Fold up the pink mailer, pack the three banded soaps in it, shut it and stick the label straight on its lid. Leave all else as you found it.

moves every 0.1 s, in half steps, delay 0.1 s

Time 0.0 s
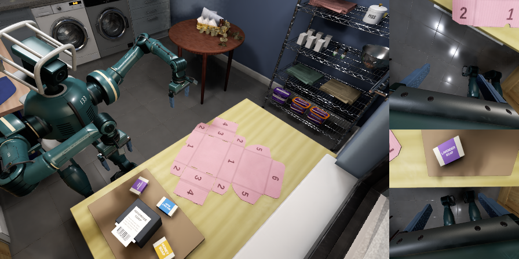C547 R429690386500600500441500419110e372652341 L488688482499600501441500420110e440635539

hold
R500496500 L500496500
R500484500e500484500 L500486500e500484500
R500470500e500468500 L500470500e500468500
R500458500e500458500 L500458500e500458500
R500450500e501454502 L500448500e499456498
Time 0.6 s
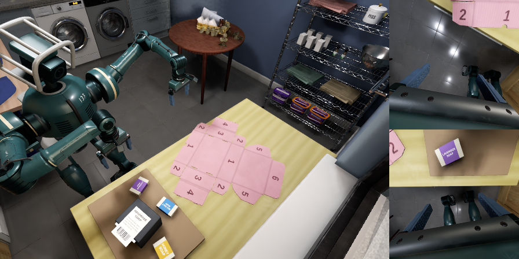C547 R429685386500600500441500419110e372648341 L488683482499600501441500420110e440632539

R500450500e501454502 L500450500e499456498
R500456500e500458500 L500456500e500458500
R500458500e500458500 L500458500e500458500
R500460500e500460500 L500460500e500458500
R500458500e500460500 L500458500e500458500
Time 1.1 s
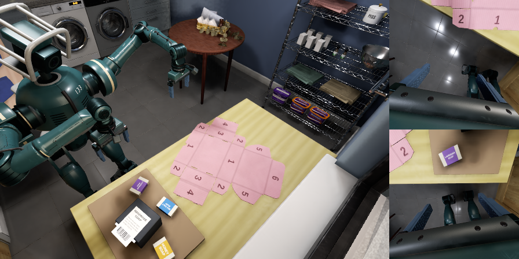C547 R429672386500600500441500419110e372636341 L488670482499600501441500420110e440620539

R500460500e500460500 L500460500e500458500
R500460500e500458500 L500460500e500460500
R500462500e500460500 L500462500e500460500
R500466500e499464498 L500468500e501462502
R500480500e500472497 L500480500e503472503
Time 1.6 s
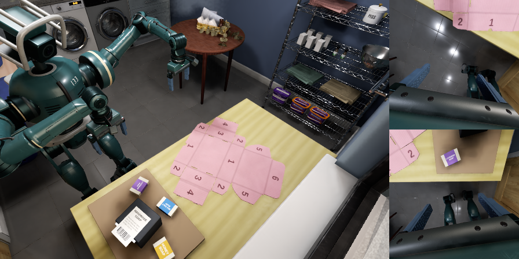C547 R429661386500600500441500419110e372625341 L488660482499600501441500420110e440608539

L500492500
hold
L500500500
hold
hold
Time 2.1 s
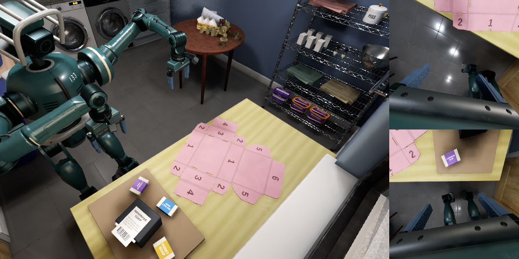C547 R429660386500600500441500419110e372622341 L488658482499600501441500420110e440605539

R500498500
B504504502
B510509505
B516515508
B521520511
B526525514
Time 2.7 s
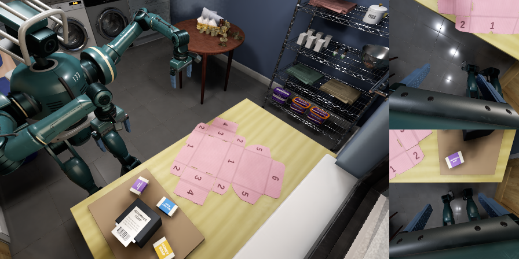C547 R435659388501600500442500419110e378622342 L493658484500600501442500419110e444605541

B530528516
B533532518
B536535519
B538536520
B538537520
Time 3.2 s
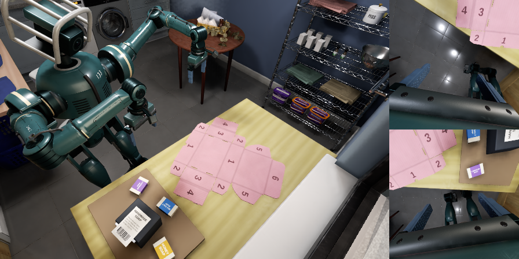C547 R465659398500600500448500415110e415622349 L516658498499600501447500415110e466605553

B538536520
B537536520
B535534519
B532531517
B528527515
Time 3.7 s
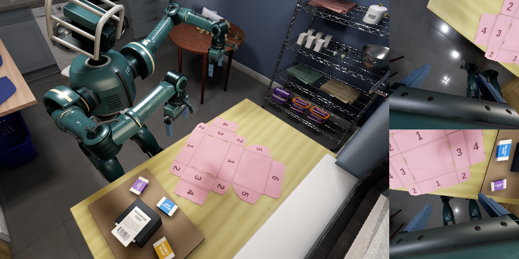C547 R493660410500600500454500411110e443622356 L538658513499600501453500412110e482605563

B524523513
B519518510
B514512507
B508507504
hold
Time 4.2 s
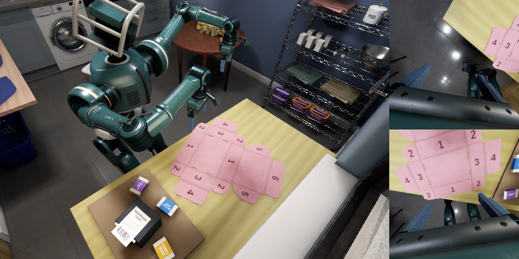C547 R512660419500600499458500409110e464622363 L552658524499600500457500410110e493605571

hold
hold
hold
hold
hold
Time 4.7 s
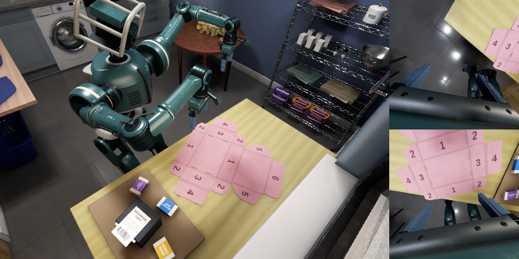C547 R512660419500600500458500409110e465622363 L552658524499600501458500409110e494605571

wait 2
R498500504503502500500
R496502511507504502500
R495502519513508503500e497500497
R492500528518512503500e495498494
R487498537524516506500e494498492
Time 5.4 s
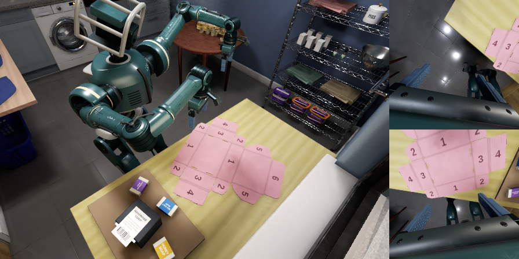C547 R512660421499600505455504411110e465622363 L552658525499600501458500409110e494605571

R485498547529520510500e492500491
R485492554534526513500e491502489
R483484561540532516500e490502488
R480476566545536520500e487502485
R480466569549540527500e483498483
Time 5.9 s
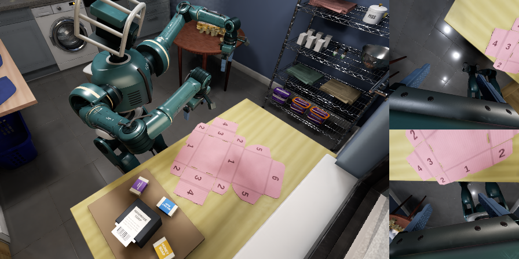C547 R508658435494594534436522427110e463622360 L552658525499600501458500409110e494605571

R484454568552546534500e483500483
R491440567556552542500e486506483
R497428562557554549500e486506483
R508418553559556558500e482502481
R521412540561560566500e479500481
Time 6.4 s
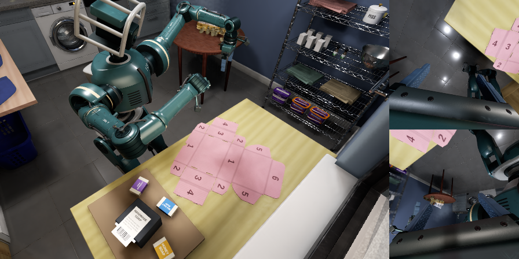C547 R505642455494559581403515482110e458622355 L552658525499600501458500409110e494605571

R538406523563562575500e478504480
R552408503564562582500e478506480
R567416483566562588500e476508478
R578432463567562592500e474506478
R589452441571562597500e475506479
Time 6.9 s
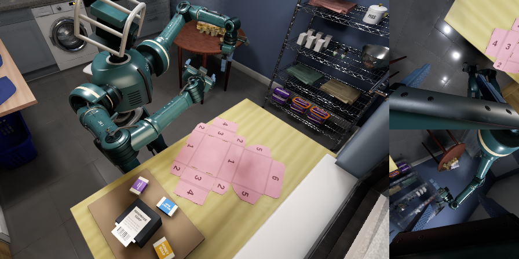C547 R516620457520512597417449523110e453622351 L552658525499600501458500409110e494605571

R592474423571560600500
R589504407571560600500
R578532397571560600500
R565562391571562600500
R547586388570562598500
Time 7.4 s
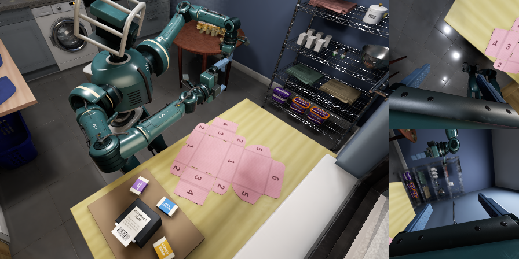C547 R539617435571496571504401491110e446623345 L552658525499600501458500409110e494605571

R524604391567564595500
R499616396563564591500
R472626408558564587500e473502486
R450626419551564585500
R429618431544562580500
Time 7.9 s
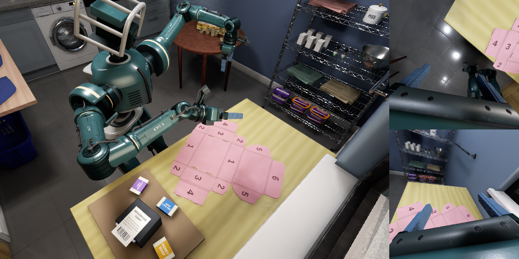C547 R543645407587539530545457422110e438626341 L552658525499600501458500409110e494605571

R414608444537560576500
R405598455532556572500
R399582464525552567500
R397568474519546563500
R401552481514540557500
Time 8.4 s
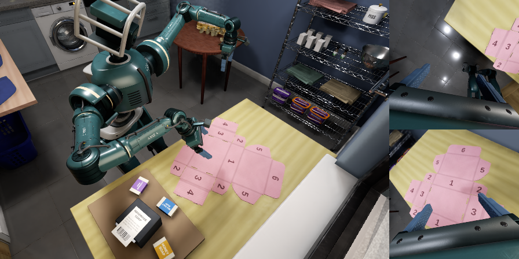C547 R519673393554584511504510401110e432627338 L552658525499600500458500409110e494605571

R407540486510536549500
R417530489506530545500
R428520492504524539500
R441512495502520530500
R455506496502514521500
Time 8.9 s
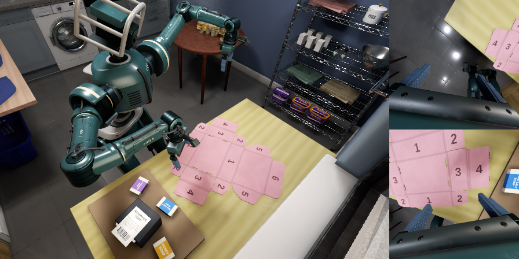C547 R495684389515599508467513406110e429628337 L552658525499600501458500409110e494605571

R469504497502510514500
R486502499499504508500
R496502501
hold
R500500500
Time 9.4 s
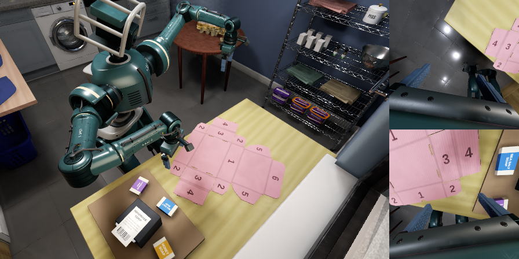C547 R488685388504600508458508409110e428628337 L552658525499600501458500409110e494605571

hold
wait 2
L498502504498498501500
L498506510497494500500
L496510514496492501500
L494512515496490501500e489512515
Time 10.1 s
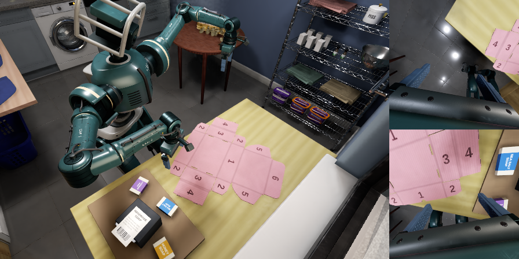C547 R488685388504600508459509409110e428628337 L551659526499600498461498408110e493607573

L494516518493488501500e486516517
L493518516491486502500e484524521
L490524516490484503500e485532523
L490530513490484503500e485536523
L490534506488484505500
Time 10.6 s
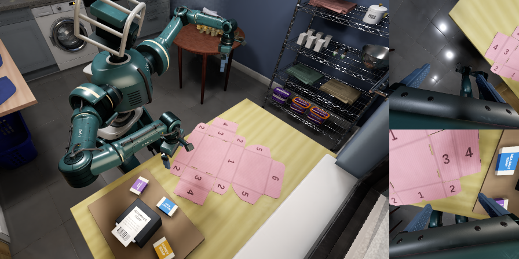C547 R488685388504600508459509409110e428628337 L549664530498600491472491404110e490612578

L489536499487484506500
L487540490485486507500e495554519
L486544480485488507500e500558516
L486544468484490509500e508562509
L487544456484492509500e514562504
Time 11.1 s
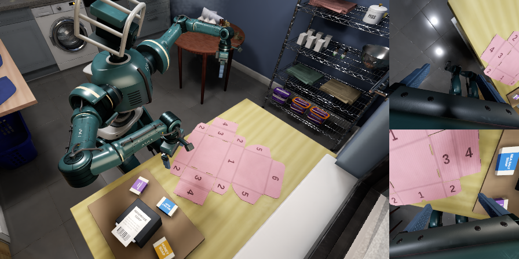C547 R488685388504600508459509409110e428628337 L546676527493597476487475404110e488629583

L486540443485496510500e520558496
L486536433486498509500e529554488
L484532425488502507500e532556486
Re498496501 L482524416488506507500e539546478
L479518413491508508500e545536470
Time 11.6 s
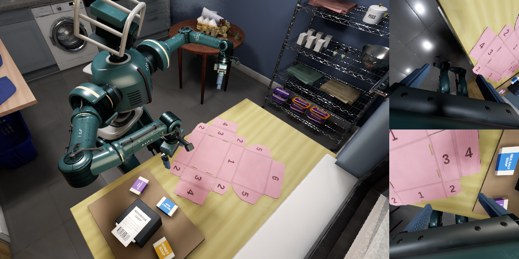C547 R488685388504600508459509409110e428628337 L542685510487593465490463407110e494642581

L474512401494510505500e555532459
L474506404497512503500e555520456
L472502414498514501500e551508458
L471498419502514499500e549500456
L469496426505514496500e548492452
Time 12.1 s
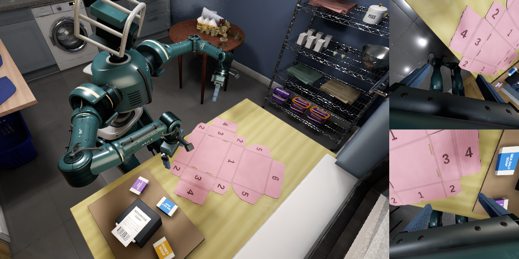C547 R488685388504600508459508409110e428627337 L534687484479591464481460410110e510649569

L470494434508514494500e547480450
L472494442509512492500e543472451
L473496452511512491500e537470453
L475496461511510491500e532466457
L479496468512510490500e525464461
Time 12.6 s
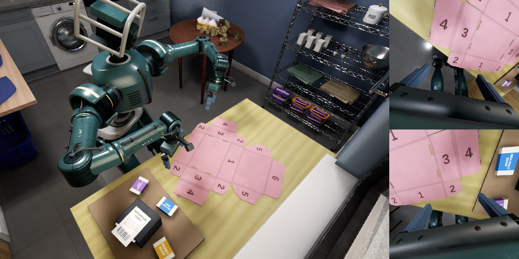C547 R488685388504600508459508409110e428627337 L527686470482595474468470410110e519643558

L484496477512508490500e520462465
L487496482512506490500e517462465
L490498488511504488500e513464468
L492498491509504489500e508462475
L495498494508504491500e505466481
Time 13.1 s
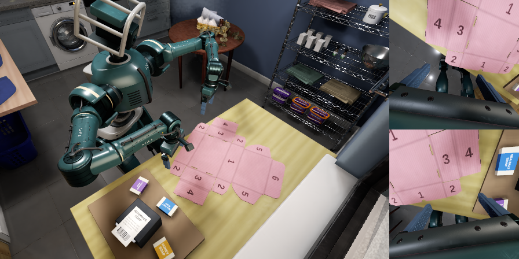C547 R488685388504600508459509409110e428627337 L523685465491599486461484410110e525633548

L497498497508502494500e504476483
L497498500506500495500
L500500500505500496500
L500500500e500492494
Le499492498
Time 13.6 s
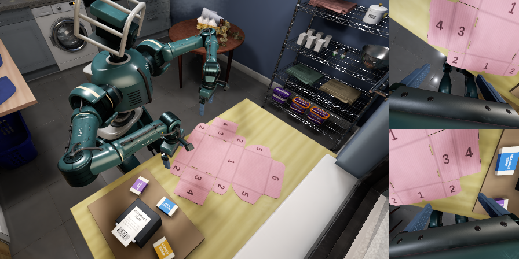C547 R488685388504600508459509409110e428627337 L523685464496600492459491409110e526627544

hold
hold
R500508500500502500460 L500508500500502500460
R500546500500502500460 L500546500499502498460
R500586500501500502460 L500586500500500497460
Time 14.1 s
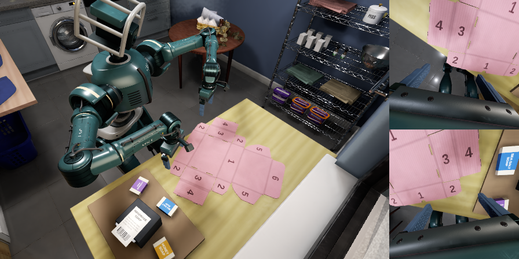C547 R488687388504600508458509410106e428628337 L523687464496600492458491410105e526627544

R501600502501500502460 L500600497500500500460
R501596502502500499460e513534500 L499596496500500500460e508536488
R500584503500500497467 L499584496500500500467e508530485
R501566504 L499568496e507526486
R501538504 L499538498
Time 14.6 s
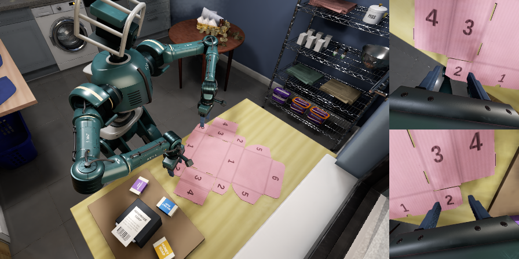C547 R488713389504600508458509410056e431639337 L522713463496600492458492410056e529638540

L500512500
hold
hold
R502500499
hold
R499504498 L498504501
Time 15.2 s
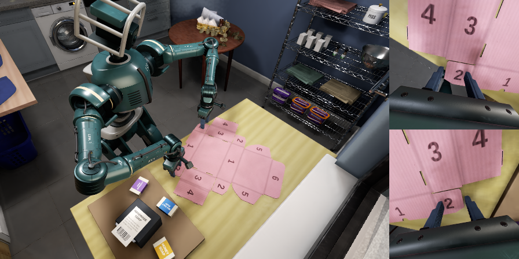C547 R488714389504600508458509410050e432639337 L522714463496600492458491410050e529639540

R500510497 L500510503
R500514497 L498514504
R500516497 L498516504
R500518497501500502500 L500512503
L501510502
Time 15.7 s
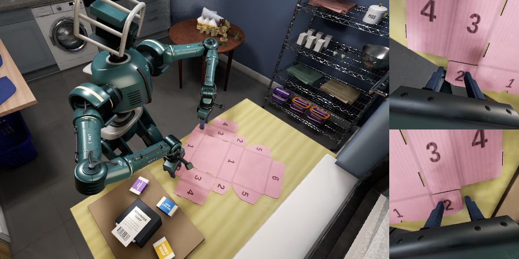C547 R488715389504600507458509410050e432640337 L522716464497600492458491410049e529640540

R500518497
hold
hold
R500510497 L501506502
R502504499 L500504500
R505502509 L495502491
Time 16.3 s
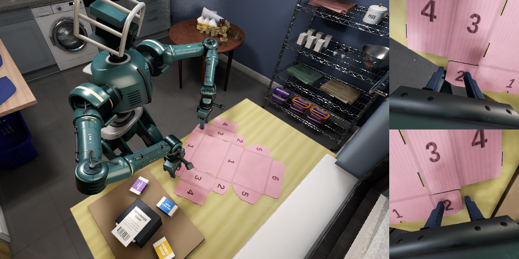C547 R488715389503600507458508410049e432640337 L522716464497600492458492410049e529640540

R510502518 L492502481
R510502518 L492502481
hold
hold
R505484509 L495484491
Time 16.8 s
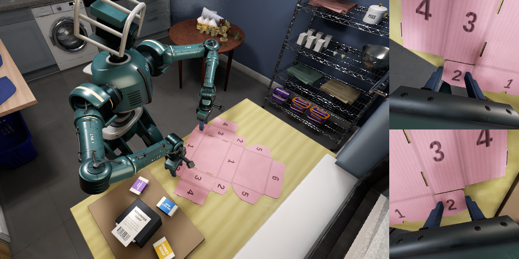C547 R489715390503600507458507410052e434640338 L521717462497600494458493409052e529640537

R506466513 L494466487
R507456518 L492456481
R507462520 L489462481
R501486504510500494500 L496486495488500505500
R494512487519500492500 L506512513481500508500
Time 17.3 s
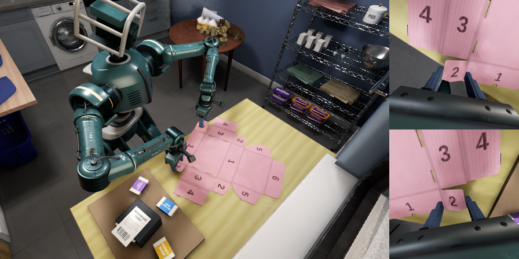C547 R490707392503600507458508410052e435637338 L520708460497600493458493410051e530637537

R491532484518500493500 L509532516481502508500
R495538491513500494500 L506538510487500506500
R503528503e496506498 L499528496493500504500
R507506515504500499500e510498502 L493506485496500501500
R510478521510500494500e496496498 L492478481488500505500e500490503
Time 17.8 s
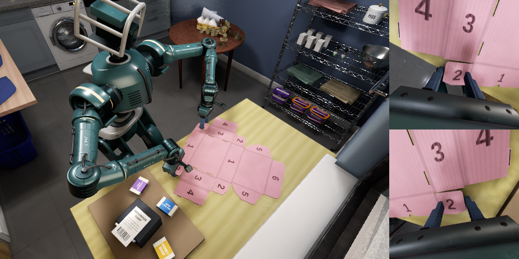C547 R489714390508598519459521411052e428641336 L521715462492598481459479411051e527642545

R511456525522500489500 L488456476479500510500
R513446531528500487500 L483446470472502513500
R513450528527500488491 L487450472473500512492
R516456534521500490500 L486456468479500510500
R517466538513500494488 L481466461487500506483
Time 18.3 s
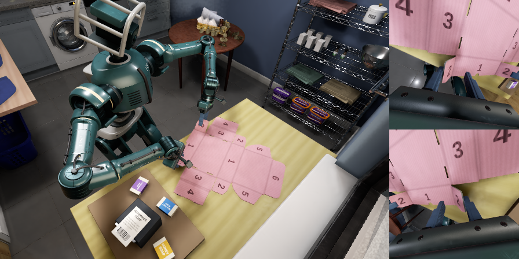C547 R492703397517591537461541417042e422641334 L518704456484591463462460417050e524640550

R520480543509500495500 L480480457491500505500
R521492547506500498494 L479494453493500504478
R520510546506500498500 L480508454494500502500
R520522543506500498500e540508513 L480520457496500501500
R517532538504500499500 L482532463497500503500e513510460
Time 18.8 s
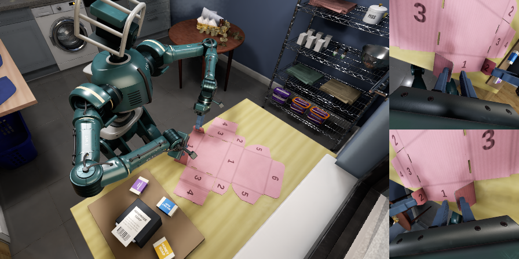C547 R498701410520588544463548421027e431642337 L512702443481588456463452420028e528642541

R514536532503500497500 L486538468497500503500
R512544527 L488544473496500501500
R508544519 L492544481
R506528510 L494528490
R503504503500500500512 L499504496502500499512
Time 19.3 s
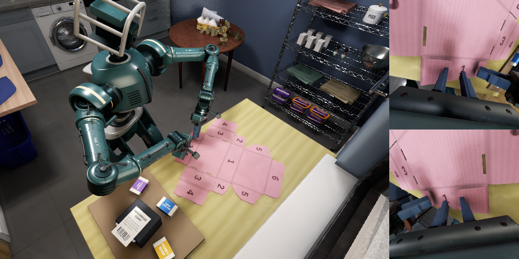C547 R501711416521587545464550421027e437646339 L509712437479587454463450422028e530646535

R501464502493502504500 L499464498507500496500
R502426496485500507522 L501426502516500494519
R502418477479500510500 L519418513521500490500
R507438455476500512500 L538436523524500488500e501442489
R531470437479500510500e512464508 L567470517521500490500e500462484
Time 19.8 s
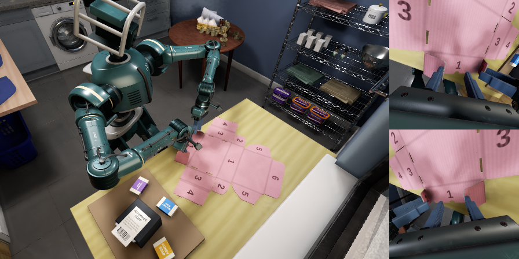C547 R501697413516593534460538416050e441638340 L512698438485593465461462416050e531638531

R553498427485500507500e516484510 L590498508516500494500
R564514420487500506500e519498510 L603514505513500494500
R565518419488500505500e524502513 L603518505513500494500
R564518420488500505500 L602518503513500494500
R565518419487500506500 L605516503510500494500
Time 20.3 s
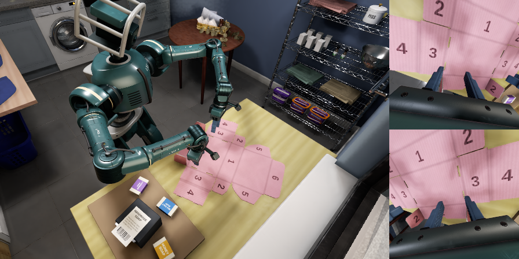C547 R516697392510597521458523412050e445634343 L537699441490597480459478412050e532634526

R566518421487500506500 L605516503510500494500
R565518422488500505500 L602518503512500493500
R557522428488500505500 L591522502512500493500
R548530436487500503500 L579530504510500494500e500510453
R531550456 L555548506
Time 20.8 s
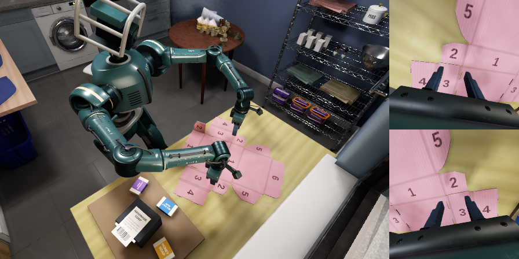C547 R532702371504599511458511410050e456638351 L564704442495599490458489410050e533637515

R513560476 L529558504
R504542489e507518505 L511542504
R502514499e501502502 L503514500
R501500502e500498500
Re500498500
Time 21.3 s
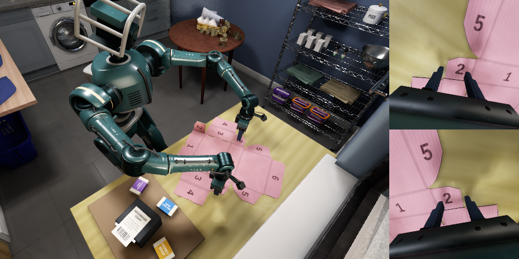C547 R535712367504600508458509410050e460643354 L569713442496600492457491410050e533642510

hold
hold
R500516500 L498516501502498499500
R501528502500498500500 L497528500
R505522512 L493522488
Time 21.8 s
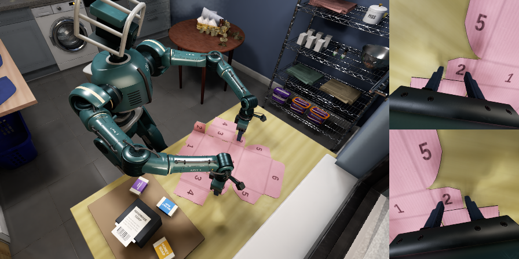C547 R535714367504600508458509410050e460643354 L569715443497600492458492410050e533643510

R510506521 L490506479
R508506519 L491502484
L496502493498500501500
hold
hold
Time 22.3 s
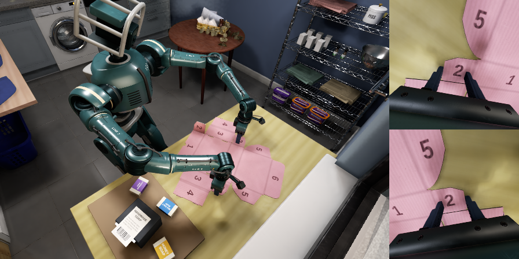C547 R536715368503600506458507410052e462644356 L568717441498600493459493409051e533644507

R506486513 L497484490
R506466513 L494466487
R507454518 L489454481
R507458520506500498500 L489460481
R501484504512500495500 L498486494488502505500
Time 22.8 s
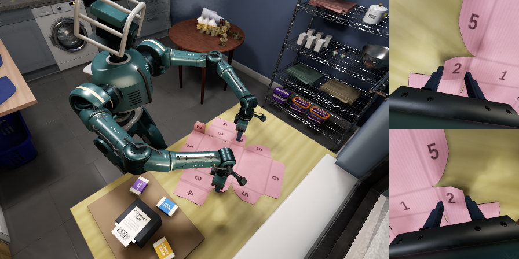C547 R537707369503600507458508410051e462641356 L567709439498600493458493409051e533640507

R494512487518500493500 L506512513482500510500e503508534
R493534482518500493500e478520480 L508534519484500509500e500518534
R495538488513500494500 L506536510487500506500
R501524504 L499526496
R506506516504500499500 L493506485496500501500
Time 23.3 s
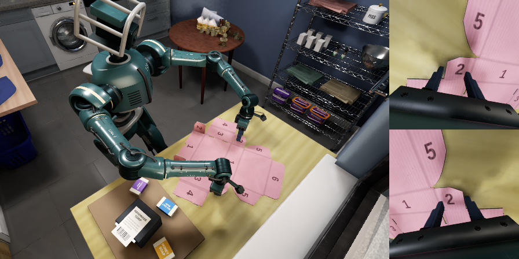C547 R536714367508598519459520411050e458644352 L568715441492598482459480411050e533644513

R510476521510500494500 L490478479488500505500
R511456525521500490500 L488456476479500510500
R514446532528498487500 L484446469473500512500
R514450530528500487492 L486450470472500513492
R514458532521500490500 L484456469479500510500
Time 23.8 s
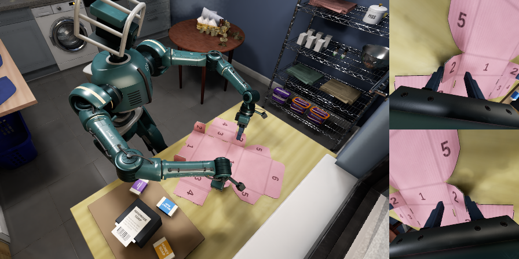C547 R539704373516592536461539416049e455645350 L566705435484592465462461416047e533645516

R517466538513500494483 L482464463487502506486
R520478546509500495500 L480478454491502505500
R521492547506500498494e519496516 L479494453494500502494
R520510546504500499500 L480510454494498502500e499506474
R519520541504500499500 L480522457494500502500e498508476
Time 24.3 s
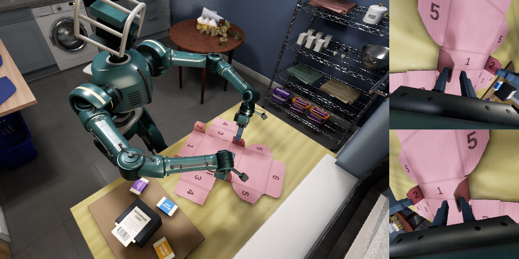C547 R543699384519588543463547420028e458645352 L561701425481589458463454420028e533645513

R518532537506500498500 L483532462
R516538534 L486538468496500501500
R512544527 L488542473
R510544521502500499500 L492544481
R505530509 L495528488
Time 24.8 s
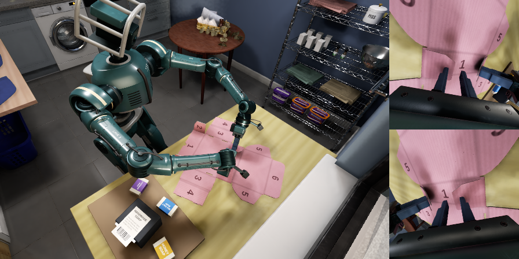C547 R547708393520587545464550421028e462650357 L557710416480587454463450421028e532650506

R501504504500500500512 L499504496502500499512
R500466503493500504500 L497466497507500496500
R499432498485500507517e511444504 L498430501513500494522
R487420482479500510500 L504420520519500492500
R472432466475500511500 L508434543525500489500
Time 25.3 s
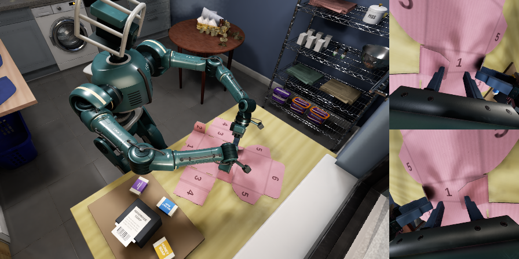C547 R547699392517591537462541417049e464643358 L557700416484591463461459417050e532643504

R452466452479500510500 L505468569522500492500
R435494445485500507500 L498494585515500493500e504474564
R425512442487500506500 L495512596513500494500e500482581
R421516444487500506500 L490516597513500494500e498488575
R420518442487500506500 L490518597513500494500e494492573
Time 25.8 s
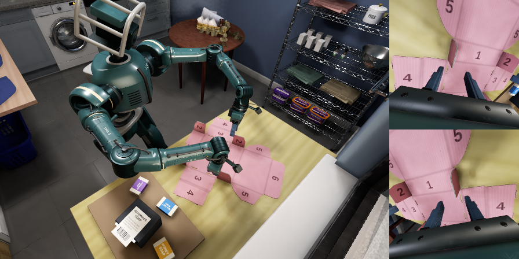C547 R532696380511597523459526412049e455637350 L556698436490597476459474412050e533636516

R420518442488500507500 L491518599513500494500e489496574
R421516441488500507500 L493516597513500494500e485494573
R423518442487500506500 L492520596515500496500e483496567
R431522449488500505500 L493524585513500497500
R443530457491500505500 L495530572510500497500
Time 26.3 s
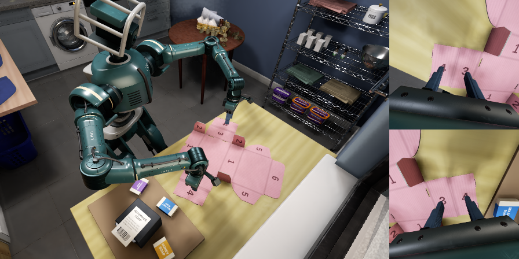C547 R509702363506599510458512410049e434636338 L554703464496599489458488410050e529635539

R463548471494500505500e474508491 L499548548
R481558484 L502558524
R495538494 L502540509
R500514497 L501512502
R500500500
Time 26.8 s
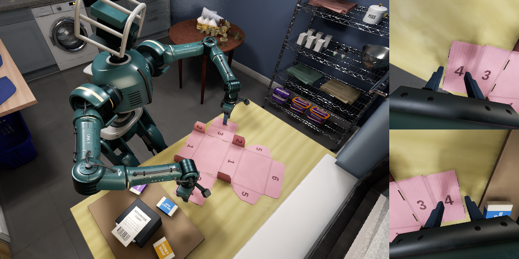C547 R503712358503600508458508410049e431639337 L554713471497600492458491410050e527639543

L500500500
R500502500 L500504500
R501514502 L502516499
R501526504 L502526499
R506522513 L497520490
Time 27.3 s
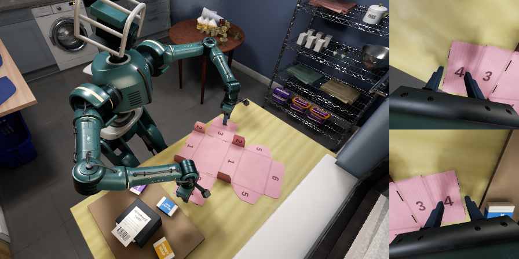C547 R503714359503600508458508410049e431639337 L554715471497600492458491410050e528640543

R510508521 L492506481
R509502516 L492504481e504494483
Le504496492
hold
hold
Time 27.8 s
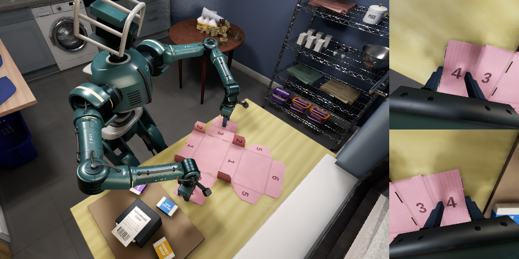C547 R504715361503600507458507410051e433640337 L553717470497600493459493409052e528640540

R505480509 L495482488
R506460513 L494462484
R510452521 L490452479
R513454528 L488452473496502501500
R516460534 L484458466
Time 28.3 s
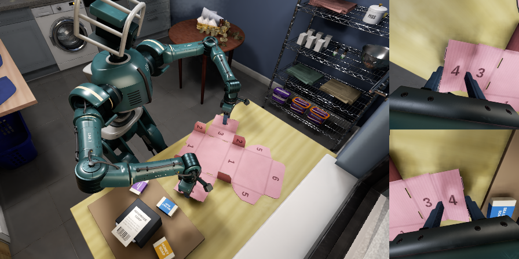C547 R505708362503600506457507410052e433638337 L553709468498600493458493409052e528637540

R516468534 L484466466
R505494512507498496500 L494492490493500504500
R493520485512500495500 L506520516488500505500
R488534473513500494500 L512534527488500505500
R489536475513500494500e468516490 L512536527490500506500e491516526
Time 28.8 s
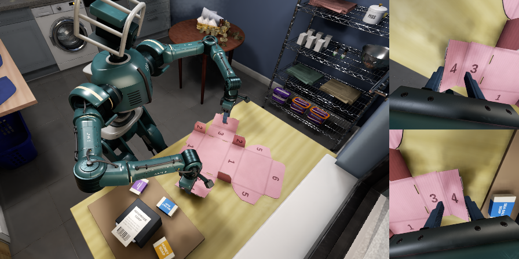C547 R505705363505599511458511410049e433637337 L552706467496599489458488410050e528636541

R489540478512500495500e478516492 L510540521490500506500e491516523
R494542487510500494500e485520494 L505542512488500505500e494518518
R501528504507500496500 L499528496
R507506518504500499500 L493506482496500501500
R510476521510500494500 L490476479488500505500
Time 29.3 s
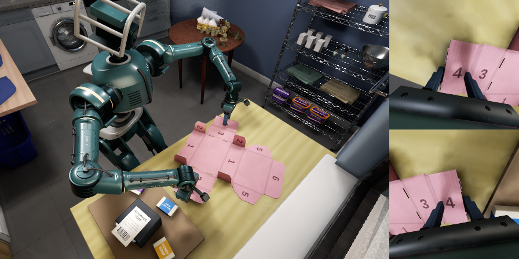C547 R504714361509598519458521412051e429641336 L553715469492598481459479411051e527641545

R511454522521500490500 L489454478479500510500
R514444530528500487500 L486444470472502513500
R514446530527500488500 L486446470472502513500
R515458537518500493500 L483458467482500507500
R516472541506500498500 L481472461
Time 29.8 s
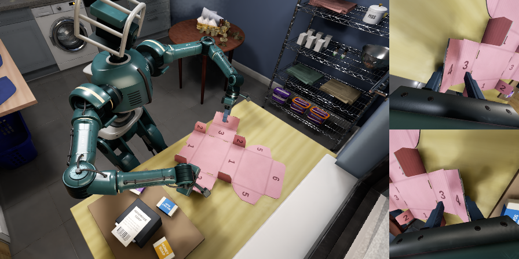C547 R507702367517591537461541417050e425641335 L550703463483591463461459417050e525641549

R518498540485500507500e542480512 L481498459516500494500e508496488
R517526536468500514500e536482512 L485524463532500486500e529476429
R512546524464500517500e569488526 L490548472537500485500
R507558512469500516500e560494525 L496558485532500486500
R505556506475500511500e548498523 L498558494525500489500
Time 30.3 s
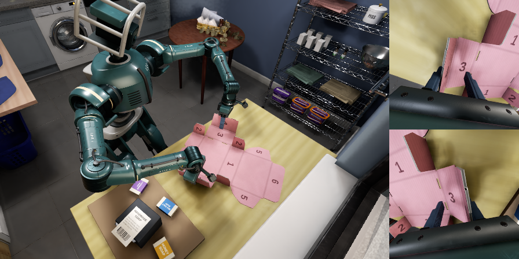C547 R511707376508598519458520411050e436638339 L546708454492598482459480411050e530637536

R501550507482500507500 L499548496516500491500
R501532504 L497530497
R500510503 L499508498
R502492506 L498488494
R505478512 L495474488
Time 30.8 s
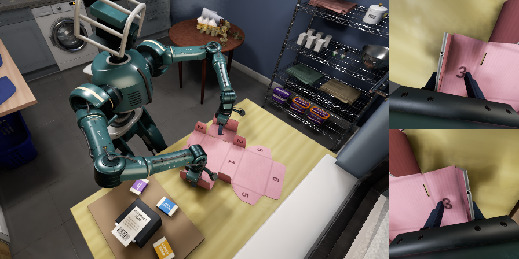C547 R512714377504600508458509410050e444639342 L546716454497600492458491410051e532639528

R506470513 L493468485500500500500
R506468516 L493466485
R507468518 L493466482
R507468518 L492468481
R508468519 L490470479
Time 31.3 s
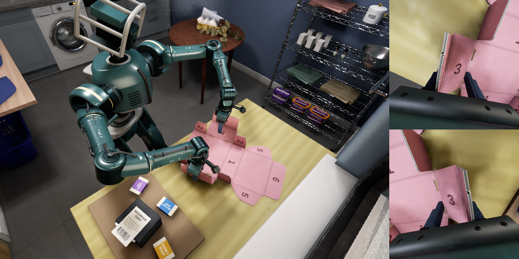C547 R513706380504600508458509410050e445636343 L544707450497600492458492410050e532636527

R507472515 L493472485
R498482491504500499500 L505480509496500501500
R485492463507500496500 L517490536493500504500e492496543
R476496450507500496500 L523494552493500504500e488498557
R476490450507500496500 L523490552493500504500e487500553
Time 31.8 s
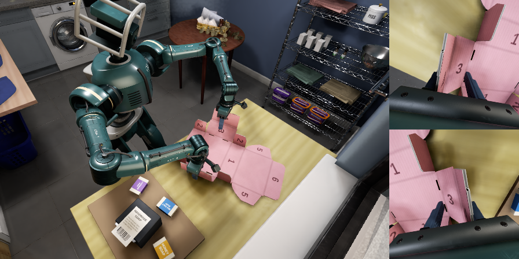C547 R511701376506599512458513410050e440634341 L546702454495599488458487410050e530633532

R479470453 L521470547
R482448460500500500500 L519448539500500500500
R493428482491500505500e494462502 L507428518509500495500
R503424503484500509500e520454515 L497424497515500493500
R505450509487500506500e523466515 L497450490513500494500
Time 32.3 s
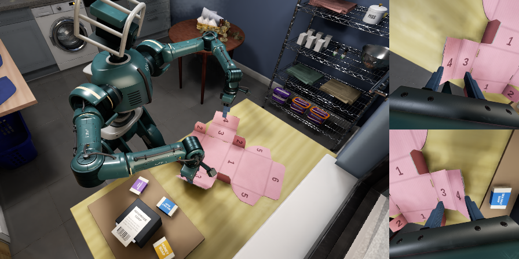C547 R508688369505599510458511410049e434631338 L549689462496599490458489410050e528630539

R501484504 L499484496
hold
R500500500
R504500502500494500540 L497502497500504500540
R521500506498472501540 L487510475499530498540
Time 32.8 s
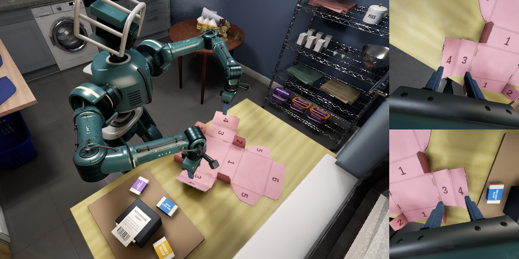C547 R508684370503600506458507410049e436626340 L549685461498600494457494410050e528626536

R537502510497448500540 L476518450497558497540
R547502513496436498538 L471522441496570495536
R547500513494434500500 L470520439498572494500e510504453
R546500514494434500500 L468520440498572494500
R547504513496434498500e547502531 L470520439496572495500
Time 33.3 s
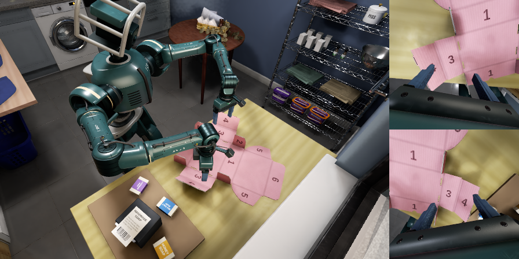C547 R519684373500600503507503400091e447627345 L542690447498600493416494446095e531628526

R547508510496434498500e541500531 L470520439496572495500
R545514510496434498500 L471520441498572494500
R546522508497434500500 L470520439498572494500
R548530507500434500500 L470522439496570495500
R544534505502436499500 L472528442496566495500
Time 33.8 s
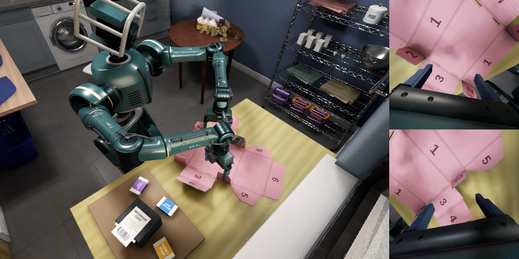C547 R532688375499600500564501423098e459630354 L534696431497600492401498511100e532632511

R538540502500438497500 L473540447496556495500e496522449
R530548501499454498500 L474562451497532497500e493528445
R520556502499472498500 L478580456499512498500e492540447
R510562502 L484580469
R501562502e505524503 L493566482
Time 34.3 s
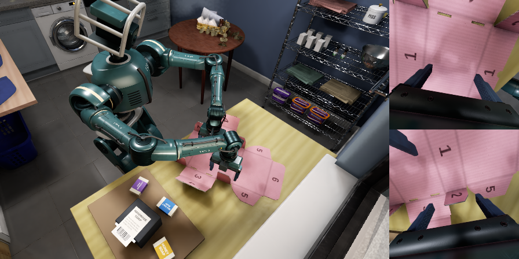C547 R540702376500600500590500456098e467639361 L527713417496600492410500544100e531642495

R498540501500500500500 L498552494
L500542500
L500544503
hold
R503504497
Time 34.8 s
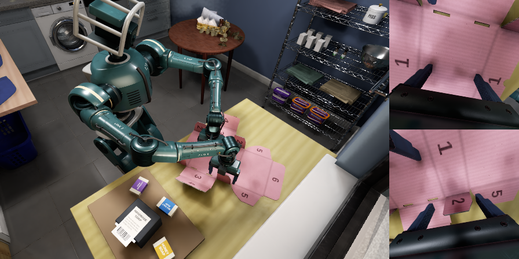C547 R539707376500600500590500456098e467641362 L527716416496600492410500544100e530645493

hold
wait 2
R505504496
R506504495
hold
hold
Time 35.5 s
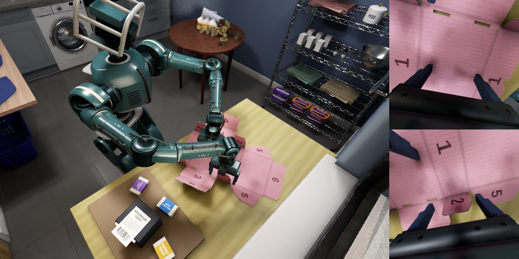C547 R539707376500600500590500456098e467641362 L527716416496600492410500544100e530645493

R491504502
R478502508
R474490509
R475478511
R470476514
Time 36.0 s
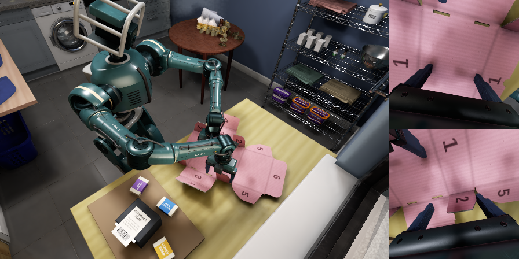C547 R535704378502600499590498456100e463639357 L527716416496600492410500544100e530644493

R469478516 L501544502
R464482517
R463486518 L501544502
R460492518
R460498518e483488486
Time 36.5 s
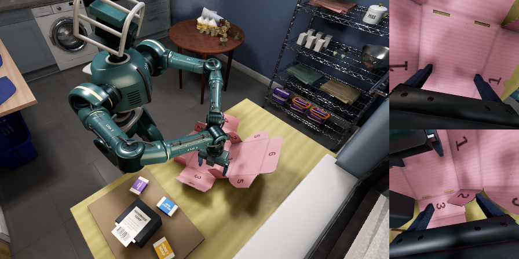C547 R527698382502600499590498456099e459636353 L527716416496600492410500544100e530645493

R459506519
R460512518
R460518518
R463522515
R478520508
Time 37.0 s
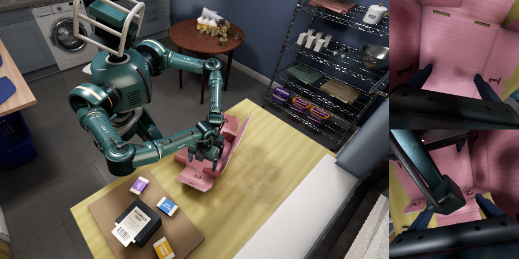C547 R516698387502600499590498456098e453634348 L527716416496600492410500544100e530645493

R497512500
R521500488
R542490478
R556492474
R561498473e534496529
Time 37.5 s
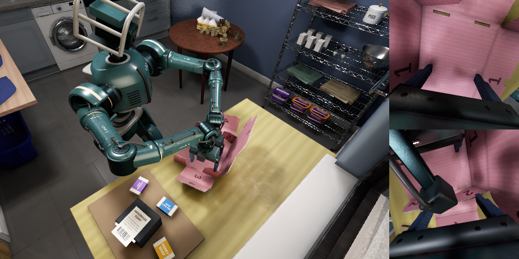C547 R522697384501600500590499456098e455634350 L527716416496600492410500544100e530645493

R561494473
R556488474
R537492482
hold
hold
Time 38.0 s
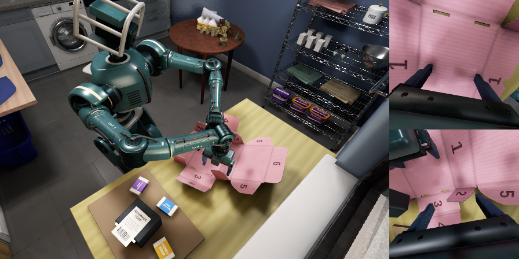C547 R532694379500600500590500456098e461634356 L527716416496600492410500544100e530645493

hold
hold
hold
R505506496
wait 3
R473486515500500500460 L501518502
R440470535500500500460 L504494507
R423468542500500500460 L517486530e510482536
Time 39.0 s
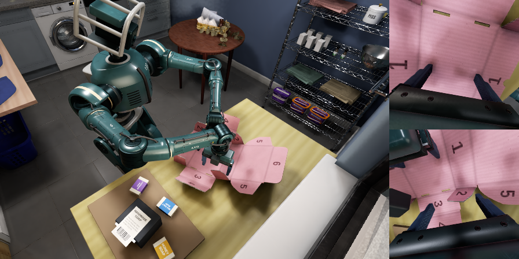C547 R530694381500600500590500456095e460633354 L527716416496600492410500544100e530644493

R415480542501500502460e460478471 L535482554
R413496542 L543490566
R411506541 L540502563
R409510540 L523520540
R409510540498500501500 L509534514
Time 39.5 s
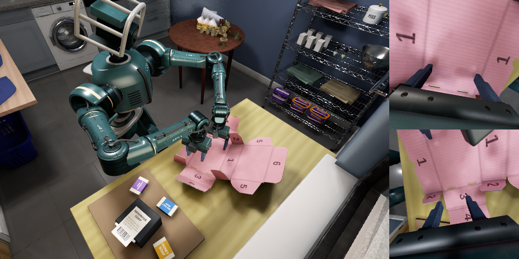C547 R505690393500600500590500456046e446629345 L536715430496600491410501544100e533642508

R409510540e472492485 L501538502
R411510541 L502542499
R417516538 L502544499
R426524533
R448538523
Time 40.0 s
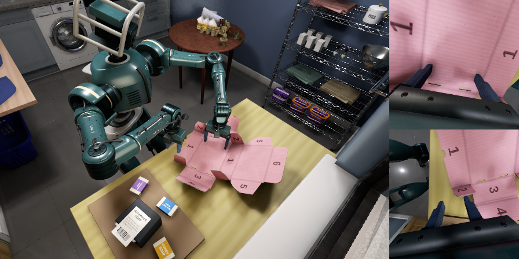C547 R481693404501600499590499456046e441629342 L536716431496600492410500544100e533644507

R472550513
R490560506
R497562503e510528502
R502542499e504516499 L502544499
hold
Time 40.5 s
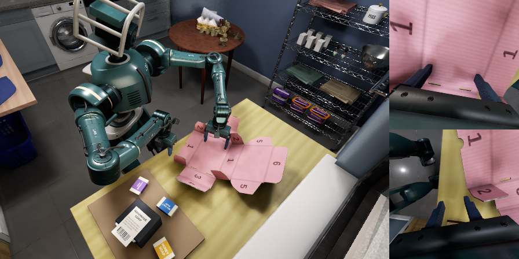C547 R474705407500600499590500456046e442635342 L536717431496600492410500544100e533644507

hold
hold
R504502499
hold
R512502495
R525500489
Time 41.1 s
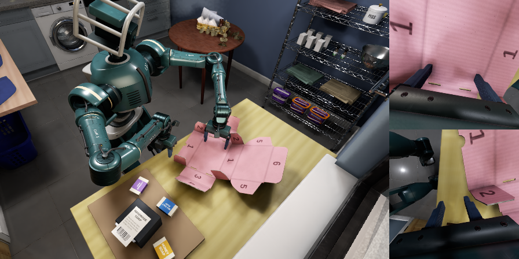C547 R474707407500600499590500456046e443636342 L536717431496600492410500544100e533643507

R534490484
R534474484
R537466482498500494500
R544468478494500487500
R553478476490502479500
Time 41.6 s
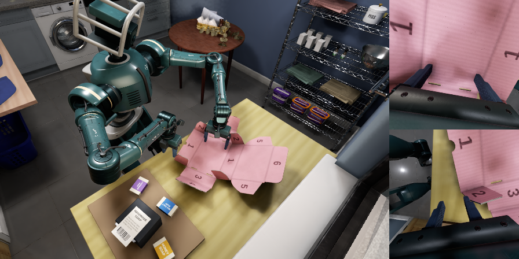C547 R481702404501600499590499457045e442633342 L536716431496600492410500543100e533643507

R559488474489502475500
R561498473489500475500e501494502
R561508470489500475500e503496503
R556514474492500481513
R549514480495500491500
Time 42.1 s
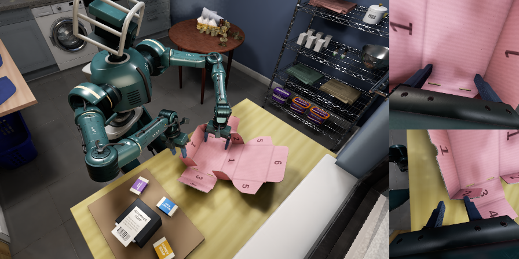C547 R495698398524596489587474458045e443631342 L536716430496600492409500542100e533644507

R544510484497500497500
R542504488
R540504498501500502516
R540506513504500507500
R541506531505500509500
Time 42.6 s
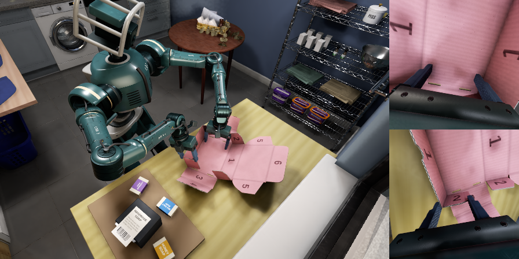C547 R504699395526596487586471458067e446631344 L536716430496600492409500542100e533643507

R542510541506500510500
R539518540509500516500
R534530537513502525500
R526544531513502528500
R518558521511500522500e533532530
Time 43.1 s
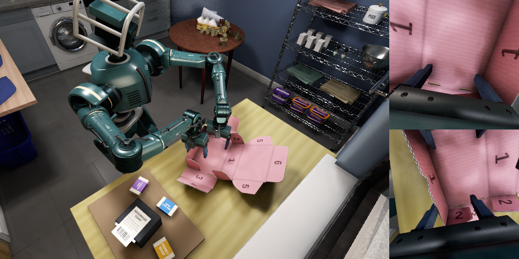C547 R513703405511599494589488457074e458635353 L536716430496600492409500542100e533643507

R512562511507500512500e520530517
R507560502
R503554497
R503548497
R503544497
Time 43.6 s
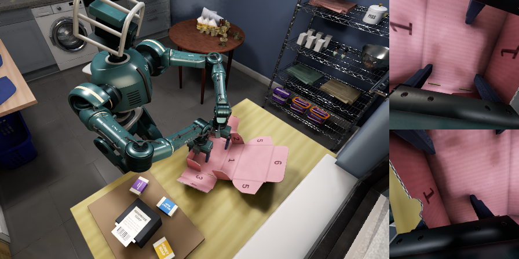C547 R515715408501600500590499456073e463642357 L536716430496600492409500542100e533644507

R503544497
hold
hold
L495508504
L495472504
L510442497500502497497
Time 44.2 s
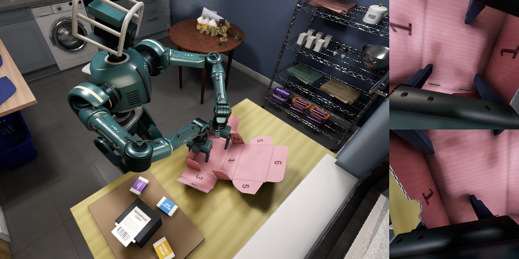C547 R516716408504600499590496456074e463642357 L535716431495600493410499543100e533643508

R496544498 L532432489503500497500e498456491
L559448480506498498500
L580464474507498496500
L584472479507498496500
L576480491507498496500
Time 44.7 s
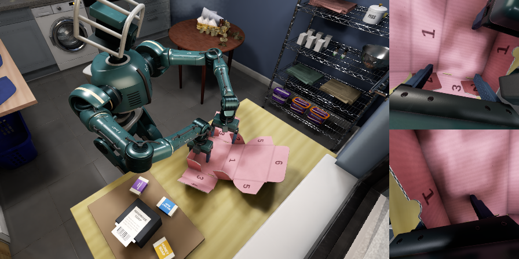C547 R516716408503600498590496456074e463643357 L546702428498600496410500543097e532636502

L558492519
L538504542e506494535
L520508533
L509506511
hold
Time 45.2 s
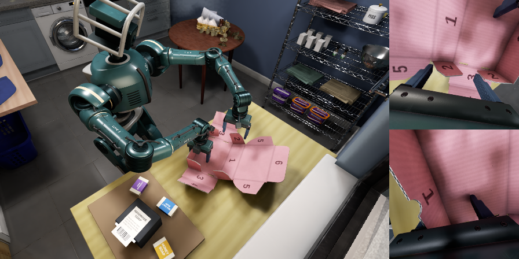C547 R516716408503600498590496456074e463643357 L558699433500600499409501542097e532635503

hold
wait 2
L506506498
L507510496
L509510495
hold
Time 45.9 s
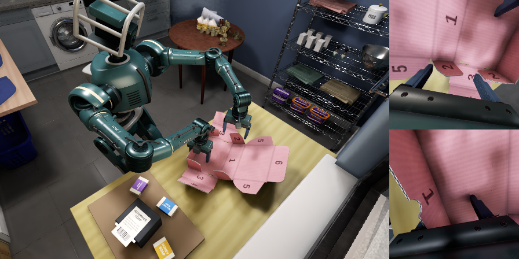C547 R516716408503600499590496456074e463643357 L559699433500600499409501542097e532636502

hold
L491512505
L478516511
L470510514
L466500516
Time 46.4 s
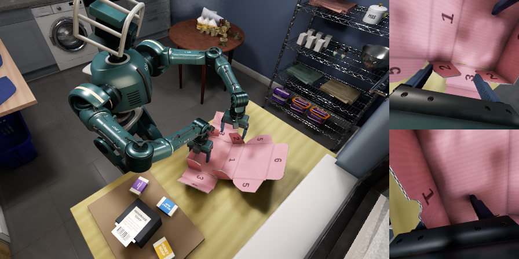C547 R516716408503600499590496456074e463643357 L554700435501600499409501542098e532635506

L463498518
L463504518503498503480
L464512517e500492521
L466520516
L473526505
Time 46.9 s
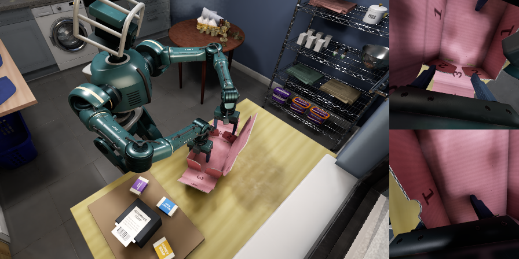C547 R516716408504600499590496456074e463643357 L545699439502600499409502541079e533633512

L482532497
L488534495
hold
hold
R496544498
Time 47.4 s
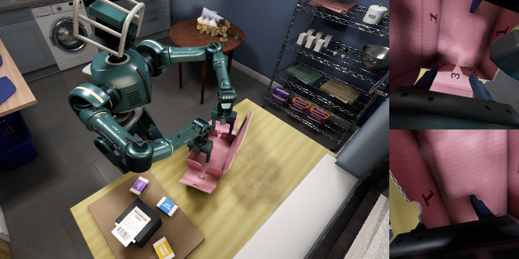C547 R516716408504600499590496457074e463643357 L543699438502600498409503541075e533633512

R497540497502500509510
R502518493502496509500
R507488489502490509500e499488498
R512448487502492506500e497468497 Le502512499
R508412494e492450494
R502400493501504502500
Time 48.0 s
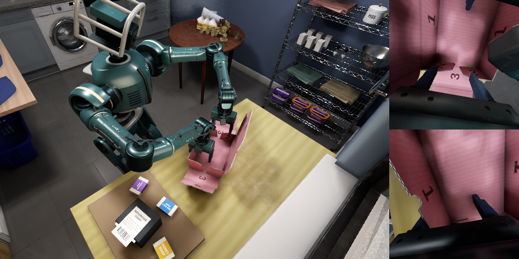C547 R517711406501600499592499461084e463640357 L543699438501600499409501541076e533633512

R501408486500514503500
R499436464500536503500
R495464441501558502460
R492486431507568502460
R489496431512570505460e452498462
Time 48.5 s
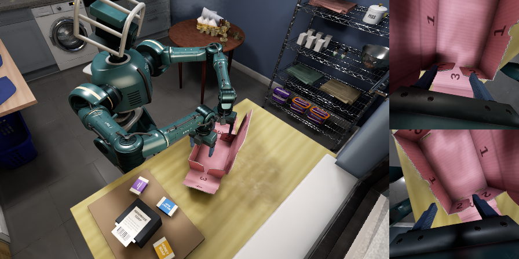C547 R516690399500600500579500439083e458630353 L542699438501600498409501541076e533633512

R489502434516570507460
R490502432517570504461
R489504434517568504500
R489504431518568506500
R490504430518570506500
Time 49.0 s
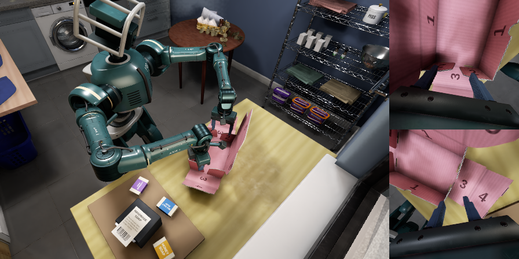C547 R512690381501599515525514404038e444632343 L542699438501600498409501541076e533633512

R490504430517568504500e445510475
R488506429517562504500e442506478
R484510425514552504500e448508481
R477516420507530502500e454508486
R474526420
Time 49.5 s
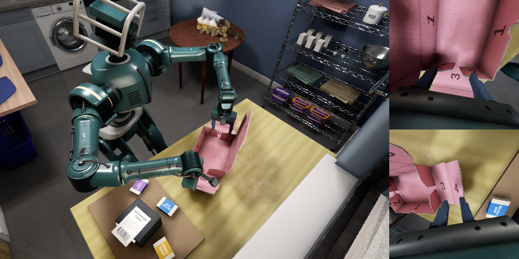C547 R508691361510596528467530410026e429635336 L542699438501600498409501541076e533633512

R484546450
R498562488500500500500
R512556524
R520536543
R524514553503500500500
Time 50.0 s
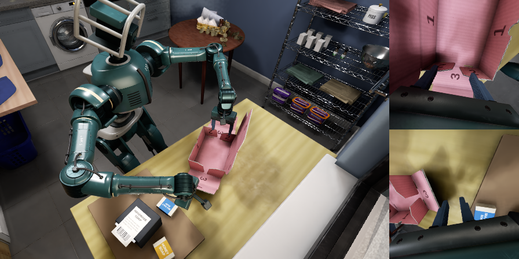C547 R505702352512595528463531412026e425640335 L542699438501600499409501541076e533633512

R525492558509500498513
R525474560518500493500
R526462562525498489521e504500502
R530468569529498488500e507502502
R532482570525500489505
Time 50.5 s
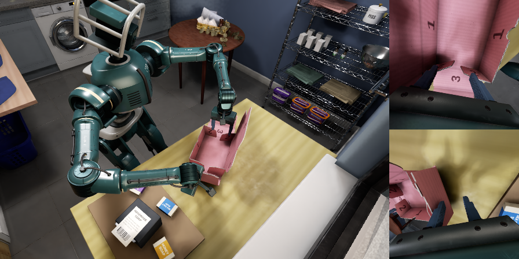C547 R511698367516591539465542416047e429641336 L542699438501600499409501541077e533633512

R531496565516500494500
R529506562509500498500
R526516556
R524522550
R521524540496502501500
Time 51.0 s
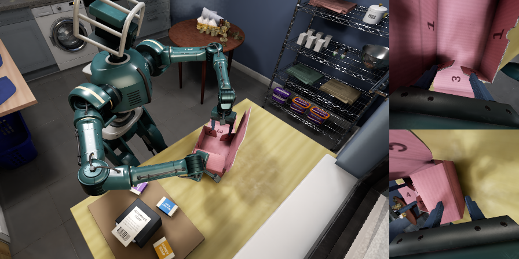C547 R518696385520583551468555423052e435643338 L542700438501600498409502541077e533633512

R517526530491502502500e529492512
R510518515493500504500e521490509
hold
R502508499
hold
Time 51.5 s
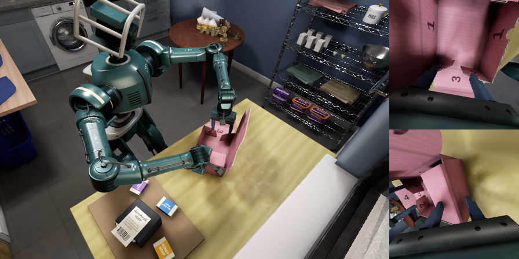C547 R521700392520585548467552421052e441643341 L542700438501600498409502541077e533634512

L500530506503500503486
L500532506
R503508497497500503497 L502532506
R508516501485496507500 L502530506
R515524503472492510494
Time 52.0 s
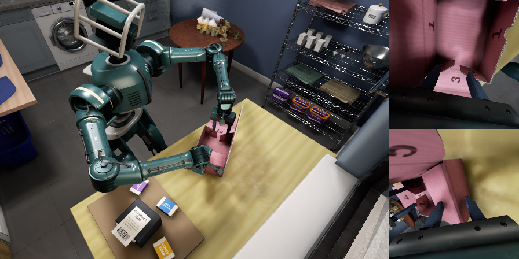C547 R521700392520585548467552421049e441643341 L542700438501600498409502542062e533634512

R520526502467492504500
R519526497466496497497
R519526495468502487500
R520522493469504479497
R518522490471506475500
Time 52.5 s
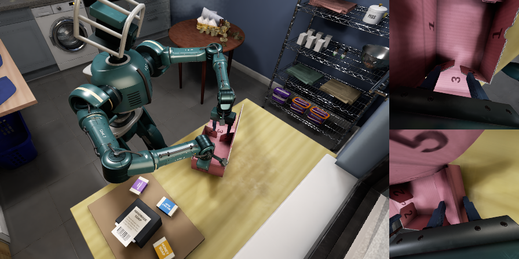C547 R525704392518595524470528409042e450638346 L542700438502600498409502541062e533634513

R518520490471506475497
R517518489471506475500
R518516490471506475495
R517516489471506475500
R517514489472506476496e519502513
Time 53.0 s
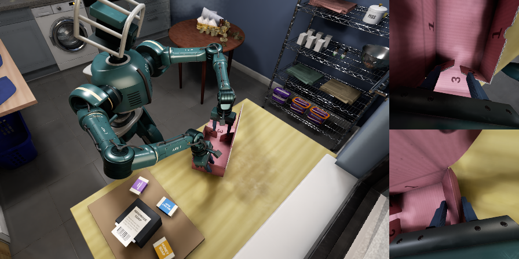C547 R529708390541591496470509405033e451635347 L542700438502600498409502541061e533634513

R511512488483504486500e512502508
R504508489493502495492
R500508487
R500506487500500500490
R498508486500500503490
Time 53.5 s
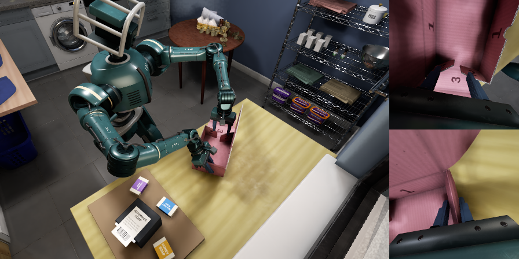C547 R530710388551584483468501405021e453635348 L542700438502600498409502541061e533633512

R500506487500500503493
R499506490
hold
hold
R501504492498502501494
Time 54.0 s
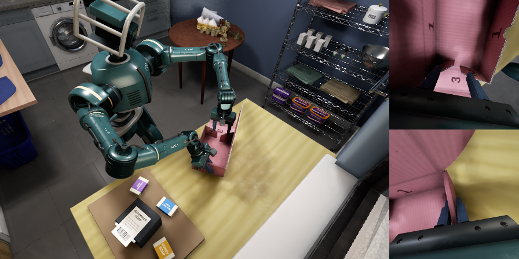C547 R530711387551585484468501405012e452635348 L542700438502600498409502541061e533633512

R501504492498502501494
R500504494498502501495
R500504494500502500495
hold
hold
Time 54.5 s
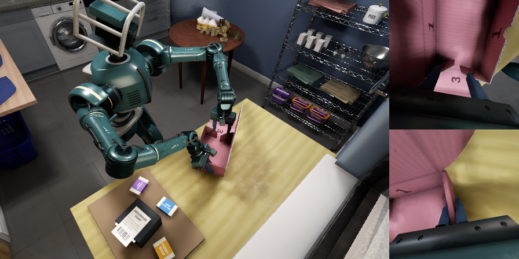C547 R530711387551585484469500405008e452635348 L542700438502600498409502541061e533633512

R505510493498500501506
R509516492496500501500
R511526491494500502500
R509532492
R506538492497502503500
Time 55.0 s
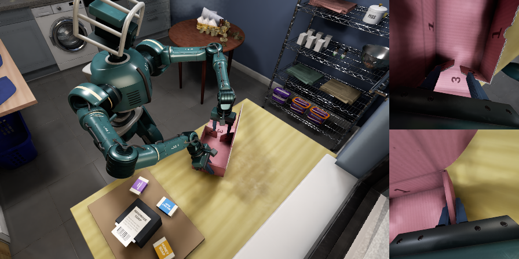C547 R531712386551584483471499404009e453636348 L542700438502600498409502541061e533633512

R505542491
R505542491
R505538491496502501506
R505536491497502500500
hold
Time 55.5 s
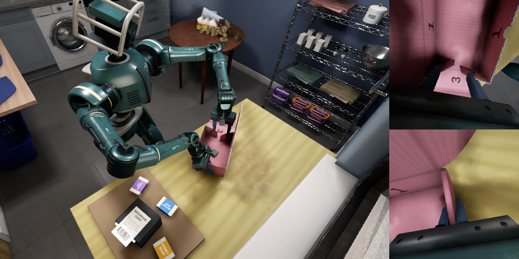C547 R531713386550585483471498404009e454637349 L542700438502600498409502541061e533634512

hold
hold
R505544491496502498508
R505552491e511522507
hold
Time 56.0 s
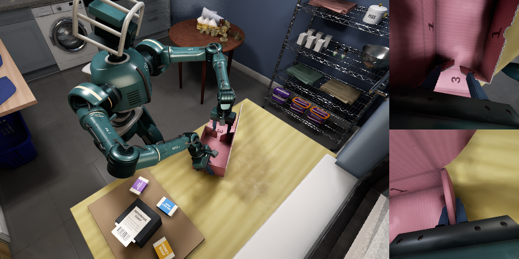C547 R530713386549585483471498404009e454637349 L542700438502600498409502541061e533634512

hold
R507550489
hold
R507550489
R507548489 L501520504
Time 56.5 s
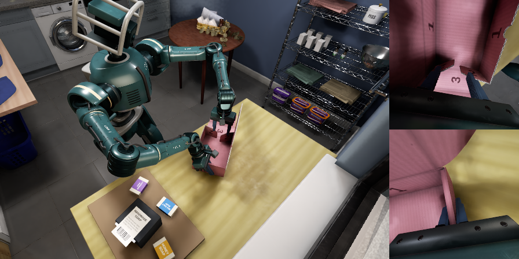C547 R530713386548586484471498404009e454636349 L542700438502600498409502541061e533633512

R507542489 L501488504
R507536489 L501460507502496506497
R507528489 L506456516498474507500
R507524489 L510474528496452508497
R507522489 L512494537495440512500
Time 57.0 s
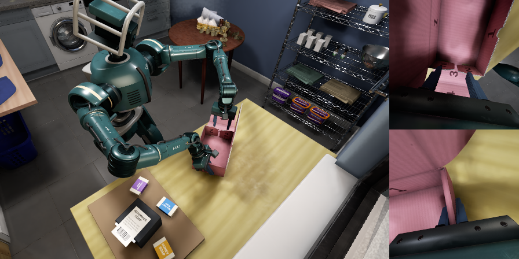C547 R531713386548586483471498404009e454636349 L542693442498600498404499529056e532631515

L511500541495434512497e494498552
L509504542496432514500e493500553
L511504541494432515497e491504555
L512506542493432514500
L512506542495432512497
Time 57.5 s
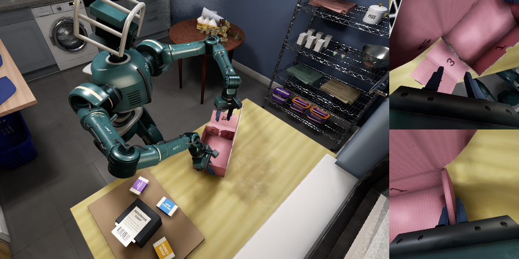C547 R531713386549586483471498404009e454637349 L544693453490599489406487468050e531631529

L512504542496432514500
L513504541494432515497
L513504541495432512500e478502555
L515504542495436512497e475500555
L517506548496442511500
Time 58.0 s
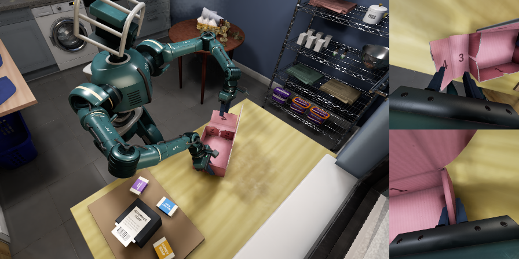C547 R531713386549586483471498404009e454637349 L547693465490597477446476419041e526633545

L519508560496454508497
L525514576497474505500
L529516581500492503497
L520512551
L507504515500500500497
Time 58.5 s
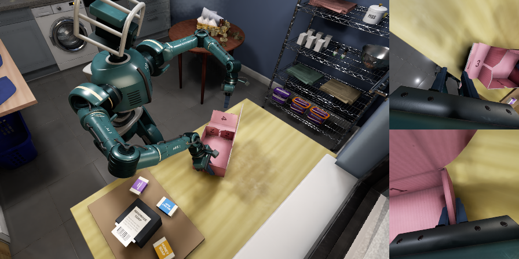C547 R531713386549586483471498404009e454637349 L553696483492596472472471409035e517636561

hold
L502502496503500500497
hold
L503502497500502500497
hold
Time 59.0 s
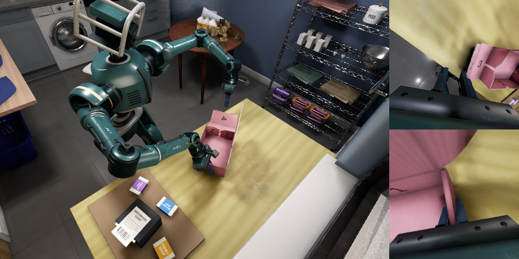C547 R531713386549586483471498404009e454636349 L553696484492596473472472408026e517636561

hold
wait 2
L500500497
hold
L502500499
hold
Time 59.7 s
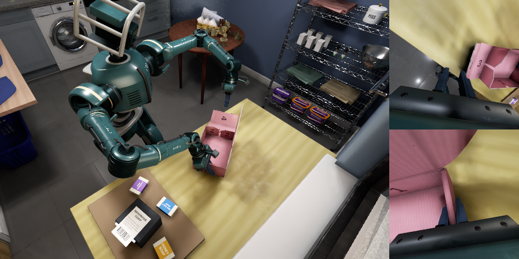C547 R531713386549586483471498404009e454636349 L553695484492596472471471409026e517636562

L502502499
hold
L504524492
L503558482
L499562467e519508473
L491542452
L488512442497500500500
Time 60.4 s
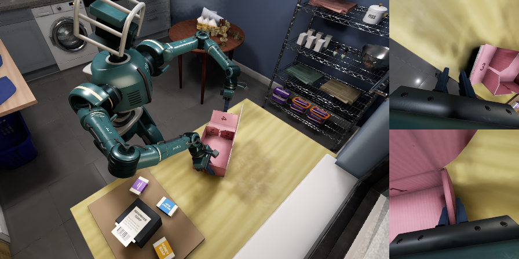C547 R531713386549586483471498404009e454637349 L552704480492596472471471409026e519638559

L484494440493500504513
L483476439484500506500
L484462438475500508523
L480462430471502509500
L478474427474502509506
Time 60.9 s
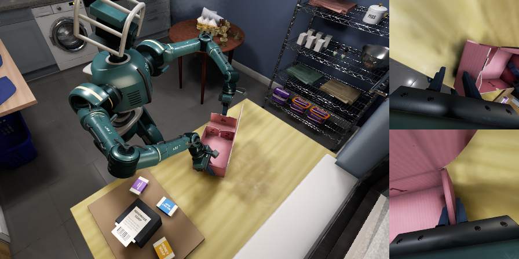C547 R531713386549586483470498404009e454637349 L548701465489592462473460412046e523638553

L478490427480500507500e513506476
L480502430488500505500e519502463
L481512437e519498458
L485518445
L487522451
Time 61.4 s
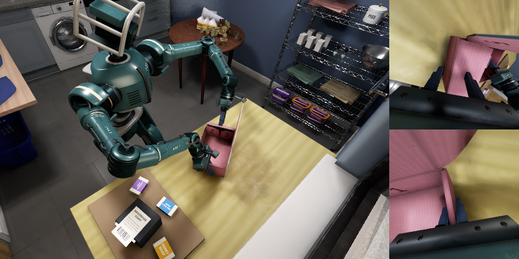C547 R531713386549586483471498404009e454636349 L542697447485584448475446420052e527639545

L491524461506500498500
L495520475509500498500
L500512487504500499500
hold
hold
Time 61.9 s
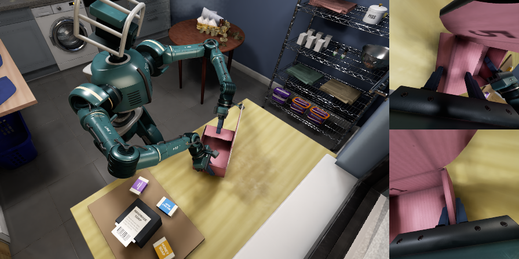C547 R531713386549586483471498404009e454637349 L539701439485586451474449418053e530640537

R502526496497502497490 L502508496503500500496
L502516496515500496500
L502524496526500491493
L505528493528498484500
L508526491522496476496
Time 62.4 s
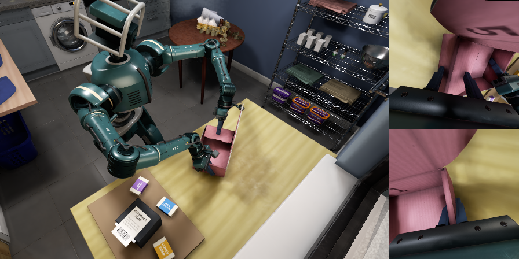C547 R531713386549586483470498405009e454637349 L540703439490592463472462412045e531636530

L512524493514496470500
L516522491509496467496
L519520495506494464500
L520518493506494464496e501482467
L520516496509494464500
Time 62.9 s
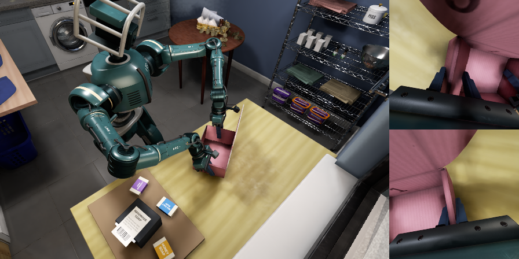C547 R531713385549586483469498405009e454637349 L542708438516595474468481407040e532632524

L519514495508494462495
L520514496508494462500
L519514495506494466495
L516512500503496479500
L510508502501500492492
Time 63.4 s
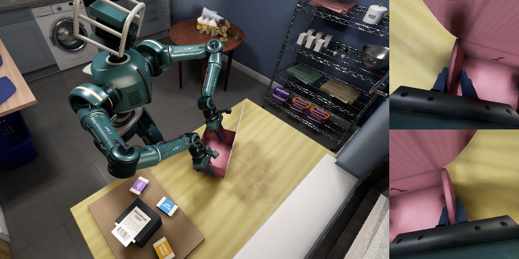C547 R531713385549586482469498405009e454637349 L546711438550585484470500405030e532631512

L508506506
L508506506500500500490
L508506509501498502490
L506506508500498500491
hold
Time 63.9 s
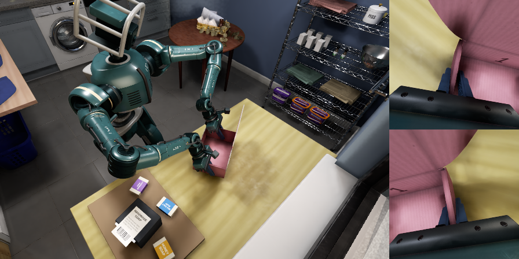C547 R531713385549586482469498405009e454637349 L547712440551585484469500405017e532631514

hold
hold
L506504500501500502494
L506504500501500502494
L504502499500500500495
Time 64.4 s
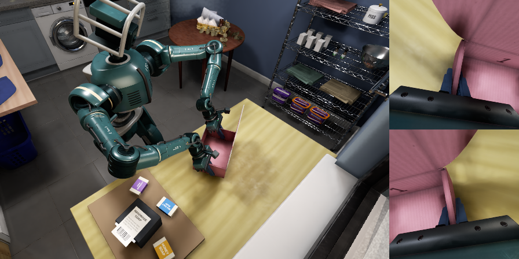C547 R531713385549586482469498405009e454637349 L547712440551585484469500405009e532631515

hold
L504502499500498500500
hold
hold
R502526499497498497506 L509508498502500499506
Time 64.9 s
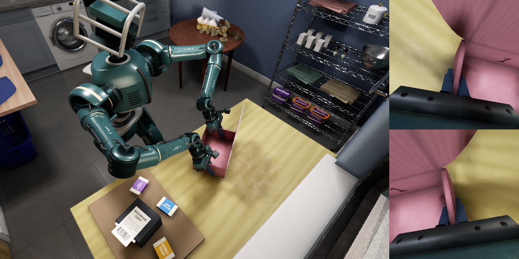C547 R531713385549586482469498405009e454637349 L547712441551585484469501405008e532631515

L512516495504502499500
L512524495506500498500
L509530498504500499506
L507536499
L507542502e500516479
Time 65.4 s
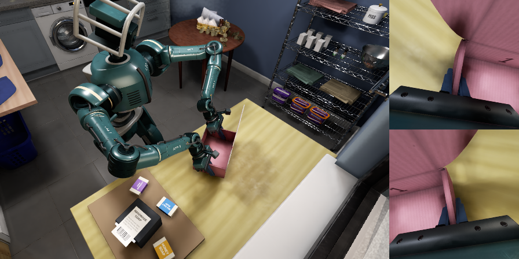C547 R531713385548586482469498405009e454637349 L548713440551584484468502405009e533632514

L508542501e501514483
hold
hold
hold
R502526499497496497508 L508542501503500495508
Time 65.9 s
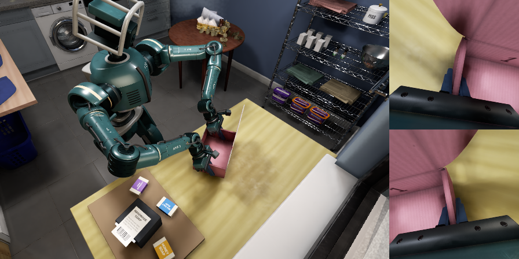C547 R531713385548586482469498405009e454636349 L548714440550585485468502405009e533632513

L508548501
hold
hold
hold
hold
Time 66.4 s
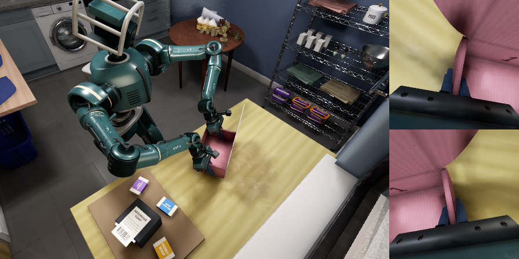C547 R531713385548586482469497405009e454637349 L548715440549586485468502405010e533632513

L511546501
hold
hold
R503518497499498498504 L508534501500500494504
R503512497 L506522498
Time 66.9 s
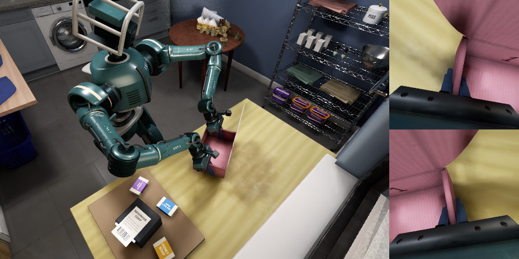C547 R531713385548586482469497405009e454637349 L548715440549586485468502405010e533632513

R505506496500500497500 L505508496499500496500
R506500495500502500500 L506498495500502497500
R511500491499504498500 L517496489499506496500
R514500488499508498500 L526496484499510496500
R512502487500510500500 L530500480500512497500
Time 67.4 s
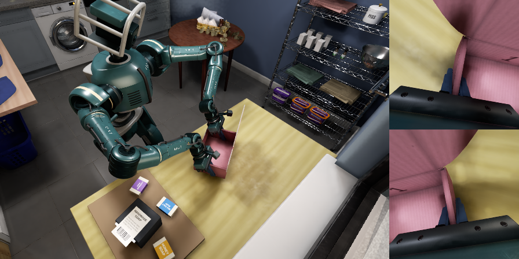C547 R532713384548586481466498406009e454637349 L550714439548586484466502406009e533632514

R512504487500512500500 L532500479502512499500e499496490
R511504488498512501500e512496511 L530500480502512499500e499496490
R512504490498510501500 L529500481499510498500e499500490
R509504492 L518500487499506498500
L506500495
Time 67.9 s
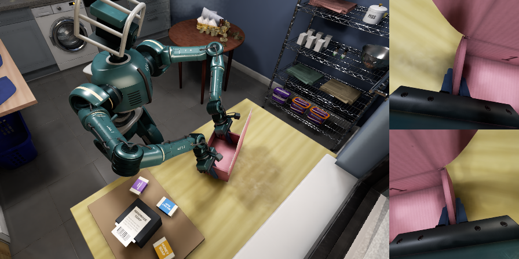C547 R535713381546586477458498409009e456636351 L558714434547586480457502410009e532632512

hold
hold
R500504500500502500525 L500502500499502498525
hold
R498506501498500501500
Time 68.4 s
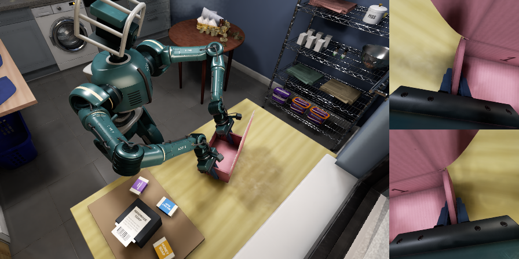C547 R536713381546586477457499410017e456636351 L559714433547586479456502410017e533632511

hold
hold
L500502500
R500498500500500500500 L500498500
R503478497505500503500 L505480496500500503500
R503452497510502512500 L509460495501498507500
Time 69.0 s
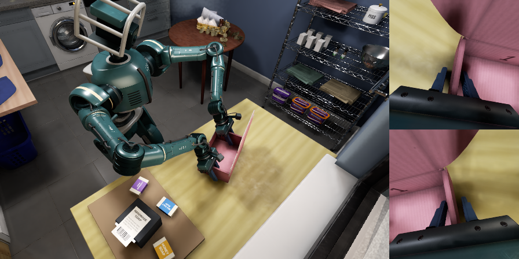C547 R535712381545586477457498410034e456636351 L559713433547586479456502410034e533632512

R493434501518502534500e498480501 L498446501512498527500
R478426508527502553500e513486512 L484438509521498547500
R468426506528500558500e518482519 L475434511525500555500
R462430492524498550500e512480514 L473436518525502555466
R455444462514498530500e483482489 L481446537518502540500
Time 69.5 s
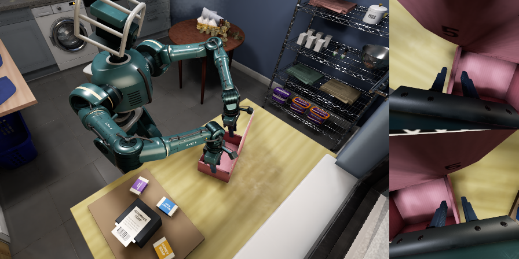C547 R531694381509599495456500410034e458631353 L556697435515599494457501410034e531625510

R446460433506498510540e449484462 L493456560510500521500
R440472425501486502540 L503466578504500507500
R437482435500470500540 L507472586
R437494446500452500540 L509476589
R434500453498436501540 L508474584
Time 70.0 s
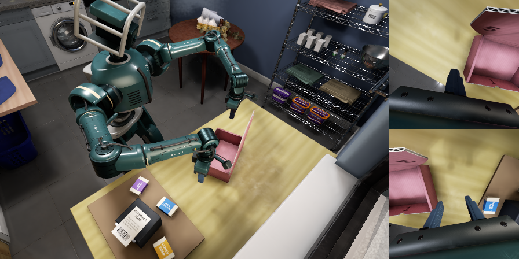C547 R514685363500600501477501403060e441628342 L556686456501600500456500410000e530621526

R433502457498428501540 L504484551
R434504459500428500500e431504474 L501496517
R433508457500428500500e428504477 Le497492497
R434506459500426500500e425510479 L502500499
R432504460500426500500e429514484
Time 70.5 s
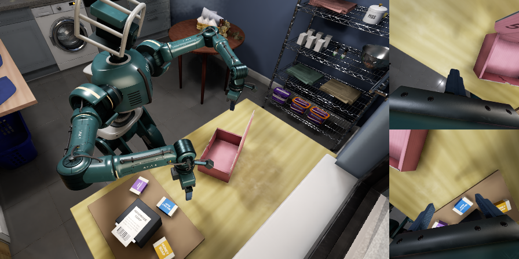C547 R497686353500600500537500407100e426630336 L556684463500600500456500410000e528621532

R435506460501430502500e430512488
R445518465501440502500
R457526474500452500500
R476520487498474501500
hold
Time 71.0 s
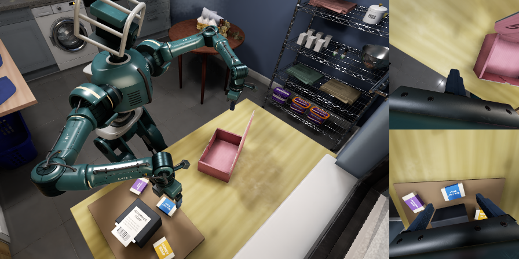C547 R482690344500600500580500440100e409634333 L556684463500600500456500410000e528620532

R502502499500500500500
R502500499500500500500
R500500500
hold
hold
R498500501 L498500501
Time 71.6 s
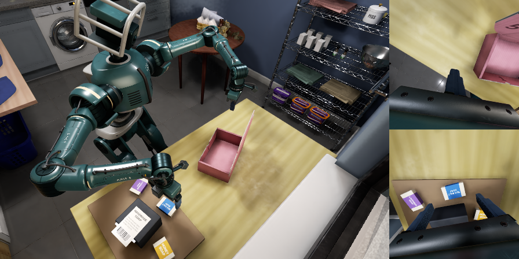C547 R482690344500600500581500441100e408634333 L557684463500600500456500410000e528620532

R497498503 L498498501
R497496503 L498498501
hold
hold
R500534500
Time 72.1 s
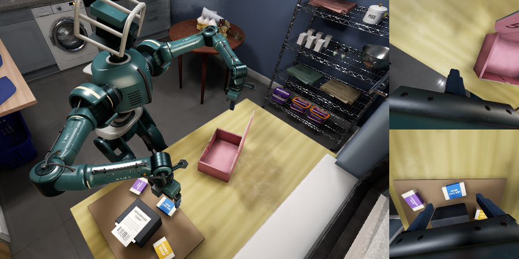C547 R482690345500600500581500441100e408634333 L556684463500600500456500410000e528620532

R500566500500498500500
R501576502
R501568502
R498562501
R498554501e504506502
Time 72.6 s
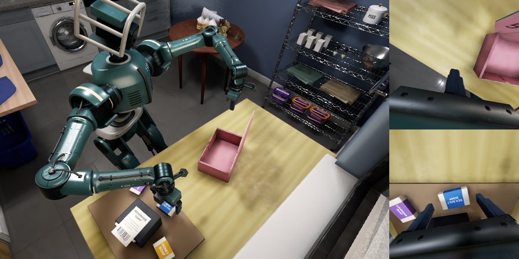C547 R482706345500600500581500442100e409638333 L556684463500600500456500410000e528620532

R500532500e504504499
Re504498502
hold
R500498500500498500494
R500500500
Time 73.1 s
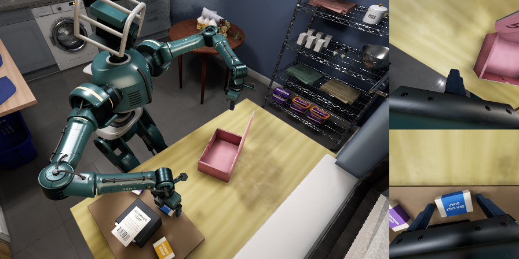C547 R482712345500600500581500442100e410639333 L556684463500600500456500410000e528620532

hold
R500500500500500500494
hold
R500500500500500500494
hold
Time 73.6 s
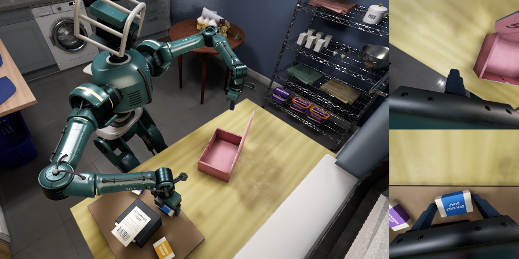C547 R482712345500600500582500442084e410639333 L556684463500600500456500410000e528620532

R500500500500502500494
hold
R500500500500500500494
hold
hold
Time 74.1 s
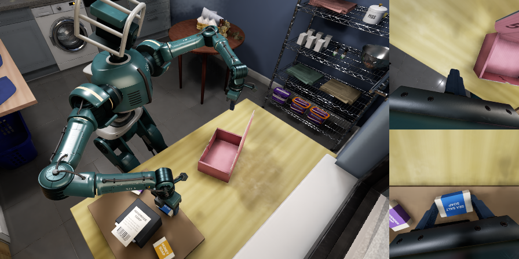C547 R482712345500600500581500442075e410639333 L556684463500600500456500410000e528620532

hold
R500500500500500500494
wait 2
R500454500
R500408500
R502390499
R507400502
R534430513500494500500
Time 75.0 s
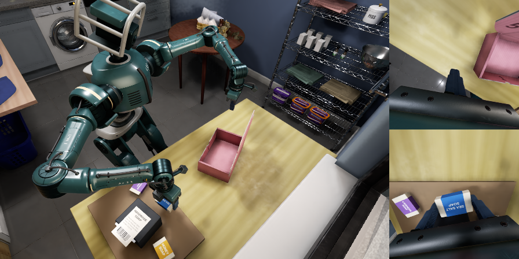C547 R482696345500600500581500442075e408636333 L556684463500600500456500410000e528620532

R566464526500490500500
R588490536500486500500
R596502540500486500500e599486521
R597504544500486500500e597486528
R592504551500486500500
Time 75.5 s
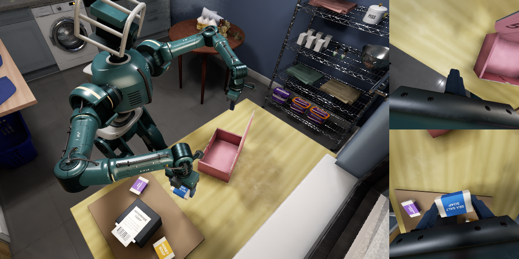C547 R499686352499600500586500450075e426631336 L556684463500600500456500410000e528620532

R581504562500490497500
R569504575500494497500
R556504586e569496541
R550504594e568494547
R547504596e562494549
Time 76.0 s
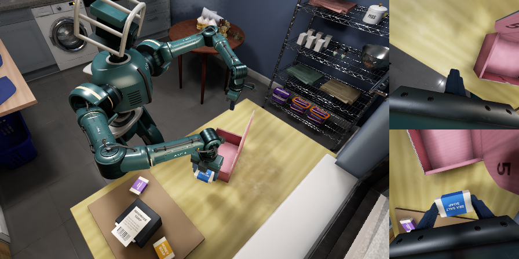C547 R520687370500600500590500457075e449630346 L556684463500600500456500410000e528620532

R546504598
R546504598
R547504596
R547502596500500500500
R547502596e555502581
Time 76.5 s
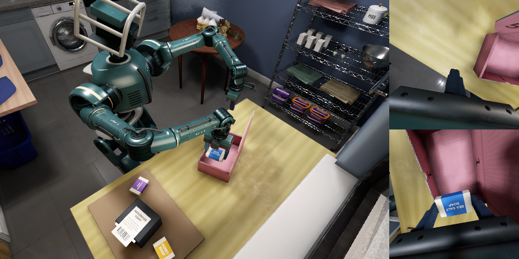C547 R533689397500600500590500457075e467631362 L556684463500600500456500410000e528620532

R546504598e549502587
R544508593e543508589
R538524570e532516575
R528538542
R514528517
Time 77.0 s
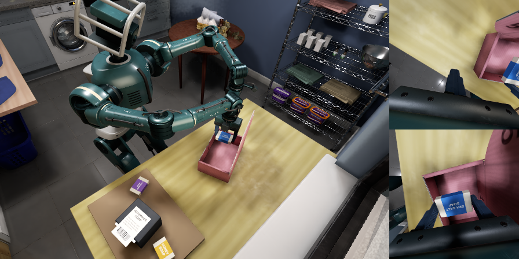C547 R545691421499600500590500457075e480633385 L556684463500600500456500410000e528620532

R504512505
R502500499
hold
hold
R502526499
R503556497
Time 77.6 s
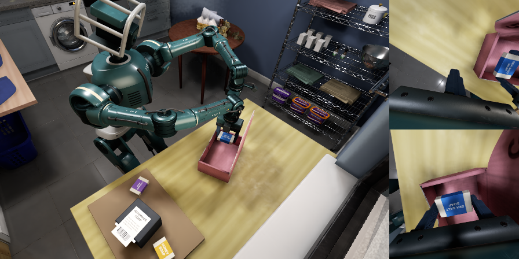C547 R547695423500600500590500456075e481636389 L556684463500600500456500410000e528620532

R503574500
R503572500
R500560500
R499542498
R500522500
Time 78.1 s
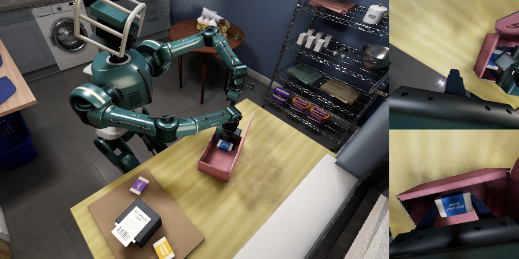C547 R548712423500600500590500457075e482645390 L556684463500600500456500410000e528620532

hold
hold
hold
R500500500
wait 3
R500500500500500500511
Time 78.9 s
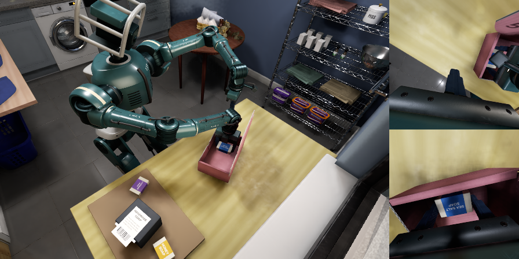C547 R548714423500600500590500457075e482646390 L556684463500600500456500410000e528620532

hold
hold
hold
R500484500
R496446501
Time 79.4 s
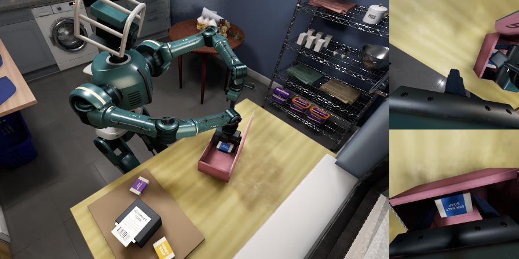C547 R548714423500600500590500457086e482646390 L556684463500600500456500410000e528620532

R493412501
R493398501
R489410491500500500515e492448481
R479438463e481458456
R467464436e472476432 L500500500
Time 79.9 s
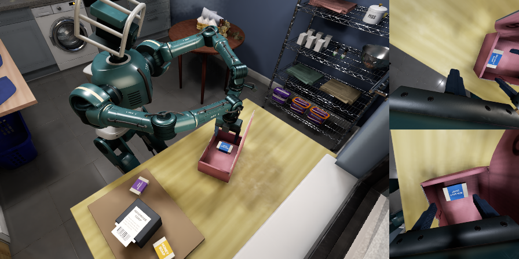C547 R546692422501600500590499456091e479633383 L556684463500600500456500410000e528620532

R459484417e459486417
R457494408e452492415
R454498405e447494419
R454498405
R456498407
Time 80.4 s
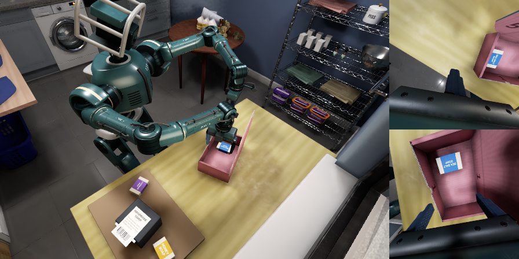C547 R534688398501600500590499456101e466631361 L556684463500600500456500410000e528620532

R456498407
R454498405
R454498408e440496451
R454498408e440494456
R450496416500504500500
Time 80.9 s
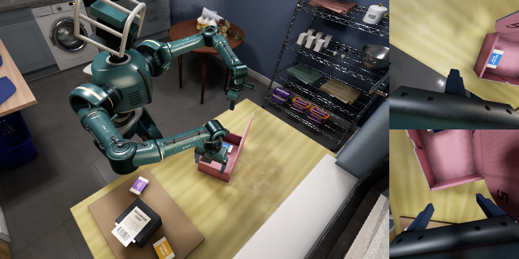C547 R523688375500600500590500456101e452631348 L556684463500600500456500410000e528620532

R442498431500512500500
R432498453500526500500
R419498479498548501500
R411500497500566503500
R406500509500570503500e417496476
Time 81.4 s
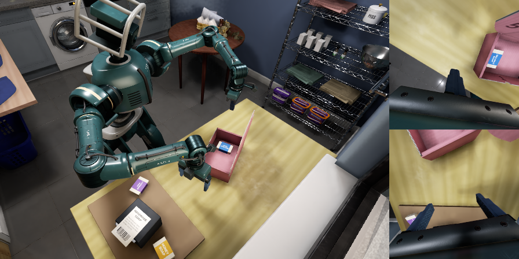C547 R505687360501600500579499439101e433632338 L556684463500600500456500410000e528620532

R404500513500570500500e416496481
R402500514500570500500
R402502514501572502500
R402500514500572503500
R401500516500572503500
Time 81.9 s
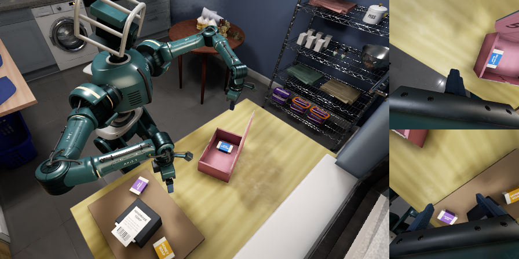C547 R479687363501600500525500403101e410633333 L556684463500600500456500410000e528620532

R402500514501570502500
R407504513501566502500
R421516512500558500500
R442520509498542501500
R471512506500522503500
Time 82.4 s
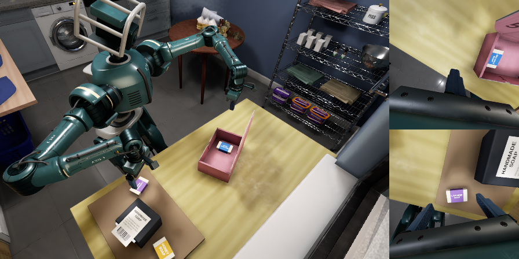C547 R453690367501600500460500409101e383639336 L556684463500600500456500410000e528620532

hold
hold
hold
R497532500500502500500
R496564501500506500500
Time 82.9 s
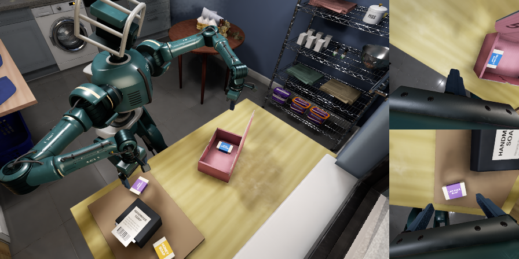C547 R451690367500600500454500411101e382639337 L556684463500600500456500410000e528620532

R494574502502506499500
R496566501502504499500
R496560501500502500500
R498552501
R500530500
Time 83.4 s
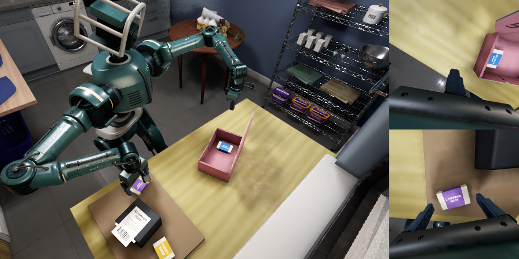C547 R449709368500600500451500413101e382642337 L556684463500600500456500410000e528620532

hold
R500500500
R500500500500500500494
hold
hold
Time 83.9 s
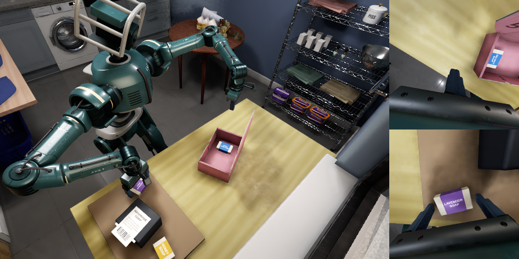C547 R449712368500600500451500413095e383642337 L556684463500600500456500410000e528620532

R500500500500500500494
hold
R501500502500500500494
hold
R500500500500500500494
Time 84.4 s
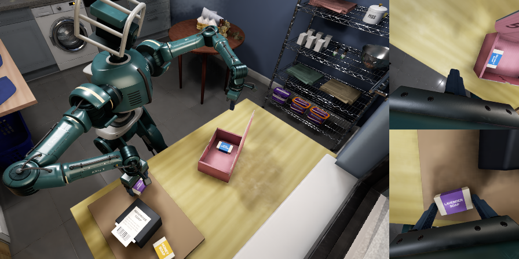C547 R449712368500600500451500413082e383642336 L556684463500600500456500410000e528620532

hold
R500500500500500500494
hold
R500500500500500500494
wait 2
R500454500
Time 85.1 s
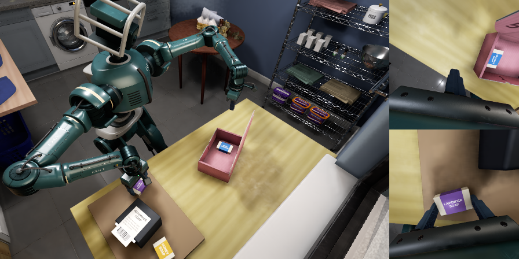C547 R449712368500600500451500413075e383642336 L556684463500600500456500410000e528620532

R500410500
R500394500
R504400499500496500500
R532428494500478500500
R562460490501456502500e567474483
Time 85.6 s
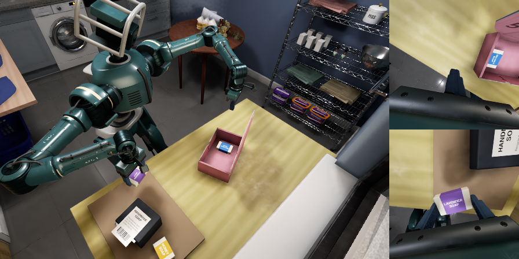C547 R451689367501600500453500412075e381640337 L556684463500600500456500410000e528620532

R583484487501440502500e587468482
R593496487500434500500
R598502486499430498500
R599502484500428497500
R598502486500428497500
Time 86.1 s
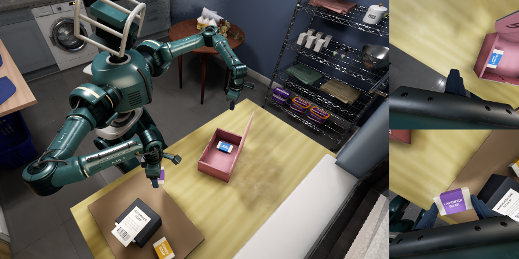C547 R477686363499600500517501402075e408633333 L556684463501600500456500410000e528620532

R598502486499428498500
R598502486499430498500e585492514
R599502487502428499500e585490520
R596502490502428499500
R592504498500432497500
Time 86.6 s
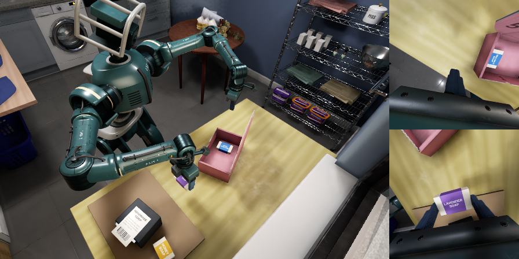C547 R501686360499600501570501429075e427631336 L556684463501600500456500410000e528620532

R581504518499450498500
R572504542499468498500
R561504566499484498500
R551506585e564496542
R547504594e563494547
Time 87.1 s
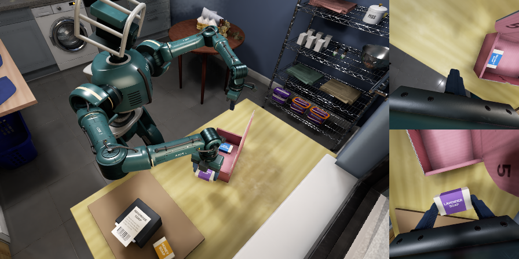C547 R521688371500600500590500457075e448632345 L556684463500600500456500410000e528620532

R546504595e561498551
R546504595e560502556
R546504595e561504563
R546504595e558502569
R545508590e551504570
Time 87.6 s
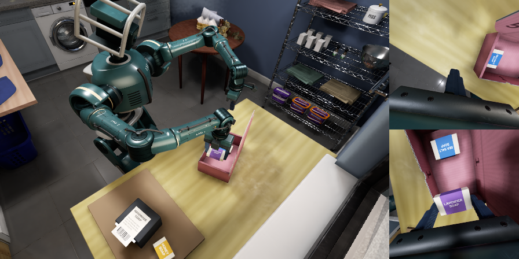C547 R533689396500600499590500457075e465632360 L556684463500600500456500410000e528620532

R537526568
R526540541
R514530517
hold
hold
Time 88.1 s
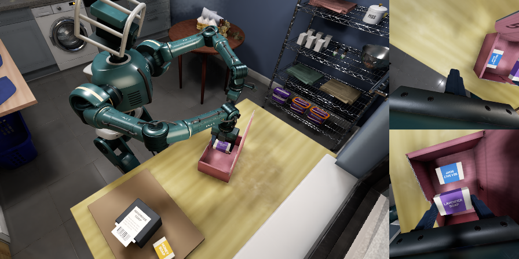C547 R541695409500600500590500457075e475635374 L556684463500600500456500410000e528620532

hold
hold
hold
R502528499
R504556499
R504572499
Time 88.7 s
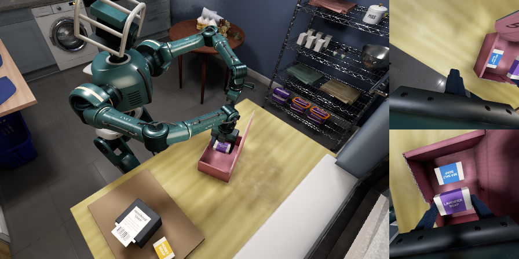C547 R541699409500600500590500457075e475636374 L556684463500600500456500410000e528620532

R502572499e501532504
R500560500
R500542500
R500522500
R500506500
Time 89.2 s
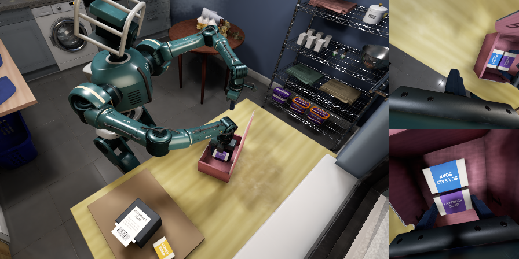C547 R541714409500600500590500457075e476645375 L556684463500600500456500410000e528619532

hold
hold
R500500500
hold
hold
hold
R500500500500500500511
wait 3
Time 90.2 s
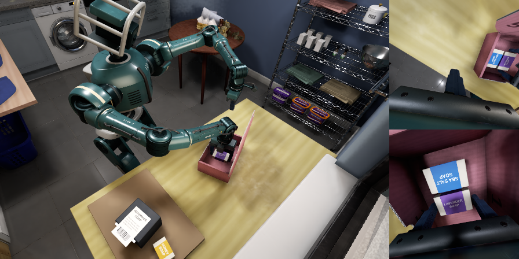C547 R541714409500600499590500457086e476645375 L556684463500600500456500410000e528619532

R500484500
R496446501
R494410502
R493398501
R488408489501500502505e490448485
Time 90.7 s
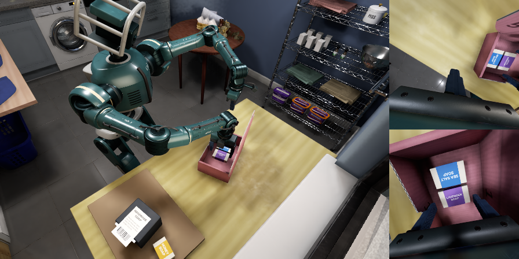C547 R541703409500600499590499457086e475640374 L556684463500600500456500410000e528619532

R478438461
R465466433
R458486415
R456494407
R454498405e442494437
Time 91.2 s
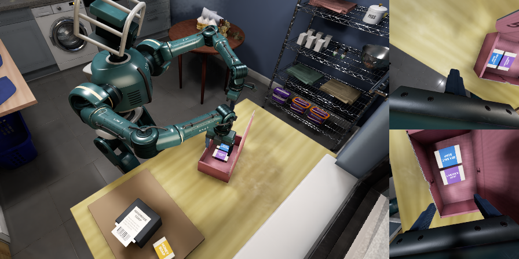C547 R533688397500600500590500457091e467632362 L556684463500600500456500410000e528620532

R454498405e438492442
R453496404
R453496404
R453498406
R453498406500504500500
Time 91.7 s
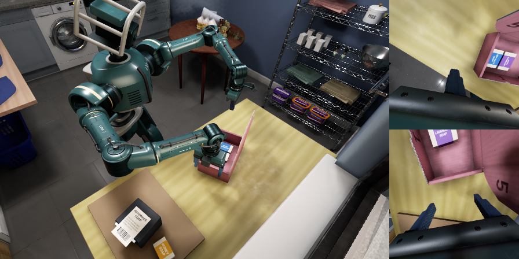C547 R521687371500600500590500457091e450632346 L556684463500600500456500410000e528619532

R451498408500512500500e439498468
R448500408498518501500e437496472
R447500409498524501500e438498476
R445500410500526500500
R447500412500526500500
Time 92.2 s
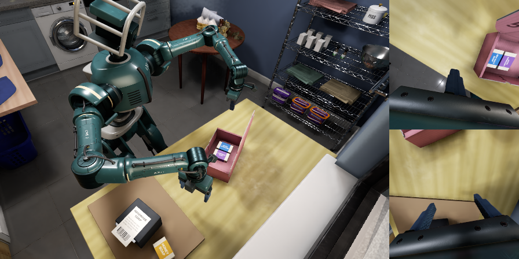C547 R507687345500600500584500446091e432632337 L556684463500600500456500410000e528620532

R445500410498526501500
R447502409498528501500
R445502410500528500500
R445500410500526500500e461500494
R448504413498526501500e466496497
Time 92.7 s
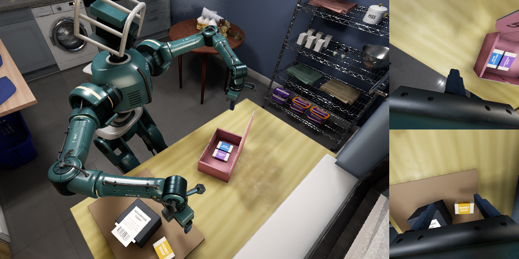C547 R492687321500600500567500426091e418634334 L556684463500600500456500410000e528620532

R457516427498522501500
R469522448500516500500
R485512473
hold
hold
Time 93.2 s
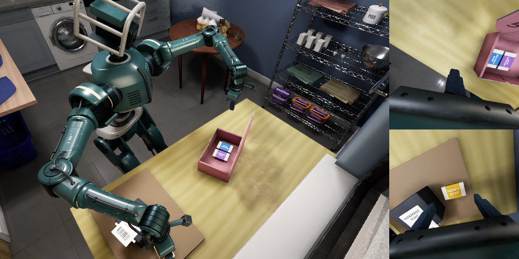C547 R481691304500600501554501416091e412635333 L556684463500600500456500410000e528620532

hold
hold
R501532502
R501564504500498500500
R501574504
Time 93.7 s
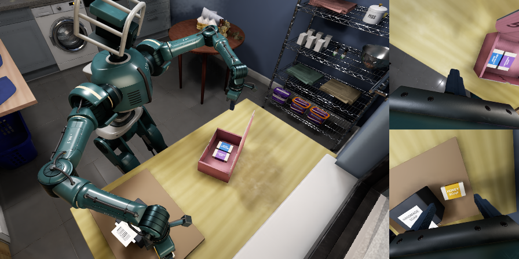C547 R482693304500600500554500416091e412636333 L556684463500600500456500410000e528619532

R503568503
R501562502
R500552500
R500530500
hold
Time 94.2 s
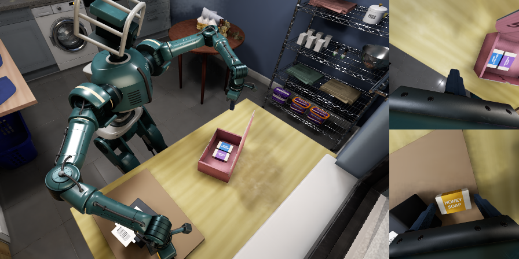C547 R482711305500600500555501416091e414642333 L556684463500600500456500410000e528619532

hold
R500500500500500500494
R500500500
R500500500500500500494
hold
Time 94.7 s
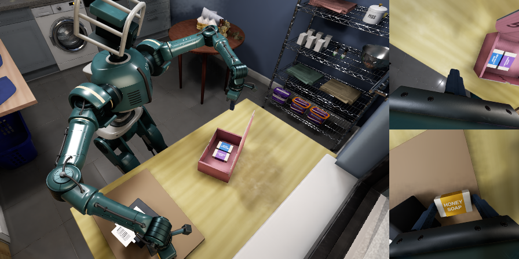C547 R482712305500600500555500416081e414642333 L556684463500600500456500410000e528619532

R500500500500500500494
hold
R500500500500500500494
hold
R500500500500500500494
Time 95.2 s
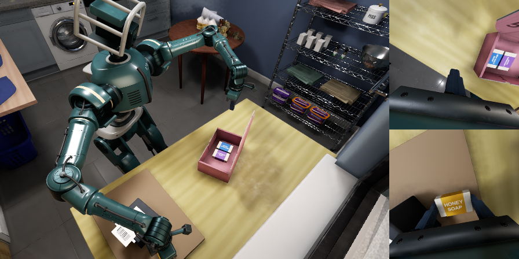C547 R482712305500600500555500416075e414642333 L556684463500600500456500410000e528620532

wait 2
R500456500
R500410500e490468501
R500390500e494462500
R504400505500498500500e498466501
R518430527500490500500
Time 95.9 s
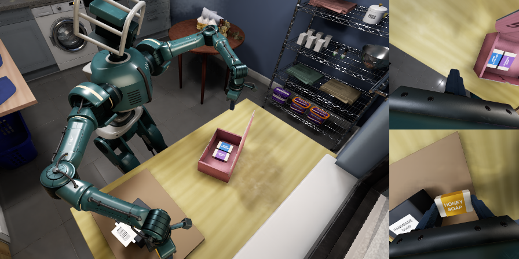C547 R482694305500600500555500416075e412635333 L556684463500600500456500410000e528619532

R534462555498484501500
R545486575498478501500
R554496586500474500500
R555502590503474500500
R556504591503474500500e547492510
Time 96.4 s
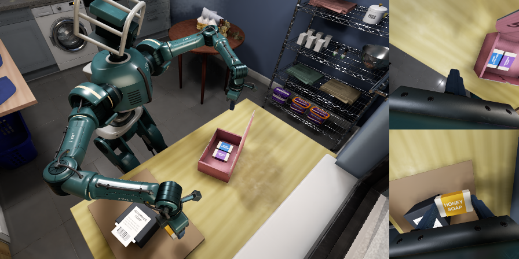C547 R491686320500600499568500426075e418634334 L556684463500600500456500410000e528619532

R555502590500474500500e550488513
R555500590500474500500
R555502590502474499500
R555502590502474499500
R553504591500478500500
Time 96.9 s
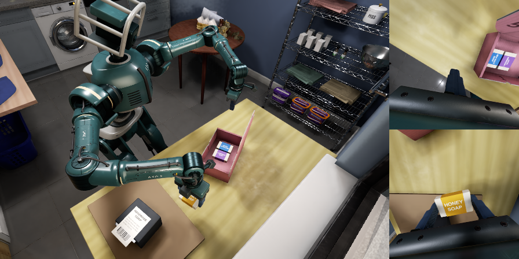C547 R506686345500600500584500445075e432632337 L556684463500600500456500410000e528620532

R552504592500482500500e565492531
R549504592
R546504592
R547506594
R547506594
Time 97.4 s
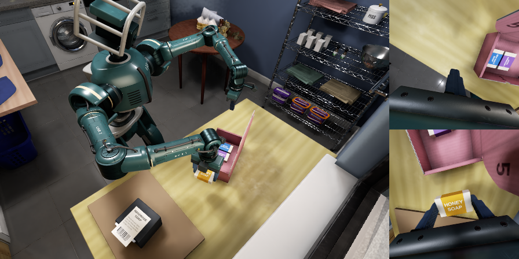C547 R520688370500600500590500456075e449632346 L556684463500600500456500410000e528619532

R546506592e559498552
R545510590e559496558
R537526568
R526540541
R513530515
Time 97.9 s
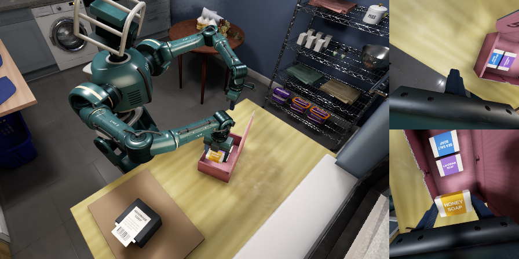C547 R533692394499600500590500456075e467634362 L556684463500600500456500410000e528619532

R504510505
hold
hold
R503528497
R505556496
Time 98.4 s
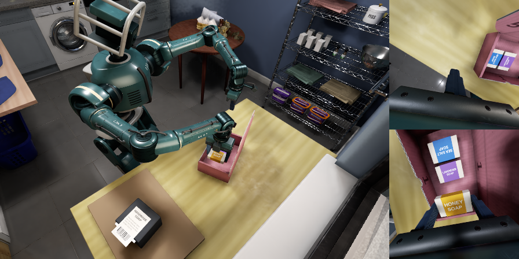C547 R534695396500600500590500456075e467635362 L556684463500600500456500410000e528619532

R502572499
R500572500
R500560500
R500542500e500516503
R500522500
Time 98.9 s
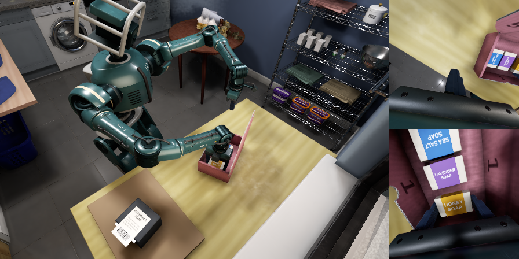C547 R535713395500600500590500456075e468644363 L556684463500600500456500410000e528619532

hold
hold
hold
R500500500
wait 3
R500500500500500500511 L501464473495500491500
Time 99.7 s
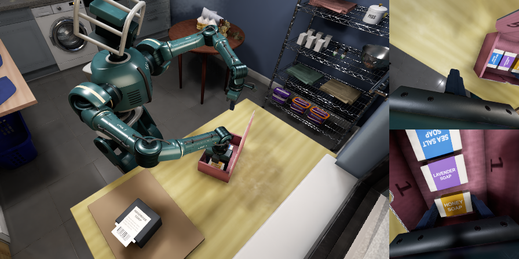C547 R535714395500600500590500456075e468645364 L556684463500600500456500410000e528619532

R500494500 L502428443491498484500
R497458500 L500412432490498479500
R496418501 L501414433490500479500e491454461
R494398502 L501414433490500479500
R489406499504500499460 L501414433490500479500
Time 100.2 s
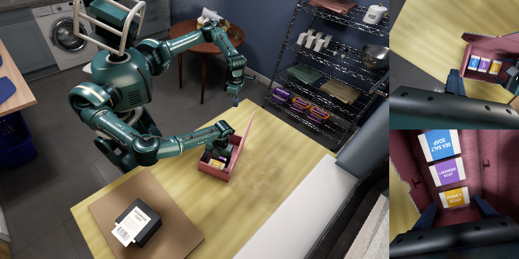C547 R534702395500600500590500456086e468640362 L557664448516598492457500410000e527611525

R470438480519500492460e449474446 L503420432490500479500
R453474463534500484460e411508413 L506428427490500482500
R448504457537500482460 L507442415494500490500
R458524465532500486500 L512460409498500494500
R477536482519500492500 L518478404
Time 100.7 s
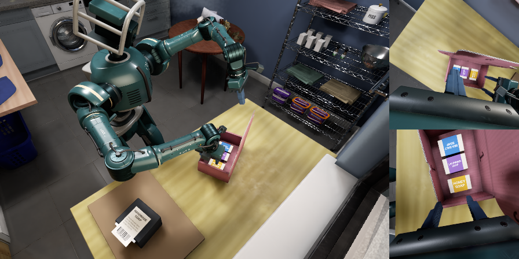C547 R524693388511597522590500456053e452638347 L558645427530594486457500410000e524602510

R492538494 L520486405
R500524500 L515504425
L510518450
L508516475
hold
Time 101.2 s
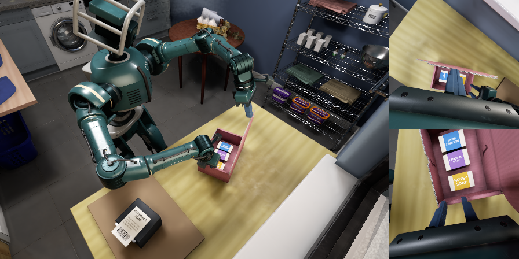C547 R523697387514595528590499456035e445643343 L562645408531594486457500410000e520605486

hold
hold
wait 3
L503500500
hold
L502502499
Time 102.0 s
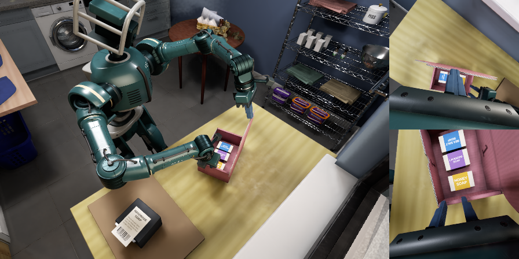C547 R523697387514595528590499456035e445643343 L562645408531594485457500410000e519606485

hold
hold
L506506498
L509510495
L506514498
L500512500e498500501
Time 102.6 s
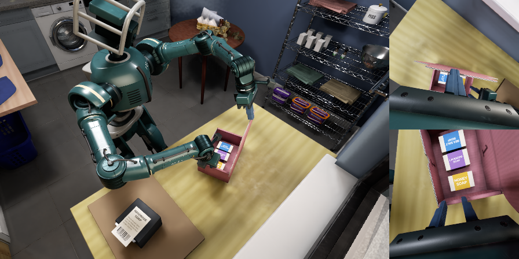C547 R523697387514595528590499456035e445643343 L563646407531594485457500410000e520606484

Re503496500 Le497498503
L502508499
hold
hold
L494510502
L485514507
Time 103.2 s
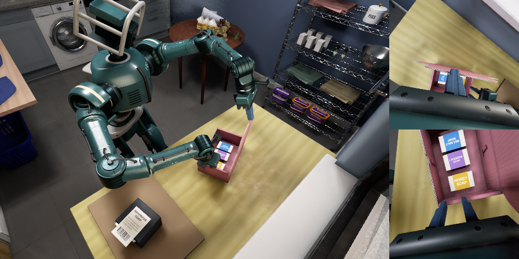C547 R523697387514595528590499456035e446642343 L563647407532594485457500410000e519606485

L479516510
L476520512
L475522513
L475526513
L476532512
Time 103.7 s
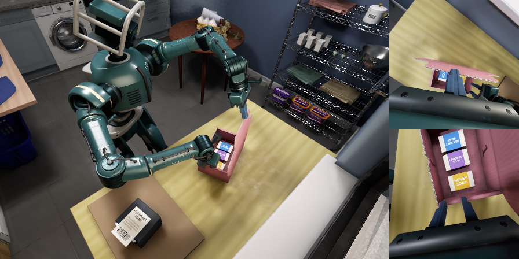C547 R523697387514595528590499456035e446642343 L557647410532593485457500410000e520604490

L478536511e507500518
L482544510e506502513
L485550507
L487550506
L487540506
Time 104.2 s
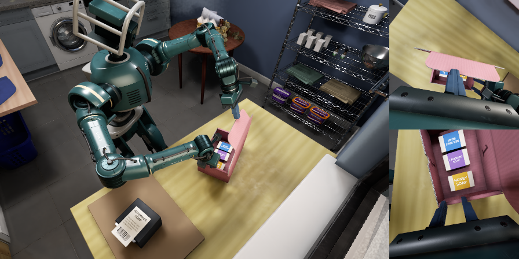C547 R523697387514595528590499456035e446642343 L551652413532594485457500410000e522603495

L490536506
L491536505
L494538502
L497538503
L500538500
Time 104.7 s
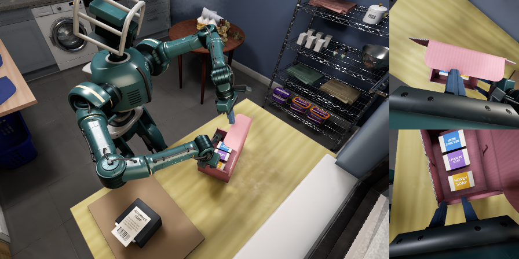C547 R523697387514595528590499456035e446642343 L548661415532594485457500410000e523606497

L504536499
L507536496e503510495
L512534495
L515532493
L519532492
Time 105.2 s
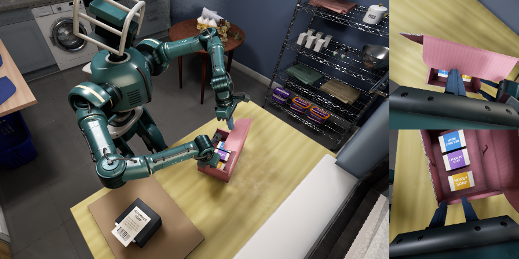C547 R523697387514595528590499456035e446642343 L549669414531594485457500410000e525609497

L521530490
L521526490
L515516493
L504504499
L484482509
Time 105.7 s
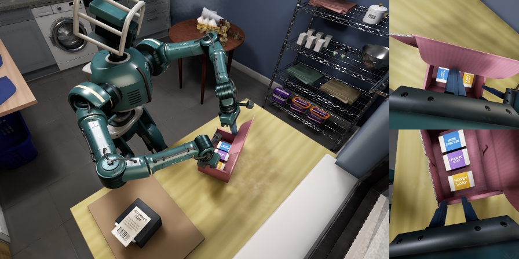C547 R523697387514595528590499456035e446642343 L553675412531594485457500410000e526613494

L461464519501500504530
L442460533505502512500e493468529
R499502498500500503495 L438466544510506518500e496472535
R499466496 L465478545507530512500e506492550
R503422487 L500490544501556504500e514512567
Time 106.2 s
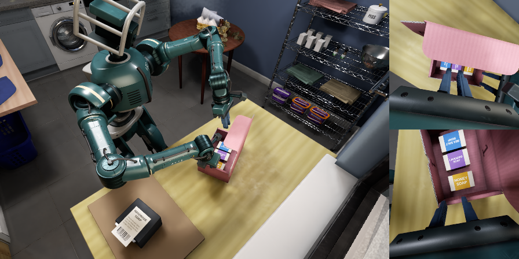C547 R522697387514595528590500456033e446642343 L542667419524596488455500411019e525607500

R505404469502500499500 L522498544497568500500e516524572
R504412449506500498500 L527500545497568500500e514528569
R504420434507502496500 L529502544497570500500
R510424431507500496500 L529500544497570497500
R528436437506500498500 L531500547497570497500
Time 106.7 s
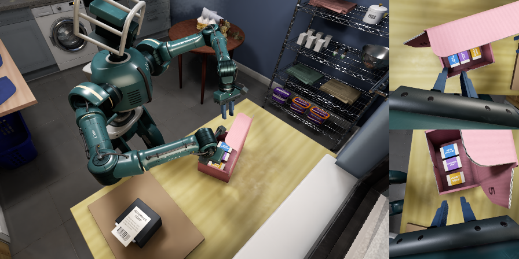C547 R523673375516594532590500456030e442633342 L547666432510596475410498457030e529615522

R551452446506500498500 L530500548499570498500
R569470458 L528502542499564498500e502522530
R578482466503500497500 L525502539499560498500e499516524
R563490478 L526500533496560498500e502518512
R531498490 L533498530496562498500e504518499
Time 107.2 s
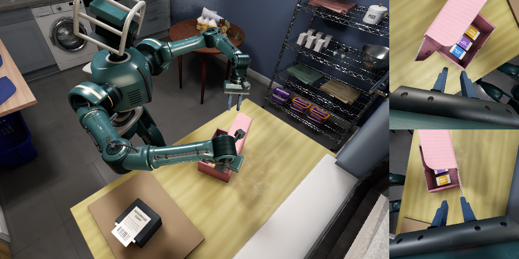C547 R539663362517591537590501456030e458629353 L554666444494595471401499516030e529622529

L547498515494550500500
L569494495491526502500
L581494479490506503500
L582492470490500503500
L571494469493500504500
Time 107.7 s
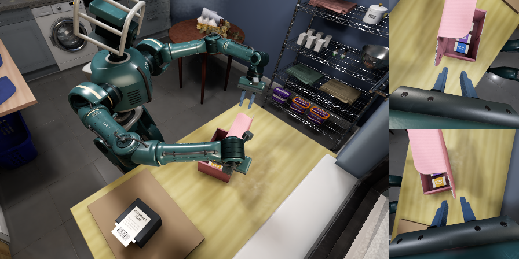C547 R541662362518592536590500456030e459629354 L569665445484593467410500543030e531625521

L543496480496500501500
hold
hold
hold
hold
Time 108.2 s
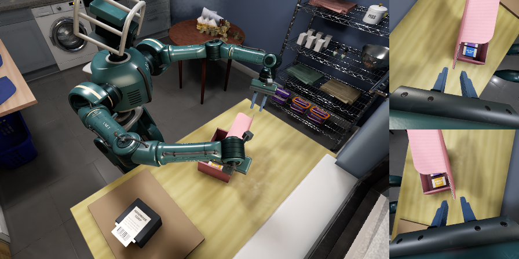C547 R541662362518592536590500456030e459629354 L578664441482591464410500544030e532626509

hold
hold
hold
L499500498
hold
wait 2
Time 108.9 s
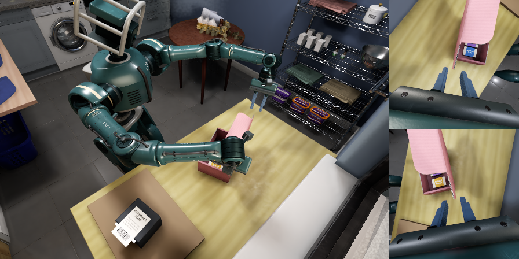C547 R541663362518592536590500456030e459629354 L578664440483592464410500543030e532626509

R506522510501500502500 L495524491500500503500
R512544521503500503500 L490546479
R513556525 L489558475e503518495
R511552522 L491552476
R503532513 L493530488
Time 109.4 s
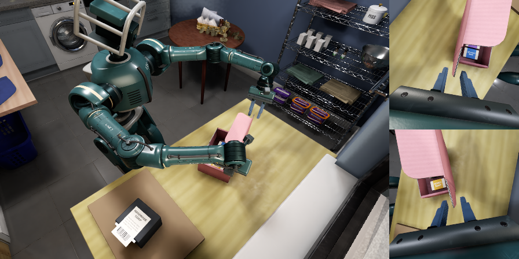C547 R543673366516591537590502456030e461634355 L576675436482591464410499543030e532630508

hold
L500500500
R500500500500500500496 L500500500500500500496
hold
L500500500500500500496
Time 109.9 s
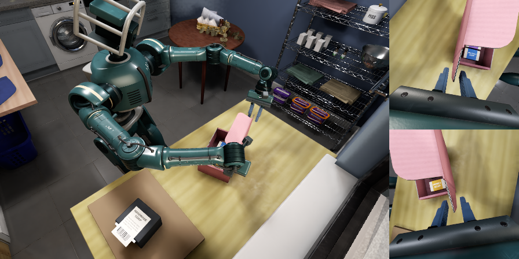C547 R543674367516591537590502456026e461635355 L576676435482591464410499543026e532631508

R500500500500500500496
L500500500500500500496
R500500500500500500496
L500500500500500500496
R500500500500500500496
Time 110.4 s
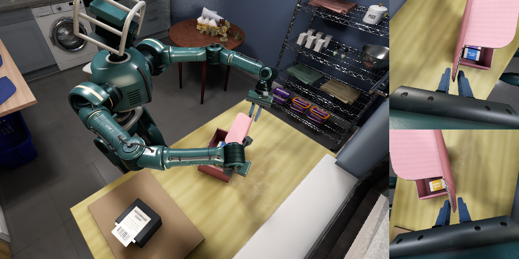C547 R544674367516591537590502456018e461635355 L576676435482591464410499543015e532631508

L500500500500500500496
R499500498500500500496
L500500500500500500497
R500500500500500500497
L500500500500500500497
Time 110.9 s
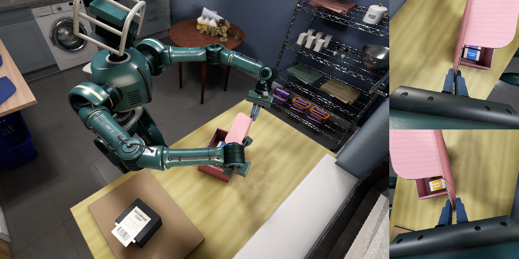C547 R543674367516591537590502456006e460635354 L576676435482591464410499543004e532631508

R500500500500500500497
hold
hold
hold
L500500500500500500506
R500500500500500500506
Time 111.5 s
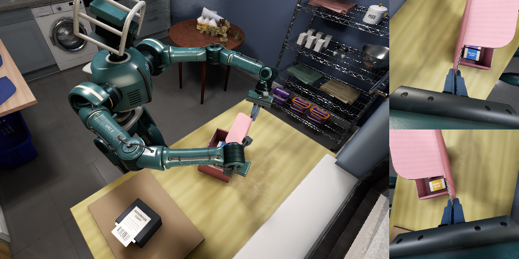C547 R543674367517591537590501456002e460635354 L576676435481591464410499543002e532631508

hold
hold
hold
hold
R493500504500524500500e475494477 L493500504500478497500
R485500510499548498500e450492456 L482498507500454497500
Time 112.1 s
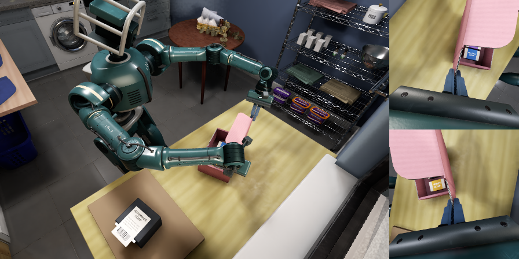C547 R543674367518591536589501454002e460635354 L576676435482591463409499542003e532631508

R479500515500556500500 L475498508499444498500
R480498517500556500500 L477498504498444501500
R484500519501556502500 L479500500498444501500
R487500519501556502500 L477500498498444501500e493474532
R490500519501556502500 L478498495500444500500
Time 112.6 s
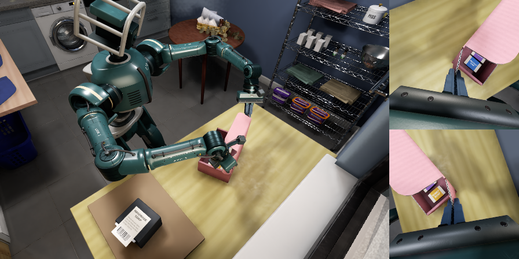C547 R539674371534591522555500416002e447633345 L570676437504591459400500492003e532628524

R491500521501556502500 L478500492500444500500
R492500522501556502500 L479502491498444501500
R497500524500556500500 L481500490498444501500
R498502525500554497500e512478511 L480500488497446500500
R498502525500554494500 L478502487496446498500e495470475
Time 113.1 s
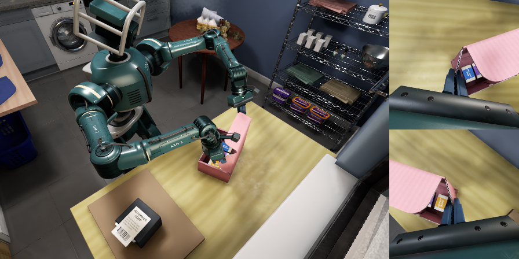C547 R537674377541591502505499400002e446629344 L564676435524591466418501443003e530621526

R496504527499554493500 L476504487493446495500
R495506525498552488500 L476506487492448491500
R493512526497550481500 L474512488488450486500
R489516527494546474500 L472516492483454480500
R482524523489530465500 L472526500478470471500
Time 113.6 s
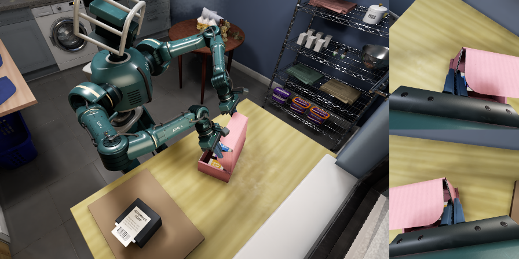C547 R535676383548585477457500410002e450625348 L558678432548585477455501411003e529615519

R476532518482512457500 L471534509478486461500
R472540513479502453500e498528494 L472540513477498454500
R473544512477498454500 L475544513479504453500e511542485
R477546507474492457500 L480546514483508452500e515552480
R480542504473488462500 L485542513485510455500e513566481
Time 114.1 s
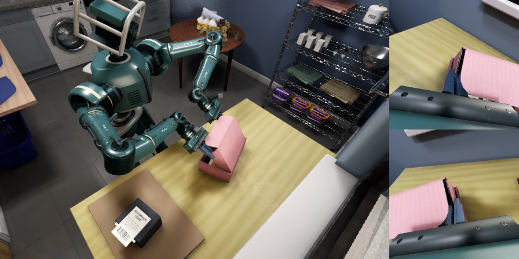C547 R528685388575553460451503413002e452630348 L550687435578553465461497408003e531621516

R487526503484492477500 L491526508492508472500e508550494
hold
L500500500
R500500500500498500500
hold
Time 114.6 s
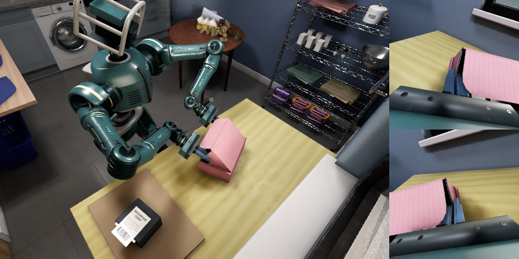C547 R526689388583538459456501410002e453637348 L548691436583538460456500410003e532630514

hold
R501500502500500500490 L500500500500500500510
hold
hold
hold
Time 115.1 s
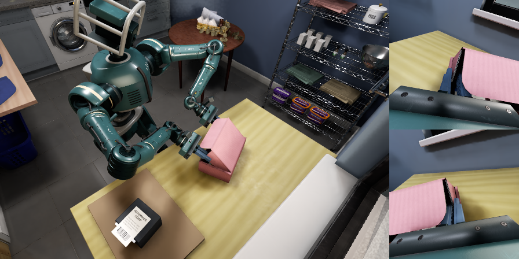C547 R526689388583538459456500410002e453637348 L548691436583538460456500410013e532630514

L497498503
L478490514
L458480530
L463480549
L486482561503500500500e494502568
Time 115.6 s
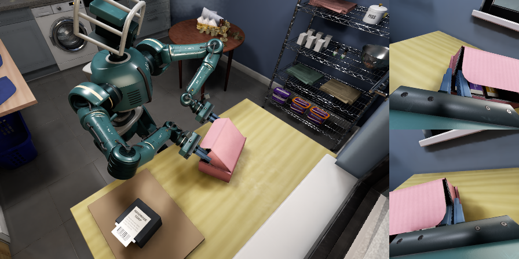C547 R526689388583538459456500410002e453637348 L542688440583538459456500410013e532630516

L504466554518506509500
L509442539534514521500
R499500498 L510426521544518528500e461422578
L508422509547518528540e468448553
L505434496549528530540e476456521
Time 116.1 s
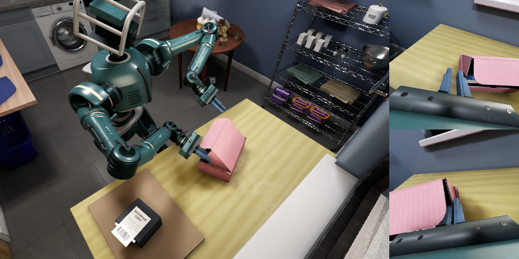C547 R526689388583538459456500410002e453637348 L544674451572560464446515417013e526618537

L501448483550540528540e483454499
L498460473550546526540
L497466466549550524540
L496470459547552525540
L497476456544552528537
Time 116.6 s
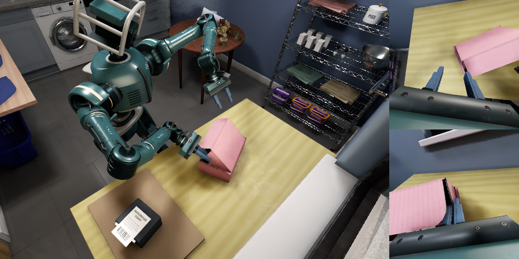C547 R526689388583538459456500410002e453637348 L544661445542588477415528455054e523607534

L495486444537556532500
L493496433530558535500
L494502424524558538500
L497504424521554537500
L497504434520548533500
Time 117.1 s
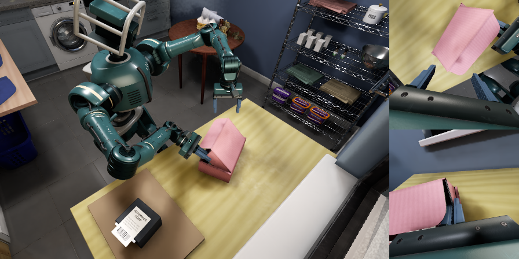C547 R526689388583538459456500410002e453637348 L542659428502600493401503511086e526608508

L499502446515540527500
L501500455512534521500
L502500462510530518500
L499500477506518510500
hold
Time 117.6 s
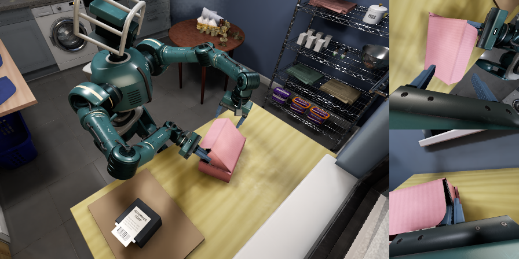C547 R526689388583538459456500410002e453637348 L541659414479597510413477543086e518617475

L504500502500500500500
hold
hold
L495528504497498497497e516498523
L489556509
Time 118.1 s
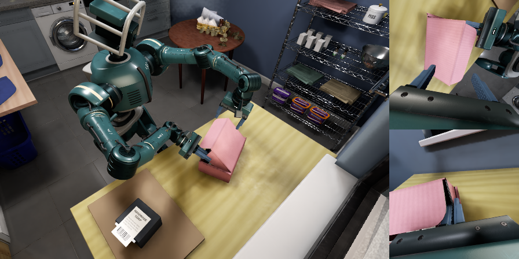C547 R526689388583538459456500410002e453637348 L541661414480597510412478543083e519617476

L488568513497498497496
L488564510499500496500
L490552506
L493544504499500498486
L496532501495498491500
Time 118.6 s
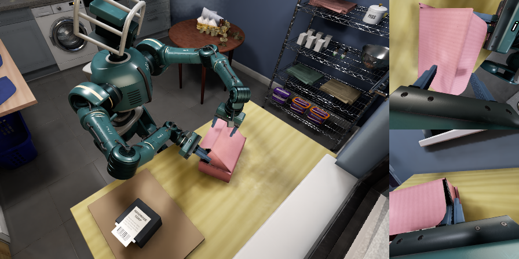C547 R526689388583538459456500410002e453637348 L538677417482598509412480543070e525622484

R500500500502500499511 L498520501493500485500
L500508500494500490500
hold
hold
R497498503500500500500
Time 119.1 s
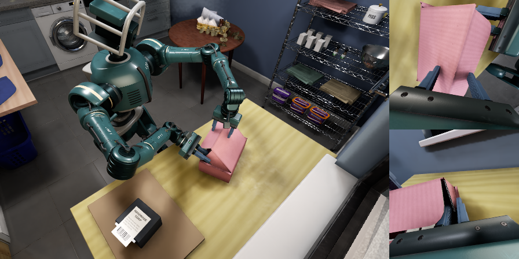C547 R526690388583538460456501410013e453637348 L538679417489599505410488543065e526622487

R475488511
R450478516
R439480496
R444486471498498501515 L500504500500500497497
R461482454485484507500e424466459 L498512501496500485500e503486519
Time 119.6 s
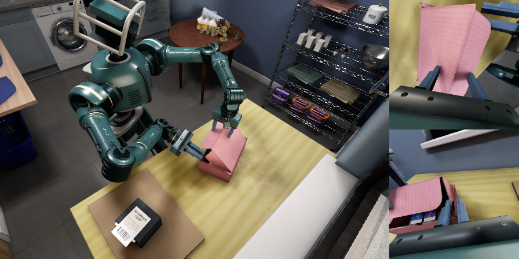C547 R514686387583538460457500410017e446636344 L538680417490599505410489543063e526622487

R482474450472470513500e400460456 L496520501488500473495e506478535
R494466450462458517500e375480457 L495522504484500469500
R500464450456452522500e364490463 L495522504484500469495
R503462451451450523500e373492476 L498522501484500469500
R503462451453448521500e389486492 L497522500484500469495
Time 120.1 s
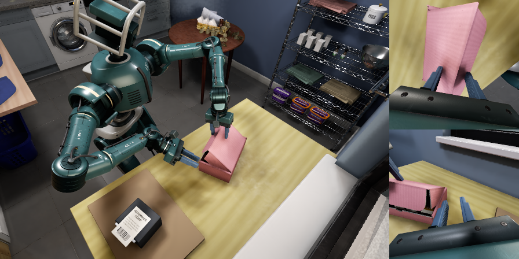C547 R512678375588541477490467406028e421631335 L537685418515599493411517543054e527618495

R503464453456450522500e411478499 L498520501484500469500
R502464456457452520500e434468506 L498520501486500470497
R502476472471468512500e465478506 L498522501488498473500
R501490489488486505500 L496524501489498478497
L496522501490500482500
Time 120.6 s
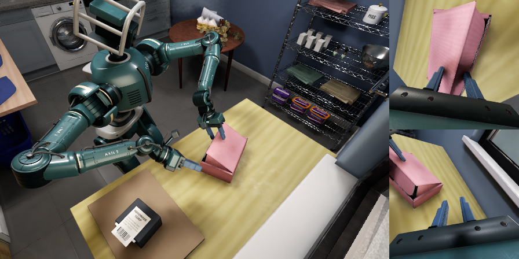C547 R512669364587550494530439426028e400625334 L536690418542589480420546538045e527614498

L494520502491500484500
L496516501495500488500
hold
L500502500
hold
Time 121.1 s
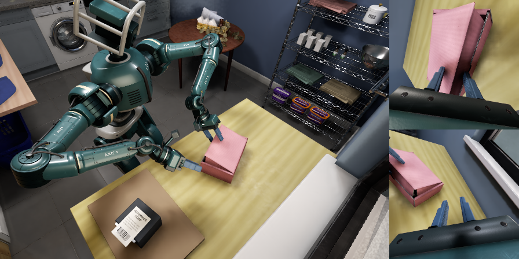C547 R512670364586550495531439427028e399625334 L535693418551583476425556536045e527615496

R499500498 L500502500500500503523
R472502482493498498500e456532500 L497504503505500512500
R438504461485494497500e406568509 L492506506512500524525
R421506449479492497500 L487508506514500530500
R417504447479492497500e382582537 L485512504516500531509
R419506448477492498500e385566550 L487518506516500531500
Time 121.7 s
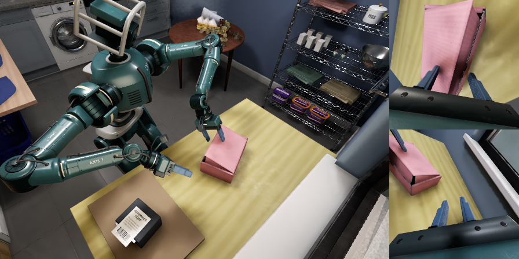C547 R501670357587548493532432434028e383637337 L534695419538591482418542539072e528616497

R417506445477492498500 L487526506514500530500
R418506446477492498500 L491534505511500522500
R419504448476492497500 L494534502506500513500
R419506448477492498500e423514573 L498524501
R419506448479490497500e436516573 L498512501
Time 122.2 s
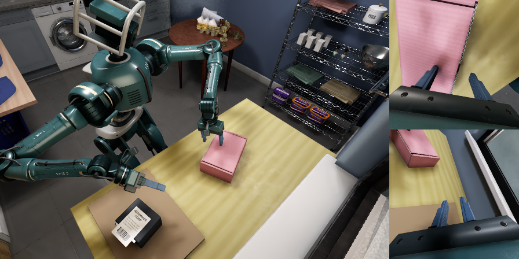C547 R478672343589544490534420451028e355649354 L531701420517598492411519542074e529623495

R421506446479490497500e447526571 L498508501501500502500
R420506445477492498500e461544569
R419504448477492498500
R419504450477490498500
R421506449477490498500
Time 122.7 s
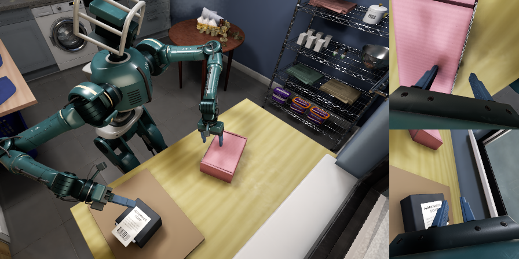C547 R456673329591540488535411471028e341658373 L531702420517598492411519542074e529623495

R419506448477492498500
R419506448479492497500
R421506449479492497500
R446504464485494497500
hold
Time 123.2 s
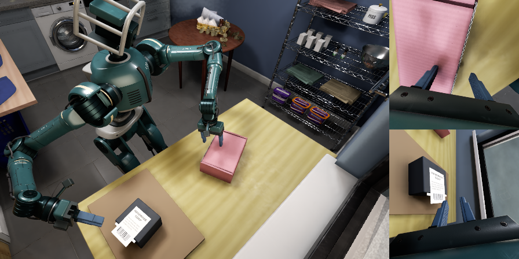C547 R433675315593535488534406492028e341670383 L531702420517598492411519542074e529623495

R500500497
R503500500
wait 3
R502500499
hold
hold
R506532500498500491500 L501478502503500503460
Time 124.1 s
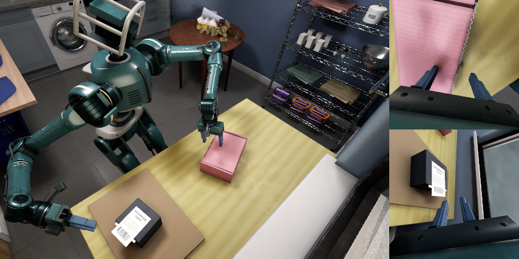C547 R431675313593534488534406495028e341671383 L531702420517598492411519542074e529623495

R508562504496500480500 L503450500501496504460e495472507
R511572504497502474500e523560533 L513446497498472504460
R515566503498502476500e510528518 L519462497498446507460
R528552500498500486500e509512498 L520472496498432510468
R540536498499500496500e513508484 L522474495496430508500
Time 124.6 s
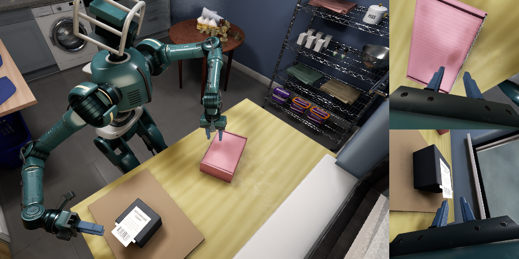C547 R434689314597518486517402497028e345681388 L533692420515599495404516523041e528618495

R541522496 L525474495496430508500
R535512494 L525476495496432508500
R520504496 L522476495498432510500
L522476495498430510500e493490485
L522474495498430507500
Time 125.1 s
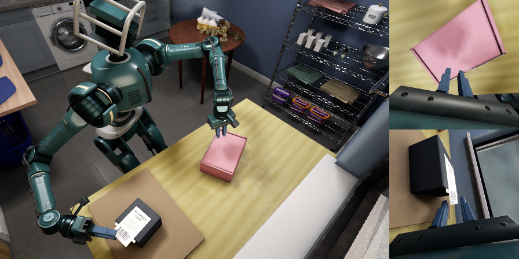C547 R443694313598516486515401497028e348683384 L539685419508600500409507459018e527617492

L523474493498432507500
L523474493496432508500
R501500502500500500472 L522478495496436508500
L513486497498460504500
hold
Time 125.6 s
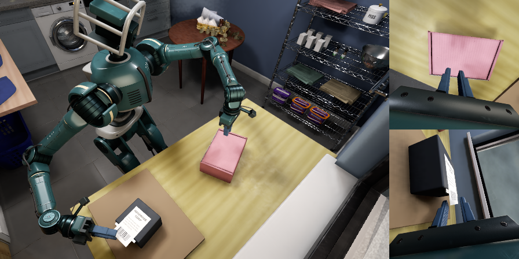C547 R443694313598516486516401497024e348683384 L545678417501600500452501412018e525616489

L500500500500498500500
L500500500
hold
R499498498
R494480492
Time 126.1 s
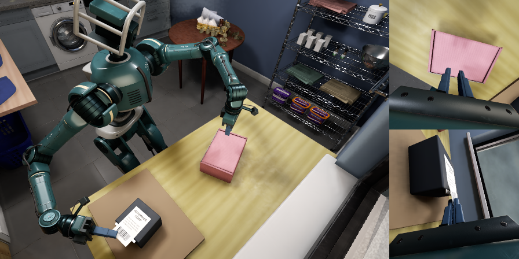C547 R443694313598516486515401497000e348683384 L546678417500600500458500409018e525616489

R490458485
R485444482
R482440479
R481436474
R481436474
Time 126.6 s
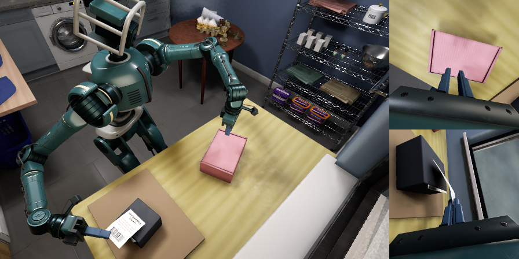C547 R440683309598516486516401497000e347678381 L546678417500600500458500409018e525616489

R489460483
R496486493
hold
R500500500
hold
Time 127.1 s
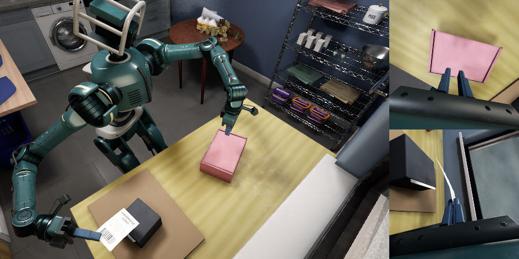C547 R437675305598516486516401497000e346675378 L546678417500600500458500409018e525616489

hold
R498500501
hold
hold
hold
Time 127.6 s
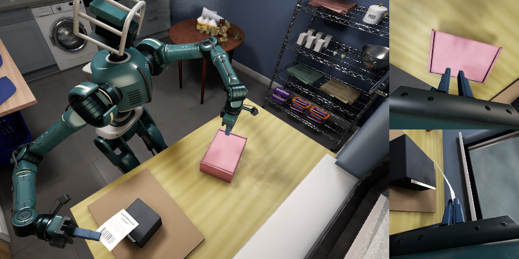C547 R437674306598516486515401497000e346675378 L546678417500600500458500409018e525616489

R533498527501498504500
R565498555501496510500
R579498569500494513500
R578498568502494512500
R577496566502494512500
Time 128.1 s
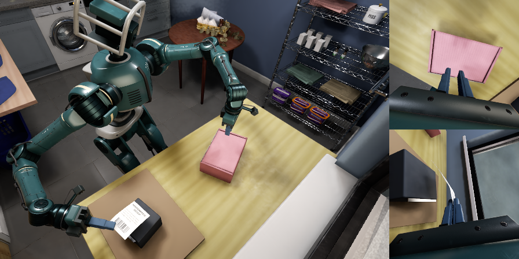C547 R450674317597523490523403498000e344668375 L546678417500600500458500409018e525616489

R577496566502494512500
R577496566500494513500
R577498566500494513500
R575500565502494512500
R571500563502496509500e548434433
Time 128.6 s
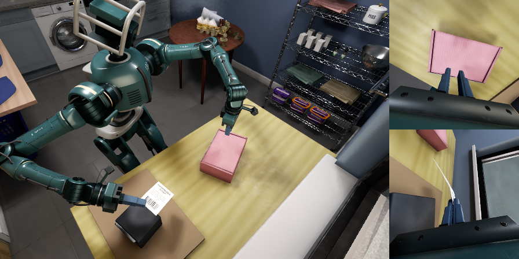C547 R469673333594533494533406498000e347653363 L546678417500600500458500409018e525616489

R569500560501496504500e558466441
R569500560502494499500e557500450
R568498556502496496500
R569500557500496494500
R572500557499496493500
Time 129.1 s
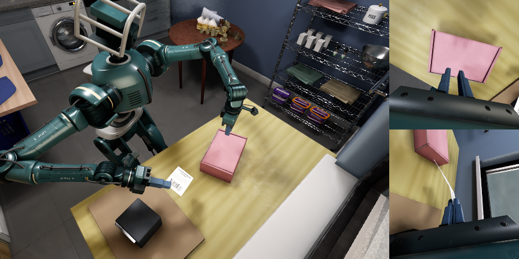C547 R488673349594535500535406499000e362646347 L546678417500600500458500409018e525616489

R568502553500496494500
R565502552500496494500
R569502557501496492500e605466464
R575502565501496492500e617484472
R576504569502494493500e618496482
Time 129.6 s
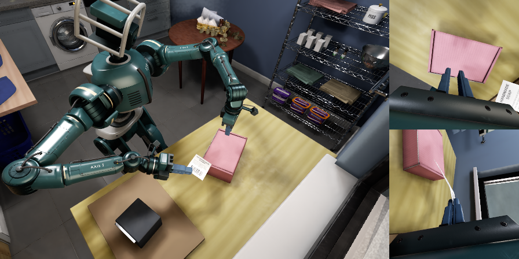C547 R509674367596529504529404501000e394638334 L546678417500600500458500409018e525617489

R571508569502494493500e614504493
R559516568502496490500e605518501
R550522565501498489500
R541528565501500486500
R536534564501500486500
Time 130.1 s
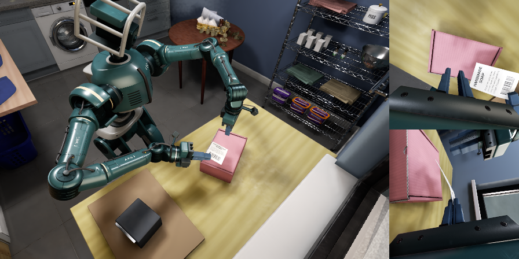C547 R525677383597522508522402501000e417641333 L546678417500600500458500409018e525616489

R531538565501500486500e576550525
R527536563501500489500
R516524541501500492500
R506508513
R500500500
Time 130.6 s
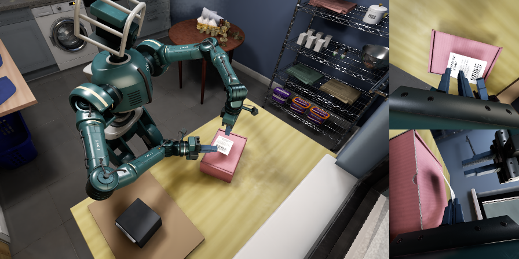C547 R533686399599511508511401500000e435654339 L546678417500600500458500409018e525616489

hold
R500502500 L500504500
R500514500 L500536500
R500528500500500497500 L500572500
R500536500500500494500 L501590502
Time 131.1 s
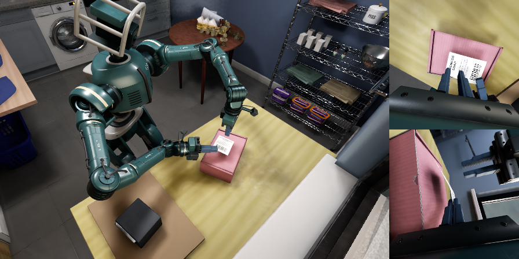C547 R533687399599510508510401500000e435655340 L546681417500600500458500409018e525618489

R502534499 L503586500
R500522500 L500566500e503528495
R500508500500500500510 L499542498
L500520500
hold
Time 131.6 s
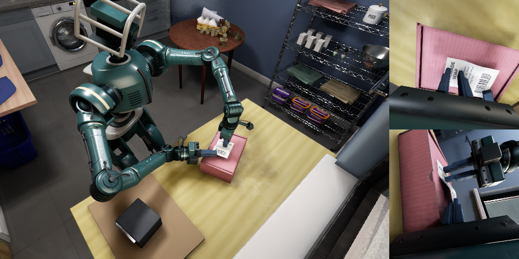C547 R533694400599508508508400500003e435661341 L546699417500600500458500409018e527627488

hold
R500500497
R492500481e484494493
R482500463e466486484
R466490453e447478477
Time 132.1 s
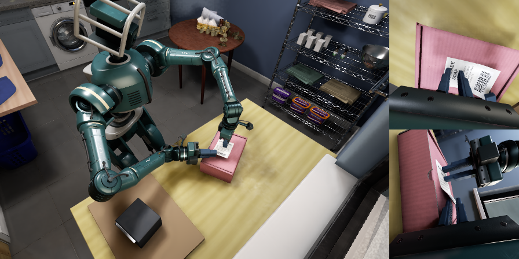C547 R532693398599507508507400500010e434660340 L546699417501600500458500409018e527627487

R450476450500500500540e427472472
R445462450500500500540e416466474 L500498503
R447450453500500500540e412462480 L499484498
R458436457500500500537e419460487 L489480478
R471422459e427460494 L477484454
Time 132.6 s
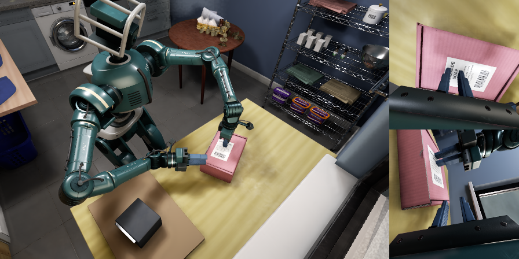C547 R519684384599508508508400500036e410650333 L546697416500600500458500409018e526626486

R479416460e432456497 L472494442
R482416460 L474498444
R482416460 L483508464
R482418463 L494518487
R489446478 L502522499
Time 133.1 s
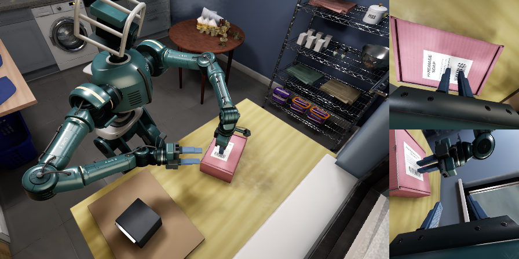C547 R513664374599508508508400500060e395642334 L540697404500600500458500409018e522628476

R498480494 L501522502
R502498499
L501510502500502500540
L501476504501502502540
L500436513500500503537e501460517
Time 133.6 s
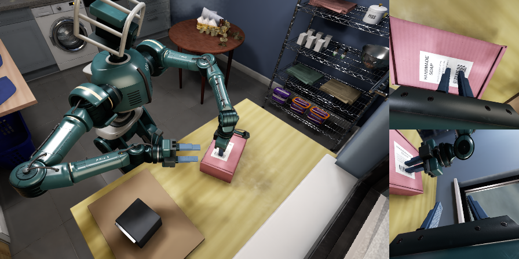C547 R512656371599508508508400500060e390640334 L540699404501600500457500410023e522629476

L500418537
L500430568500500500500
L503442584
L502444590
L499446589e508458593
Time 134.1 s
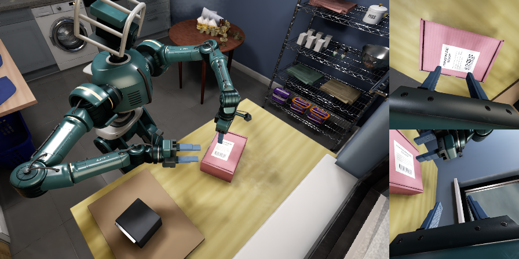C547 R512656371599507508508400500060e390640334 L540682417500600500457500410060e526617490

L501446591
L501446591
L501446591
L501446591
L500450587e483480582
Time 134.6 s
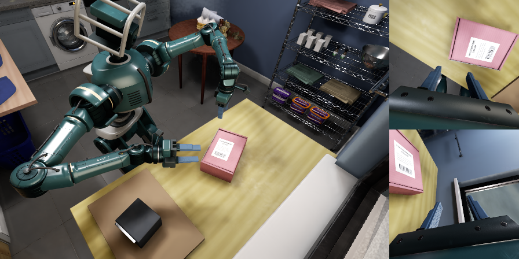C547 R512656371599508508508400500060e390640334 L540667441500600499457499410060e526609515

L501468557
hold
L501500502
hold
L500500500
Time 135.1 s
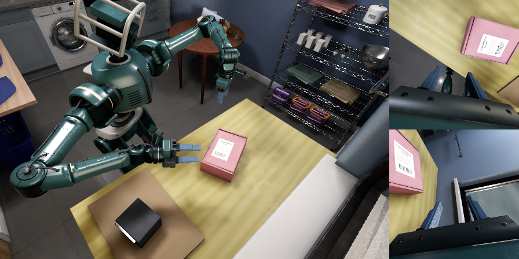C547 R512657371599508508508400500060e390640334 L541660453500600500457500410060e524606527

hold
hold
hold
hold
hold
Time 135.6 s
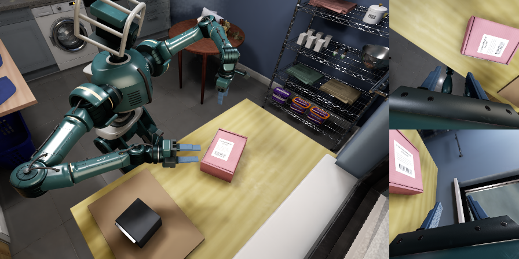C547 R512656371599508508508400500060e390640334 L541660453499600500457500410060e524606527

hold
hold
hold
hold
hold
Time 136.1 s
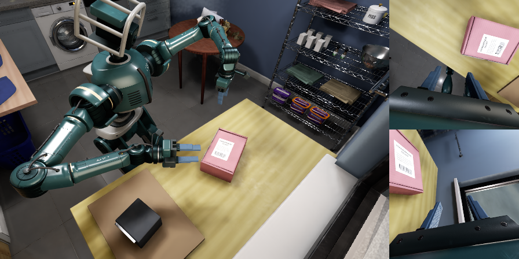C547 R512656371599508508508400500060e390640334 L541660453499600500457500410060e524606527

done
